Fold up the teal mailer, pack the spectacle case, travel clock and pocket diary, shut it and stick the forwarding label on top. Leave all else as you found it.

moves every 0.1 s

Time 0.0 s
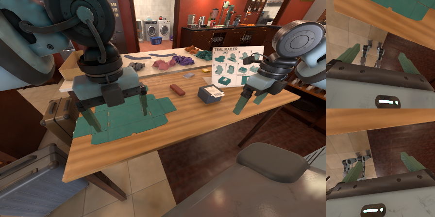C542 R579563327500600500589500546110e638537286 L475553301500600500589500546110e413511257 E473542

hold
R501506499499500499500e499506502 L500504500e499511504
R503524495494500497500e498517504 L500511500e499532510
R504538492491500495500e498525504 L500518500499500500500e499545514
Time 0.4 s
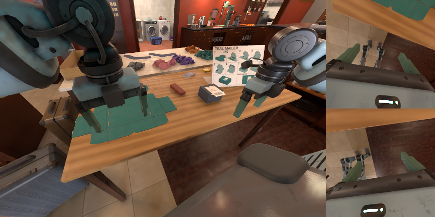C542 R580567325503600494589500546110e638536286 L475553300500600500589500546110e413513258 E473542

R504536493492500496500e499527503 L500519501e501544513
R501518498498500499500 L500514500e502534509
R497493505506500503500e500511501 Le501523505
R495477509510500505500e500502500 Le502509503
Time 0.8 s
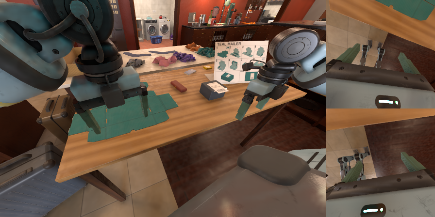C542 R581565324503600496589500546110e638539286 L476552299500600499589500546110e414523260 E473542

R496483506507500504500
hold
R500500501
L498501499501500500460
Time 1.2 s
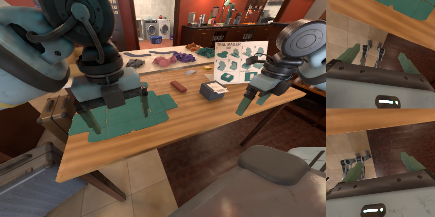C542 R580563325500600500589500546110e638539286 L476552299500600499589500546110e414524261 E473542

R500500500 L481503488501500500460e477489484
L461505475500500500460e458475466
L450505467500500500460e450469452
L450506465500500500460e453481450
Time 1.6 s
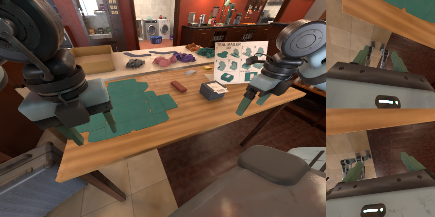C542 R580563325500600500589500546110e638539286 L460554288499600500589500546057e400516248 E473542

L451506466500500500460e457499453
L451506467500500500460e460511454
L450506467499500500465e463513451
L449507467499499500500e467513447
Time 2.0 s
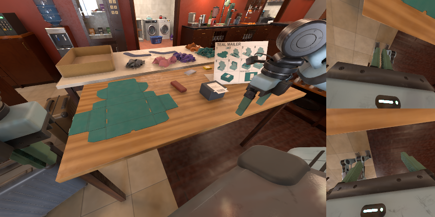C542 R580563325500600500589500546110e638539286 L438557274500600500589500546000e382518227 E473542

L450507467
L450507466
L450506466
L452506468
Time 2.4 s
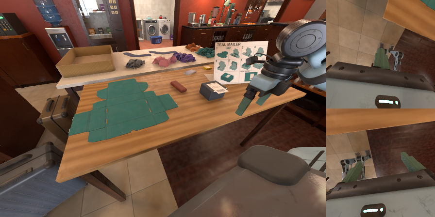C542 R580563325500600500589500546110e638539286 L417560259500600500589500546000e372525203 E473542

L469504479e494506462
Le499500487
hold
hold
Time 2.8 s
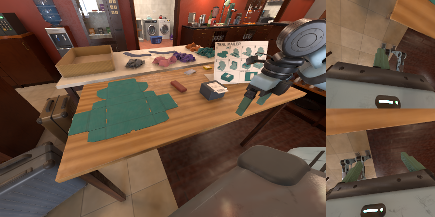C542 R580562325500600500589500546110e638539286 L412560256500600500589500546000e370526193 E473542

hold
hold
hold
hold
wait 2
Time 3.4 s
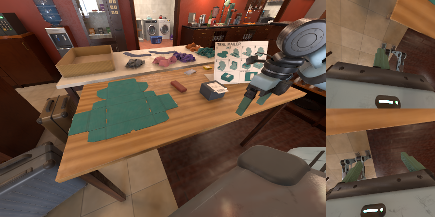C542 R580562325500600500589500546110e638539286 L412560256500600500589500546000e371526194 E473542

R500501499500501501500
hold
R500502500500501501500
R499502500500501501500
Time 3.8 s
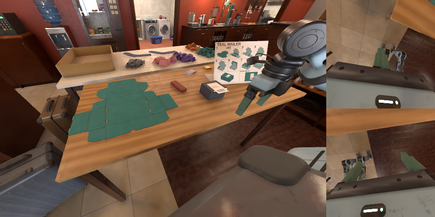C542 R580563325499600500589501545110e639540285 L412560256500600500589500546000e371526194 E473542

R499502499499502501500
R499502499499502501500
R499502499499502502500e500506500 Le499500500
R499503499499502502500e499507499
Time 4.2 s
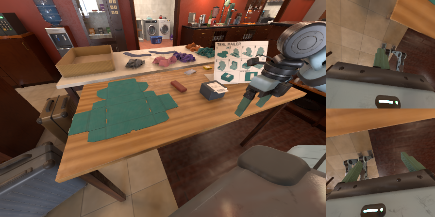C542 R580564324497600498590504542110e639540285 L412560256500600500589500546000e371526194 E473542

R498503500500502502500e500506498
R497503500499502502500e500505499
R497503499499502503500e500506499
R497504499499502503500
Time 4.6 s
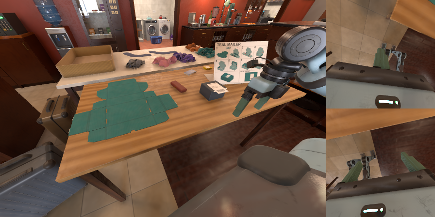C542 R578566324493600497591508540110e639543285 L412561256500600500589500546000e371526194 E473542

R496504499499501503500e499508500
R495504499498501503500e498508502
R494504500498502503500e498507502
R493504499499502503500e498507502
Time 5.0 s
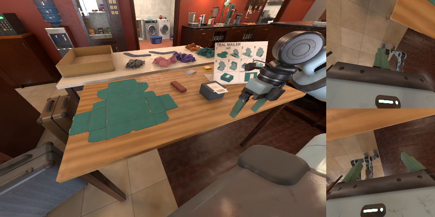C542 R576568324488599495592513537110e638547285 L412561256500600500589500546000e370527194 E473542

R492505499499501503500e498510503
R491505499498501503500e497508504
R491503500498501504500e496508504
R490504500498501504500e496509504
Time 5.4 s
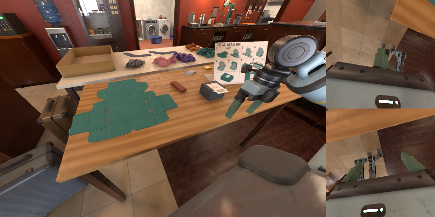C542 R572570323483598493592518536110e637550287 L412561256500600500589500546000e370526194 E473542

R488504499498500504500e495509506
R487503499498500504500e494508507
R486503499499500503500e495508507
R485503499499499503500e493507509
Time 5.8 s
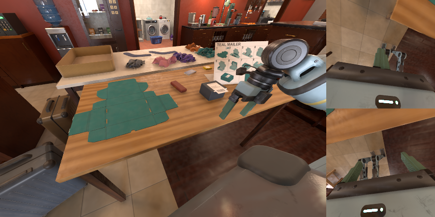C542 R567571323479597491591523535110e635553290 L412560256500600500589500546000e371526194 E473542

R484502499498499503500e492507510
R484501499498499503500e492506510
R483501499498499503500e492506510
R483500499499498503500e492505510
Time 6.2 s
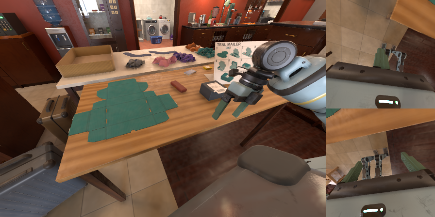C542 R559571323475596487589528536110e631556294 L412560256500600500589500546000e371526194 E473542

R483499499499498502500e490503512
R482499498499498501500e488502514
R482498498499497501500e488500514
R482498498500497501500e489498513
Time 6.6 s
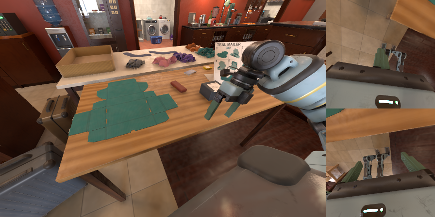C542 R553571322474595485587530539110e627556300 L412560256500600500589500546000e371526194 E473542

R483497498500497501500e490497512
R484497497500498500500e490495512
R484496497500498500500e490493512
R484496497500497499500e490492512
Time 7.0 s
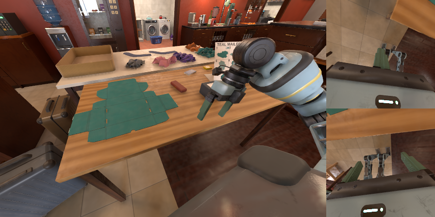C542 R545569321475596484585529543110e622554305 L412560256500600500589500546000e371526194 E473542

R485496498501497499500e491491511
R487496498501498499500e491490510
R488496497501498498500e491490510
R489495497501498497500e491487510
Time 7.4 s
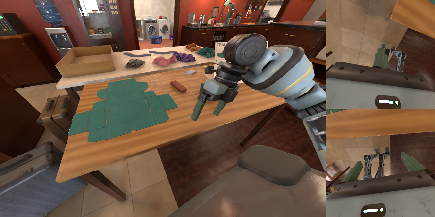C542 R539567319479597485585526546110e618551310 L412560256500600500589500546000e370526194 E473542

R490495498502498497500e492488509
R491495498502499497500e492487508
R492496498502499497500e493486507
R493496499502499497500e494486506
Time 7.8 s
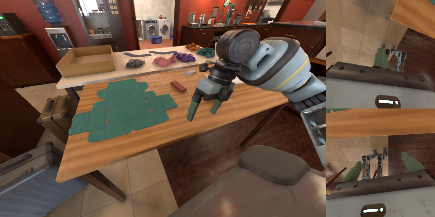C542 R536566319483598487585521548110e614545314 L412561256500600500589500546000e371526194 E473542

R494496499502500497500e494485505
R495496499502500497500e495485504
R497496500502500497500e496486503
R497496500503500497500e495486503
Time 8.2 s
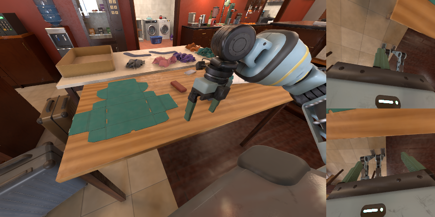C542 R534564318488599491586515549110e612538315 L412561256500600500589500546000e371526194 E473542

R497496500503500496500e494487504
R498497500502500496500e496488503
R500497501502501497500e498488501
R500497501502501498500e498487500 Le500499499
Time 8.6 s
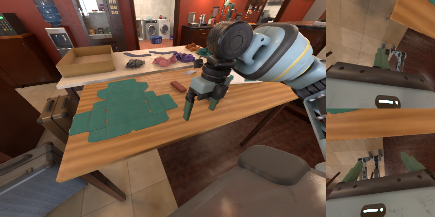C542 R533563319493600494587509549110e610533316 L412561256500600500589500546000e371526194 E473542

R500497501502501497500e498488500
R500497501502501497500
R500497501502501498500e497491500
R501498501502501498500e499490499 L500500500
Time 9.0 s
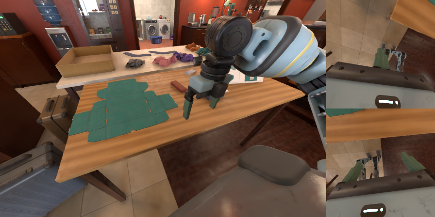C542 R533561319497600498588504548110e609528316 L412560256500600500589500546000e371526194 E473542

R502498500502501498500e499492499
R501498500e499493499
R501498501501501499500e499494499
R501499501501501499500e499494499
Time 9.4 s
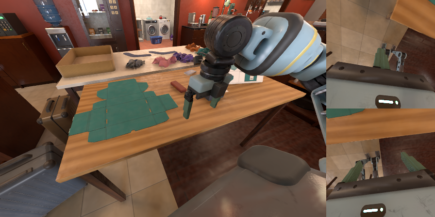C542 R533561319499600500588501547110e609525316 L412561256500600500589500546000e371526193 E473542

hold
R500499500
hold
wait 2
B503499499
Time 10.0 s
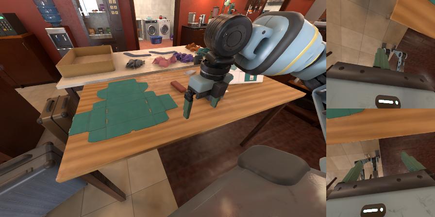C542 R533560319499600500589500546110e609525316 L412561256500600500589500546000e371526193 E473542

B513497495
B528494489
L499501504500500500500 B542490483
B552487480
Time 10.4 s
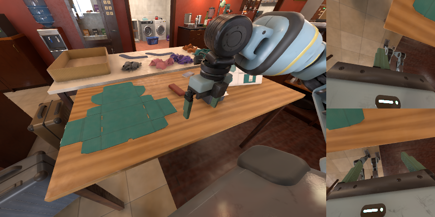C542 R533560319499600500589500546110e609525314 L412561256500600501589500546000e371526190 E473542

B556486478
B554487479
L500500499 B547488481
B536491486
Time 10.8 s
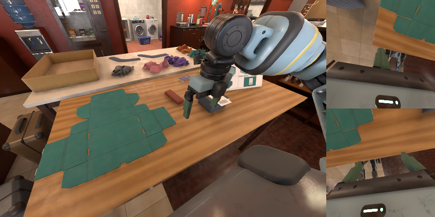C542 R534561319500600500589501546110e609525315 L412561256500600500589500546000e371526193 E473542

B521495491
hold
hold
hold
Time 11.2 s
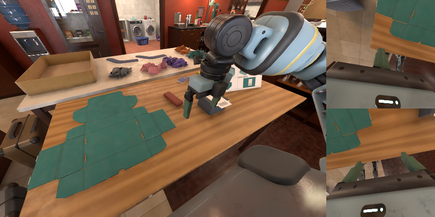C542 R533560319499600500589501547110e608525317 L411561256500600500589500546000e370526194 E473542

hold
hold
hold
hold
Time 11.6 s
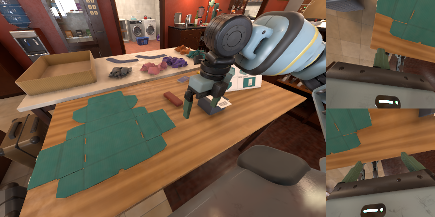C542 R533560319499600500589501546110e609525316 L411561256500600500589500546000e370526193 E473542

E501500
E514504
E538512
E561520
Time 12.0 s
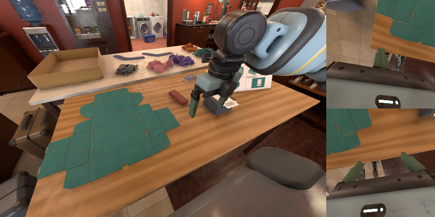C544 R541560317499600500592501539110e615524307 L414560264500600500592500539000e368526205 E477544

E568522
E552517
hold
hold
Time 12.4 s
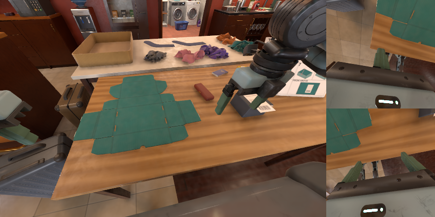C548 R558559308499600500598501518110e629523282 L423559283500600501598500518000e365525235 E490548

hold
hold
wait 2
R491510519500500500460 L498510520
R482520537500500499460 L495520540
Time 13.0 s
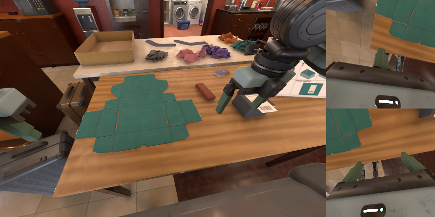C548 R557560310499600500598501518109e627523284 L423560287500600501598500518000e365525238 E490548

R477526546500500499460 L494525549499500501500
R478525546501500499460 L494524548e512506526
R479525544501500499460 L495524547e514504527
R479524544501500499460 L495524547501500501500
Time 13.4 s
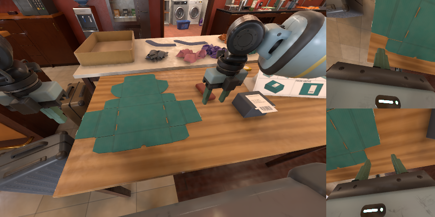C548 R547571329501600500598499518051e615526295 L420571307499600499598501518000e371528249 E490548

R478525545501500499460e467506522 L495524548
R478524546501500499463e464504521 L495524549
R478524545 L494524548500500501500
R478525545 L494524548
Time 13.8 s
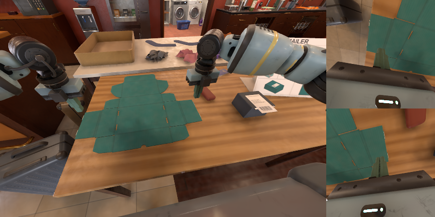C548 R538581348502600499598498518000e600530304 L418581327498600499598502518000e380532261 E490548

R478525545502500499500 L495524548
R478523545 L495524547
R480521541501500499500 L495522544501500501500
R481520538501500499500 L496520541
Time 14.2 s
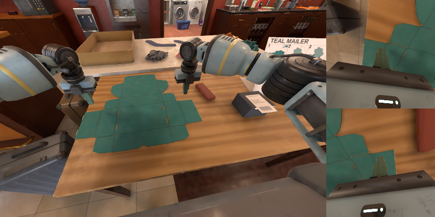C548 R529591367503600500598497517000e580536311 L416591347498600499598503518000e393537274 E490548

R486515529 L497514530
R493507514 L498507514
hold
L500499500
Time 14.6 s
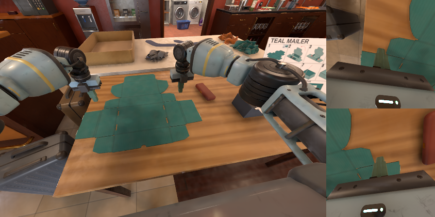C548 R525595374503600500598497518000e569538312 L415595355497600499598503518000e402539279 E490548

hold
R498504498 L502507500
R493509492 L505519497500501501500
R492514491e503503500 L506525496
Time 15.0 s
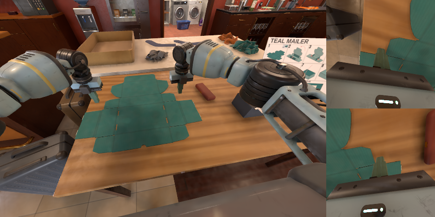C548 R523597373503600501598496518000e569539312 L417599354496600499598504517000e401540279 E490548

R495515495 L504521498
R498514499 L502515500
R499513500 L502513501
R500510500 L501511500
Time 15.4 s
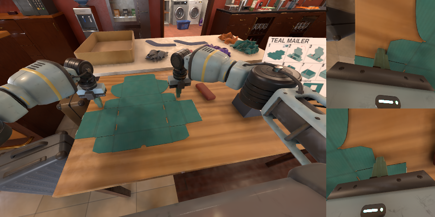C548 R522602371504600501598496517000e569541312 L418605354496600500598504517000e402544279 E490548

hold
hold
hold
R499503501
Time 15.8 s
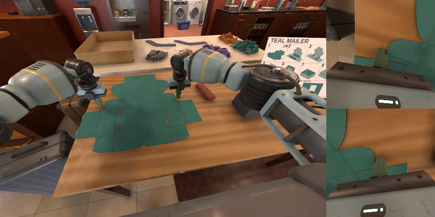C548 R522604371503600501598496517000e569542312 L418605354496600500598504517000e402544279 E490548

R499504501
R500504500
hold
hold
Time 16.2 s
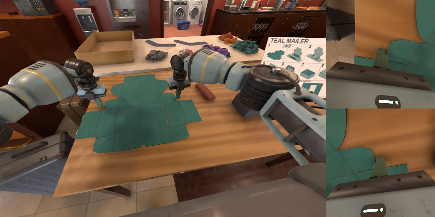C548 R522604372503600501598497517000e569542312 L418605354496600500598504517000e402544279 E490548

R497503501 L503504500
R496502501 L507502501
R502501502 L514501502
R512502503 L520502503
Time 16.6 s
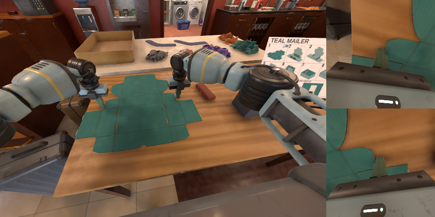C548 R523604372503600501598496518000e569542312 L421605354496600500598504517000e403544280 E490548

R519502504 L522501503
R520502504 L521501503
R514502503 L512501503500500499500
R507502502
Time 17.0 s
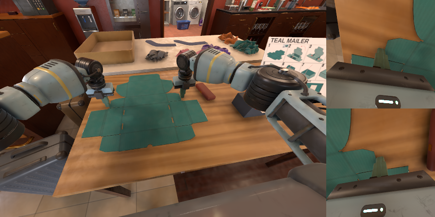C548 R528604373503600501598497517000e573542312 L427605355496600499599504517000e407544282 E490548

hold
L499501500
hold
hold
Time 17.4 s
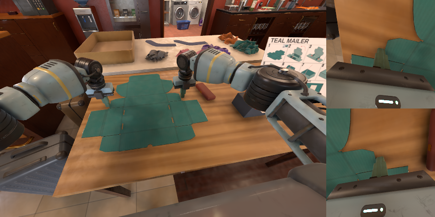C548 R529604373503600501598497517000e574542312 L427605355497600500599503517000e407544282 E490548

R499502498500494499500 L501502502500508500500
R496502496500488499500 L502502503499516500500
R495502496499490499500 L502502502500512500500
R496502497500496500500 L502501501501505500500
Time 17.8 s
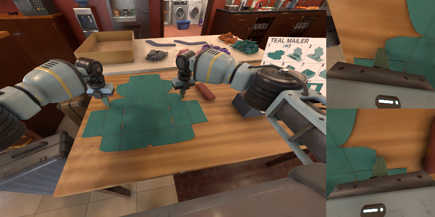C548 R528604372504600501596496528000e574542312 L427605356497600500600503502000e407544282 E490548

R496499498503498503500 L503499501504501499500
R496496498507499506500e523495497 L503496501509501498500
R495495499515499507500e533493495 L503495502517501499500
R495495499522500507500 L503495502523500500500
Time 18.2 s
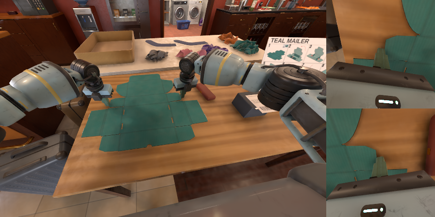C548 R528603372499599513596498529000e583540310 L427604356497599513600502502000e399544277 E490548

R495495498523501509500 L504495500525499499500
R495491497513507514500 L505492499518493491500
R494488496502513520500 L506489498508486482500
R491485497497511520500 L508485500503489480500
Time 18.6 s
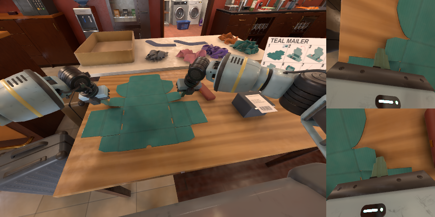C548 R527599371481592533598514515000e597541306 L428601355507593537598486516000e387545268 E490548

R490484498497505517500 L511483501503496483500
R491487499499500510500 L509487501502500490500
hold
R497500499500500501500
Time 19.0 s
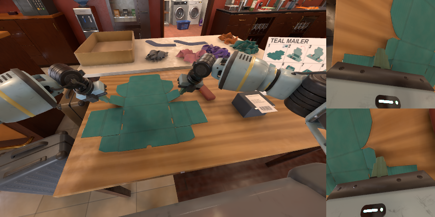C548 R525595371471590532596526513000e601542304 L430596356518590539595474517000e384546266 E490548

L502501501500500499500
hold
hold
R489495499497498505500 L510495502499502495500e502497502
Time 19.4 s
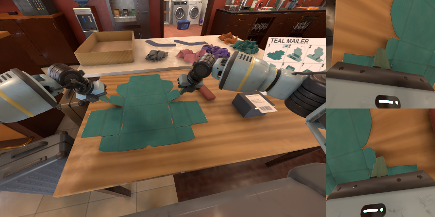C548 R525595371471590532596527513000e601542304 L430596356519590539595473517000e384546266 E490548

R480490498494496508500 L519490503497504491500
R472491496488494505500 L527491505490506492500
R471494497482494499500e458493515 L529494506483507495500
R468495497480493495500 L533494507480507498500
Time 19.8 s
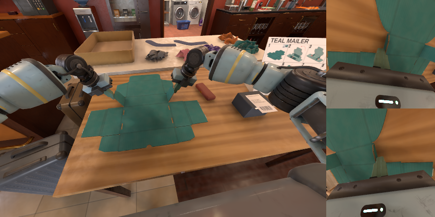C548 R514591369465593510593533514000e591541308 L441592358531593520593466515000e392544273 E490548

R466497495481493493500 L534497505480506500500
R466503494489496494500 L533503504487504503500
R470510495497499495500 L530510504495502504500
R476516496500500496500 L525516504499500504500
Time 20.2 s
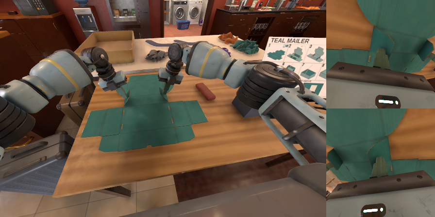C548 R502592367472596496595528515000e568540312 L453594359528596504595471515000e412542284 E490548

R481519497501500496500 L519519504500500504500
R487518498501500494500 L512518503500500507500
R493514499502500491500 L507515502499500509500
R496510499502500491500 L504510501499500509500
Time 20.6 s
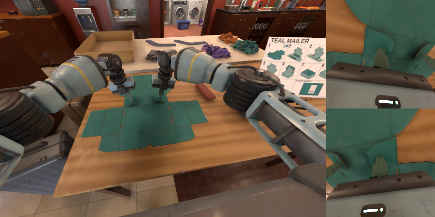C548 R495600366483598497597517516000e558543311 L460602361517598502597482515000e421544287 E490548

R498507500501500493500 L502507500499500507500
R500504500501500496500 L500504500499500504500
L500502500500500502500
hold
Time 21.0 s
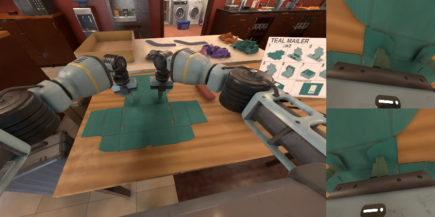C548 R495601366488599499598512516000e555542311 L460603361512599502598488515000e425543288 E490548

hold
hold
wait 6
R500498501 L499498500
R503483501499500502500e506489501 L496482499500500497500
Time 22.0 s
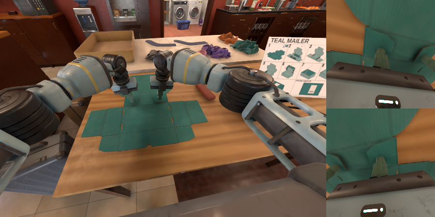C548 R495601366487599498598513516000e555542311 L460602360512599502598488515000e425543288 E490548

R507465501499500504500e515481502 L492465499501500495500
R513455502500500499500e512476500 L487455498500500501500
R519457500501500493500e507474500 L483457494499500507500
R531472493501500493500e526480501 L473472483499500507500
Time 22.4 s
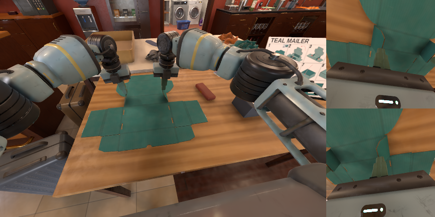C548 R502583366491600499598509516000e559533311 L453584359509600502598491515000e419535287 E490548

R543490483500500495500 L463490471499499505500
R545501475500500496500 L464501463499499504500
R534507469 L477507460499500503500
R525510464500500498500 L487511458499500502500
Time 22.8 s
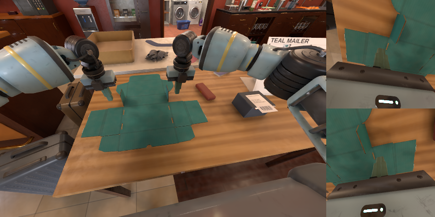C548 R519583355496600500599504516000e581531310 L441585343504600502599496516000e399533278 E490548

R522512462499500498500e537501491 L491513457498500502500e467501477
R521512462499500498500e533499490 L491512457498500502500
R521512462500500498500 L491512458499500502500
R521513462500500498500 L491513458499500502500
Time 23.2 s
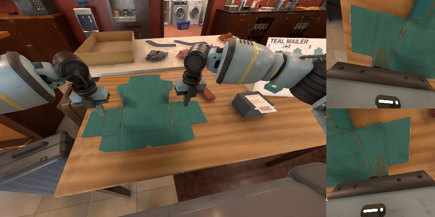C548 R528589339499600501599501516000e597531306 L437591325500600501599499516000e386534268 E490548

R521513462499500497500 L491513457499500502500
R522512462 L491512457499500502500
R522512462500500498500 L491513457499500502500
R518515468500500498500e519503489 L493516464499500502500
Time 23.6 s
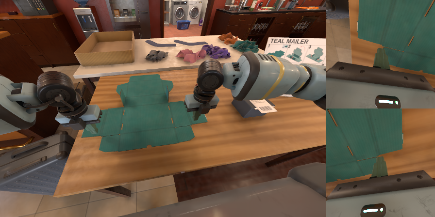C548 R537594325502600501599498516000e609534300 L433595308498600500599502516000e376537257 E490548

R507523482 L498523482
R499527495 L502527496
R498524500 L502524501
R499516501 L501516501
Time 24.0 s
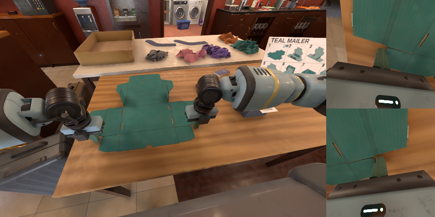C548 R538603320503600501599497516000e610537299 L433604303497600500599503516000e375541255 E490548

R500507500 L500507500
hold
hold
R493503498499493499500 L503503502499509500500
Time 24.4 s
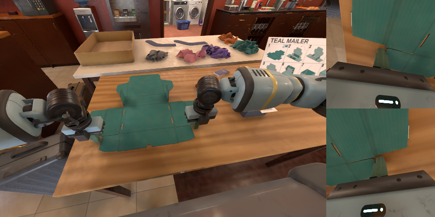C548 R538604321503600501599497516000e610538300 L433605304497600500599503515000e375542256 E490548

R488502497499487499500 L506502503499516500500e505496507
R488503497499490500500 L507502503500512500500e505496507
R494502499500496502500 L505502502e502499503
R494499498503498504500 L505499502504502498500e497501496
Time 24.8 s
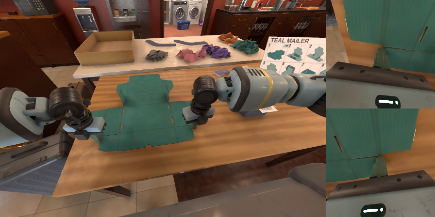C548 R536604320504600502596496527000e608538301 L434605304495600500600505501000e376540257 E490548

R494497499509499506500 L505496502510501496500
R495495499520499509500 L505495502522501497500
R495493499529500511500e522498486 L505494501532500498500
R494489497521507516500e522498484 L507490498525493491500
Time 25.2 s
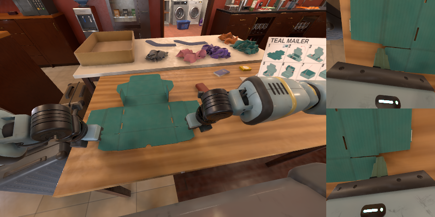C548 R536602320494595532597498525000e614538297 L434604305498595532600501504000e370542249 E490548

R492486496506513522500e524499481 L508487498512486481500
R490485497498510521500e523502482 L510485500504489479500
R488482497497504518500e517501485 L513482501502496483500
R483483497496499515500 L518483502501501485500
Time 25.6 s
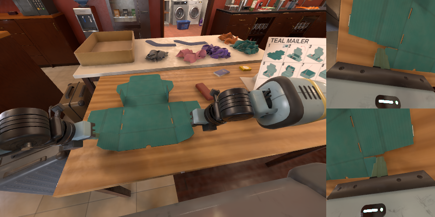C548 R532595319472590533596525512000e623538290 L437596305517591539595475516000e365542239 E490548

R478486497494497512500 L522486503498504487500
R474491497488495506500 L527491505490506490500
R472492498482493500500 L528492507483507494500
R468494498480493497500 L532494506480507498500
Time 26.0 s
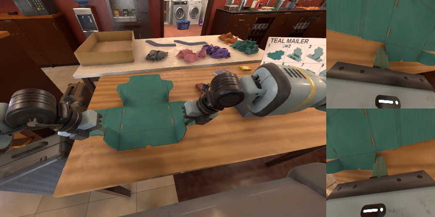C548 R521591317465593511593533514000e618536294 L448592307531593521593466514000e369541246 E490548

R466497496481494495500e457493529 L534497505480507500500
R467503495488496494500 L533503504487504502500e530496540
R470509496496498495500 L530509505495502504500e526498531
R475516496500499496500 L525515503499500504500e520504522
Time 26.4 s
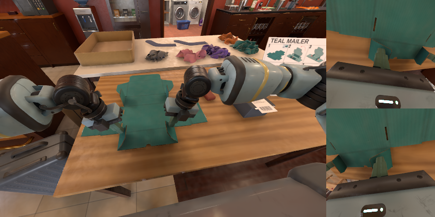C548 R509592315472596495595528514000e601535304 L460594308528596504595472514000e381540263 E490548

R481520496501500497500 L520519502500500503500e517507517
R487518498502500495500 L513519502500500505500
R492515499502500491500 L508515502499500509500
R496511500502500491500 L504511501499500509500
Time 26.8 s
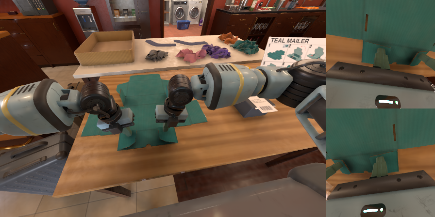C548 R503600314483598498597517515000e590536308 L467601309517598502597482514000e388541270 E490548

R498507500501500493500 L502507501499500508500
R499504500501500495500 L500504500
hold
R500501500500500500500
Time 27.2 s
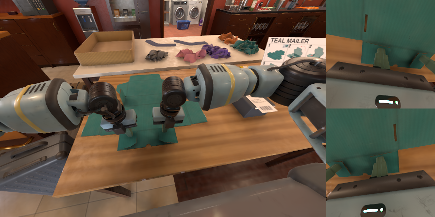C548 R502601314489599499598511515000e585535310 L467603309512599502598488514000e392541273 E490548

hold
hold
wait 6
R500499500 L500499500
R503485501499500503500 L497485499500500498500
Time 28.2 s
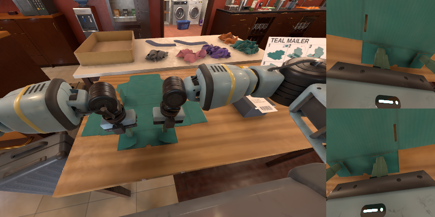C548 R503601314488599499598512515000e585535310 L467603309512599502598487514000e392541273 E490548

R507467501499500505500 L493467499501500496500
R513456501500500500500e515475494 L488455498501500500500
R518456504501500493500 L482455498499500507500
R531470519501500492500 L464470509498500508500
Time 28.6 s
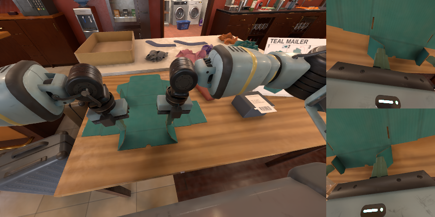C548 R508586316489599499598511515000e591527308 L462587309511599502598489514000e388533270 E490548

R546490535501500493500 L446490520498500506500
R551504538500500495500 L441504522499500504500
R547511531500500496500e526505490 L447511516500500504500e483502483
R543514526501500497500e523506489 L451514513500500504500
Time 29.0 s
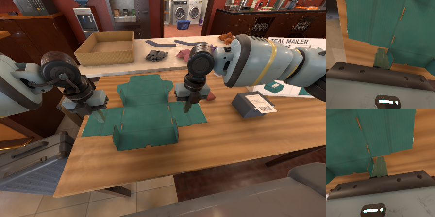C548 R527585329496600499599504515000e602527303 L439586316504600501599496514000e381532262 E490548

R542514525501500497500e521507490 L452514513500500503500
R543514526501500497500e517506491 L452515513499500503500
R543515526501500496500e516505491 L452515512499500503500
R542514526501500497500 L452513513500499503500
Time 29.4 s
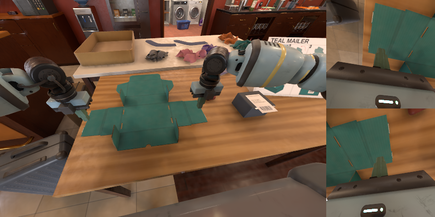C548 R546590341501600500599499515000e610530299 L419592322500600500599500514000e376534257 E490548

R540516524500500497500 L455516512500499503500
R525521516 L472521508500500503500
R507528505 L492527504
R499526500501500499500 L502526501
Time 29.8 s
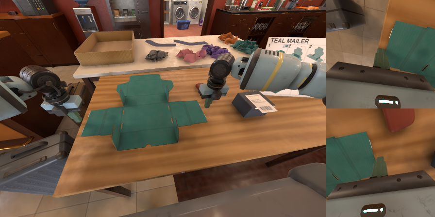C548 R556598347503600500599497515000e613534298 L406599325497600499599503514000e375538256 E490548

R498519500 L502520500
R499510500 L501510500
L500503500
hold
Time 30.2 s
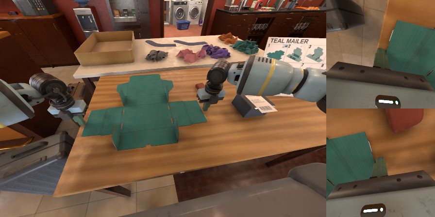C548 R556604348503600501599496515000e612536298 L407605326496600500599504514000e376540257 E490548

hold
R494503499499493500500 L504503504500508500500
R489502499499487500500e492497505 L507502506499515500500
R489502499499490500500 L508502506500512500500
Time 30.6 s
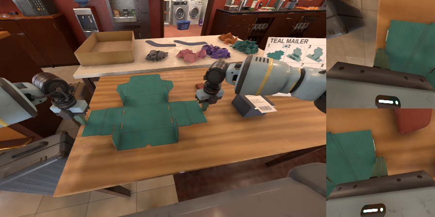C548 R554604348504600501597496526000e611536299 L408606327496600499600504502000e376540258 E490548

R493502500501496500500
R495499500504498503500 L504499503505501498500
R495496500508499506500 L504496503510501496500
R495494500520499509500 L504495502522500497500
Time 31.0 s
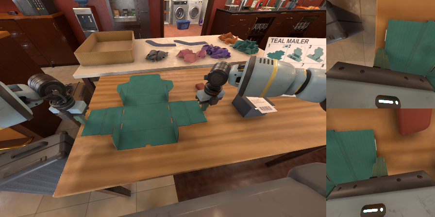C548 R554604348500599510596497527000e613536297 L408605328498599510600502500000e375540255 E490548

R495492499530501511500 L504493500532498498500
R494489495521509516500 L506489498525492490500
R493486495505514521500 L508486498511487481500
R490484498498510521500 L510484501503490480500
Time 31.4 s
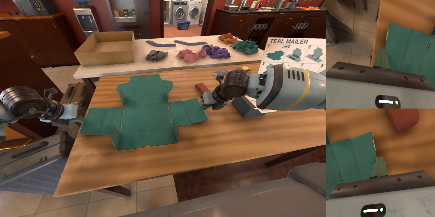C548 R553599347482592534598515513000e626538287 L409601327509592537598485514000e366542241 E490548

R487482499497503517500 L513482502502496483500
R483482498497499514500 L518481502501501485500
R478485497494497512500 L522485503498503487500
R472490497487495506500e484494517 L528490504489506491500e510494523
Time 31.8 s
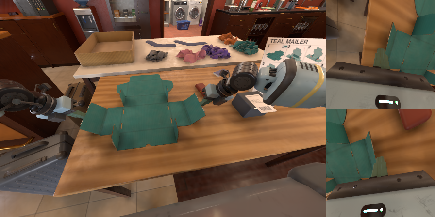C548 R548592346466590529594531512000e628538285 L414594328525589537594468514000e365541239 E490548

R468494497481493501500e469491530 L533495505482508494500
R466495497480493497500 L535495506479508498500
R464498496482493494500 L536497505480506500500
R464503495489495494500 L536503504487504502500
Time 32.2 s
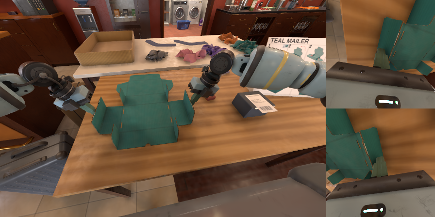C548 R532590344470595498594530513000e613534298 L430592330530595506594469513000e375538256 E490548

R468510495496498495500 L532511504495502504500
R474517495499500497500 L526516503499500504500
R480520496500500497500 L520519503500500503500
R486519498501500496500e485501507 L513519502500500504500
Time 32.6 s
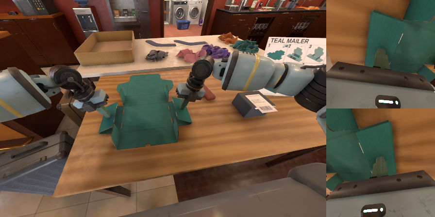C548 R522597343476597496596525514000e602536304 L439599331525597503596475513000e382540264 E490548

R491515499501500495500 L509515501499500505500
R496508499 L504509501
R499503500 L502503501500500501500
L500501500
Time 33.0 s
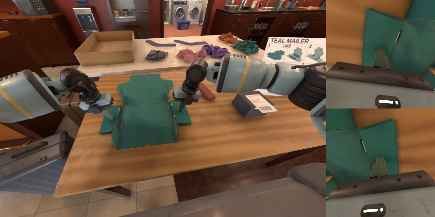C548 R521600342479598497597521514000e598536306 L441602331521598503597479513000e385541267 E490548

hold
hold
hold
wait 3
R501498500501500499500 L499498500
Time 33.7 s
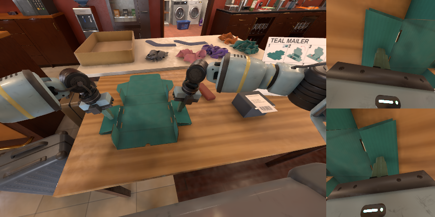C548 R521600342479598497597521514000e598536306 L441602331521598503597479513000e385541267 E490548

R503485501501500497500 L497484500500500502500e499488499
R507469501500500496500 L493469499499500504500e499479499
R511458502501500493500 L488458498499500508500
R518457502501500490500 L482458497498500510500
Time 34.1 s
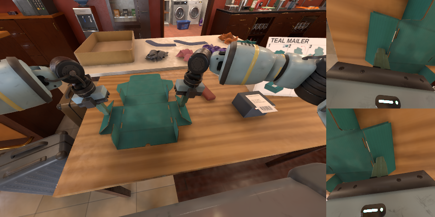C548 R524589343486599498598515514000e598530305 L438590331514599502598485513000e385533267 E490548

R527469504501500491500 L473469496499500508500
R535487505501500494500e516490491 L465487495499500506500
R531510504 L468509496
R521527503500500499500 L478527497
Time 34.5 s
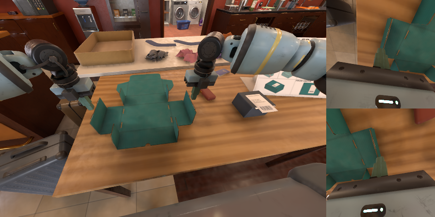C548 R536582345495600500599505514000e604525302 L425584329505600501599495513000e381530263 E490548

R508542501 L492542499500500501500
R498546500500500498500 L503546501500500502500e503516504
R494537498500500496500 L507537502499500504500
R494523499501500495500 L506523502499500505500
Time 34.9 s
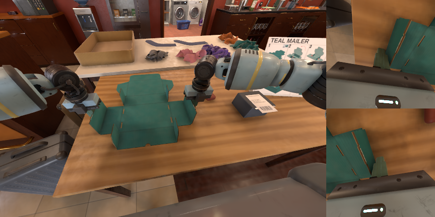C548 R537600345498600499599502514000e603533303 L424601329502600500599498513000e382537264 E490548

R495514499501500496500 L505514500500500505500
R495508499501500496500 L504508500500500504500
R494503499 L506504501
R493500499 L507501501
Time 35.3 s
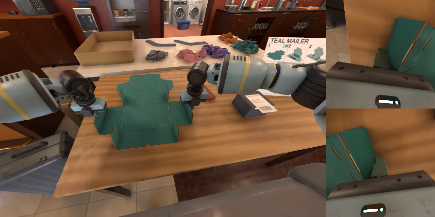C548 R535604344503600501599497514000e599534305 L427605329497600499599503513000e385538267 E490548

R495496500499500504500 L505496501501500497500
R496491500499500508500e509497496 L504491501501500492500
R496487499499500512500e515496493 L505486501502500488500
R494484499499500514500 L506484500502500486500
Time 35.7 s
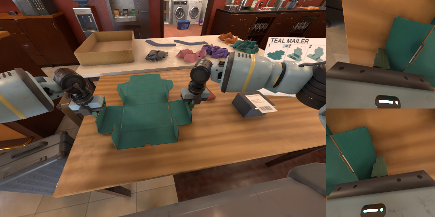C548 R534601344494600499599506513000e602534304 L427602330506600501599494514000e382538265 E490548

R491481499498500516500 L509481500502500484500
R487479498498499516500 L513479502503500483500
R480477497498499515500 L520477503503500485500
R473476496498500513500 L527476503502500487500
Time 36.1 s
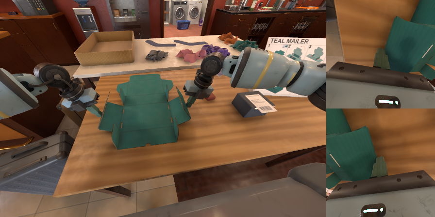C548 R530592344473596497595527513000e607534301 L431594330527596504595473514000e379538261 E490548

R466480495499500509500 L534479504501501491500
R465486495 L534485505
R476493497 L522492504500500499500
R489501498 L508498502e503495503
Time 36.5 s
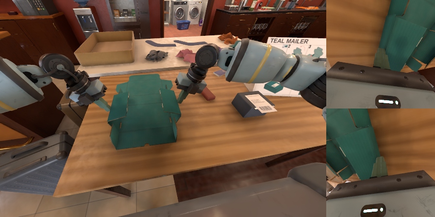C548 R519584342466594496593534513000e603533304 L444587332534594505593466513000e382537265 E490548

R497503499e498498501
hold
hold
R525506503500500496500 L475503497500500504500
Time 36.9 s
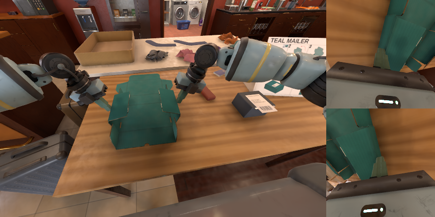C548 R518584342466594496593534513000e602532304 L444586332534594505593466513000e382536265 E490548

R546509506500500493500 L453505494499500507500
R536505504500500495500 L463503495499500505500
R513501501 L487501498
hold
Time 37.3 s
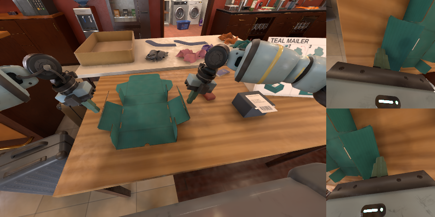C548 R531586344472596496595528513000e608532300 L431588330528596504595472513000e378536260 E490548

hold
R501477502503483497500e493487503 L491501486499500504500
R499455504506465495540e484478507 L483502471499500508500
R480454499508454494540e470477512 L490503458501499510500
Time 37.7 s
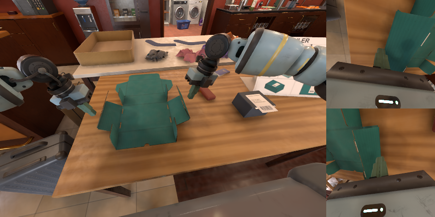C548 R531577345477597494590524537006e605528301 L427588324522598503597478513000e375535256 E490548

R460470492508449494540e456482517 L506505450502499511500
R442488489508446493540e442488519 L521507448502500512500
R434502488508447493540e433495518 L528507451502500510500
R441511490507455494540e440499512 L527506462502500507500
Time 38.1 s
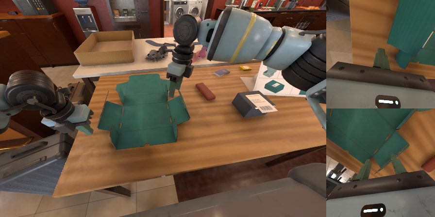C548 R509570340492599493538509592064e582522309 L434590303506600507599493513000e371533249 E490548

R454515493506465496538 L524504474501500505500
R462518495505470496500 L523505480500500504500
R464520496505473497500 L524505482500500503500e510496515
R470533496503483498500 L528506484
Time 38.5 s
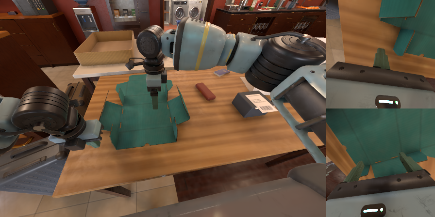C548 R493576338499600498496502600102e563525311 L442592293500600509599499513000e374532254 E490548

R479545497 L533506487
R491549499 L529506494
R498543500e497519501 L520503501500500500500
R500532500e501514500 L510501505
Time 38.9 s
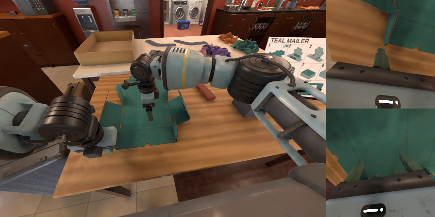C548 R485597337501600500486500599102e557535311 L455595289499600509599500513000e381533263 E490548

R500522500e500511500 L502500507
R500519500
R500519500 L499500502
R500514500 L499498504
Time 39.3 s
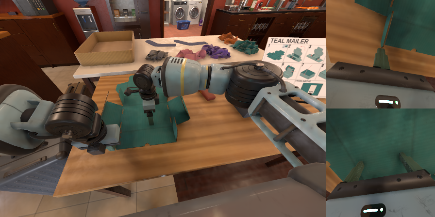C548 R485603337500600500487500599102e557539312 L456595291499600509599500513000e382533265 E490548

L499497509
L498493511
L498489511
L498487515
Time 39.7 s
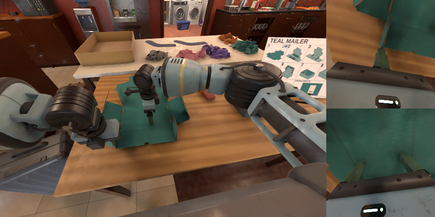C548 R485604338500600499487501599102e557539312 L455592295499600509599500513000e383532265 E490548

L497487520
L496487525499500500500
L496489528
L496493531498500500500e508493507
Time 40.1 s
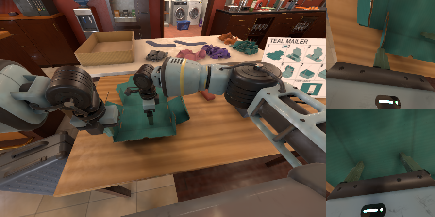C548 R485604338500600499487501599102e557539312 L454586303499600507599500513000e384529267 E490548

L496497533498500500500
L496503534497500500500
L496508533496500499500
L496513529497500499500
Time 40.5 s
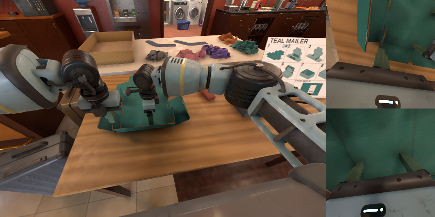C548 R485603338500600499487501599102e557539312 L453584314499600503599500513000e389528271 E490548

L497514524498500500500
L498505515498500500500
L498492512500500500500
L495482529507500501500
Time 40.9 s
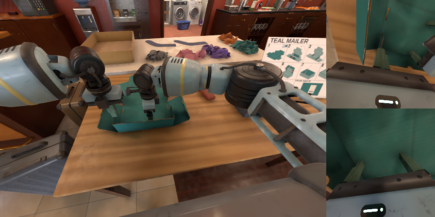C548 R485603338500600499487501599102e557539312 L452584323500600501599500513000e392529273 E490548

L491480548512500502500
L490485560514500502500e515491509
L489492565515500502500
L489499567514500502500
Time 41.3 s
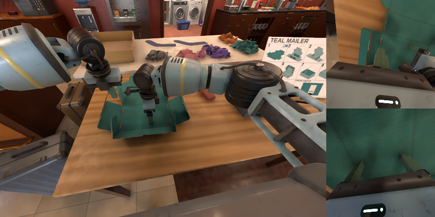C548 R485603338500600499487501599102e557538312 L449577346497598520599500513000e399526277 E490548

L490505567512500502500
L491511562509500501500
L492516554507500501500
L494526537506500501500
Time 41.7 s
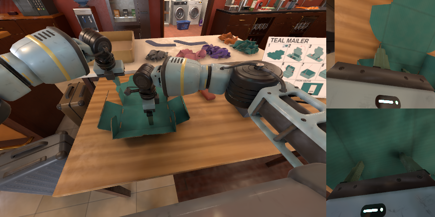C548 R485603338500600499487501599102e557538312 L445581371496595532599500513000e413530285 E490548

L497534520506500501500
L498534509
L499526505
L500514501
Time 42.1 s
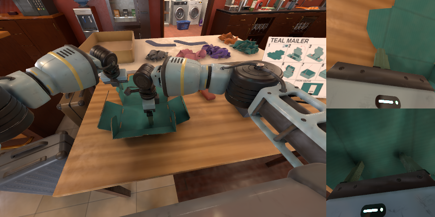C548 R485603338500600499487501599102e557538312 L444593377495593537599500513000e416537286 E490548

L501503497
L501494492
L501489488498500500500
L502486483496500499500
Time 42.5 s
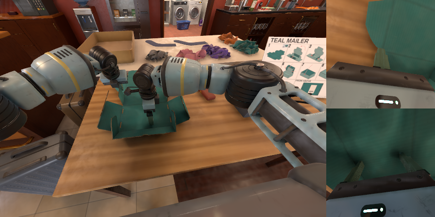C548 R485603338500600499487501599102e557538312 L445591374495593537599500513000e412536285 E490548

L503485478495500499500
L505485474495500499500
L506491469494500499500
L506496467494500499500
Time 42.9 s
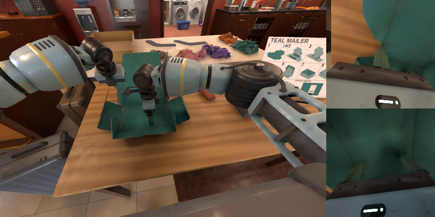C548 R485603338500600499487501599102e557538312 L446584363496595532599500513000e405531282 E490548

L506500467494500500500
L505505469e485496491
L505508471e485497491
L504510476e487501492
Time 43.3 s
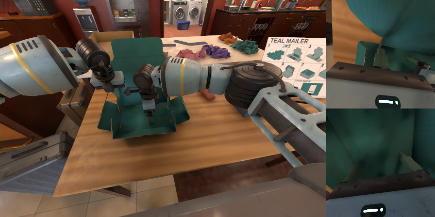C548 R485603338500600499487501599102e557538312 L449583350496596529599500514000e398529277 E490548

L503511482e491501494
L501508490e494502496
Le498502499
hold
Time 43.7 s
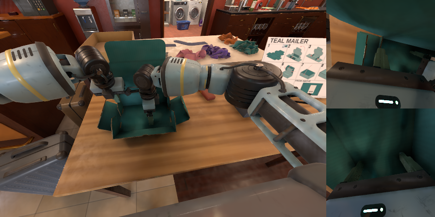C548 R485603338500600499487501599102e557539312 L449586345496596528599500513000e396530276 E490548

hold
hold
L500507501
L500510501
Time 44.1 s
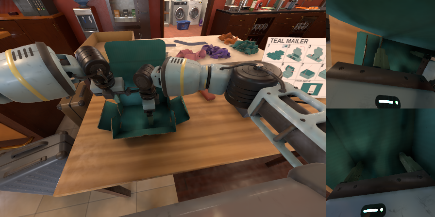C548 R485603338500600499487501599102e557539312 L450586345496596528599500513000e396530276 E490548

L499510501
hold
hold
hold
R500501500
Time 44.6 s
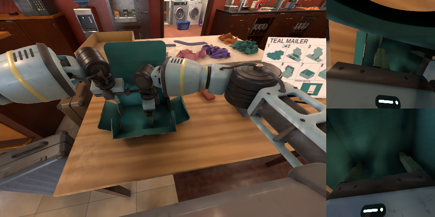C548 R485603338500600499487501599102e557539312 L450587344496596527599500513000e396530276 E490548

R502487499
R511466494501500500497
R523450488e531468500 L499508501
R536448480503500501500
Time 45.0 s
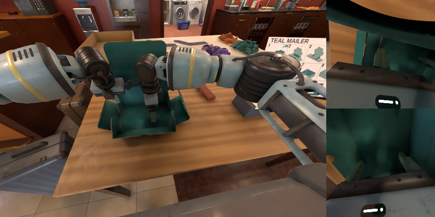C548 R490591334500600501486500599099e564531312 L450587344496596527599500513000e396530276 E490548

R543452474505500501500
R546469474506500501500
R542489479505500500500
R527509490503500500500e530500493
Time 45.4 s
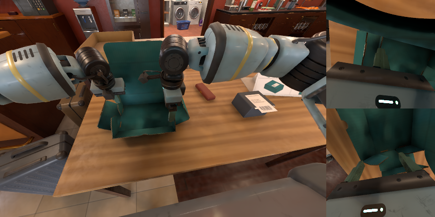C548 R509577324498600510487490599099e586523309 L449587345496596528599500513000e396530276 E490548

R511520501
R501514513
R498503522
R496498525499500499500
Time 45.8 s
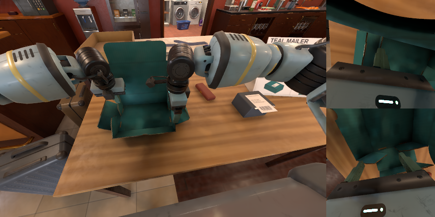C548 R511582328498599511487489599099e588525308 L450587345496596528599500513000e396530276 E490548

R496501525498500499491
R496505524497500499500
R496509522496500500486
R497512519495500500500
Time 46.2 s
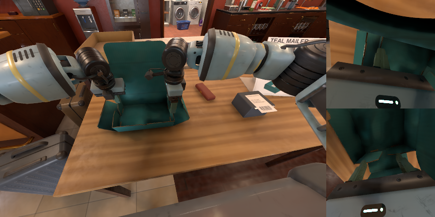C548 R509583338499600505486495599076e583527310 L450587345496596528599500513000e396530276 E490548

R498513515495500499495
R499513509
R499512504e496501501
R499511501e500501500
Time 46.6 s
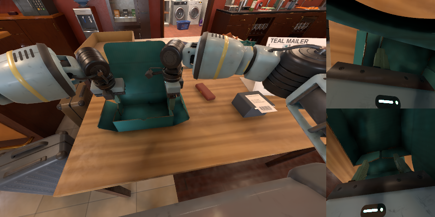C548 R509585342500600500486500599071e579529311 L450587345496596528599500513000e396530276 E490548

hold
hold
L499498500
L499487498499500500540
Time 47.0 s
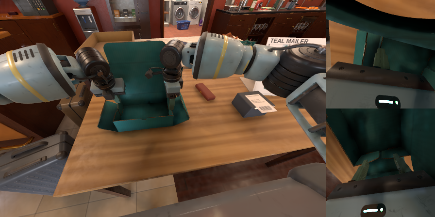C548 R509585342500600500486500599071e579529311 L449587345496596528599500513000e396530276 E490548

L499469491498500499540
L497459484497500498540
L489462484498500493540
L482473489499500488540
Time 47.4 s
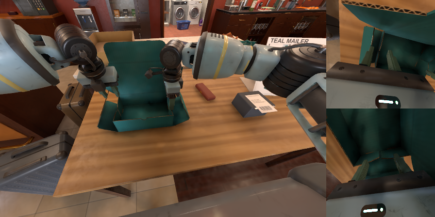C548 R508585342500600501486499599071e579529311 L447572339500597525599496514045e391524271 E490548

L481486495499501488540
L486496500500501491540
L489501502500500493536
L488501502500500494500
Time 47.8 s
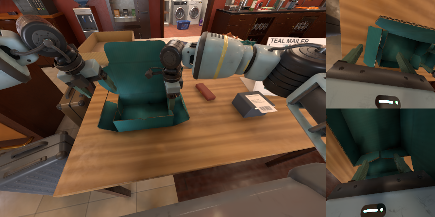C548 R508585342500600501486499599071e579529311 L441568338515596524597482513103e384526265 E490548

L488501502500500494500
L489503502500500494500
L494514502501500492500
L499525501503499490500
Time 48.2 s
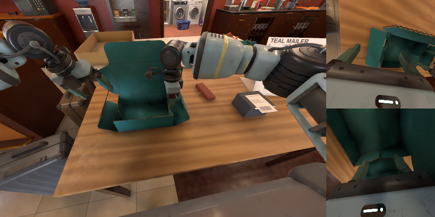C548 R508585342500600501486499599071e579529311 L437570338524594525595472513110e380530262 E490548

L501531501504499490500e487519486
L501532501504499490500
L507540502504499491500
L512546502505499492500
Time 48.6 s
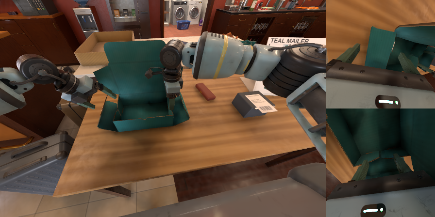C548 R508585342500600501486499599071e579529311 L438585339537588531590457512110e376539257 E490548

L510532501503499495500
L503511501501499498500
hold
hold
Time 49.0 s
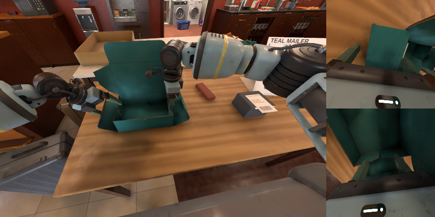C548 R508585342500600501486499599071e579529311 L441593339541585533587453512110e375544256 E490548

L505495501503499500500
L511488502506497499500
R501509498 L514482502508496499500
L515480502509495498500
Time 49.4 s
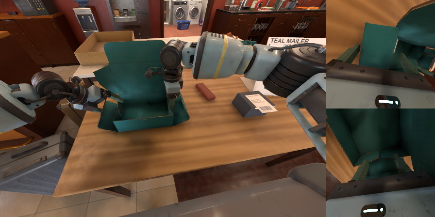C548 R508585342500600501486499599071e579529311 L444588339541582541587451511110e375543255 E490548

L516481502509495497500
L518483502508495497500e501494502
L518486503506497496500
L517490503503499494475
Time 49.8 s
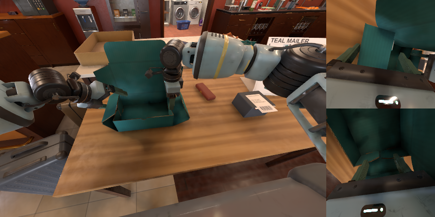C548 R508585342500600501486499599071e579528311 L451581340541574553583446511110e375541256 E490548

L513497502
L509503502500500499460
L501508501500500501465
L493511500499500504472
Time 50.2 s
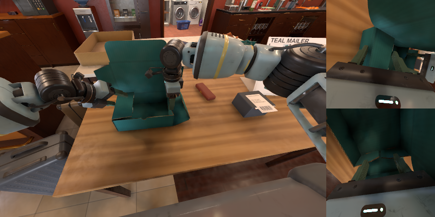C548 R509585342500600501486499599071e579528311 L454581341542573554582444511062e376542257 E490548

L494511499498500511500
L499509499497500517500
L501509500497500520500
L501510500496500521496
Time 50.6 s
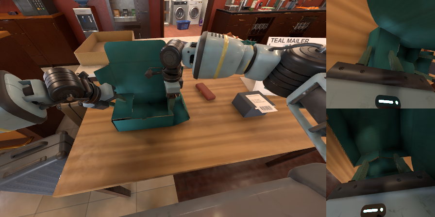C548 R508585342500600501486499599071e579529311 L453585340526582552592463512048e380539262 E490548

L501511500496500521500
L500513501497500519500
L499516501498500515500e517493515
L499518500498500511494
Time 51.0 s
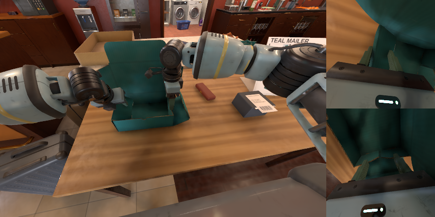C548 R508585342500600500487499599071e579529311 L453590340503588548599490513044e388536270 E490548

L499519500498500509500
L498519500498500508492
L494517500498500511500
L491516499498500514490
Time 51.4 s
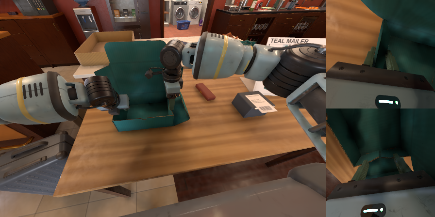C548 R508585342500600501487499599071e579529311 L452597340490588546599504513031e393536274 E490548

L487514499498499515500
L487516498497499514500
L490518499498499510500
L493517500
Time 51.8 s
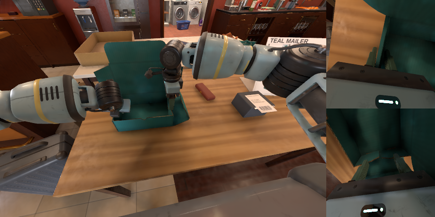C548 R508585342499600500487499599071e579529311 L448600340476586545597520512023e396536276 E490548

L494519500499499503497
L495521499
hold
L495520500
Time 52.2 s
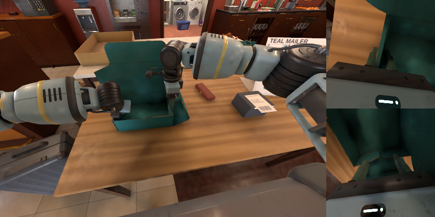C548 R508586342499600501487499599071e579529311 L448601340476586545597521512023e396536277 E490548

hold
L495519500
L495519500500499502500
hold
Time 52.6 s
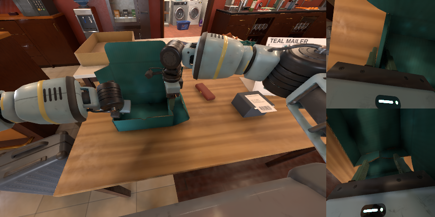C548 R508586342499600501487499599071e579529311 L448601340476586544597521512022e396537277 E490548

hold
hold
hold
L495518501500499502505
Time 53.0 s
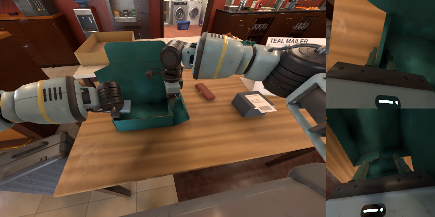C548 R508586342499600501487499599071e579529311 L448601340476587544597521512022e396537277 E490548

hold
hold
hold
hold
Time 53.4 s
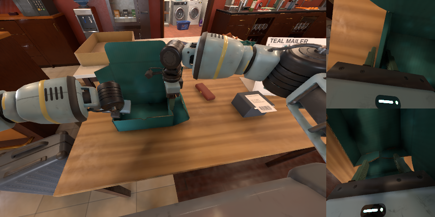C548 R508585342500600501487499599071e579529311 L448602340476587542597521512028e397537277 E490548

hold
L495516502502499502514
L494517501502499506500
L492517501501500509513
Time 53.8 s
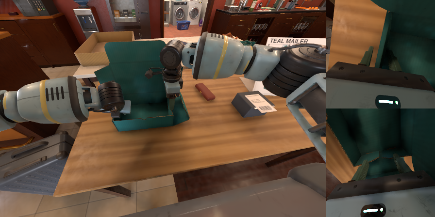C548 R508585342500600501487499599071e579529311 L447602340473587542596524512042e398536278 E490548

L492517501501500510500
L491517501501500510500
L492518501502499507500
hold
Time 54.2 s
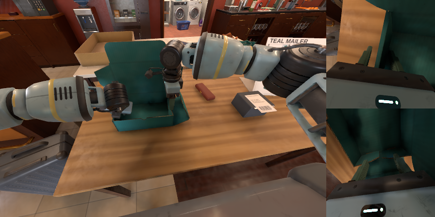C548 R508585342499600501487499599071e579529311 L446601339465584541594534511048e400535279 E490548

hold
L497508501502499499500
L500499500501499494500
L502496500499498487500
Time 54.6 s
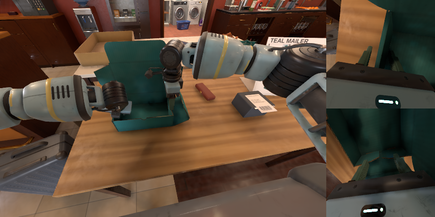C548 R508585342500600500487500599071e579529311 L446601338468586539595529512048e399535278 E490548

L504495499496497480484
L507497495491498478500
L508499493488499481500
L505500495491499489500
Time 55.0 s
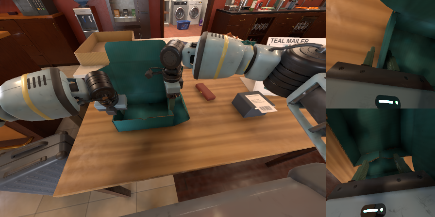C548 R509585342500600501487499599071e579529311 L449600337490595530599506513032e393537274 E490548

L502500498496500496468
L500500500
hold
hold
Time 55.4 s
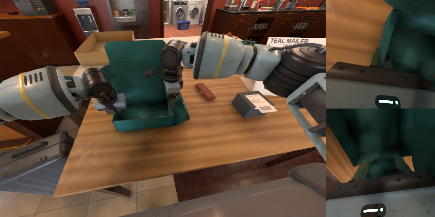C548 R508585342500600501486499599071e579529311 L450599336497597524599500512008e392538274 E490548

hold
hold
hold
hold
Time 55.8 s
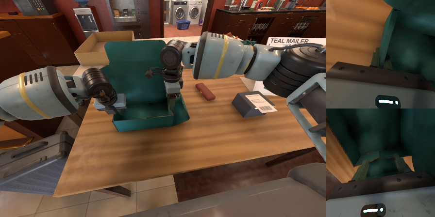C548 R508585342500600501486499599071e579529311 L450600336497597524599500512008e392538274 E490548

hold
R501503499
R501495499499500500539
R501482498
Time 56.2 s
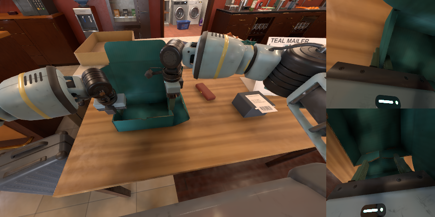C548 R509585341500600500486500599078e579528310 L450600336497597524599500512008e392538273 E490548

R501471497500502500500
R500466494500509502500
R501467492499519504500e510483495
R505474491498533508500e521487493
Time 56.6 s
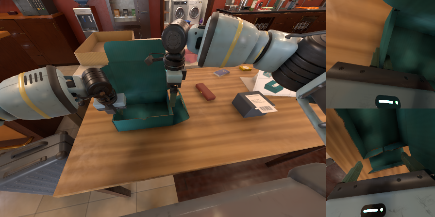C548 R509571339497600500501500600110e582522309 L450599336496597524599500513008e392538273 E490548

R510482490497544510500e530492491
R515490495497549512500e534498490
R515494502497550512500e535500488
R515498510497549512500e530503489
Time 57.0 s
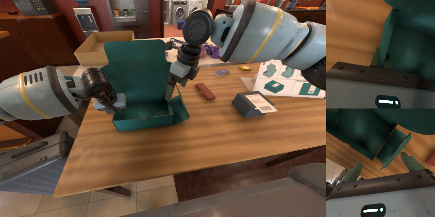C548 R514566337481598504564509576110e595520305 L450599336497597524599500513008e392538273 E490548

R514500517497547511500e523504491
R513503526497545510500e515504494
R511507532497541510500e509505497
R506517522498525511500e511512497
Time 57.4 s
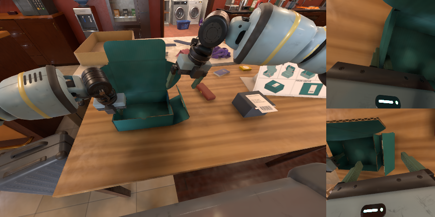C548 R519566346473595514594522527110e602522302 L450599336496597524599501513008e392537273 E490548

R502528508500509511500e515519496
R500532500501502510500
R498532499502500510500
R493541498502501510500
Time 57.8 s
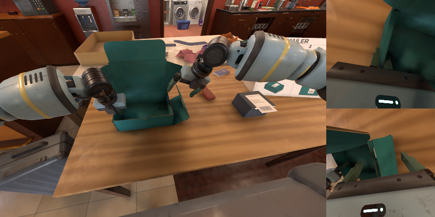C548 R520579350460590519591539512110e609531300 L450600336496597524599500513008e392538273 E490548

R488546498502501510500
R491531498502501506500
R497510499
hold
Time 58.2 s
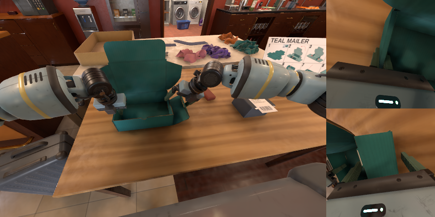C548 R516592349452585521588547512110e610539299 L450600336497597524599500513008e392538273 E490548

hold
R494494500502501501500e499494501
R488487499505502503500
R485482497508504504500
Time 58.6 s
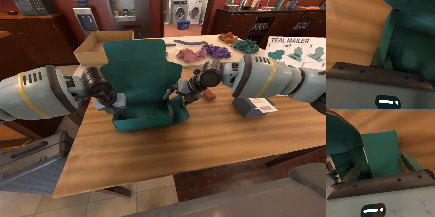C548 R515590349451584524587548512110e610537300 L450599336497597524599500513008e392538273 E490548

R485479497509505505500
R483479497508505505500
R482481497507505505500
R482485497504503506500
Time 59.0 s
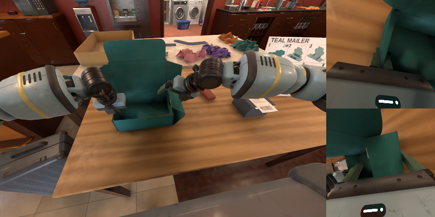C548 R507580347448576539584552511110e609535300 L450599336497597524599500513008e392538273 E490548

R484490498501501506475
R487497498499500504500e495499503
R491503499500500501460
R500507500500500499465
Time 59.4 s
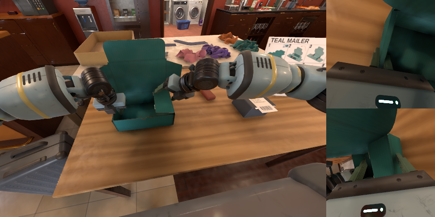C548 R502579347444573540582557511076e606535302 L450599336497597524599500513008e392538273 E490548

R507510500500500496472
R505509500501499489500
R500508499502499483497
R499509500503500480500
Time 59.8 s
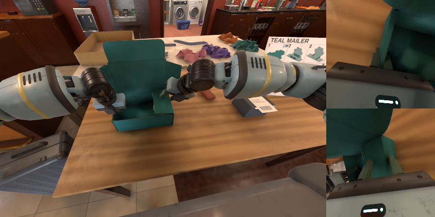C548 R504582347453578541588547512046e602533303 L449599336497597524599500513008e392538273 E490548

R498510499503500479500e469484512
R499512499502500480500
R499513500502500482496
R500517500501500485500
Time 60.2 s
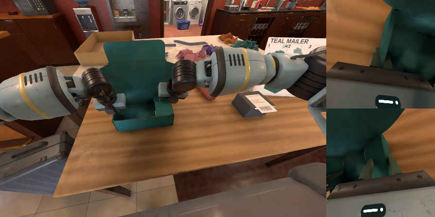C548 R504587347480587546598515513042e590528308 L449600336497597524599500513008e392538273 E490548

R500520500500500489495
R501521500500500491500
R501522499501500492492
R505519500501500489500e485500503
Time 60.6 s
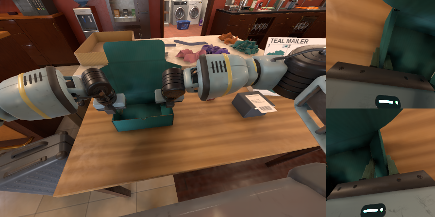C548 R505593348494588547599500513032e583529310 L449600336496597524599500513008e392538273 E490548

R508518500501499486489
R512519501501500485500
R512520501501500486500
R509518500500501490500
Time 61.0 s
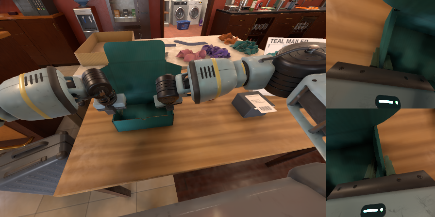C548 R508597348507587549598484514023e577528311 L449600336497597524599500513008e392538274 E490548

R506518500500501495497
R504520500
R504522500
hold
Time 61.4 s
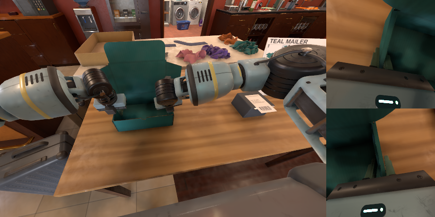C548 R509600349511586550597480513022e576530312 L449600336496597524599500513008e392538274 E490548

hold
R503519500
hold
hold
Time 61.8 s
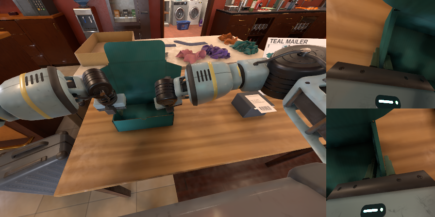C548 R509600349511586549597480513022e576530312 L449600336497597524599500513008e392538274 E490548

hold
hold
hold
hold
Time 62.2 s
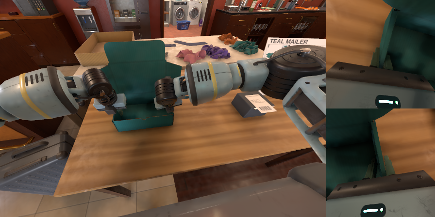C548 R509600348511587549597480513022e576530312 L449600336497597524599500513008e392538274 E490548

R503518501501500497505
hold
hold
R502516501
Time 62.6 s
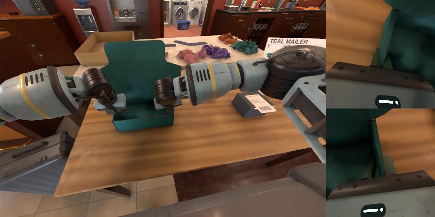C548 R510600348512587548597479514027e576530312 L449600336496597524599500513008e392538274 E490548

hold
hold
R502516502503501498515
R504516502503501495500
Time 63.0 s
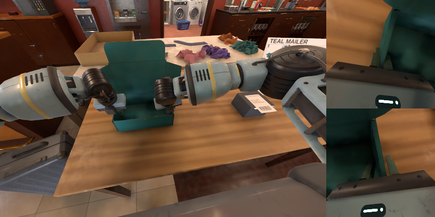C548 R510601348513587547597478514033e576530312 L449600336496597524599500513008e392538274 E490548

R506517502504501492515e485504502
R507517503504501489500e482503502
R508517502504501489500e484503501
R509517502504501492500e490505501
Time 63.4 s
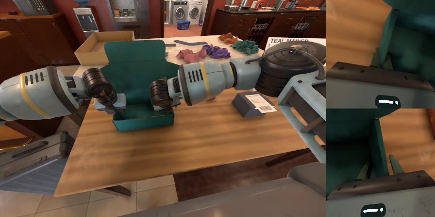C548 R510601348521584549593468515048e571529312 L450600336496597524599501513008e393539274 E490548

hold
R508517502
hold
hold
R506506501501502500500 L501500501501500500522
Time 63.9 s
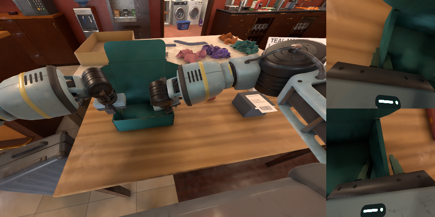C548 R510600348522584549593467515048e570528312 L450599336497597524599500513008e393538274 E490548

R504498500499503505500
R500495499495503512500
R497492496490503517492 L499497499500499500510
R496478486483502517500 L499482493498499500500
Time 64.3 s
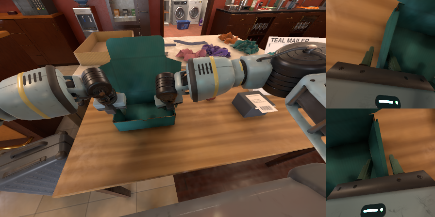C548 R510598347509591540598484513048e578529311 L450599336497597524599500513040e392537273 E490548

R498463477478502514500e524488495 L500465487495500499500
R503452474480501507500e516480494 L500453480491500499500e497474496
R509449475483501501500e510479494 L497450475488500498500
R522452477485500499500e516480492 L485453472486500498500
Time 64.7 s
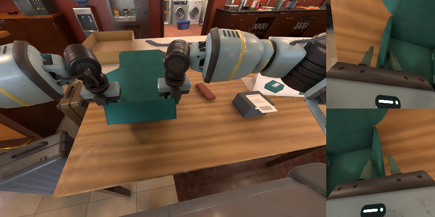C548 R511580336498599513599500513040e586522308 L449581328498599513599500514040e390528271 E490548

R532462480486500498500 L475463472486500498500
R525478488491500498500 L480478482491500499500
R520494498 L482494493
L481502499
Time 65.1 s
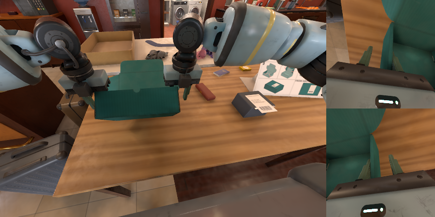C548 R515569330498600501599502514046e590518306 L447570320502600501599498512045e388524269 E490548

R517502504
R517501504500500498504
L482502500500498502504
hold
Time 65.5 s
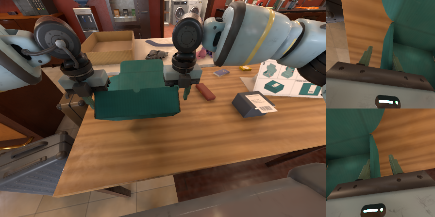C548 R515569330499600501599501514046e590518306 L447570320501600501599499512046e388524269 E490548

hold
L482503501499498501500
R517502504499500499500
hold
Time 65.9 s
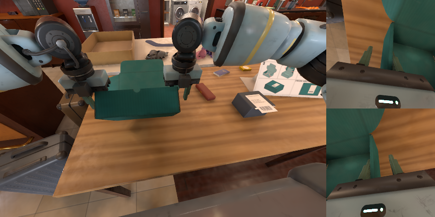C548 R515569330499600501599501514046e589518306 L447570320501600501599499511046e389524269 E490548

R516503505501500499500 L483504501501498501500
R513506508508500500500 L485508505508497502500
R510510511515500501500 L486512508515497503500
R510511512518500501500 L486513509518498503500
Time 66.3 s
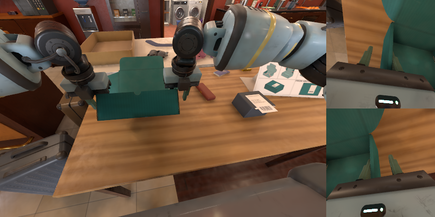C548 R515571332498599512599500513044e591518306 L447572322500599512599499512044e387525267 E490548

R511511511518500501500 L486513510519498503500
R511512511518499501500 L486514510519498503500
R511513512518499501500e516503495 L486515510519498503500
R512514512518500501500 L486516510519497503500
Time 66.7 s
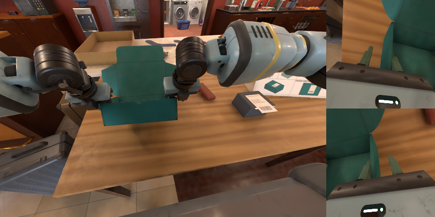C548 R515575336495592539599500514044e594519305 L446577326497592539599499511044e382528264 E490548

R512515511519500501500 L485516510519497503500
R512516511518500501500 L485517511519498503500
R512516511518500501500 L485518511519498503500
R512517511518500501500 L485518510519497503500e490517490
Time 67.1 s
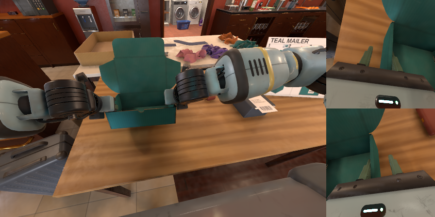C548 R514581339492578563599499513044e594523306 L446583330495578562599498511044e380534262 E490548

R511518511519500501500 L484518510519497503500
R512518511519500501500e504517500 L484518510519497503500
R512517509517500500500 L485518509517497503500
R512514507510500500500 L485515506511498502500
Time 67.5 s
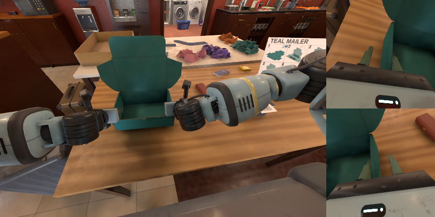C548 R514588343490558581599499513044e592531308 L446591334493559581599498510044e379543261 E490548

R511512504 L487512503
R504507502 L495506503
R496504500500501498500 L503503503
R490503499 L509502504
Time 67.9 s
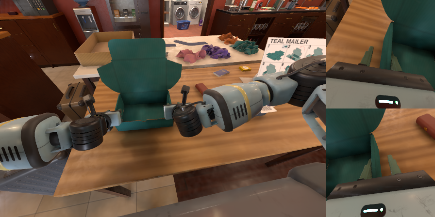C548 R513590344490555583599499513040e590534309 L447593335492556582599498511040e380546262 E490548

R487502499 L513502503
R492501499e491497503
Re495498501 L503502501
hold
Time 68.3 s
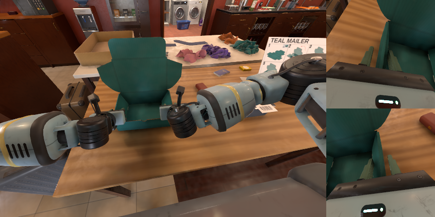C548 R509590343491555583599498513040e586534310 L450593335491556582599498512040e383546265 E490548

hold
hold
R500499506495501500510 L501500506492501500500
R499498512491502501500 L501499512484502500500
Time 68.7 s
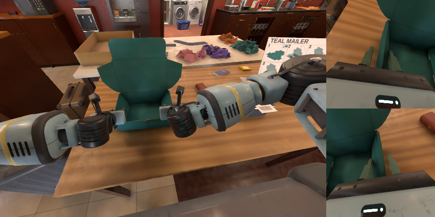C548 R509590344491558581599498512041e587534310 L450593336491559580599499512040e384545266 E490548

R499502518489502500500 L502501515481501499500
R499507520488501499500 L504506512480500498496
R499510515491500499500 L505508508480500498500
R499511508495500500500e497501501 L504508504481500498497
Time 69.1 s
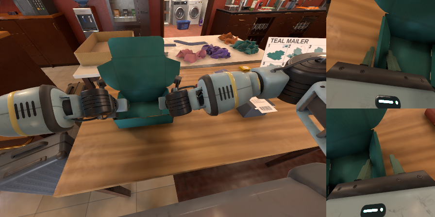C548 R508592351493569572599500510050e587533309 L452595341493580560599500511036e388540270 E490548

R500512503 L503507502486500498500e511495509
R500511501 L502507500491500500494
R501510501 L497509500495500506500
R501510501 L493513500496500512490
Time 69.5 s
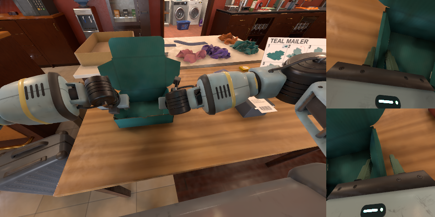C548 R508594352492571570599501511050e586533310 L452597342492588547599504511029e392538274 E490548

L488514499497500515488
L486516499498500516500
L488515499498499512500
L491516500
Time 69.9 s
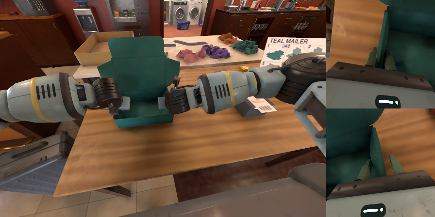C548 R508595352492572569599501511050e586533310 L449597342480586546598518509022e395536276 E490548

L493519500
L493523500
L494525500498499504496
L494525500
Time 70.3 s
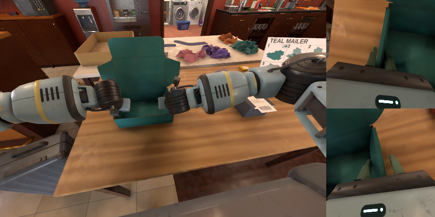C548 R508595352493572569599500510050e586533310 L448600342479586547598519510021e395538276 E490548

L495523500
hold
hold
L495520500
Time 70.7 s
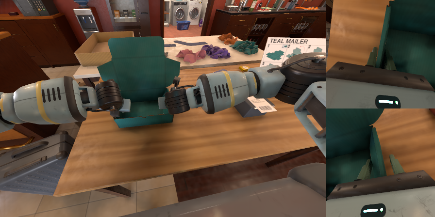C548 R508595352493572569599500510050e586533310 L448601342478586546598519510020e396538277 E490548

hold
hold
L495520500498499504510
hold
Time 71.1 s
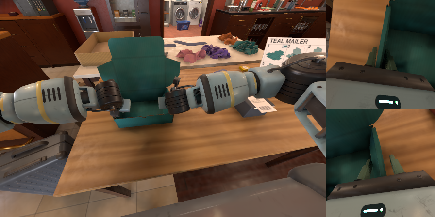C548 R508595352493572569599500510050e586533310 L448601342478586546598519510023e396538277 E490548

L496518501500500503500
hold
hold
L497517502502500502491
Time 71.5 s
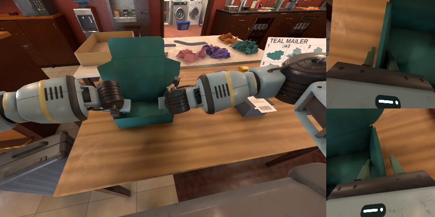C548 R508595352493572569599500510050e586533310 L448601341477587543597521510030e396538277 E490548

L497516502503500502494
hold
L496516502
hold
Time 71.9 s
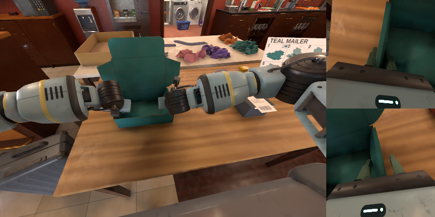C548 R508595352493572569599500510050e586533310 L448601341477587543597521509023e397538277 E490548

hold
hold
L496516502503500502503
hold
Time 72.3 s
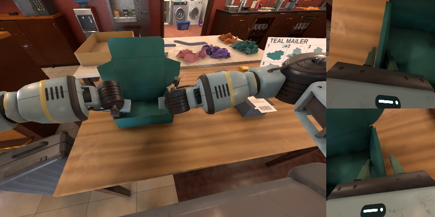C548 R508595352493572569599500510050e586533310 L448602341476587543597522509027e397538277 E490548

hold
hold
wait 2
L494516502503500505515
L492517502502500509521
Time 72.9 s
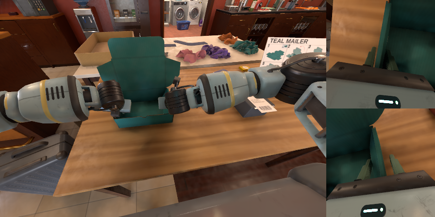C548 R508595352493572569599500510050e586533310 L448601341475587542597524509029e397538278 E490548

L491517502502499511500
L491517502502499510500
L493518502503500507500
hold
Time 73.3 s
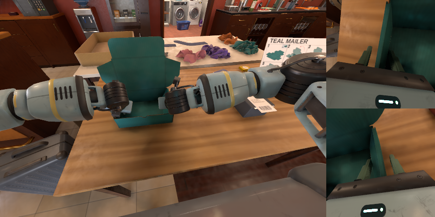C548 R508595352493572569599500510050e586533310 L446601341466584542594534509048e400537279 E490548

hold
L495518502502499504493
L494517502502499504489
L493516502503499504500
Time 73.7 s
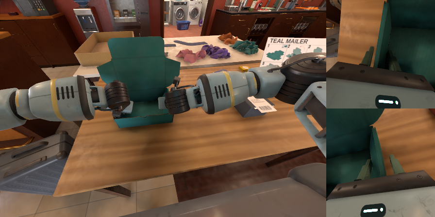C548 R508595352493572569599500510050e586533310 L446601341465584541593535508038e401537280 E490548

L492516502503499504496
hold
hold
hold
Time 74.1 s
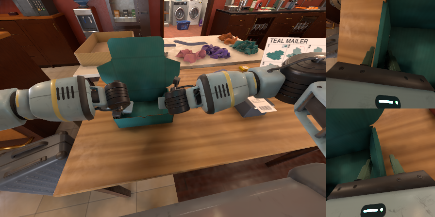C548 R508595352493572569599500510050e585533310 L446601341465584541593535507035e401537280 E490548

hold
hold
L493509500503498504517
L494504499502498504500
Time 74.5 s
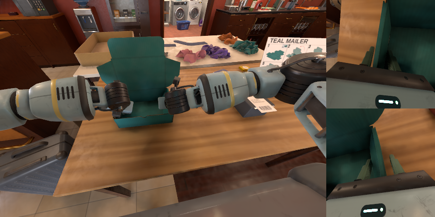C548 R508595351493572569599500510050e586533310 L446601341464584541593536508043e401536280 E490548

L496500499501498503500
L499497499500499502500
L499497500
hold
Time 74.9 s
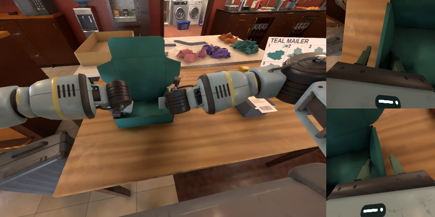C548 R508595351493572569599500510050e586533310 L446600340461583539592538510052e402535280 E490548

hold
hold
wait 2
L500501502
hold
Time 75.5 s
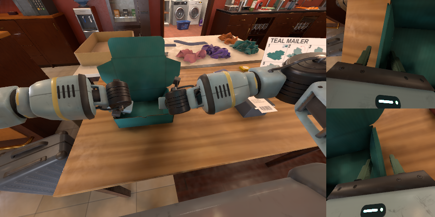C548 R508595351492572569599500510050e586533310 L445600340461583540592538510052e402535280 E490548

hold
L499502501
hold
L500501501500500500509
L500501501
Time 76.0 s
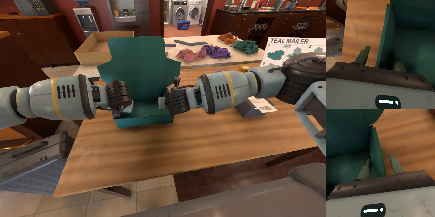C548 R508595351492572569599500510050e586533310 L445600340461583540592538510061e402535280 E490548

hold
hold
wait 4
L499506501
L499510501
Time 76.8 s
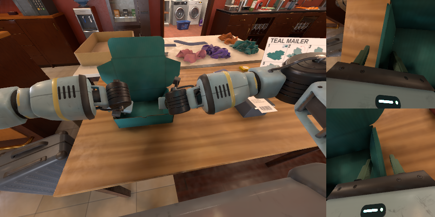C548 R508595351493572569599500510050e586533310 L445600340461583541592538510061e402536280 E490548

L498513501
L498516502
L497517502
L497516502499500501494
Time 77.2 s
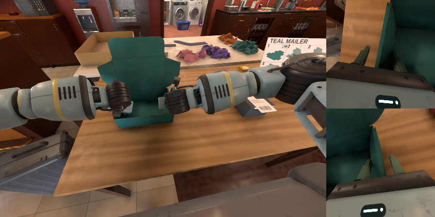C548 R508595352493572569599500510050e586533310 L445601341462583541592537510061e402536280 E490548

hold
hold
hold
L496515501500500502497
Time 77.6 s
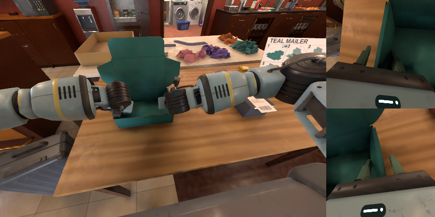C548 R508595352493572569599500510050e586533310 L446601341463584540593537509052e402536280 E490548

hold
L495515501500499502496
hold
L494514501500499503496
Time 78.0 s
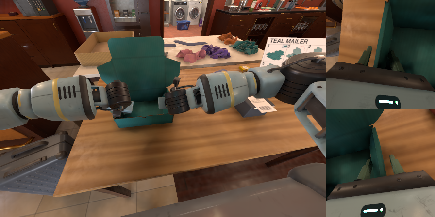C548 R508595352493572569599500510050e586533310 L446601341463584540593536509045e402537280 E490548

hold
L494514501500499503496
hold
hold
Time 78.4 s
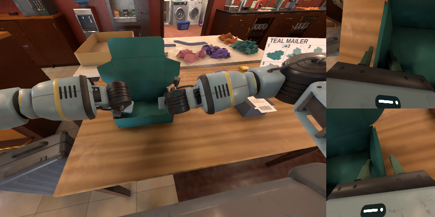C548 R508595352493572569599500510050e586533310 L446601341463584540593537509041e402537280 E490548

L494513501501500504500
L493513501501500505500
hold
hold
hold
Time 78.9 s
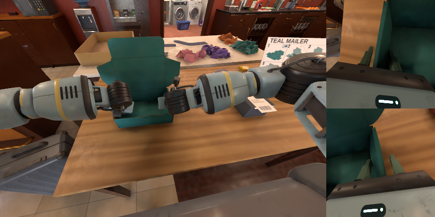C548 R508595352493572569599500510050e586533310 L446601341462583540592538508042e402536280 E490548

L498504504505500497500
L502495507509501491488
L505492510512502489500
L505493510512503489500
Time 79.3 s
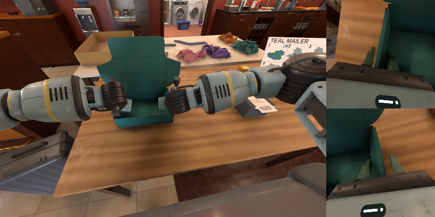C548 R508595351493572569599500510050e586533310 L448599342472583548596527510030e398537278 E490548

L504496506508502493500
L501500503
L500506502
L499511502
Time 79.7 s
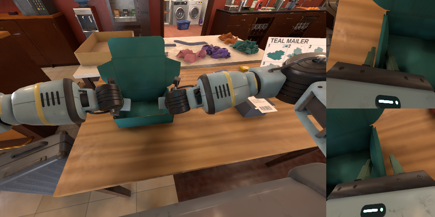C548 R508595351493572569599500510050e586533310 L449599344478581554597520510030e395538276 E490548

L499514502
L499518502
L498518502
hold
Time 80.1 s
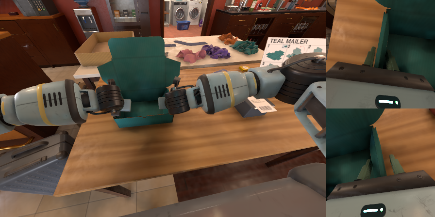C548 R508595352493572569599500510050e586533310 L449600344478582553598519510030e395538276 E490548

L498516503
hold
hold
hold
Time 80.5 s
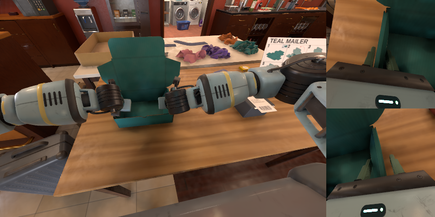C548 R508595352493572569599500510050e586533310 L449600344478582552598519510030e396538276 E490548

hold
hold
hold
hold
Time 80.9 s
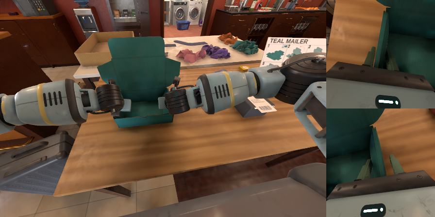C548 R508595352493572569599500510050e586533310 L449600344478582552598520510030e396538277 E490548

hold
hold
L497515503502500502500
L496515503502500503500
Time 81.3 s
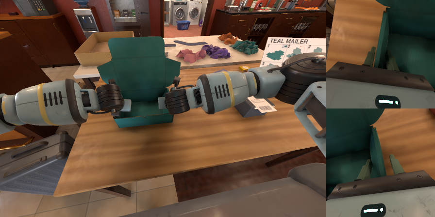C548 R508595352493572569599500510050e586533310 L449600344478582552597520509030e396538277 E490548

L496515503502499504500
L496515503502499504500
L495515503502499505500
L495515503502499505500
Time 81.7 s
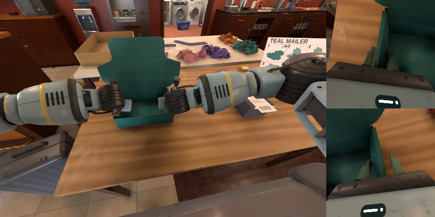C548 R508595352493572569599500510050e586533310 L448600344476582552597523508031e396538277 E490548

L494515503502498505500
L494515503502498506500
hold
hold
L494513502
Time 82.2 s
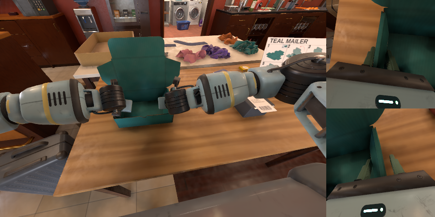C548 R508595352493572569599500510050e586533310 L448600344474581552596526508031e397538278 E490548

L494511502
L494510502
L494508502
hold
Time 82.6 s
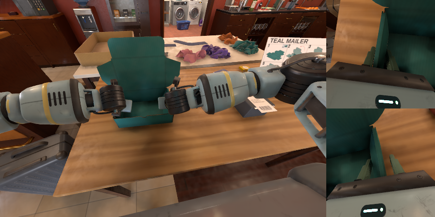C548 R508595351493572569599500510050e586533310 L448600344473581552596527508030e397537277 E490548

hold
hold
L495508502502499503500
L495508502502499504500
L495508502502499504500
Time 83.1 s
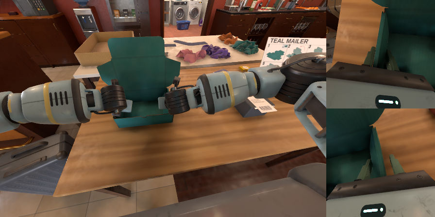C548 R508595351493572569599500510050e586533310 L448600344472581552596528508031e398537278 E490548

hold
hold
hold
L495509502502499503500
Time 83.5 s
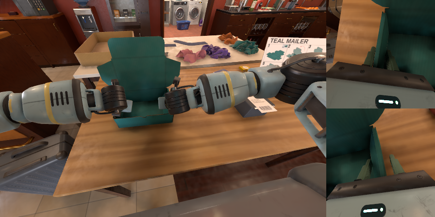C548 R508595351493572569599500510050e586533310 L448600344470580552595530509030e398537278 E490548

hold
L495509502502499503500
L495509502502499503500
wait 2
L494509502502499503500
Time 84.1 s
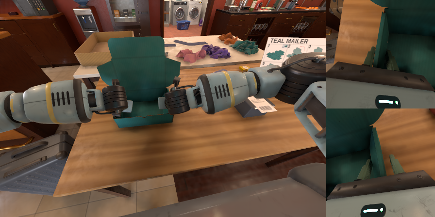C548 R508595352493572569599500510050e586533310 L448599344469580552595531508030e399537278 E490548

L494509502502498504500
L494509502502498504500
L494509502502499504500
hold
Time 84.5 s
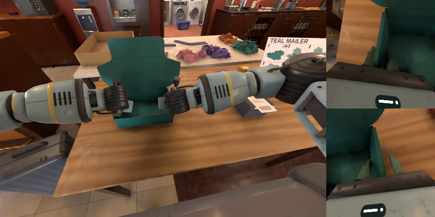C548 R508595352493572569599500510050e586533310 L447599344467579552594533509030e399537279 E490548

hold
hold
L495509502501499503500
L495509502501499504500
L494509502
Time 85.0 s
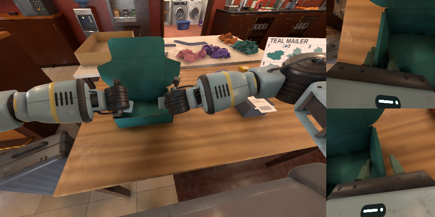C548 R508595352493572569599500510050e586533310 L447599344466579552593535509031e400537279 E490548

hold
hold
L494511502502499503503
L494514502
L494516502
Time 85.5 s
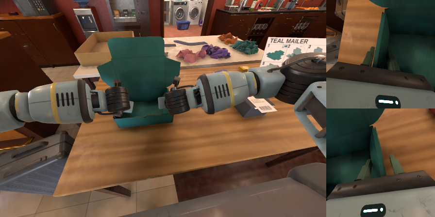C548 R508595352493572569599500510050e586533310 L447600344465578552593536509034e400537279 E490548

L495519502
hold
L495518502501499501503
hold
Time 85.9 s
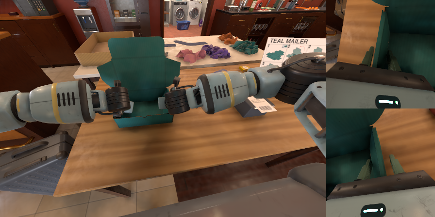C548 R508595352493572569599500510050e586533310 L447600344465578551593536509037e400537280 E490548

hold
hold
hold
hold
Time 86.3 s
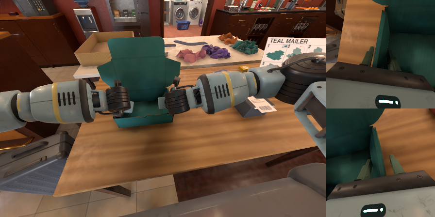C548 R508595352493572569599500510050e586533310 L447600344464579550593536509037e401537280 E490548

L496518504504500501500
L496520505505501501500
L496521505
hold
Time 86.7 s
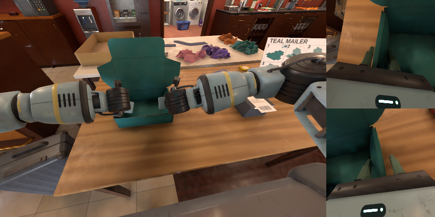C548 R508595352493572569599500510050e586533310 L447600344465578552593536509037e401537280 E490548

hold
L497510501500498494500
L500501498497497487500
L502497498493497481500
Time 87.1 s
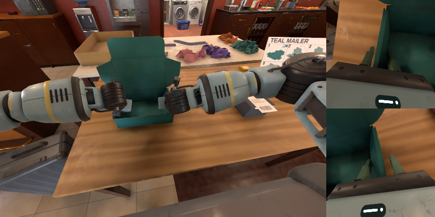C548 R508595351493572569599500510050e586533310 L447600342474585546596525510037e398537278 E490548

L504497498488497476500
L506498498484498479500
L506499498484499486500
L505500499490500492500
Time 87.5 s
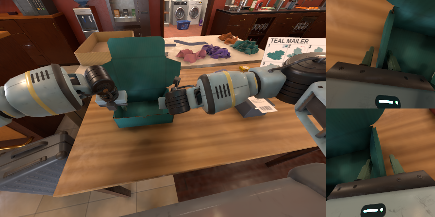C548 R508595351493572569599500510050e586533310 L450599341496597525599501511037e395539275 E490548

hold
hold
R499500501501499499500 L499501500500499500463
R498496500500498499492 L498501500500498501500
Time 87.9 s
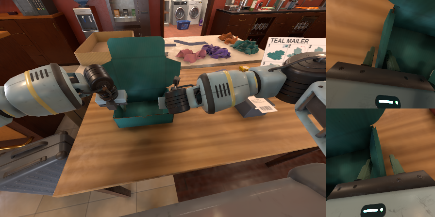C548 R508594351493572569599500511050e586533310 L450599341498597524599500511033e395539275 E490548

R498497501498498495500
R501501501495500490487 L500500500500499500500
R502504501493501487500
R504507501493501486496
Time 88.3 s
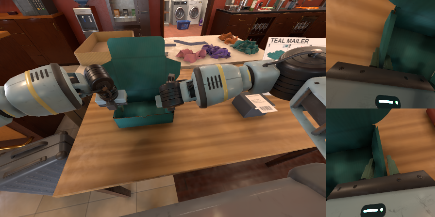C548 R508594351501577563599488512034e581530310 L450599341497597524599500513009e395539275 E490548

R506507501494501486500
R506504501496501487500
R505502501499501489500e485493501
R504501501501501492500
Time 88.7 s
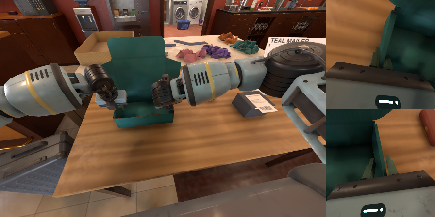C548 R510596352518579559594470512031e574529311 L450599341497597524599500513009e395539275 E490548

R504501501501501494500
R504502501500500495500
R503502501500500497500
hold
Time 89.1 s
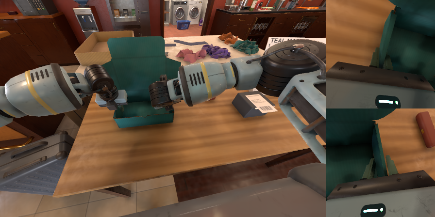C548 R511596352522578559593465512031e571528311 L450599341497597524599500513009e395539275 E490548

hold
R503506501500500499500
R503509501500500498500
R504510501
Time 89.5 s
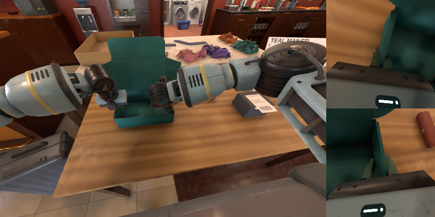C548 R511597352522577560592464512031e571528311 L450599341497597524599500513009e395539275 E490548

R504510500500501498500
R504510500500501498497
R503510500500501499510
R503512501
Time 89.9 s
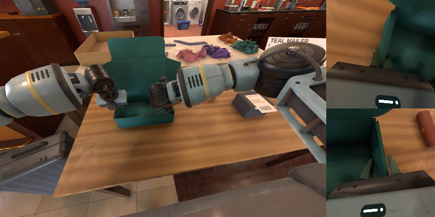C548 R511598352523577559592463512038e570529312 L450599341497597524599500513009e395539275 E490548

R503513501
R502515502501500499500
R502517502
R503517502502500499492
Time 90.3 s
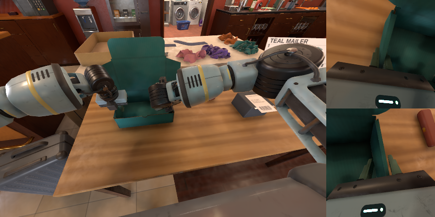C548 R511599352523578558592463513042e570530312 L450599341497597524599500513009e395539276 E490548

R503516502502500499495
hold
R504516503
R503517504504501500500
R503519504505500501500
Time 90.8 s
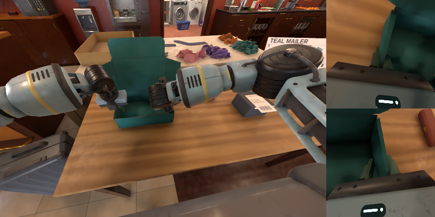C548 R510599352523578558592464513037e570530312 L450599341497597524599500513009e395539276 E490548

R503519504
R503519504
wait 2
R503516503503501499500
R504512502502501499495
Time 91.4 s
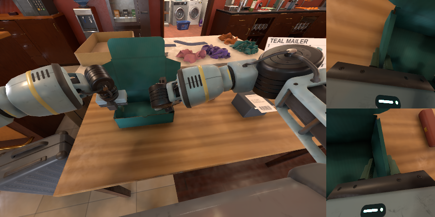C548 R510599352522579558592464514037e570530312 L450599341497597524599500513009e395539276 E490548

R504509502
R504507503504501499500
R503506503
R503506503504500498490
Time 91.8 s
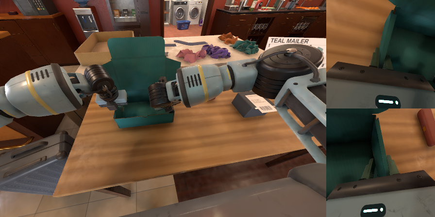C548 R511599352524579557592463512034e570530312 L450599341497597524599500513009e395539275 E490548

R504506503504499498490
R504506503504499497500
hold
hold
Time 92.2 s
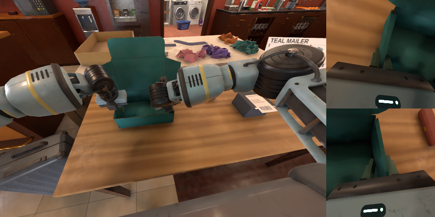C548 R511599352523579557593464513032e571530312 L450599341497597524599500513009e395539275 E490548

R500501501500500500500 L500501501500500500500
hold
R501501501501500497503
hold
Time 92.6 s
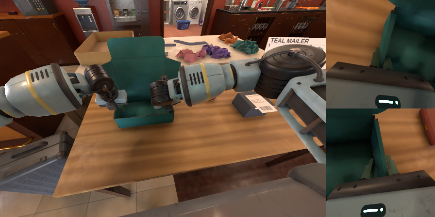C548 R511598351522580555593466513033e572530311 L450599341497597524599500513009e395539275 E490548

hold
hold
R502504501503499498500
R503505502505499497500
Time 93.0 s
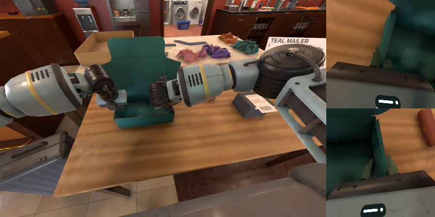C548 R511598352523579557592464513034e571530312 L450599341497597524599500513009e395539275 E490548

R504508502505500497500
R505510502504500497500
R505513503504500497500
R505515503504500498500
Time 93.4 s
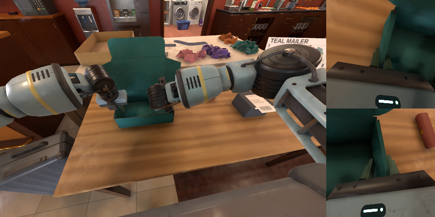C548 R511598352525576560591460513035e570530312 L450599341497597524599500513009e395539276 E490548

R505517503
R505519503504500499500
R505519503
R505519503
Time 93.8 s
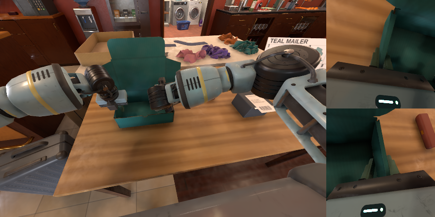C548 R511599353525576560591460513035e570530312 L450599341497597524599500513009e395539276 E490548

hold
hold
hold
R505519503503500498503
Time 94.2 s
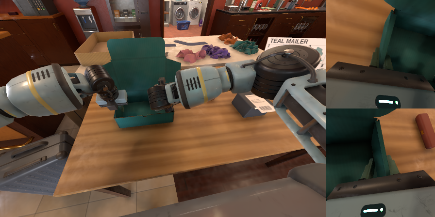C548 R511599353525576561591460513036e570531312 L450599341497597524599500513009e395539276 E490548

hold
hold
R504519503503501500500
R503521502503501501500
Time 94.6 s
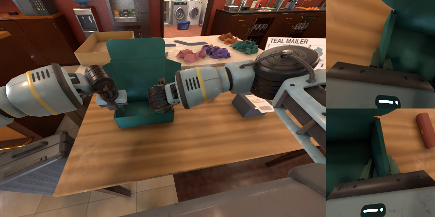C548 R511599353525576560590459513038e569531312 L450599341497597524599500513009e395539276 E490548

R503522502
hold
hold
R501511500500502506500
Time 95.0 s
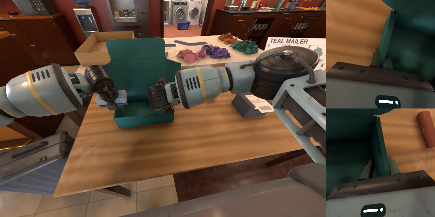C548 R511600352525578558591461514038e569531312 L450599341497597524599500513009e395539276 E490548

R498501497495503513500e517501499 L500501501500501500529
R496497498490504519500
R495495499484504523500 L499500500
R495495497481503519500 L500498500
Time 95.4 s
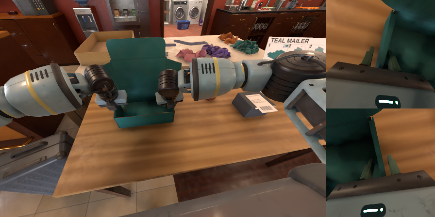C548 R509598350504592538599490513038e579532311 L450599341497597524599500513038e394539275 E490548

R496495495483501512500e512501498 L500497500
R497497496490500505500 L500498500
hold
R500500500499500500500
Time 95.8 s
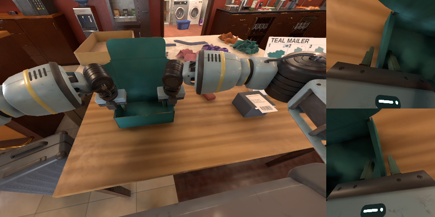C548 R508597349498597526599498513038e582532310 L450598341497597524599500513038e395538275 E490548

R500500500
hold
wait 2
L500500499
hold
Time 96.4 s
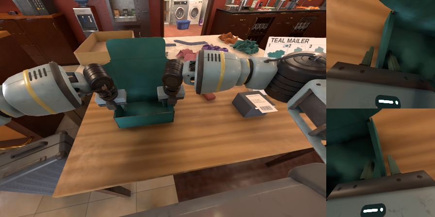C548 R508597349498597525599499513038e582533310 L450598341497597524599500512038e394538275 E490548

L500500499
hold
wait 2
R499484496498500501503 L498484495498498500503
R499467491494499501500 L497467489495498500500
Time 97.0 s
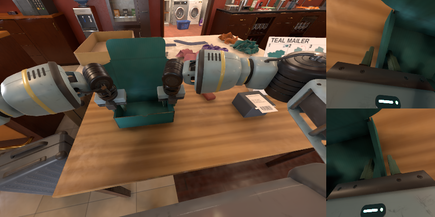C548 R508595348498597524599499513038e582532310 L449596339497597523599500514038e394537274 E490548

R501454484491499500500 L500454482491499499500
R506453478488500499500 L501453475489499498500
R521466473490500499500e520482492 L492465466491500498500e497488498
R538482469494500499500 L482481458494500499500e473490477
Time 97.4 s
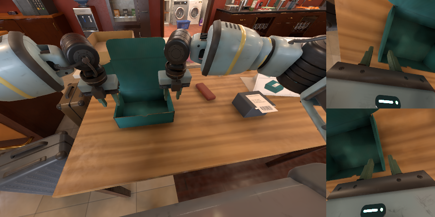C548 R512576339498599510599501514041e587523308 L448578329498599510599500515041e391529272 E490548

R546491467496500499500 L477490453496500499500
R547491467497500500500 L477489453497500499500
R547492467497500500500 L476491453497500500500
R547492467497500499500 L476490453497500500500
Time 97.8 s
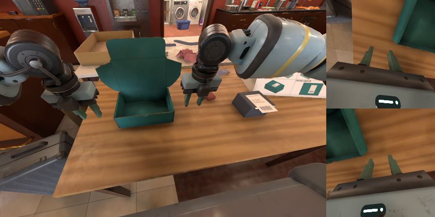C548 R532572325498600506599501514041e607523300 L438573310499600506599500515041e378527258 E490548

R547491467496500499500 L477490453496500499500
R547491467496500499500 L477490453496500499500
R547492467497500499500e541502463 L477490453496500500500e478496459
R544492470497500499500e538503462 L478491456
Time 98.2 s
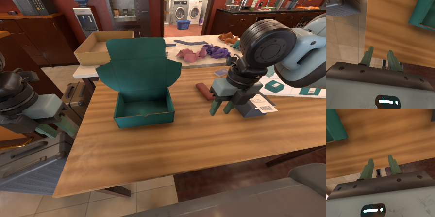C548 R550569313499600503599500515041e625524286 L429569292500600502599500514041e367527242 E490548

R528495480 L486495472498500500500
R510499493 L495499490
hold
hold
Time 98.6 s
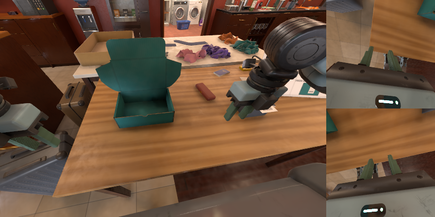C548 R560568306500600501599500515041e631525279 L424567282500600500599500514041e365527235 E490548

hold
hold
B500499501
B502496503
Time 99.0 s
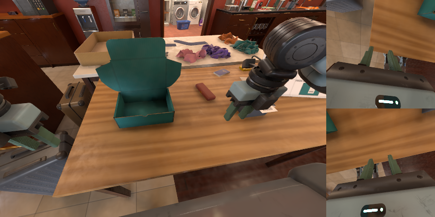C548 R560568306500600500599500515041e631525280 L424567283500600500599500514041e365527235 E490548

B504491507
B505486511
B507481515
B509477518
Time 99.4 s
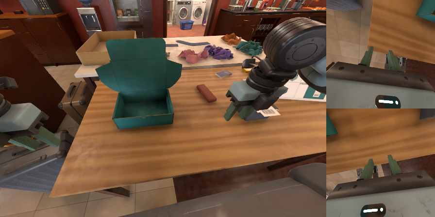C548 R560568307500600501599500515041e631525280 L424567283500600500599500514041e365527236 E490548

B511474521
B512471524
B513468526
B514465527
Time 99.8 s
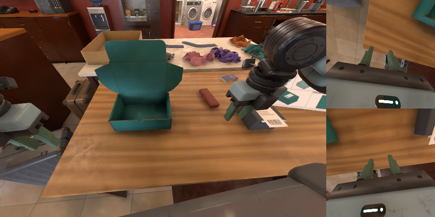C548 R560568307500600500599500514041e631525280 L424567283500600500599500514041e365527235 E490548

B514464529
B515463530
B515463530
B515463530
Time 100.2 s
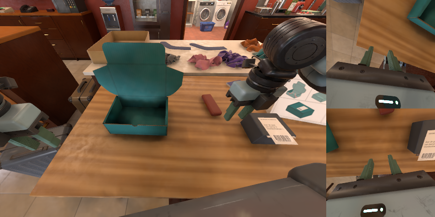C548 R560568307500600500599500515041e631525280 L424567283500600500599500515041e365527235 E490548

B515464529
B514465528
B513468526
B512470524
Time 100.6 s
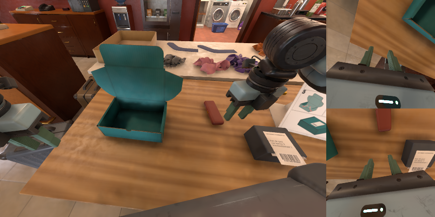C548 R559568306500600500599500515041e631525279 L424567283500600500599500515041e364527235 E490548

B511473521
B509477519
B507481515
B506485512
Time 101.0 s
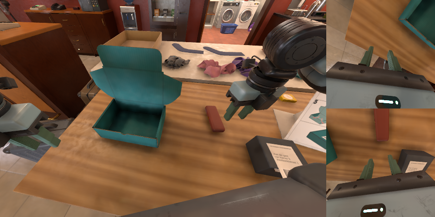C548 R559568306500600500599500515041e631525280 L424567283500600500599500515041e365527235 E490548

B504490508
B502495505
hold
hold
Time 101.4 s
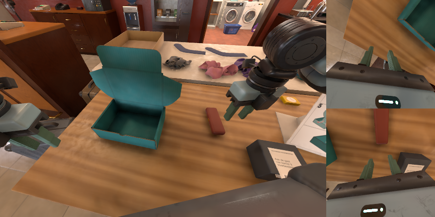C548 R560568307500600500599500515041e631525279 L424567283500600500599500515041e365527235 E490548

hold
hold
R501502506500482500540
R501504511500464500540
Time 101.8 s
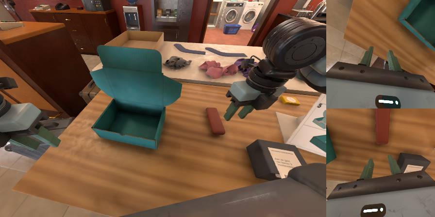C548 R560568307500600501597500524041e631525280 L424567283500600500599500515041e365527235 E490548

R501506514500457500540
R501506514500456500540e497502504
R502506514500456500529
R502505514501456500500
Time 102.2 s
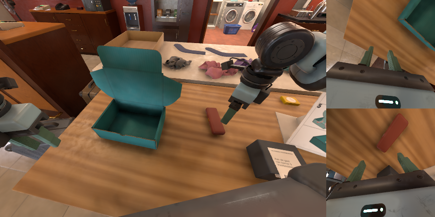C548 R560570314500600500563501578098e630527282 L424567283500600500599500515041e365527235 E490548

R501505513501456500500
R501505514501456500500
R501506513500456499500e497502504
R502505513500456499500e497500504
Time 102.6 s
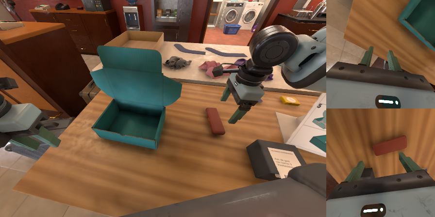C548 R561573319500600500502500600099e628529284 L424567283500600500599500514041e365527235 E490548

R502505514500456500500e496503505
R501505514501456500500e497503504
R501506513501456500500e496502504
R501505514500457500500
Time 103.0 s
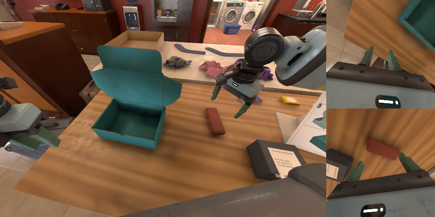C548 R561575325500600500440500580099e627530285 L424567283500600500599500515041e365527235 E490548

R501506514500457500500
R501505514501456500500
R502505513501456500500
R502505512500459500500e496500504
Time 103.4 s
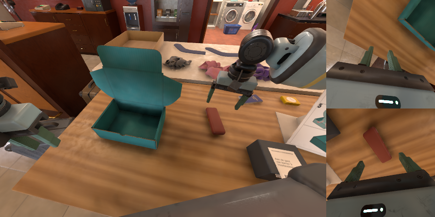C548 R562577331500600500404500528099e625532288 L424567283500600500599500515041e365527235 E490548

R501503508500474500500
hold
hold
hold
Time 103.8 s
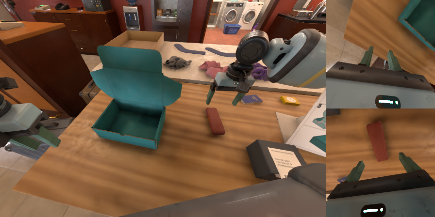C548 R562578333500600500400500505099e624532288 L424567283500600500599500514041e365527235 E490548

R501524492500496500500
R502546486500492500482
R503550489500493500500
R501540496500497500480
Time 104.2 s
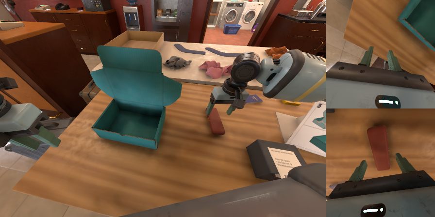C548 R562592330500600500400500498081e626538286 L424567283500600500599500514041e364527235 E490548

R500530499
R500522500
R500512500
R500504499501500500460
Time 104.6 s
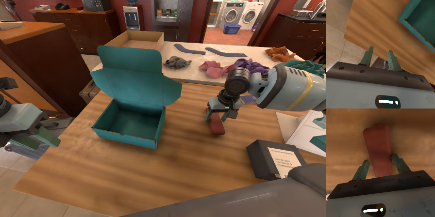C548 R562603329500600499400500497069e626541286 L424567283500600500599500515041e365527235 E490548

R500500500501500500460e500496500
R500499500500500500460
R500499500500500500490
R500500500500500500490
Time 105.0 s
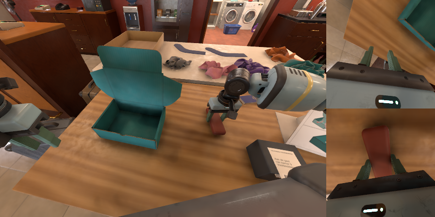C548 R562603329500600500400500497055e626541286 L424567283500600500599500515041e365527235 E490548

R500500500500500500490
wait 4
R500488500
R500474500
R500459501
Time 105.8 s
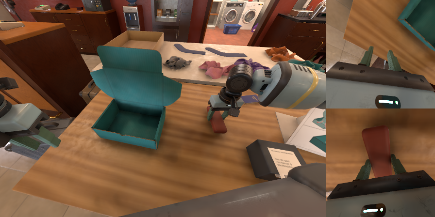C548 R562597329500600500400500497055e627539286 L424567283500600500599500515041e365527235 E490548

R500450501
R499446501500501500500
R495450499500503500500e496479504
R477469491499513500500
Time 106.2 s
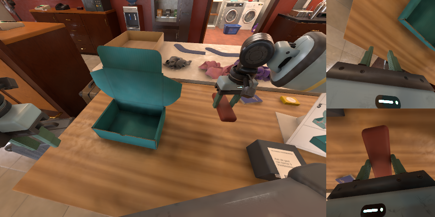C548 R562576329500600500400500499055e626531287 L424567283500600500599500514041e365527235 E490548

R458489483499523500500
R447500480500529500500
R445501480500530500500e467493526
R446500479500530500500e462489524
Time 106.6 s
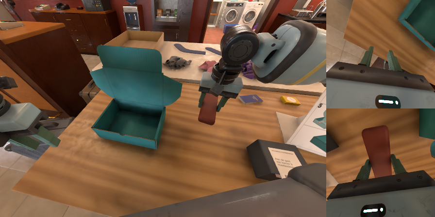C548 R542573321501600500407500537055e614528296 L424567283500600500599500515041e365527235 E490548

R447499479500530501500e462491522
R447500480500531501500e458493521
R446500483499531501500e453490519
R445500493499530500500
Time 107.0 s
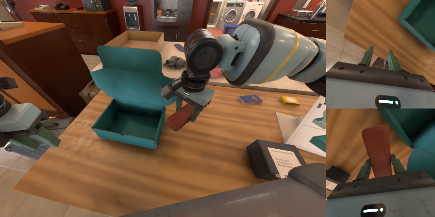C548 R519573313500600500433500574055e595524305 L424567283500600500599500515041e365527235 E490548

R444500503500530500500
R443500508501530501500
R444501508501530501500e445495506
R444501508500531501500e445495502
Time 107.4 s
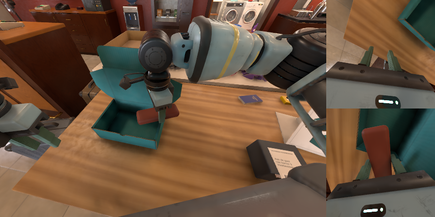C548 R494573315500600500471500596055e571522310 L424567283500600500599500514041e365527235 E490548

R444500509500531500500e444497498
R444500509501530500500e442498494
R448500509501528501500e446499491
R467500506501518501500e468498492
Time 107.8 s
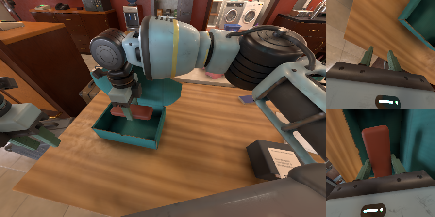C548 R471574318501600499515501599055e547521308 L424567283500600500599500515041e365527235 E490548

Re491499497
hold
hold
hold
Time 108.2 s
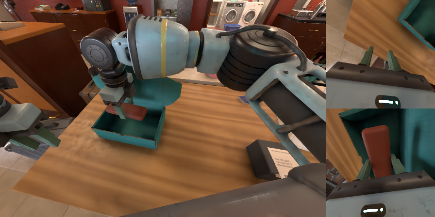C548 R468574318500600500521500598055e544520307 L424567283500600500599500515041e364527235 E490548

hold
R499499500
R499499501
hold
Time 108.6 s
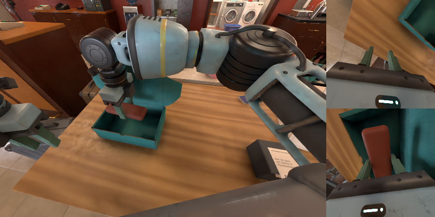C548 R467574318500600500521500598055e544520307 L424567283500600500599500515041e365527235 E490548

hold
hold
R502522506
R503544511
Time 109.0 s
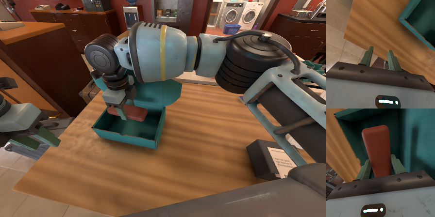C548 R468580320500600500521500598055e544522308 L424567283500600500599500515041e365527236 E490548

R503552509
R501546504e501521502
R500535500
R500524499
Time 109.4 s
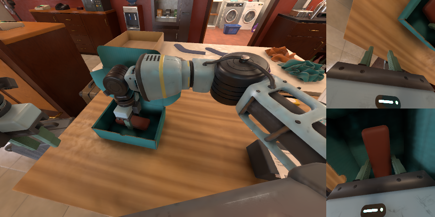C548 R468598322500600500521500598055e544533309 L424567283500600500599500515041e365527235 E490548

R500516500
R500512500
hold
R500501500500500500510
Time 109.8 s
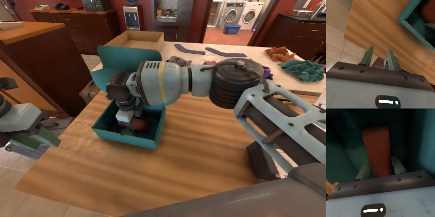C548 R468602322500600500521500598056e544536309 L424567283500600500599500514041e365527235 E490548

R500500500500500500507
hold
hold
R500497500
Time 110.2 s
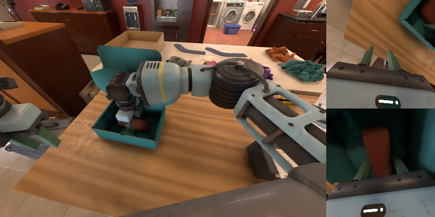C548 R468602322500600500521500598062e544536309 L424567283500600500599500515041e365527235 E490548

R500484499
R499472498
R498478492
R497492485500500500460
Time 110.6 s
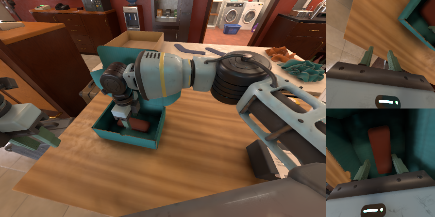C548 R468594320500600500521500598062e544532309 L424567283500600500599500515041e365527235 E490548

R496499481500500500460
R495501479500500500460e498497499
R495504481500500500464e497498499
R497507485e496500499
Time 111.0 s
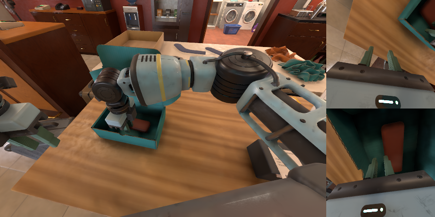C548 R466594311500600500521500598012e543530308 L424567282500600500599500515041e365526235 E490548

R499514492503500499500
R500520500507500499500
R503517513508500498500
R505505525507500498500
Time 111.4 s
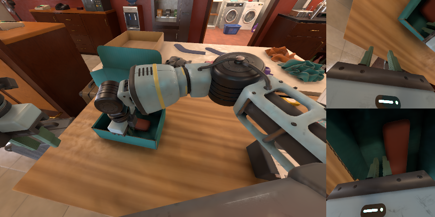C548 R467601314502600509521490597012e541533308 L424567283500600500599500514041e365527235 E490548

R506500528505500499500
R506500525503500499500
R504500515
R501500505501500500500
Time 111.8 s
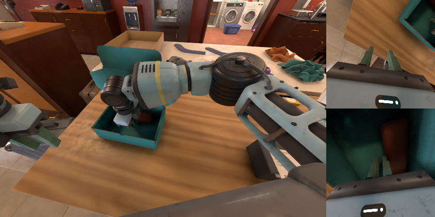C548 R468601322503599513521487597012e542533308 L424567283500600500599500515041e365527235 E490548

hold
hold
hold
hold
R499485496e499488499
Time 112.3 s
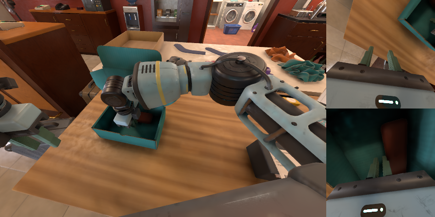C548 R468601322503599513521486597012e542533308 L424567283500600500599500515041e365527235 E490548

R498469492
R497456490
R497450489498500500500
R497450488492500502500e503479497
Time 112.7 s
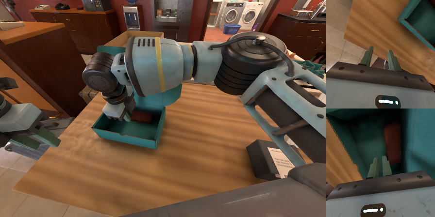C548 R467581317503599512521488597012e543523307 L424567283500600500599500515041e365527235 E490548

R501458487487500503540e507486499
R522475489489499501540e523491504
R544492491495497499540
R555499491499497498540
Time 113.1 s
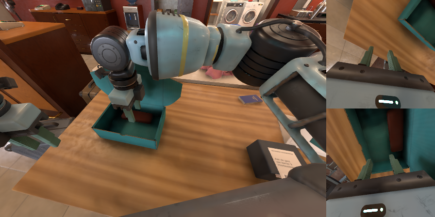C548 R479572313501600500518500598056e553519309 L424567283500600500599500515041e365527235 E490548

R557501491499497498540
R556501491499497498538e554498500
R557501491499497498500e553497496
R557500491500497497500
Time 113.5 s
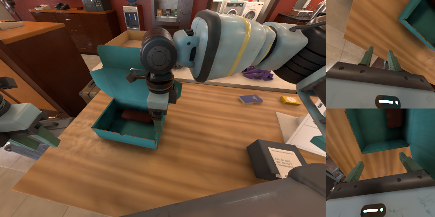C548 R504572309504600500514500599101e576518309 L424567283500600500599500514041e365527235 E490548

R557500491499497497500
R557501492499497497500
R557501492499497498500e553504482
R557501491499497497500e552502478
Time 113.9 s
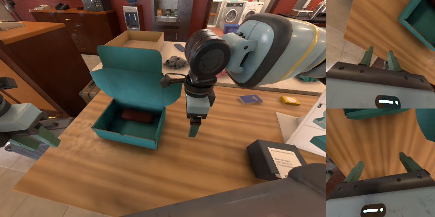C548 R528572306507600499509500600101e598519303 L424567283500600500599500515041e365527235 E490548

R557501491500497497500
R555501495500496497500
R554501502499496497500
R550502516499497497500
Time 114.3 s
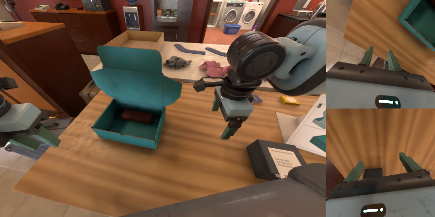C548 R551572305510599499504500600101e619523292 L424567283500600500599500514041e365527235 E490548

R547504529500497498500e527508476
R545504535500497498500
R545503536500497497500
R545504536500497497500
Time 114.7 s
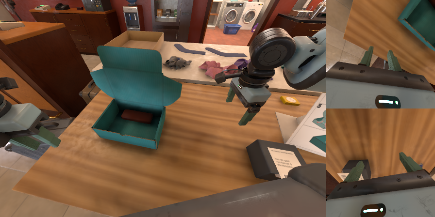C548 R570574320513599499499501600101e629527282 L424567283500600500599500515041e365527235 E490548

R545504537501497497500
R545504536501497497500
R545504536501497497500e504500494
R545503537501497497500
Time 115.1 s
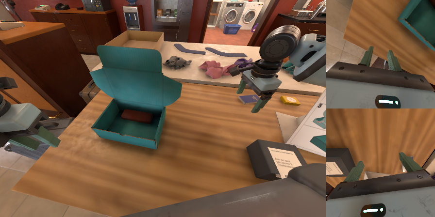C548 R587575333516599500496501600101e632528279 L424567283500600500599500514041e365527235 E490548

R545502537501497497500
R545503536501497497500
R545503537501497497500
R545503537501497497500
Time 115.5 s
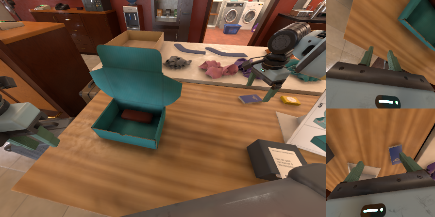C548 R609575350519598501491501600101e631529280 L424567282500600500599500515041e365527235 E490548

R544503537501496497500
R544503536501496497500e486497515
R541503534501497497500e483496517
R526501522
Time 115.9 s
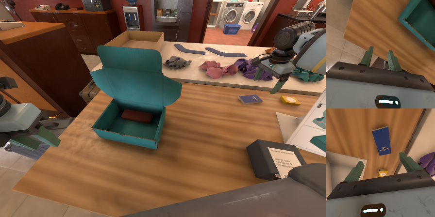C548 R626577365521598502486501599101e626529286 L424567283500600500599500514041e365527235 E490548

R509501509
hold
R499500501
R499503501
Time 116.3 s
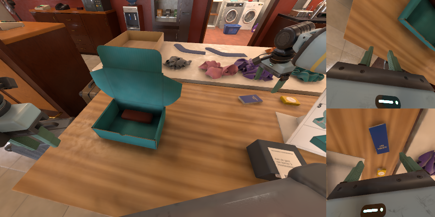C548 R627577366522598503486501599101e624529288 L424567283500600500599500514041e365527235 E490548

R496513502
R493525503
R492531504500499500500
R493532504501499500482
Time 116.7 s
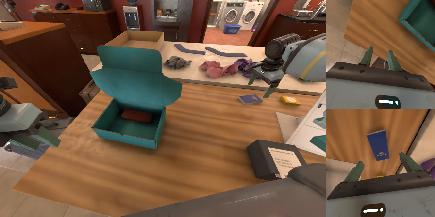C548 R624588367522597503485500599100e624532289 L424567283500600500599500515041e365527235 E490548

R499533502
R505534501500500500479
R507529501
R505522501
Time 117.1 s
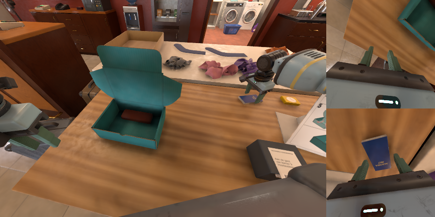C548 R625600368522597503486500599072e623538290 L424567283500600500599500515041e365527235 E490548

R503511500
hold
hold
R500500500500500500460
R500500500500500500460
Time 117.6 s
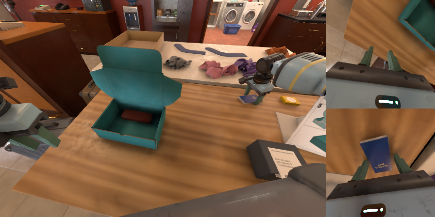C548 R626603368522597503485500599066e623539290 L424567283500600500599500515041e365527235 E490548

R499500500500500500460
R499500500500500500490
R500500500500500500490
R500500500500500500490
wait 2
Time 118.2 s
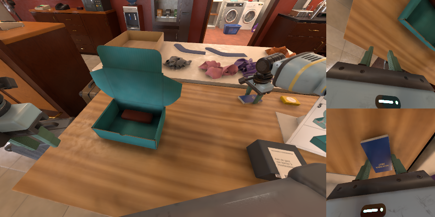C548 R626603368522597503485500599057e623539290 L424567283500600500599500515041e365527235 E490548

R497489500e500491500
R494476499
R491460499
R489451498
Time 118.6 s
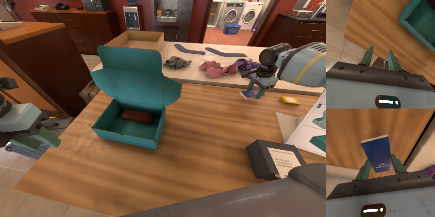C548 R624594367522597503485500599057e623535289 L424568283500600500599500514041e365527235 E490548

R488447499
R486452496
R475469483499500502500
R464486469499500504500e514493485
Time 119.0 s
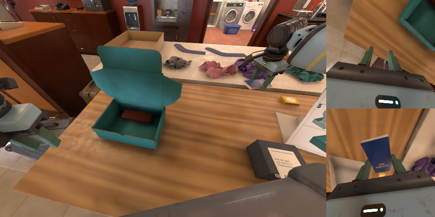C548 R616575364521598503485500599057e624529288 L424568283500600500599500515041e365527235 E490548

R459495462499500504500
R458496461499500505500
R457496461499500505500
R457496461498501505500
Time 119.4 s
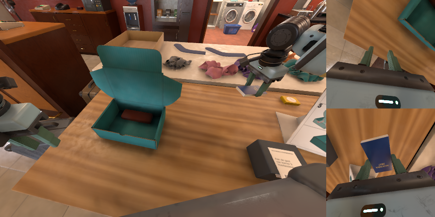C548 R597571345515599503485499599057e631528281 L424567283500600500599500515041e365527235 E490548

R457496461498501505500
R457496461499500506500e504497494
R457496461499500506500e502494496
R457496460498500505500
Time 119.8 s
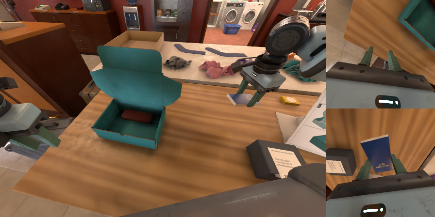C548 R579570329509600502486499599057e633527278 L424567283500600500599500515041e365527235 E490548

R457496460498500505500
R457495461499500505500
R456495461499500506500
R459496463498500505500
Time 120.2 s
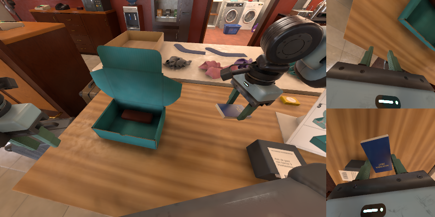C548 R561568312502600501485499599057e631526280 L424567283500600500599500515041e365527235 E490548

R474498477e493492507
R490500492499500502500e497495502
R498500499
hold
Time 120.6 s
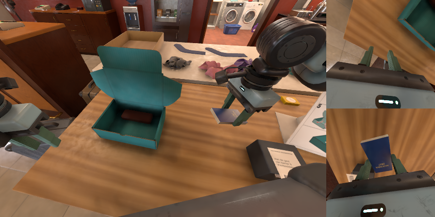C548 R557567308500600500485500599057e629524282 L424567283500600500599500515041e365527235 E490548

hold
B499497496
B498492488
B497487479
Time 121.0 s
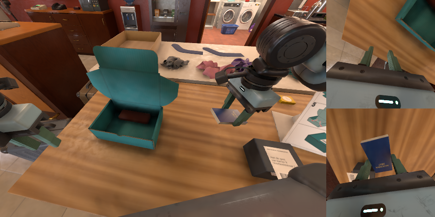C548 R557567308500600500485500599057e629524282 L425568283500600500599500514041e365527235 E490548

B497481471
B495476464
B494472457
B493469452
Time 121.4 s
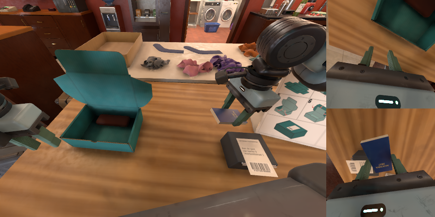C548 R557568308500600500485500599057e626524284 L424568283500600500599500514041e362527233 E490548

B493466448
B492465446
B491464445
B491464445
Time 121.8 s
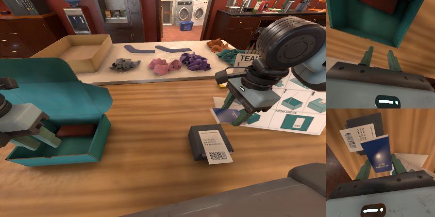C548 R557568308500600500485500599057e625524284 L424568283500600500599500514041e362527232 E490548

B492465446
B493468449
B494470454
B494474460
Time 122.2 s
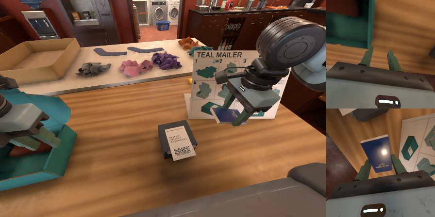C548 R557568308500600500485500599057e626524284 L424568283500600500599500515041e362527233 E490548

B495478466
B496483473
B498488481
B499493490
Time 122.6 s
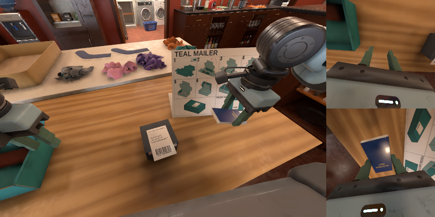C548 R557568308500600500485500599057e628524283 L424567283500600500599500515041e364527235 E490548

B501497495
B503495491
B506489481
B509482470
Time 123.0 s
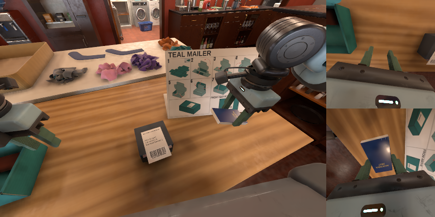C548 R557567308500600500485500599057e628524283 L425568283500600500599500514041e364527233 E490548

B512476460
B514471452
B516468446
B517465442
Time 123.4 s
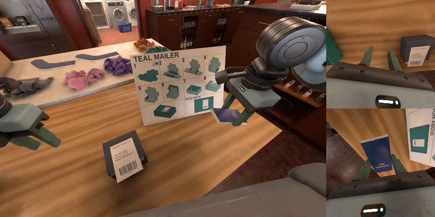C548 R557568308500600500485500599057e626524283 L424568283500600500599500514041e362527231 E490548

B518463439
B518463438
B517464440
B516466443
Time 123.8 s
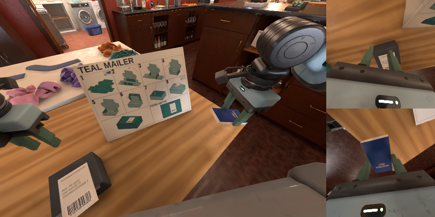C548 R557568308500600500485500599057e625524283 L424568283500600500599500515041e362527231 E490548

B515469447
B513473453
B511477461
B509482471
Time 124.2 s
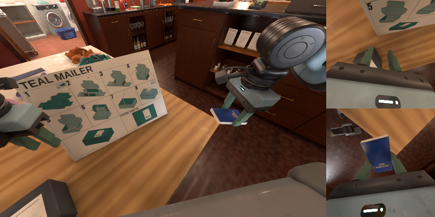C548 R557568308500600500485500599057e627524283 L424567283500600500599500515041e363527233 E490548

B506489481
B503495491
R498499499500500499500
R499499499
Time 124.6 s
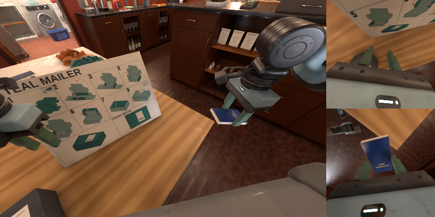C548 R557568308500600500485500599057e629524282 L424568283500600500599500515041e365527236 E490548

hold
hold
L481500487499488497540
L462500474498477494540
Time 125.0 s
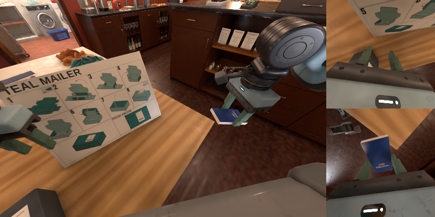C548 R557568308500600500485500599057e628524282 L419567279503600499596498526055e363528231 E490548

L451500471498472492540
L449500477498472492538
L448501486497472492500
L447501495497472493500
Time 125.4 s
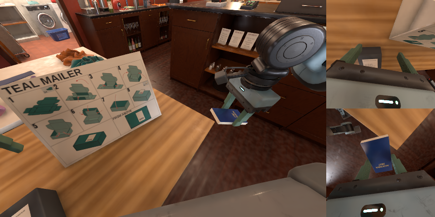C548 R557568308500600500485500599057e629524282 L400568271514599500580489559100e359534205 E490548

L446502504497472493500
L447502513498472493500
L451503523498472493500
L457504533498472493500
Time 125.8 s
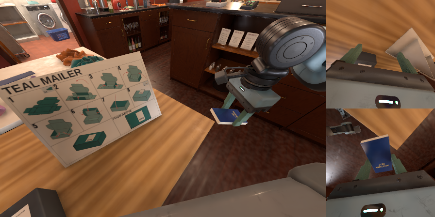C548 R557568308500600500485500599057e629524282 L375569278526597505542484589100e359535199 E490548

L465506542498472494500
Re500500499 L473506547498472494500e500495535
L482507552498472493500
L489506555498472493500
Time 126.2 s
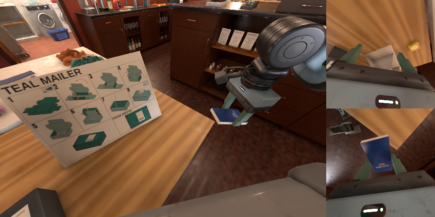C548 R557567308500600500485500599057e629524282 L365571295532594512506485599100e359534213 E490548

L497509556498472493500
L504508556498472494500
L510509556498472494500
L516509555499471493500e511500535
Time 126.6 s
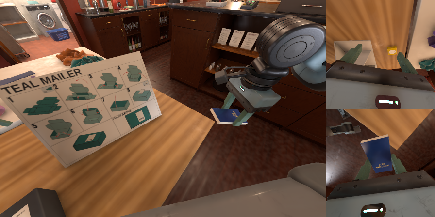C548 R557567308500600500485500599057e629524282 L365575318534591522464491593100e362534231 E490548

L521510553499471493500e512500532
L524509552499473493500e514501533
L528510550499479495500e516502536
L529509546499485496500e519501536
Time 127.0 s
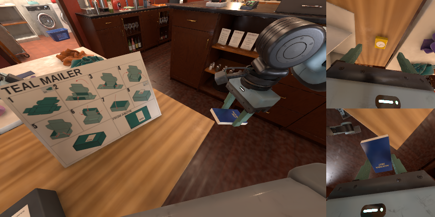C548 R557567307501600500485500599057e629523282 L376579342532589533429499570100e368533245 E490548

L521505528500492498500
L509500511
hold
hold
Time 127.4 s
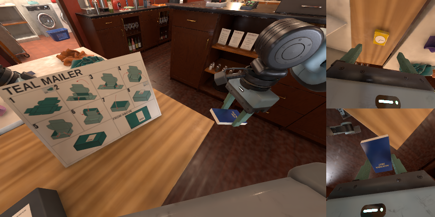C548 R557568308500600500485500599057e629524282 L379581347532588535426500567100e372535251 E490548

hold
hold
hold
L500499500
hold
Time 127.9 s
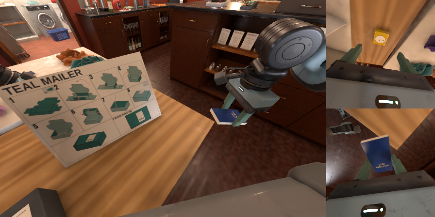C548 R557568308500600500485500599057e629524282 L379581347532588535426500567100e371535251 E490548

hold
hold
L508524507500502500500
L514546514500503500482
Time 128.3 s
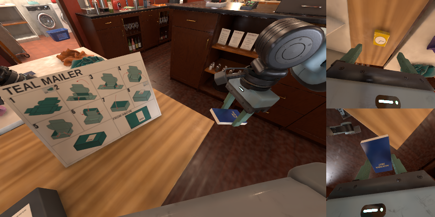C548 R557568308500600500485500599057e629524283 L382587349532588534427500568100e372536252 E490548

L516550516499503500500
L513538514500501500471
L510527510
L506519506
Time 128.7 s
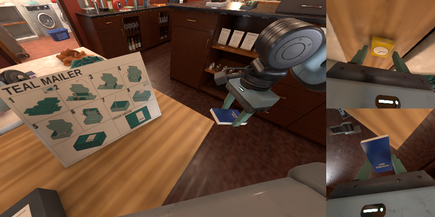C548 R557568308500600500485500599057e629524282 L387603354533588534428500570070e378544259 E490548

L503510504
L502504502500500500460
L500500500500500500460
L500499499500500500460
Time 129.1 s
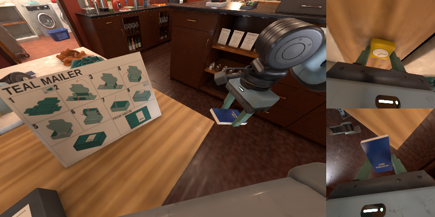C548 R557568308500600500485500599057e629524282 L387604355533588534428500570055e379546260 E490548

L500499500500500500490
L500500500500500500490
L500500500500500500490
hold
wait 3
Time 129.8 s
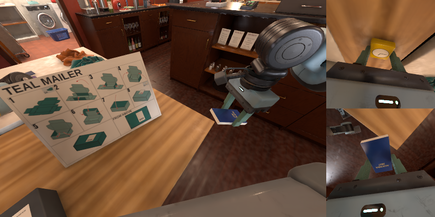C548 R557568308500600500485500599057e629524282 L387604355533588534428500570055e379546260 E490548

L496489496
L492477491
L487464486
L484456483
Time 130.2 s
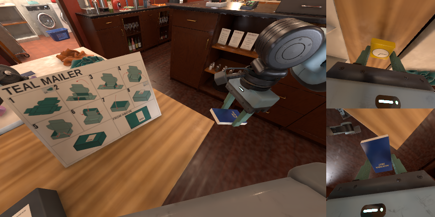C548 R557568308500600500485500599057e629524282 L383593350533588534428500570055e375542256 E490548

L483452482
L483455480
L479467470498500501500e485483475
L476480459496499503500
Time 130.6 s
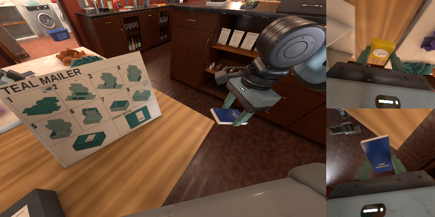C548 R557567307500600500485500599057e629523282 L375575339531589532428500569055e369532246 E490548

L476487452496499503500
L480486451496499503500
L485488449496499503500
L489489448496499504500
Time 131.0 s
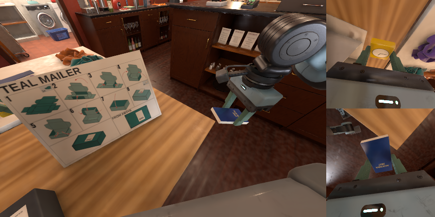C548 R557566307500600500485500599057e629524282 L367569317526592528427500568055e362531228 E490548

L494491446495499503500
L499492446495499503500e494501456
L505493446496499503500
L510493447496499503500
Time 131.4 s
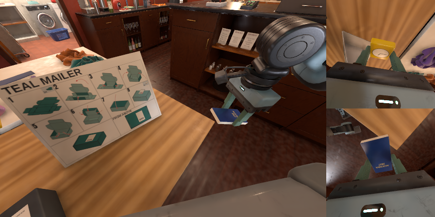C548 R557567308500600500485500599057e629524282 L367567294520595523425500566055e359533209 E490548

L517495448495499503500
L523495451495499503500
L530496455495500503500
L537497460496500503500
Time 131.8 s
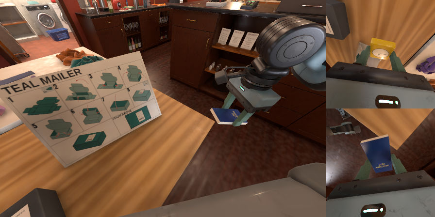C548 R557567308500600500485500599057e629524282 L376565276516597518424500565055e360537193 E490548

L544499468496499503500
L549499475495499503500
L552499485495499503500
L551500493496499503500
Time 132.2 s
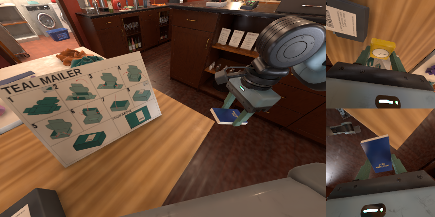C548 R557567308500600500485500599057e629524282 L398565265510599512423500564055e360536191 E490548

L533500498
L512500500499500500500
hold
L500500500
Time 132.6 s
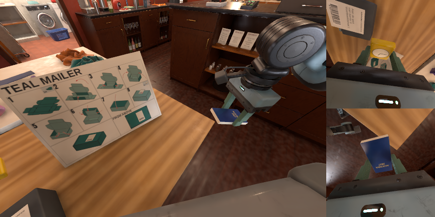C548 R557567308500600500485500599057e629524282 L404565264509599511423500564055e359535196 E490548

B499501500
B497503502
B493507506
B488512510
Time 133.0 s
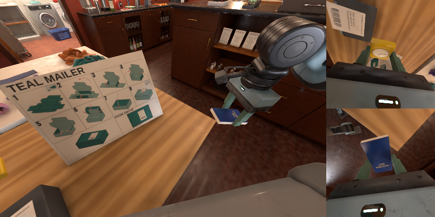C548 R557568308500600500485500599057e629524282 L404565264509599511423500564055e359535197 E490548

B483516513
B479521516
B475525520
B471528523
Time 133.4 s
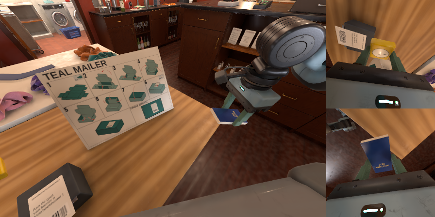C548 R557567308500600500485500599057e631524283 L404565264509599511423500564055e360535199 E490548

B467531525
B465533527
B463535529
B462536530
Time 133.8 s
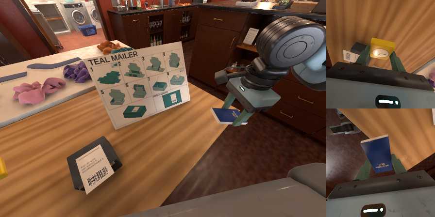C548 R557567308500600500485500599057e631524283 L404565264509599511423500564055e361535200 E490548

B462537530
B462536529
B463535529
B465534528
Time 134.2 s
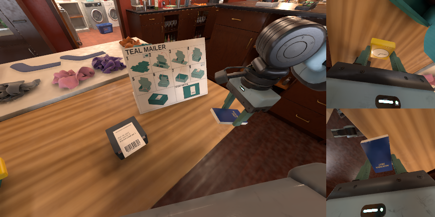C548 R557567308501600500485500599057e631524283 L404565264509599511423500564055e361535200 E490548

B467532526
B470529523
B474525521
B478522518
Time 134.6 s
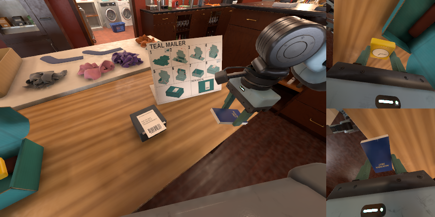C548 R557567308501600500485500599057e630524283 L404565264509599511423500564055e360535199 E490548

B482518514
B486513510
B491508507
B496504504
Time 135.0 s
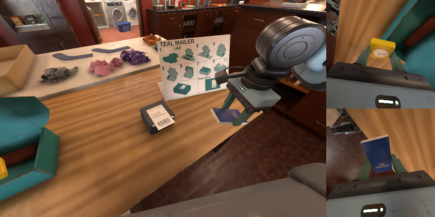C548 R557567308501600500485500599057e629524283 L404565264509599511423500564055e360535197 E490548

B499503502
B499505503
B497509505
B495514508
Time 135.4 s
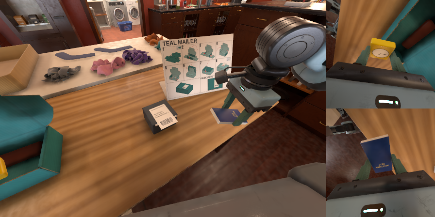C548 R557567308500600500485500599057e629524282 L404565264509599511423500564055e360535197 E490548

B493518511
B492521513
B491524515
B490527516
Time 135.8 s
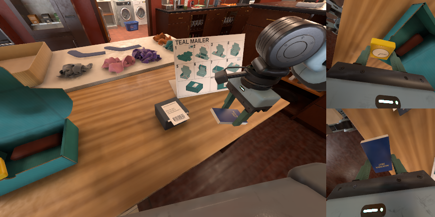C548 R557567308500600500485500599057e630524282 L404565264509599511423500564055e360535198 E490548

B489530518
B488532520
B487534521
B486536522
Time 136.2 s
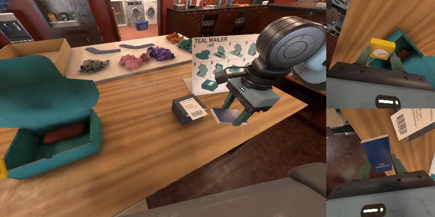C548 R557567308500600500485500599057e631524282 L404565264509599511423500564055e361535199 E490548

B485538523
B485538523
B486538523
B486538524
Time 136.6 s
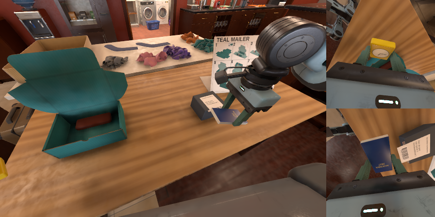C548 R557567308500600500485500599057e631524282 L404565264509599511423500564055e361535199 E490548

B486538524
B486537523
B486535521
B487534520
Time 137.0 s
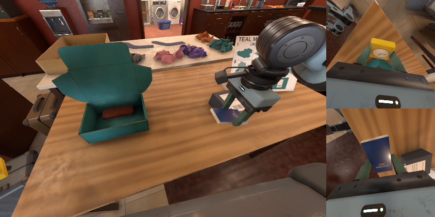C548 R557567308501600500485500599057e631524282 L404565264509599511423500564055e361535199 E490548

B488532519
B489529518
B490526516
B492523514
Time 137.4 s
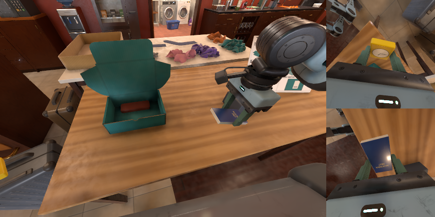C548 R557567308501600500485500599057e629524282 L404565264509599511423500564055e360535197 E490548

B493520512
B494516510
B496512508
B497508505
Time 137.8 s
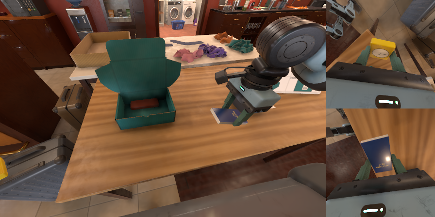C548 R557567308501600500485500599057e629524282 L404565264509599511423500564055e360535197 E490548

hold
hold
hold
hold
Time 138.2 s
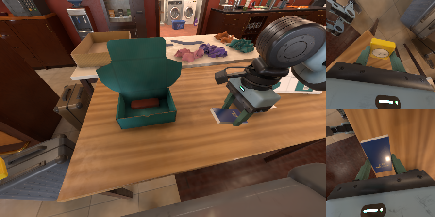C548 R557567308500600500485500599057e628524282 L404565264509599511423500564055e359535196 E490548

hold
L502500503500501500500
L516501517500505500500
L530503533500509500500
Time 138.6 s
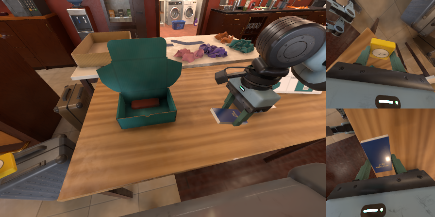C548 R557567308500600500485500599057e629524282 L408565269509599510426500568055e359534201 E490548

L537505542500511500500
L537504543500512500500
L537504541501512500500e513490559
L537504541501511500500
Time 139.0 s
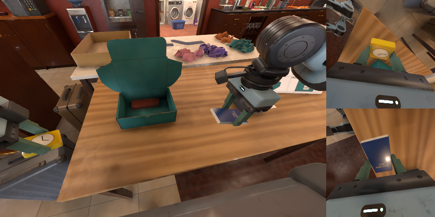C548 R557567308501600500485500599057e629524282 L424567287511599508439500579055e362529228 E490548

L537503542501511500500
L537503542500512500500
L537504542501512500500
L537504541501511499500
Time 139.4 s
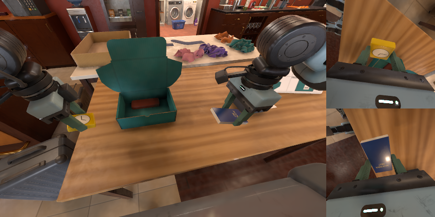C548 R557567308501600500485500599057e629524282 L440569305512599506454500589055e373527251 E490548

L537504541501511499500e533497543
L537504542501512500500e536498540
L537503543501512500500e539499538
L537504542500511500500e542500535
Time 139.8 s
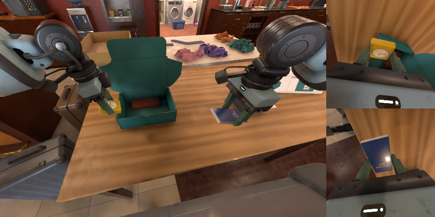C548 R557567308501600500485500599057e629524282 L457570322513599503470501595055e388527269 E490548

L536503542501511500500
L534503539501511500500
L521503524501507500500
L507500509
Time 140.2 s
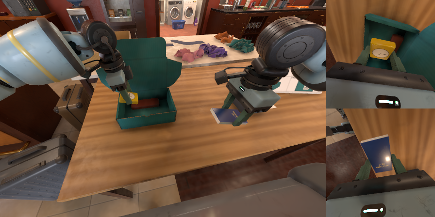C548 R557568308500600500485500599057e628524282 L468573335513599502482500598055e405528280 E490548

hold
hold
hold
hold
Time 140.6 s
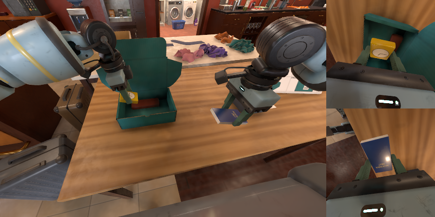C548 R557568308500600500485500599057e629524282 L468572335514599503482500598055e405528281 E490548

L500500501
hold
hold
hold
L503524499500502500507
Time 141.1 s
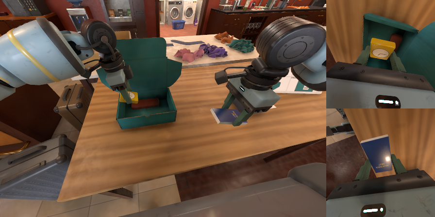C548 R557567308500600500485500599057e629524282 L468572336514599503482500598055e405528281 E490548

L506548498500503500500
L505555498
L501546500
L500536500
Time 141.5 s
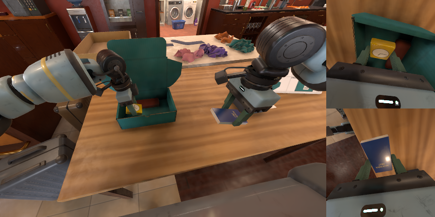C548 R557568308500600500485500599057e629524282 L470593335514599502484500599055e405538281 E490548

L499527500
L499517500
L497511500
L496509499
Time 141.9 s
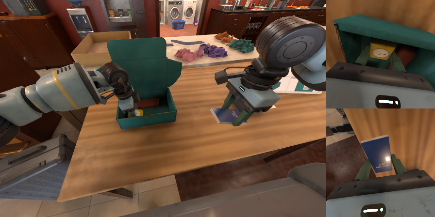C548 R557567308500600500485500599057e629524282 L470601335515599502484500599056e405543281 E490548

L495511499500500501507
L497509498
L499505499499500501510
L500504499500500501507
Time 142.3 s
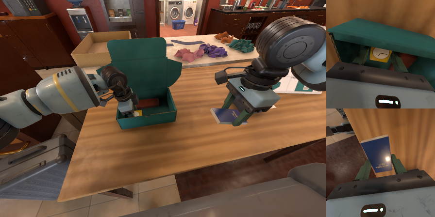C548 R557568308500600500485500599057e629524282 L468604335514599502484500599066e404544280 E490548

hold
hold
hold
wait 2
R479502511500500499500 L499485500
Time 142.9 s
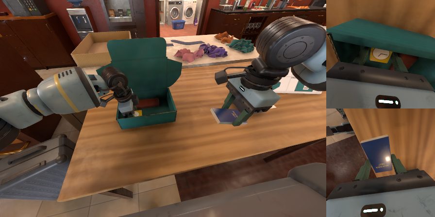C548 R557567308500600500485500599057e629524282 L468604335514599503484500599063e404544280 E490548

R458504521500499497500 L497469500e496481499
R449505525501499496500 L495456500
R449505525501499497500 L494450499499500501500
R450505525501499498500e448494530 L497447498498500508500
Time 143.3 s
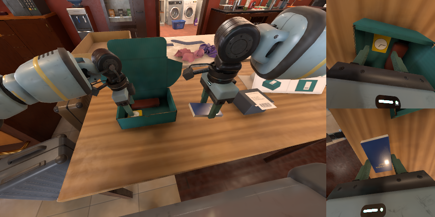C548 R538569317505600500484501599057e609521298 L467586335513599502484500599063e403535280 E490548

R450505526501500498500e447493525 L497452495497500513500
R451505526502500498500e445495521 L486470482498500510500
R450505526502499497500e445498517 L472487468
R449504525501499497500 L464495460500500501500
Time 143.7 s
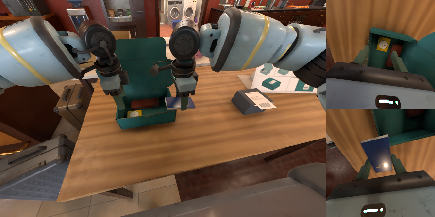C548 R519571327508600501484501599057e585519307 L462573329500600500484500599063e400525278 E490548

R449504525501499497500 L465496459
R451505526502499497500 L467497460
R454504525502499498500 L467496460
R471503515 L466495459
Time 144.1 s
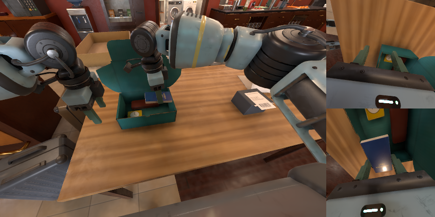C548 R497573338513599502482501598057e559521310 L447571312500600501484499599063e383526264 E490548

R490501505501500500500 L466495459
R500499501 L467495459e467500456
L466496459e471499454
L465496459
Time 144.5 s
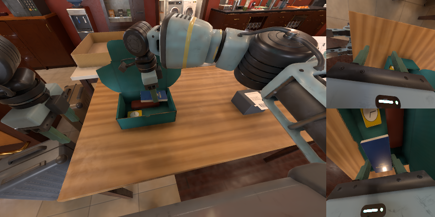C548 R492574340513599503482500598057e556522310 L431569293500600501484499599063e370526246 E490548

L468496462
L481498476
hold
L500500500
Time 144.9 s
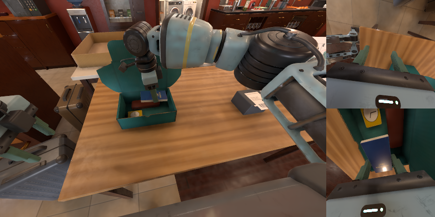C548 R492574340513599503482500598057e557522310 L422568282500600501484499599063e364528234 E490548

hold
hold
hold
hold
L500501500
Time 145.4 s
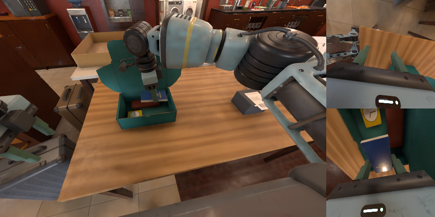C548 R492574340513599503482500598057e556522310 L422568282500600500484500599063e364528234 E490548

hold
L500500499
R501500500
hold
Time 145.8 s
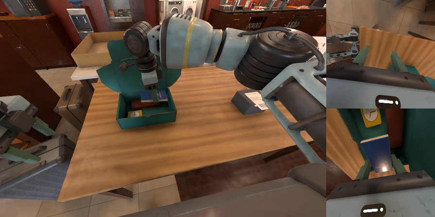C548 R492574340513599503482500598057e557522310 L422568282500600500484500599063e364528233 E490548

R501512498e501503501
R501535495e503513503
R501549495
R501549497
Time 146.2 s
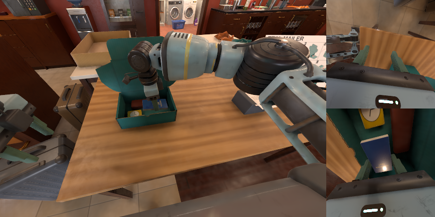C548 R493588338514599503482500598057e558526311 L422567282500600500484500599063e364527233 E490548

R500540499
R500530499
R500520500
R500515500
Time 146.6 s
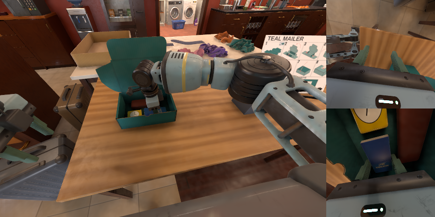C548 R493600338513599503482500598057e558534311 L422567282500600500484500599063e364527233 E490548

R500510500
Re498500500
R500505499500500501510
R500505500500500501508
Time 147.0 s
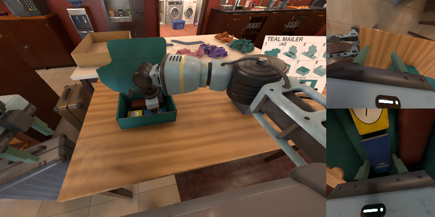C548 R493602338515599502482500598067e557535311 L422567282500600500484500599063e364527233 E490548

hold
hold
hold
hold
R500499500
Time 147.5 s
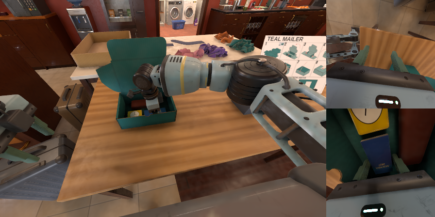C548 R493602338514599503482500598065e557535311 L422567282500600500484500599063e364528233 E490548

hold
hold
R498486500 L502493524500500496477
R497470499 L505487548501500492500e511495526
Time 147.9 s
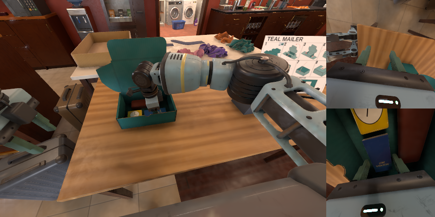C548 R492598338514599503482500598065e557534312 L423565289504600500484500599047e365527236 E490548

R496456500 L507485558501500491500e515493532
R496449500500500502500 L507485558501499491500e517493532
R496447499498500508500 L507484558502499491500
R500448499497500514475e526480498 L507483558502499491500
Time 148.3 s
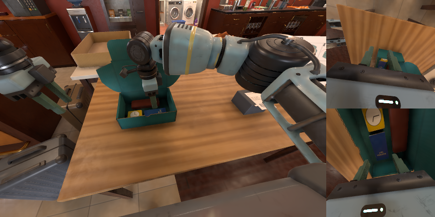C548 R491577338506600501482500598065e559525311 L426559314518598502483501599040e372525250 E490548

R514452503496500518500e543485498 L508484558502499491500
R527455507496500520500 L508485558502500491500
R532457509496501520500 L507485556502500491500
R531460509496501519500 L507486553502499491500
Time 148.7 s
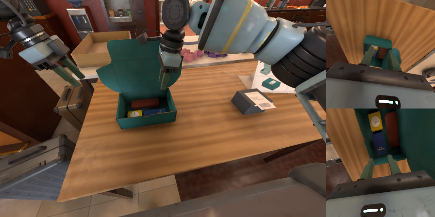C548 R501557341477597496483500598040e579521309 L429552338531595503483502598040e384523265 E490548

R525465507496500516500 L505488545502499493500
R520472506497500512500 L504490536502499494500
R517476505498500511500e522500493 L504491532502500495500
R518475505498500511500e522499492 L504495529502500496500
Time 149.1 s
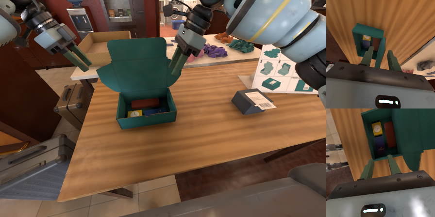C548 R511545343459591492482500598040e592521306 L431548354539592505482502598040e400521276 E490548

R525468507497500514500e525500490 L511513519
R529461509496500518500 L516531509
R524463514496500520500 L515537503500499500500
R512470521496500520500 L512528502
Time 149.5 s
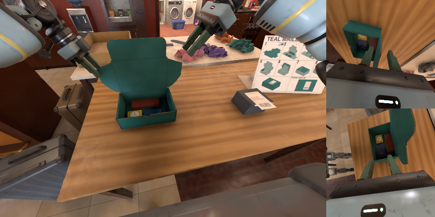C548 R521529348436576488482501598040e601522303 L437560357540591506482502598040e404526280 E490548

R494483534496501520500 L506516501
R479495543496501520500
R475502541497500517500 L499500501
R477502535497500514500
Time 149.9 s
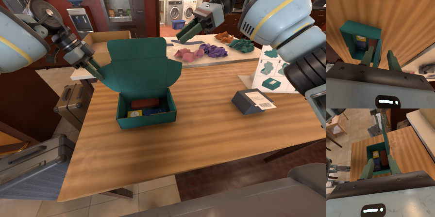C548 R514526364418555484482502598040e589526308 L438562358540591506481502598040e403528279 E490548

R479502530498501512500
R473509516499501508500e473502506
R465517502
R466518495
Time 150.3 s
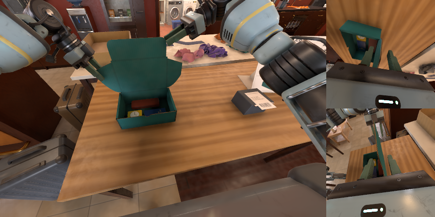C548 R501531370413547483482502598040e577528311 L438562358540591506482502598040e403528280 E490548

R473515495
R484508497
R494503499500500500460 L501500500500500500460
hold
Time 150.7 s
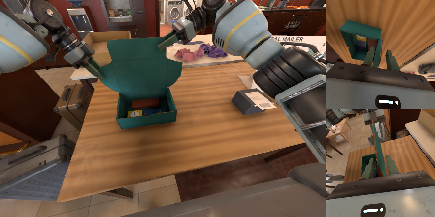C548 R496534369413547483482502598027e575531311 L438562358540591506482502598026e403528280 E490548

hold
R500500500
hold
hold
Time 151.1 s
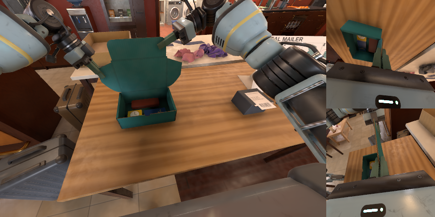C548 R496534368413547482481502598002e575531311 L438562358540591506481502598002e403528280 E490548

hold
hold
R501501498512501502500
R501501494524501504500
R502503490532501506500
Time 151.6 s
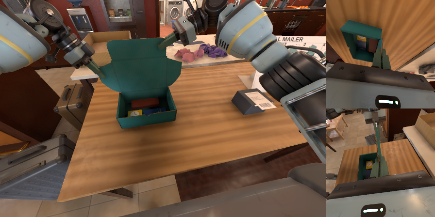C548 R496534367412546490481485597002e582534310 L438562358540591506481502598002e403528280 E490548

R502505489537501506500e547522487
R502507488541501507500e545524484
R503510488545500508500e540529482
R502513489547500508500e533534481
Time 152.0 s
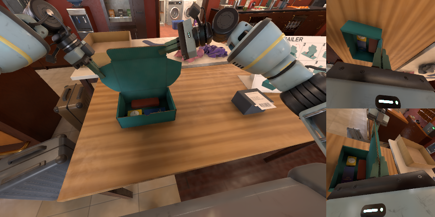C548 R497536362407534515487432572002e601545304 L438562358540591507481501598002e403528280 E490548

R502515491547500508500e524538481
R501515494545500507500e515541482
R500515496541500507500
R498515497538500506500e489556484
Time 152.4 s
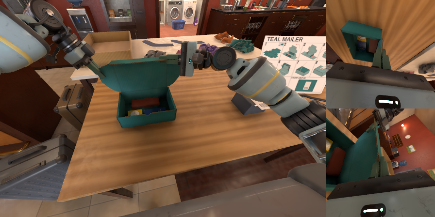C548 R498542359405507529497401516002e607563297 L438562358540591507481501598002e403528279 E490548

R497514499536500506500e472566482
R497514501535500506500e456570479
R497511501526501504500e460552483
hold
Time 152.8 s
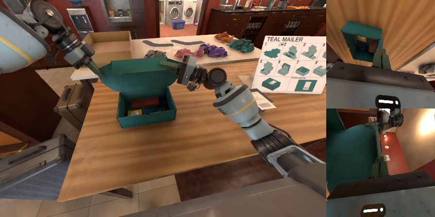C548 R498546359405486528506404471002e593588289 L438562358540591507481501598002e403528279 E490548

R498501500495500499500e498500501
R498496501482500496500
R499493502474500495500
R500491500470500495500
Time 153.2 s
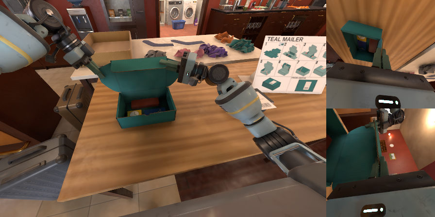C548 R498545359405494530503401489002e597582291 L438562357540591506481502598002e403528279 E490548

R499489500467500494500
R499488502464500493500 L501500500
R499488504464500494500
R498490505467500494522
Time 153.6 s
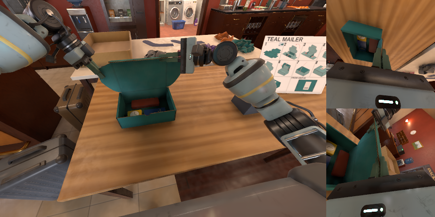C548 R498540359405519526493408540002e600567299 L438562358540591506481502598002e403528280 E490548

R498494504478500496500
R499497502
hold
R502498499
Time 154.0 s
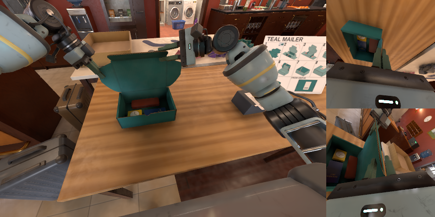C548 R497538360406527521489418557024e597562302 L438562358540591506482502598002e403528280 E490548

R518494496499501500500
R538488493496501499516
R547489501487504490500e524473496
R544495512476508478500e509452507
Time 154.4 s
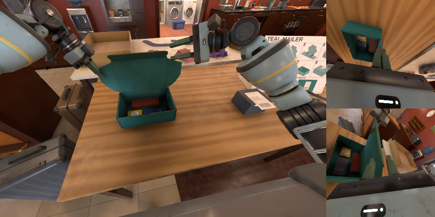C548 R510535359409535521486424564039e605557300 L438562358540591506482502598002e403528280 E490548

R533503520472510473500
R522510523473510474500
R515514523475510475500
R510513517479509479500
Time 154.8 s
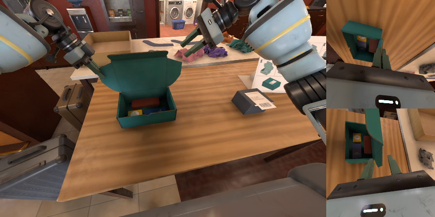C548 R521538368432573511476463590040e596537307 L438562358540591506482502598002e403528280 E490548

R505512511484507483500
R503513508486506485500
R502512507487505486500
R502511506487505486500
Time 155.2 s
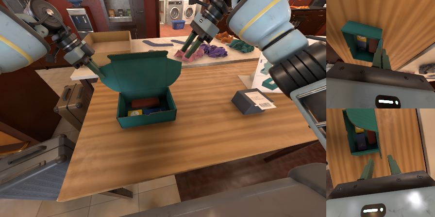C548 R523543372451587498479490597040e580528310 L438562358540591506482502598002e403528280 E490548

R498516504489504489500
R490529500495502494500
R485538497
R486535497
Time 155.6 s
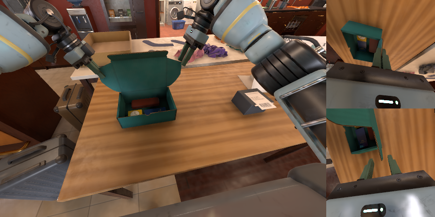C548 R520554373460591491482502598040e572529311 L438562358540591506482502598002e403528280 E490548

R490523498500500500500
R495511499e502503500
R498503499500500500460
hold
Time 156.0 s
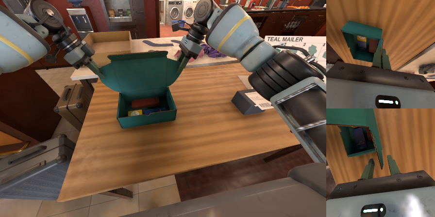C548 R517561372460591491482502598030e573533311 L438562358540591506482502598002e403528280 E490548

R500500500
hold
hold
hold
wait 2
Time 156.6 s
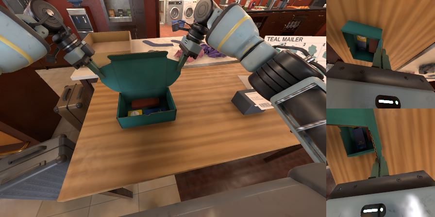C548 R517561372460591491482502598002e573533311 L438562358540591506482502598002e403528280 E490548

R500500495501510500500 L501500496501491500500
R500500490502520501500 L503500491502480500500
R499499485502528502500 L506500487502471499500
R497499484501534504500 L508500486502465496500
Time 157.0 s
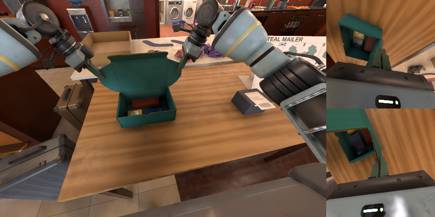C548 R517561370460591501502500600002e585538310 L439562355538591516463499593002e393529273 E490548

R494499485501537506500 L510499487502463495500e474496479
R492498485501537507500e524507492 L512499488502463494500e480493482
R491498486501536507500e516502494 L514499490503464494500e490492487
R489498488502536507500e508499497 L515499493504464494500
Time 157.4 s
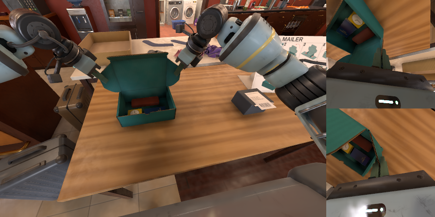C548 R515560362465589529559497581002e595540307 L443562349523589540416497555002e385525266 E490548

R487500489502536507500 L516501495503463495500
R485499491501537505500 L517500497502462496500
R484499493500538504500 L517500498501461496500
R483500495500538503500 L517501500500462497500
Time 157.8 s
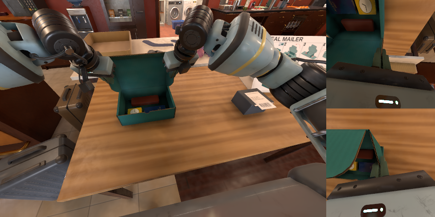C548 R510560359480587545590498543002e588538309 L449562347503586550400498508002e391520270 E490548

R488502494503529502500 L514503498502471499500
R497507490511511503500 L507508492508489501500
R503512485518499503500 L502513485513501503500e487504492
R504515483522497503500 L502517481516502504500e487506492
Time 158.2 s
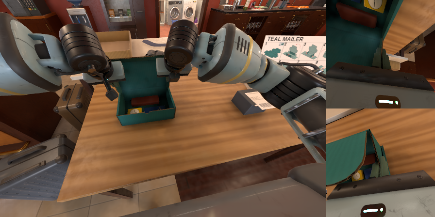C548 R507563354491579561599501514002e586541309 L454565344487579560402501478002e394520272 E490548

R503516484524499503500 L503518482516500503500
R502518485525500503500e514518494 L503521485516500503500
R502519487526500504500e511520494 L502522487515500504500
R501520489526500504500e507525494 L502523488515500504500
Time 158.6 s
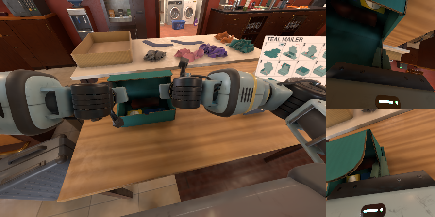C548 R509571348487553583599502515002e593549307 L455572338484557580402502479002e391526271 E490548

R501520490524499503500e504526494 L502523490514500503500
R500519493519499503500e501522495 L503522493511500503500e508512507
R500517495515499502500 L502519495508500502500e518486511
R499511497507500501500e500510498 L501513498503500502500e515479508
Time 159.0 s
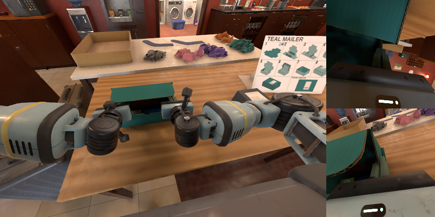C548 R509577345484526595599503515002e594559304 L455579335482538591402504479002e394529274 E490548

Re499503499 Le507489503
L500504500
L500504500497500501500
hold
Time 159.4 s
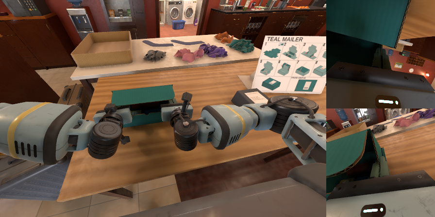C548 R509578344485521597599504515002e594560304 L455580334482535592402504480002e396527275 E490548

hold
R499503500498499499514 L500504500497500501504
hold
hold
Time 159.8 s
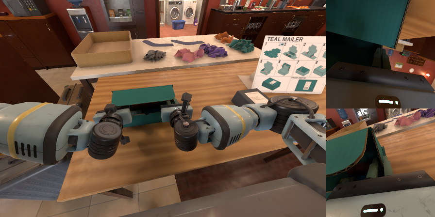C548 R509579344484522596599503516016e594560304 L455581334483535592402504480002e396527275 E490548

hold
R501500500500500499500 L500503501497500500500
R502499496500499498500
R504497490500498497500
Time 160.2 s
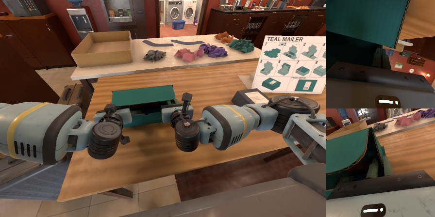C548 R510579343483522596599501517016e594560304 L455581334483535592402504480002e396527275 E490548

R505495481500498497500
R506495476500498498500e503498499
R505496480
R505496489499498498500
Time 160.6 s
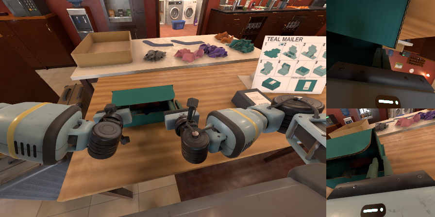C548 R512577335481523596598499519016e596559304 L455581334483535592402504480002e396527275 E490548

R517495498493489487500
R531491504487479476540
R534485507485476474540e566444468
R526481508485478478540e546448470 L500503501
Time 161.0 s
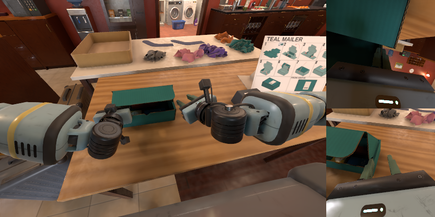C548 R523572336467547582584475548046e616544295 L455581334483536592402504480002e396527275 E490548

R521479510486480479540
R518478510487480479529
R509475509487479479500
R498473506487479479500
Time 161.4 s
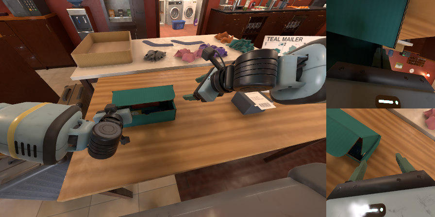C548 R528562339464571560555464576082e624527288 L455581334483536592402504480002e396527275 E490548

R491472505486479478500
R479475503485476475500
R464479500483473472500
R451486496483473471500
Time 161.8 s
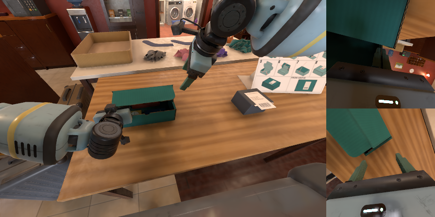C548 R517551340479593530510472595082e606513298 L455581334483536592402504480002e396527275 E490548

R443494493485475474500e409477527
R439501492487481480500e409485517
R435506492490490489500e417496509
R434512491491497495500e425506503
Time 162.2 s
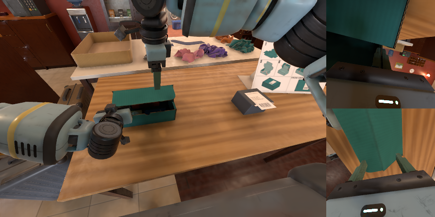C548 R491552336499600508482491598082e568507306 L456581334483536592402503480002e396527275 E490548

R437519489492500498500e431513499
R450523490493501499500e446517497
R473521496e473513498
R493514502 L500503501498499500514
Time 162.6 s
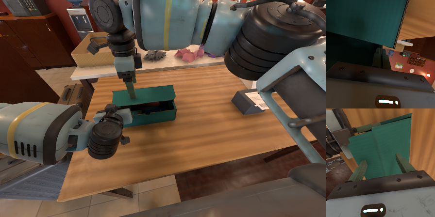C548 R474560332501600500482500598082e545512305 L456581334483536592402503480003e396527275 E490548

R501507503
hold
hold
L499498499499501501500
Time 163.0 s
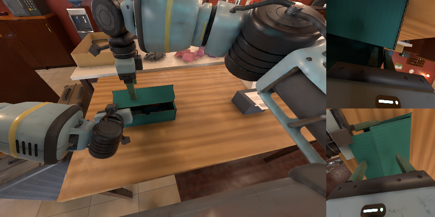C548 R474561333500600500483500598082e545513306 L456581334482537591402503480016e396527275 E490548

L499496495499502502500
L500494488499502503500
L502491479499502503500e498491497
L503490477e499492498
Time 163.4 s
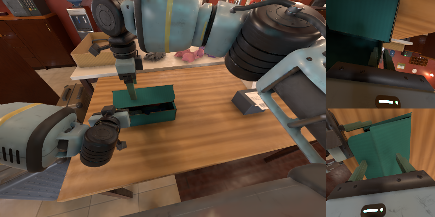C548 R474561333500600500483500598082e546513305 L456579329484538591402499483016e395524274 E490548

L503493483e502495500
L497497491497501496500e490496492
L484499495489505485500e460495465
L474501497482507475500e439498441
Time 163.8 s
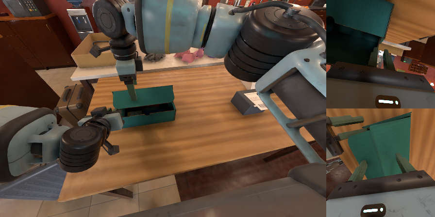C548 R474562333500600500483500599082e545513306 L452578323494549587402511486016e387523268 E490548

L478504505479508469500e443515438
Re499500500 L487504516478509467494e460522450
R500500501 L496507522481509470500
L505508523485507475497
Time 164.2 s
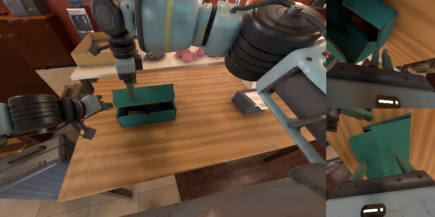C548 R474561333500600500483500598082e546513306 L448580330529567568414549488005e370528248 E490548

L509509522486506478500
L507510515491504485497
R500501500 L504511507
R501510497497499500500 L503513502
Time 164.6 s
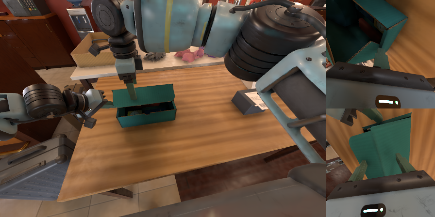C548 R474561333500600500483500598082e545513306 L451584335544568559423562486000e372530250 E490548

R501522495494499499494 L502514502500500500500e503503505
R500521498499500500500 L501512502e502502504
R499511504508500502493e508498502 L500512501
R499504508515500502500
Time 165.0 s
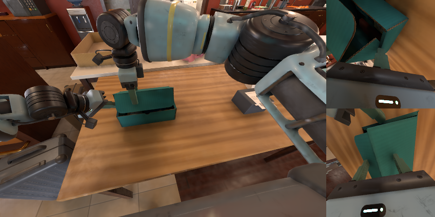C548 R474567332500600501482499598069e547516307 L451584335545566560423563487000e372529251 E490548

R499500510517500503493
R499504509516500503500
R499503509516500503493
R499504508515500502500
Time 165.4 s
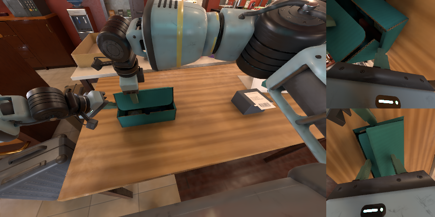C548 R473568335495597524483475595056e551513307 L451585336545566560423563487000e372530251 E490548

R499505507513500502496 L500512501
R500510503513500502500
R500516498513500502500
R501519496511500502500e502499500
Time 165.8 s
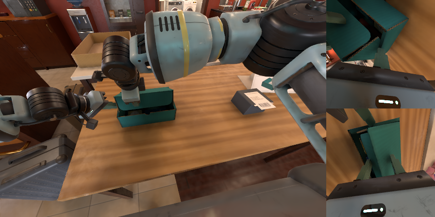C548 R473573334492589544484455588053e553511307 L451585336545566560423563487000e372530251 E490548

R501519497510500502500e500500500
R501515499506500501496e498501500
R500508501502500500500
hold
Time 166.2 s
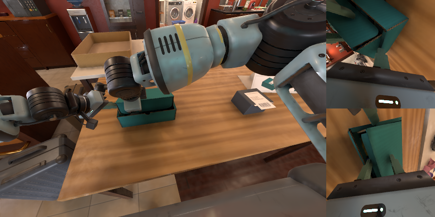C548 R473576333491585551485448584050e553511307 L451585336545566560423563487000e372530251 E490548

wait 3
R500501502500500500500 L500501502500500500500
hold
hold
L500502500
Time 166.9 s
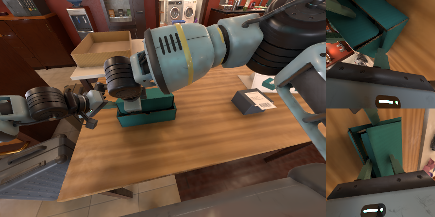C548 R473576333490585552485448584050e554510307 L451584336545566560424564488000e372530251 E490548

hold
R500502500498500500506 L500503500
R500507498492500498500 L500507500
R501511497486500497518 L501511500
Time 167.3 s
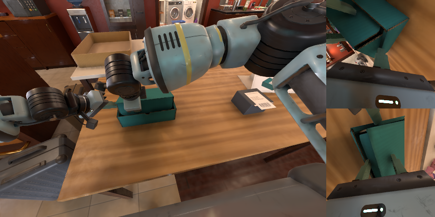C548 R474578332492589545484454587064e553512307 L451584336545565561424564488000e372530251 E490548

R502513493479500496500 L500512500
R502509490474500495514
R502508488473500495500
R502508489476500496500
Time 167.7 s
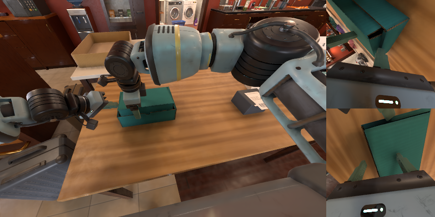C548 R474581328498599512482488598085e552518309 L451584336546564561424564489000e371531251 E490548

R501511491484500497500e493512501
R501511495491500498500
R500508498
hold
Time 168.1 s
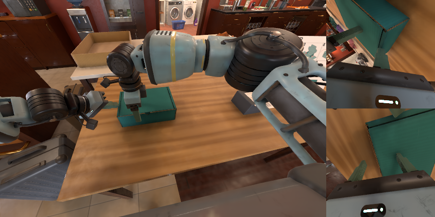C548 R475584326500600500482500598085e550522309 L451584336546564561424564489000e371531250 E490548

hold
R504493501 L500503500
R508485503499500500460 L501495499497502503514e502489503
R514486507500500500460 L502492498498510507500
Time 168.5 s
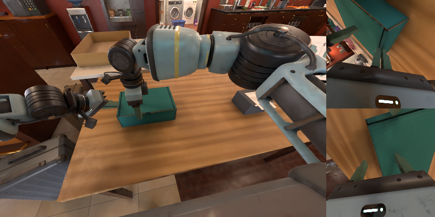C548 R477580326500600499482501598071e551521309 L452583335546567558422562489012e372530250 E490548

R518493510500500500460 L501494495499518511500
R520497513500500500460 L500496494499523514500e507483506
R522497515500500500465 L501496494499527516500e508486508
R525497515 L502496494499530517500e510493512
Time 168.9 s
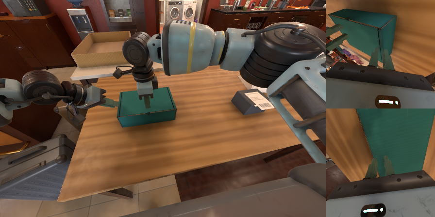C548 R486578332500600500482500598014e559520310 L452582333548578541412544519014e375522253 E490548

R528498513 L502498494498534520500e514495517
R529498513 L503497496499537522500e520493523
R531501512 L504499496499538522500e524491525
R531501511 L504500497498538522500
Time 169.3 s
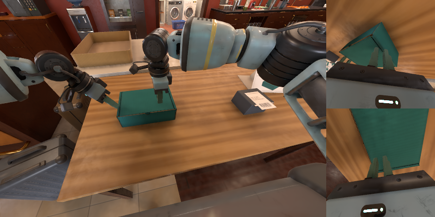C548 R499578338500600500482500598014e569520310 L453581331536592516425519564014e382520262 E490548

R527504509 L503501498498539523500
R523506506 L503504498498539523500
R521507505e517501498 L503505498499538523500
R520508505e516502498 L502506499499535521500
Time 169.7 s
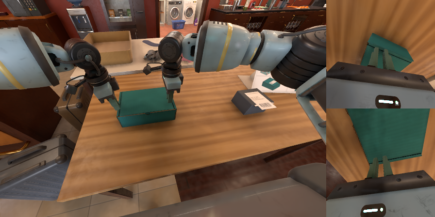C548 R509580340500600500482500598014e578521309 L454582330507600500469502595014e396516273 E490548

R513510503e508504500 L501509500499522513500
R504514501e502506501 L500514500500508505500
R499515500 L499516500
R499514500 L499515499
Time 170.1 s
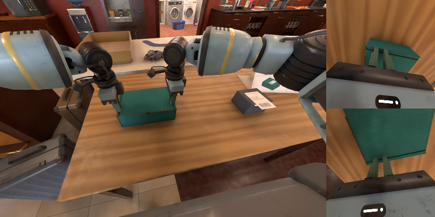C548 R511584342500600501482499598014e581523310 L454585331500600501482499598014e401516276 E490548

R500518500 L499519500
R500522500 L499523499
L498524499
R500520500 L498521499
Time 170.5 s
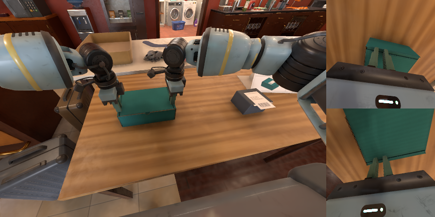C548 R511584342500600501482499598014e581523311 L454585332500600501482499598014e401517277 E490548

R500507500 L498508499e499499499
R502491500 L497492498e498491496
R512472497 L489473492e490483488
R524457492 L479457484
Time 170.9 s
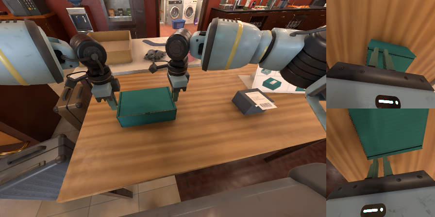C548 R515576340500600500482500598014e583520308 L451578328499600500482500598014e400513273 E490548

R537462489 L469462476
R541476491e538490485 L465476476
R528490495e525493489 L476490486
R510497498 L492497495
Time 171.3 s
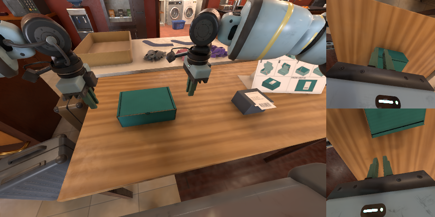C548 R528567337500600500482500598014e597515303 L440569321500600500482500598014e388509263 E490548

R501500500 L499500499499500500500
hold
hold
hold
R523501497505500502521
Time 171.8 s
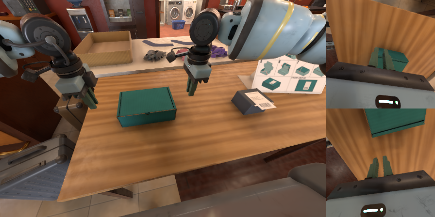C548 R528567337500600500482500598014e597515303 L440569320500600499482501598014e388509263 E490548

R547502494510499505500
R559501491513499506500
R557502491513498506500e561513456
R555502492513498506500
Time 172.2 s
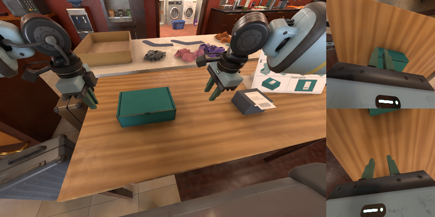C548 R550568334492598517481482596035e622520288 L440569320500600499482501598014e388509263 E490548

R556502492513499505500
R557502492513499505500
R556502492512498505500
R556502491512498505500
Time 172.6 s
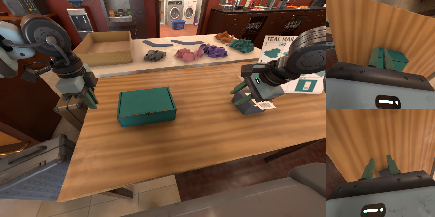C548 R574569331483592536481462590035e642531263 L440569320500600499482501598014e388509263 E490548

R556503491513499506500
R557503492513499506500e515527431
R557502492513499505500e508528435
R556502492513499505500e502528439
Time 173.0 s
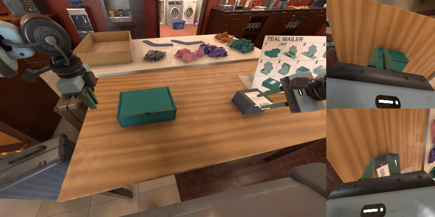C548 R598569327475582552483443581035e649542234 L440569320500600499482501598014e388508263 E490548

R556503492513499505500e496526447
R556503492513499505500e493523453
R553503492512499505500e492520463
R534502494507499503500e494515480
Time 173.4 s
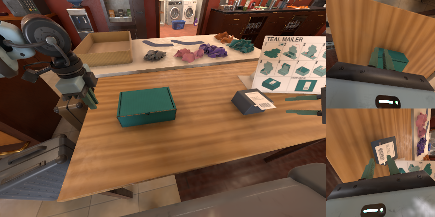C548 R622571324468568566487428568035e647552213 L440569320500600499482501598014e388509263 E490548

R511499499503499501500e498505494
L500500501
R499501500
R500502500501500500500
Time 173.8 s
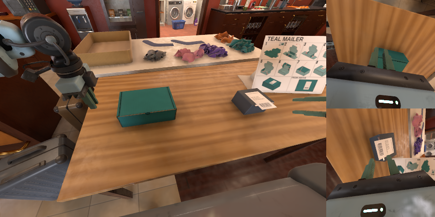C548 R625570324466566567488426566035e647554212 L440569320500600499482501598014e388508263 E490548

R497513503507498501500
R494523508513496502500
R491523515515497503500e497507495
R489518521514499503500e501498504
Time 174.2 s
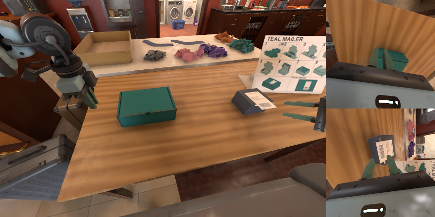C548 R622578327462554575488416553035e645557209 L440569320500600499482501598014e388508263 E490548

R490514521509500502500e505490511
R492511518e505492514
R494507512501501500500e503496512
R497503507e502496506
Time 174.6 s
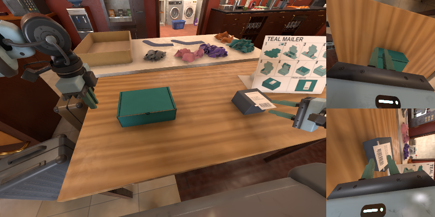C548 R619582335461547579489412547035e647554214 L440569320500600499482501598014e388508263 E490548

R499500502500500500500
R499496501500500500465
R499494500
R500495500
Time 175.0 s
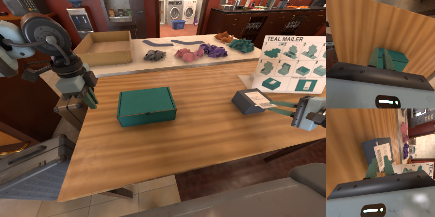C548 R618581336461546580490412546012e647553215 L440569320500600499482501598014e388508263 E490548

R500497500
hold
hold
R500499501
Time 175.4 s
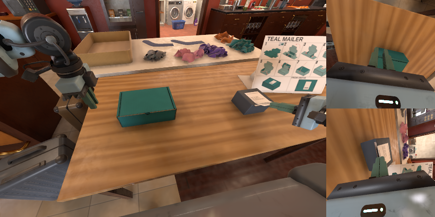C548 R618581336461546580490412546000e647553215 L440569320500600499482501598014e388508263 E490548

R500493502
R500486505
R501477508
R503470511
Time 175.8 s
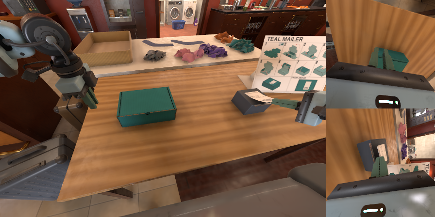C548 R618575337461546580490412546000e648551217 L440569320500600499482501598014e388508263 E490548

R505461513e503494515
R506454515e503493518
R506449515e503491521
R506451512e502490521
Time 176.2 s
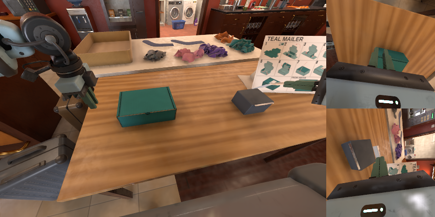C548 R621556343461546580489412546000e649548224 L440568320500600499482501598014e388508263 E490548

R504470507
hold
R500500500
hold
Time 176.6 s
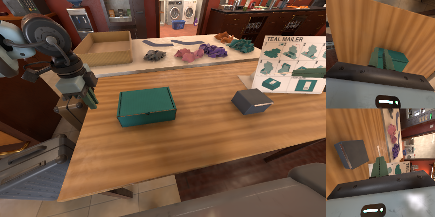C548 R622548345461547579489412546000e649546228 L440569320500600499482501598014e388509263 E490548

R496500500
R476501500
R454502500
R443502499
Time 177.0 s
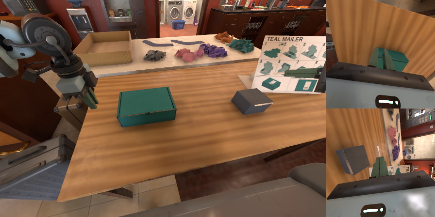C548 R615549345461547580489412547000e649545229 L440569320500600499482501598014e388509263 E490548

R441501499e500494515
R442501499e500494520
R442501499
R442503499500500501500
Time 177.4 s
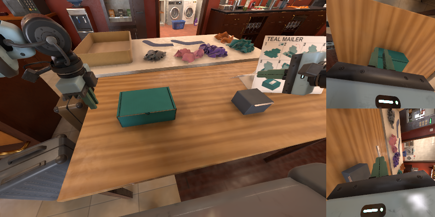C548 R587550344462547580489412547000e649541238 L440569320499600499482501598014e388509263 E490548

R442502499
R442502499
R442502499
R442502499
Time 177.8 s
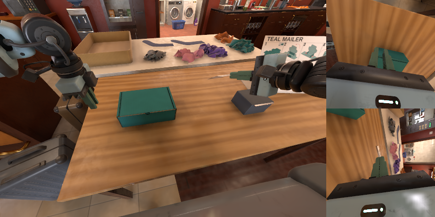C548 R562551344462546580490412546000e645534255 L440569320499600499482501598014e388508263 E490548

R442502499e474479553
R443502499500501500500e469479554
R443502498e461480554
R442502498e456483552
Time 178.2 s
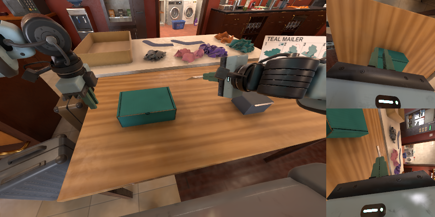C548 R537551343463546580490412546000e632526278 L440569320499600499482501598014e388508263 E490548

R442502499e450486549
R443502499e446489544
R443502499500501500500e444489539
R443502499e440492534
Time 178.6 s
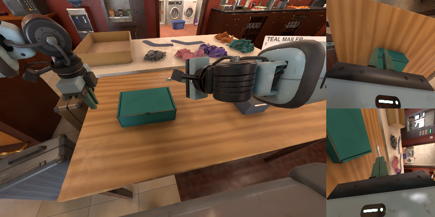C548 R516552343463547581491412547000e610521298 L440569321499600499482501598014e388509263 E490548

R442502499e440493528
R443502499e440496522
R447502498e444498516
R467501499
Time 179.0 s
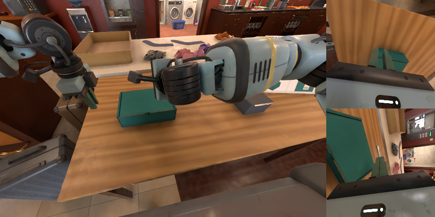C548 R488553342464547581491412547000e584518308 L440569320500600499482501598014e388509263 E490548

R489500499
hold
hold
hold
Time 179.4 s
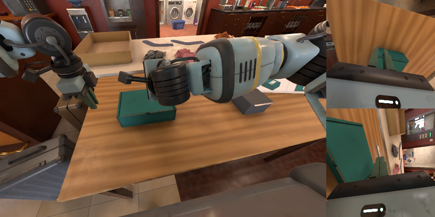C548 R485553342464547581491412547000e581519308 L440569321500600499482501598014e388509263 E490548

hold
R500517501
R500532501
R500535500
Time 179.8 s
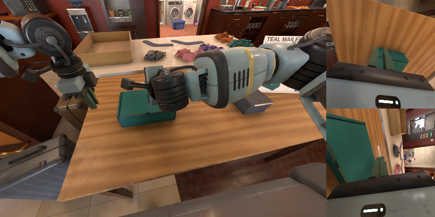C548 R485560342464547581491412547000e581523309 L440569321500600499482501598014e388509263 E490548

R500527500e496512503
R500518499e496507501
R500511498
R501511495
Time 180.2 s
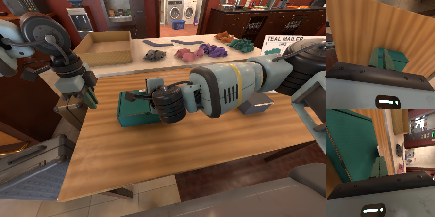C548 R485568342464546581491412546000e580527310 L440569321500600500482500598014e388508263 E490548

R502516491
R502517491
R502517493
R501517495
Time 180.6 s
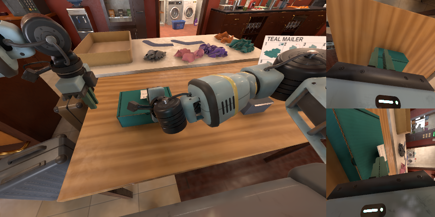C548 R486574339464546581491412547000e579532311 L440569320500600499482501598014e388509263 E490548

R500515496
R500510498
R500503499500500500516
R500498500
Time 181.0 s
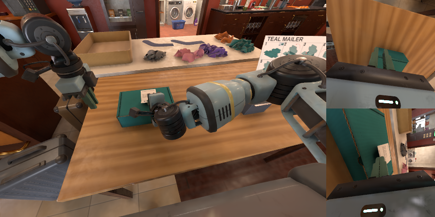C548 R486579338464546581491412547000e579535311 L440569320500600499482501598014e388508263 E490548

R500496501
hold
R501499498e500495500
R503498483
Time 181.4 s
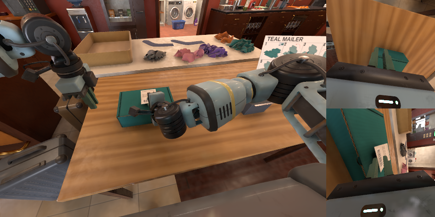C548 R486578337464546581491412547016e579534311 L440569320500600499482501598014e388508263 E490548

R505496471
R504497477
hold
hold
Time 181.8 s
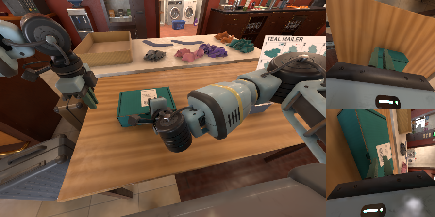C548 R488577329464546581491412546016e578533311 L440569320500600499482501598014e388508263 E490548

hold
hold
hold
R501493502488517506500e484498501
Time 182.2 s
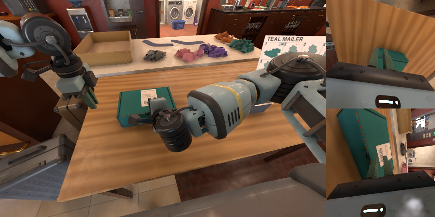C548 R488577329466548581493413549016e578534311 L440569320500600499482501598014e388509263 E490548

R501486503475534511522e473498503
R499485504470541513500e469503503
R499491507470541513500e470506501
R499497511471541514500e477499500
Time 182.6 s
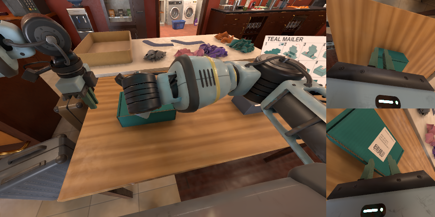C548 R488572332498577564545444569038e566535312 L440569321500600499482501598014e388509263 E490548

R499503513471541514500e481491499
R498510514470540513500e484497499
R497513514471540514500e487508499
R498519513471540514500e489518500
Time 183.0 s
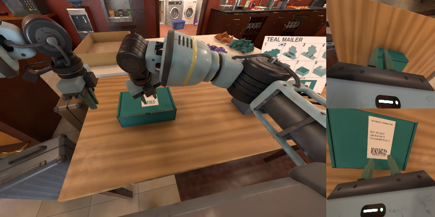C548 R487577338507597521589484543038e559535312 L440569321500600499482501598014e388509263 E490548

R499519511473538513500
R500513506483524508500
R500504502
hold
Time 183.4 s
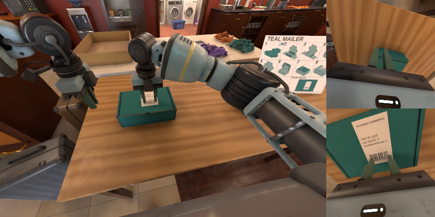C548 R486581340500600499598500518038e556540311 L440569320500600499482501598014e388508263 E490548

hold
R499505502
R498510503
R499509500
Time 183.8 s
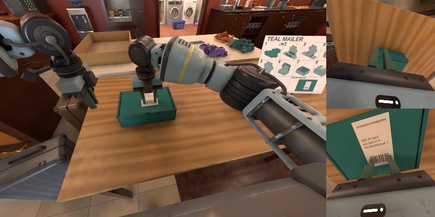C548 R486583340500600500598500518038e556541311 L440569320500600499482501598014e388508263 E490548

R501505497
R502503495
R503503494
R503502494
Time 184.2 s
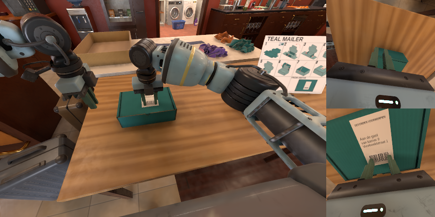C548 R487584339500600500598500518038e558542311 L440569320500600499482501598014e388508263 E490548

R503501495
R503501496
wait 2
R500501500
R500502500
R500505500
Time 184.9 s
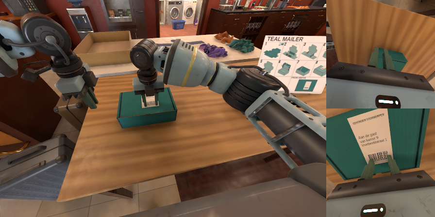C548 R487584337500600500598500518038e559542311 L440569320500600499482501598014e388508263 E490548

R499508500
hold
R500507500
R500502500
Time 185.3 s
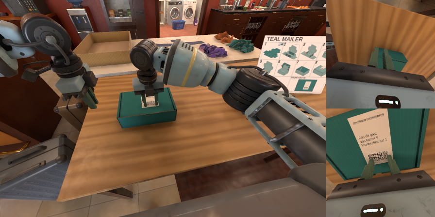C548 R487584338500600501598500518038e559543312 L440569320500600499482500598014e388508263 E490548

R499496502
R497493514
R496494524
R497504518
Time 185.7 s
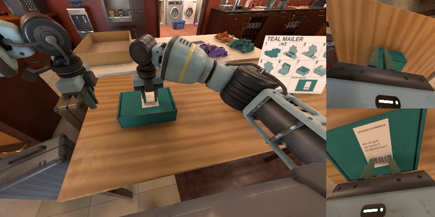C548 R487582341500600500598500518038e555541311 L440569320500600499482501598014e388508263 E490548

R499513507
R500511500
hold
R500502500
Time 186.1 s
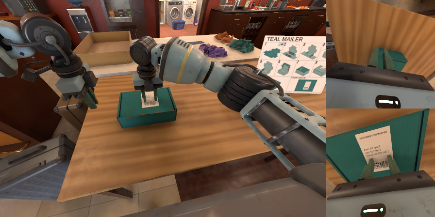C548 R486584345500600501598500518038e555542311 L440569321500600499482500598014e388508263 E490548

R500496502
R498493513
R496494522
R497504517
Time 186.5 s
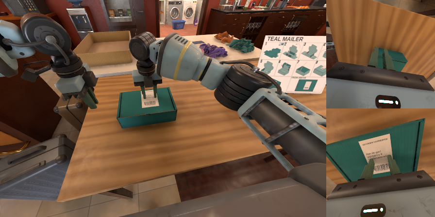C548 R485582349500600499598500518038e550540310 L440569320500600499482501598014e388508263 E490548

R499513507
R500512501e501503500
R500508501
R500502501
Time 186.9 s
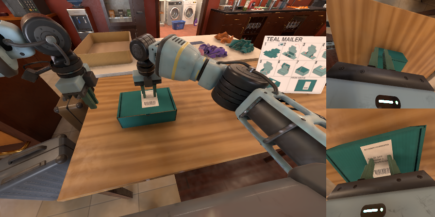C548 R484584351500600500598500518038e549540311 L440569321500600500482500598014e388509264 E490548

R500496503
R498493514
R496494522
R497504517
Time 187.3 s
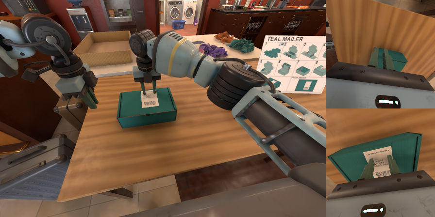C548 R484582356500600499598500518038e543537309 L440569320500600499482501598014e388508263 E490548

R499513507
R501512501
R501507500
R501498500
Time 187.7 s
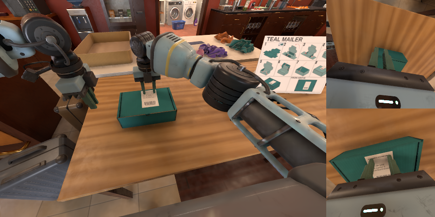C548 R483584358499600500598500518038e542538309 L440569321500600499482500598014e388509263 E490548

R501489500
R500487500
hold
hold
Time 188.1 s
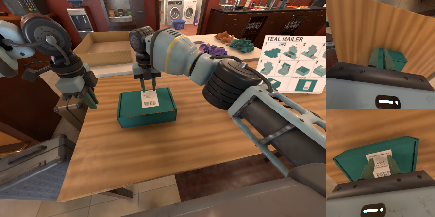C548 R483580358500600500598500518038e541536308 L440569320500600499482501598014e388508263 E490548

hold
hold
hold
R504483499500500500532
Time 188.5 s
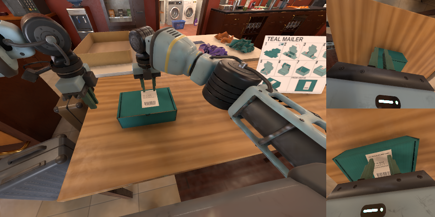C548 R484580358500600499598500518038e541536308 L440569320500600499482501598014e388508263 E490548

R511466497
R524462492e532483507
R537471486e547490510
R546481483e559494507
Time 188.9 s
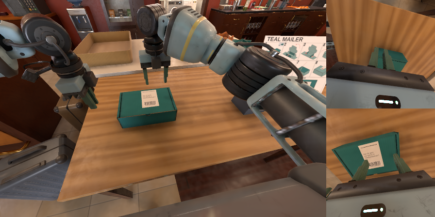C548 R496565354500600500598500518070e554531311 L440569321500600499482501598014e388509263 E490548

R546490483e560490502
R530497488e537490500
R511499495
hold
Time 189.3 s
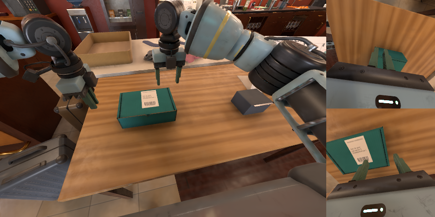C548 R506564350500600500598500518070e570528311 L440569321500600499482501598014e388509263 E490548

R500502500
hold
hold
hold
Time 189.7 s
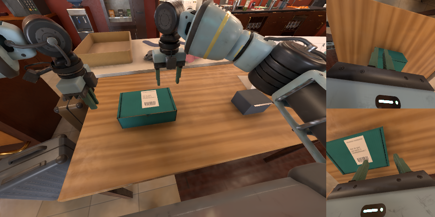C548 R506564350500600500598500518070e570528311 L440569321500600499482501598014e388509263 E490548

hold
hold
hold
hold
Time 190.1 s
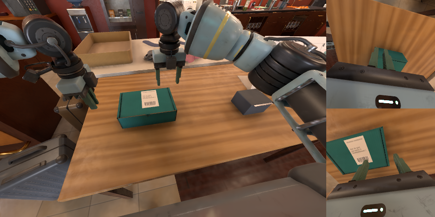C548 R506564350500600500598500518070e570528311 L440569321500600499482501598014e388509263 E490548

hold
hold
hold
hold
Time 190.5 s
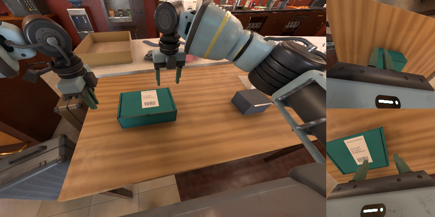C548 R506564350500600500598500518070e570528311 L440569321500600499482501598014e388509263 E490548

done
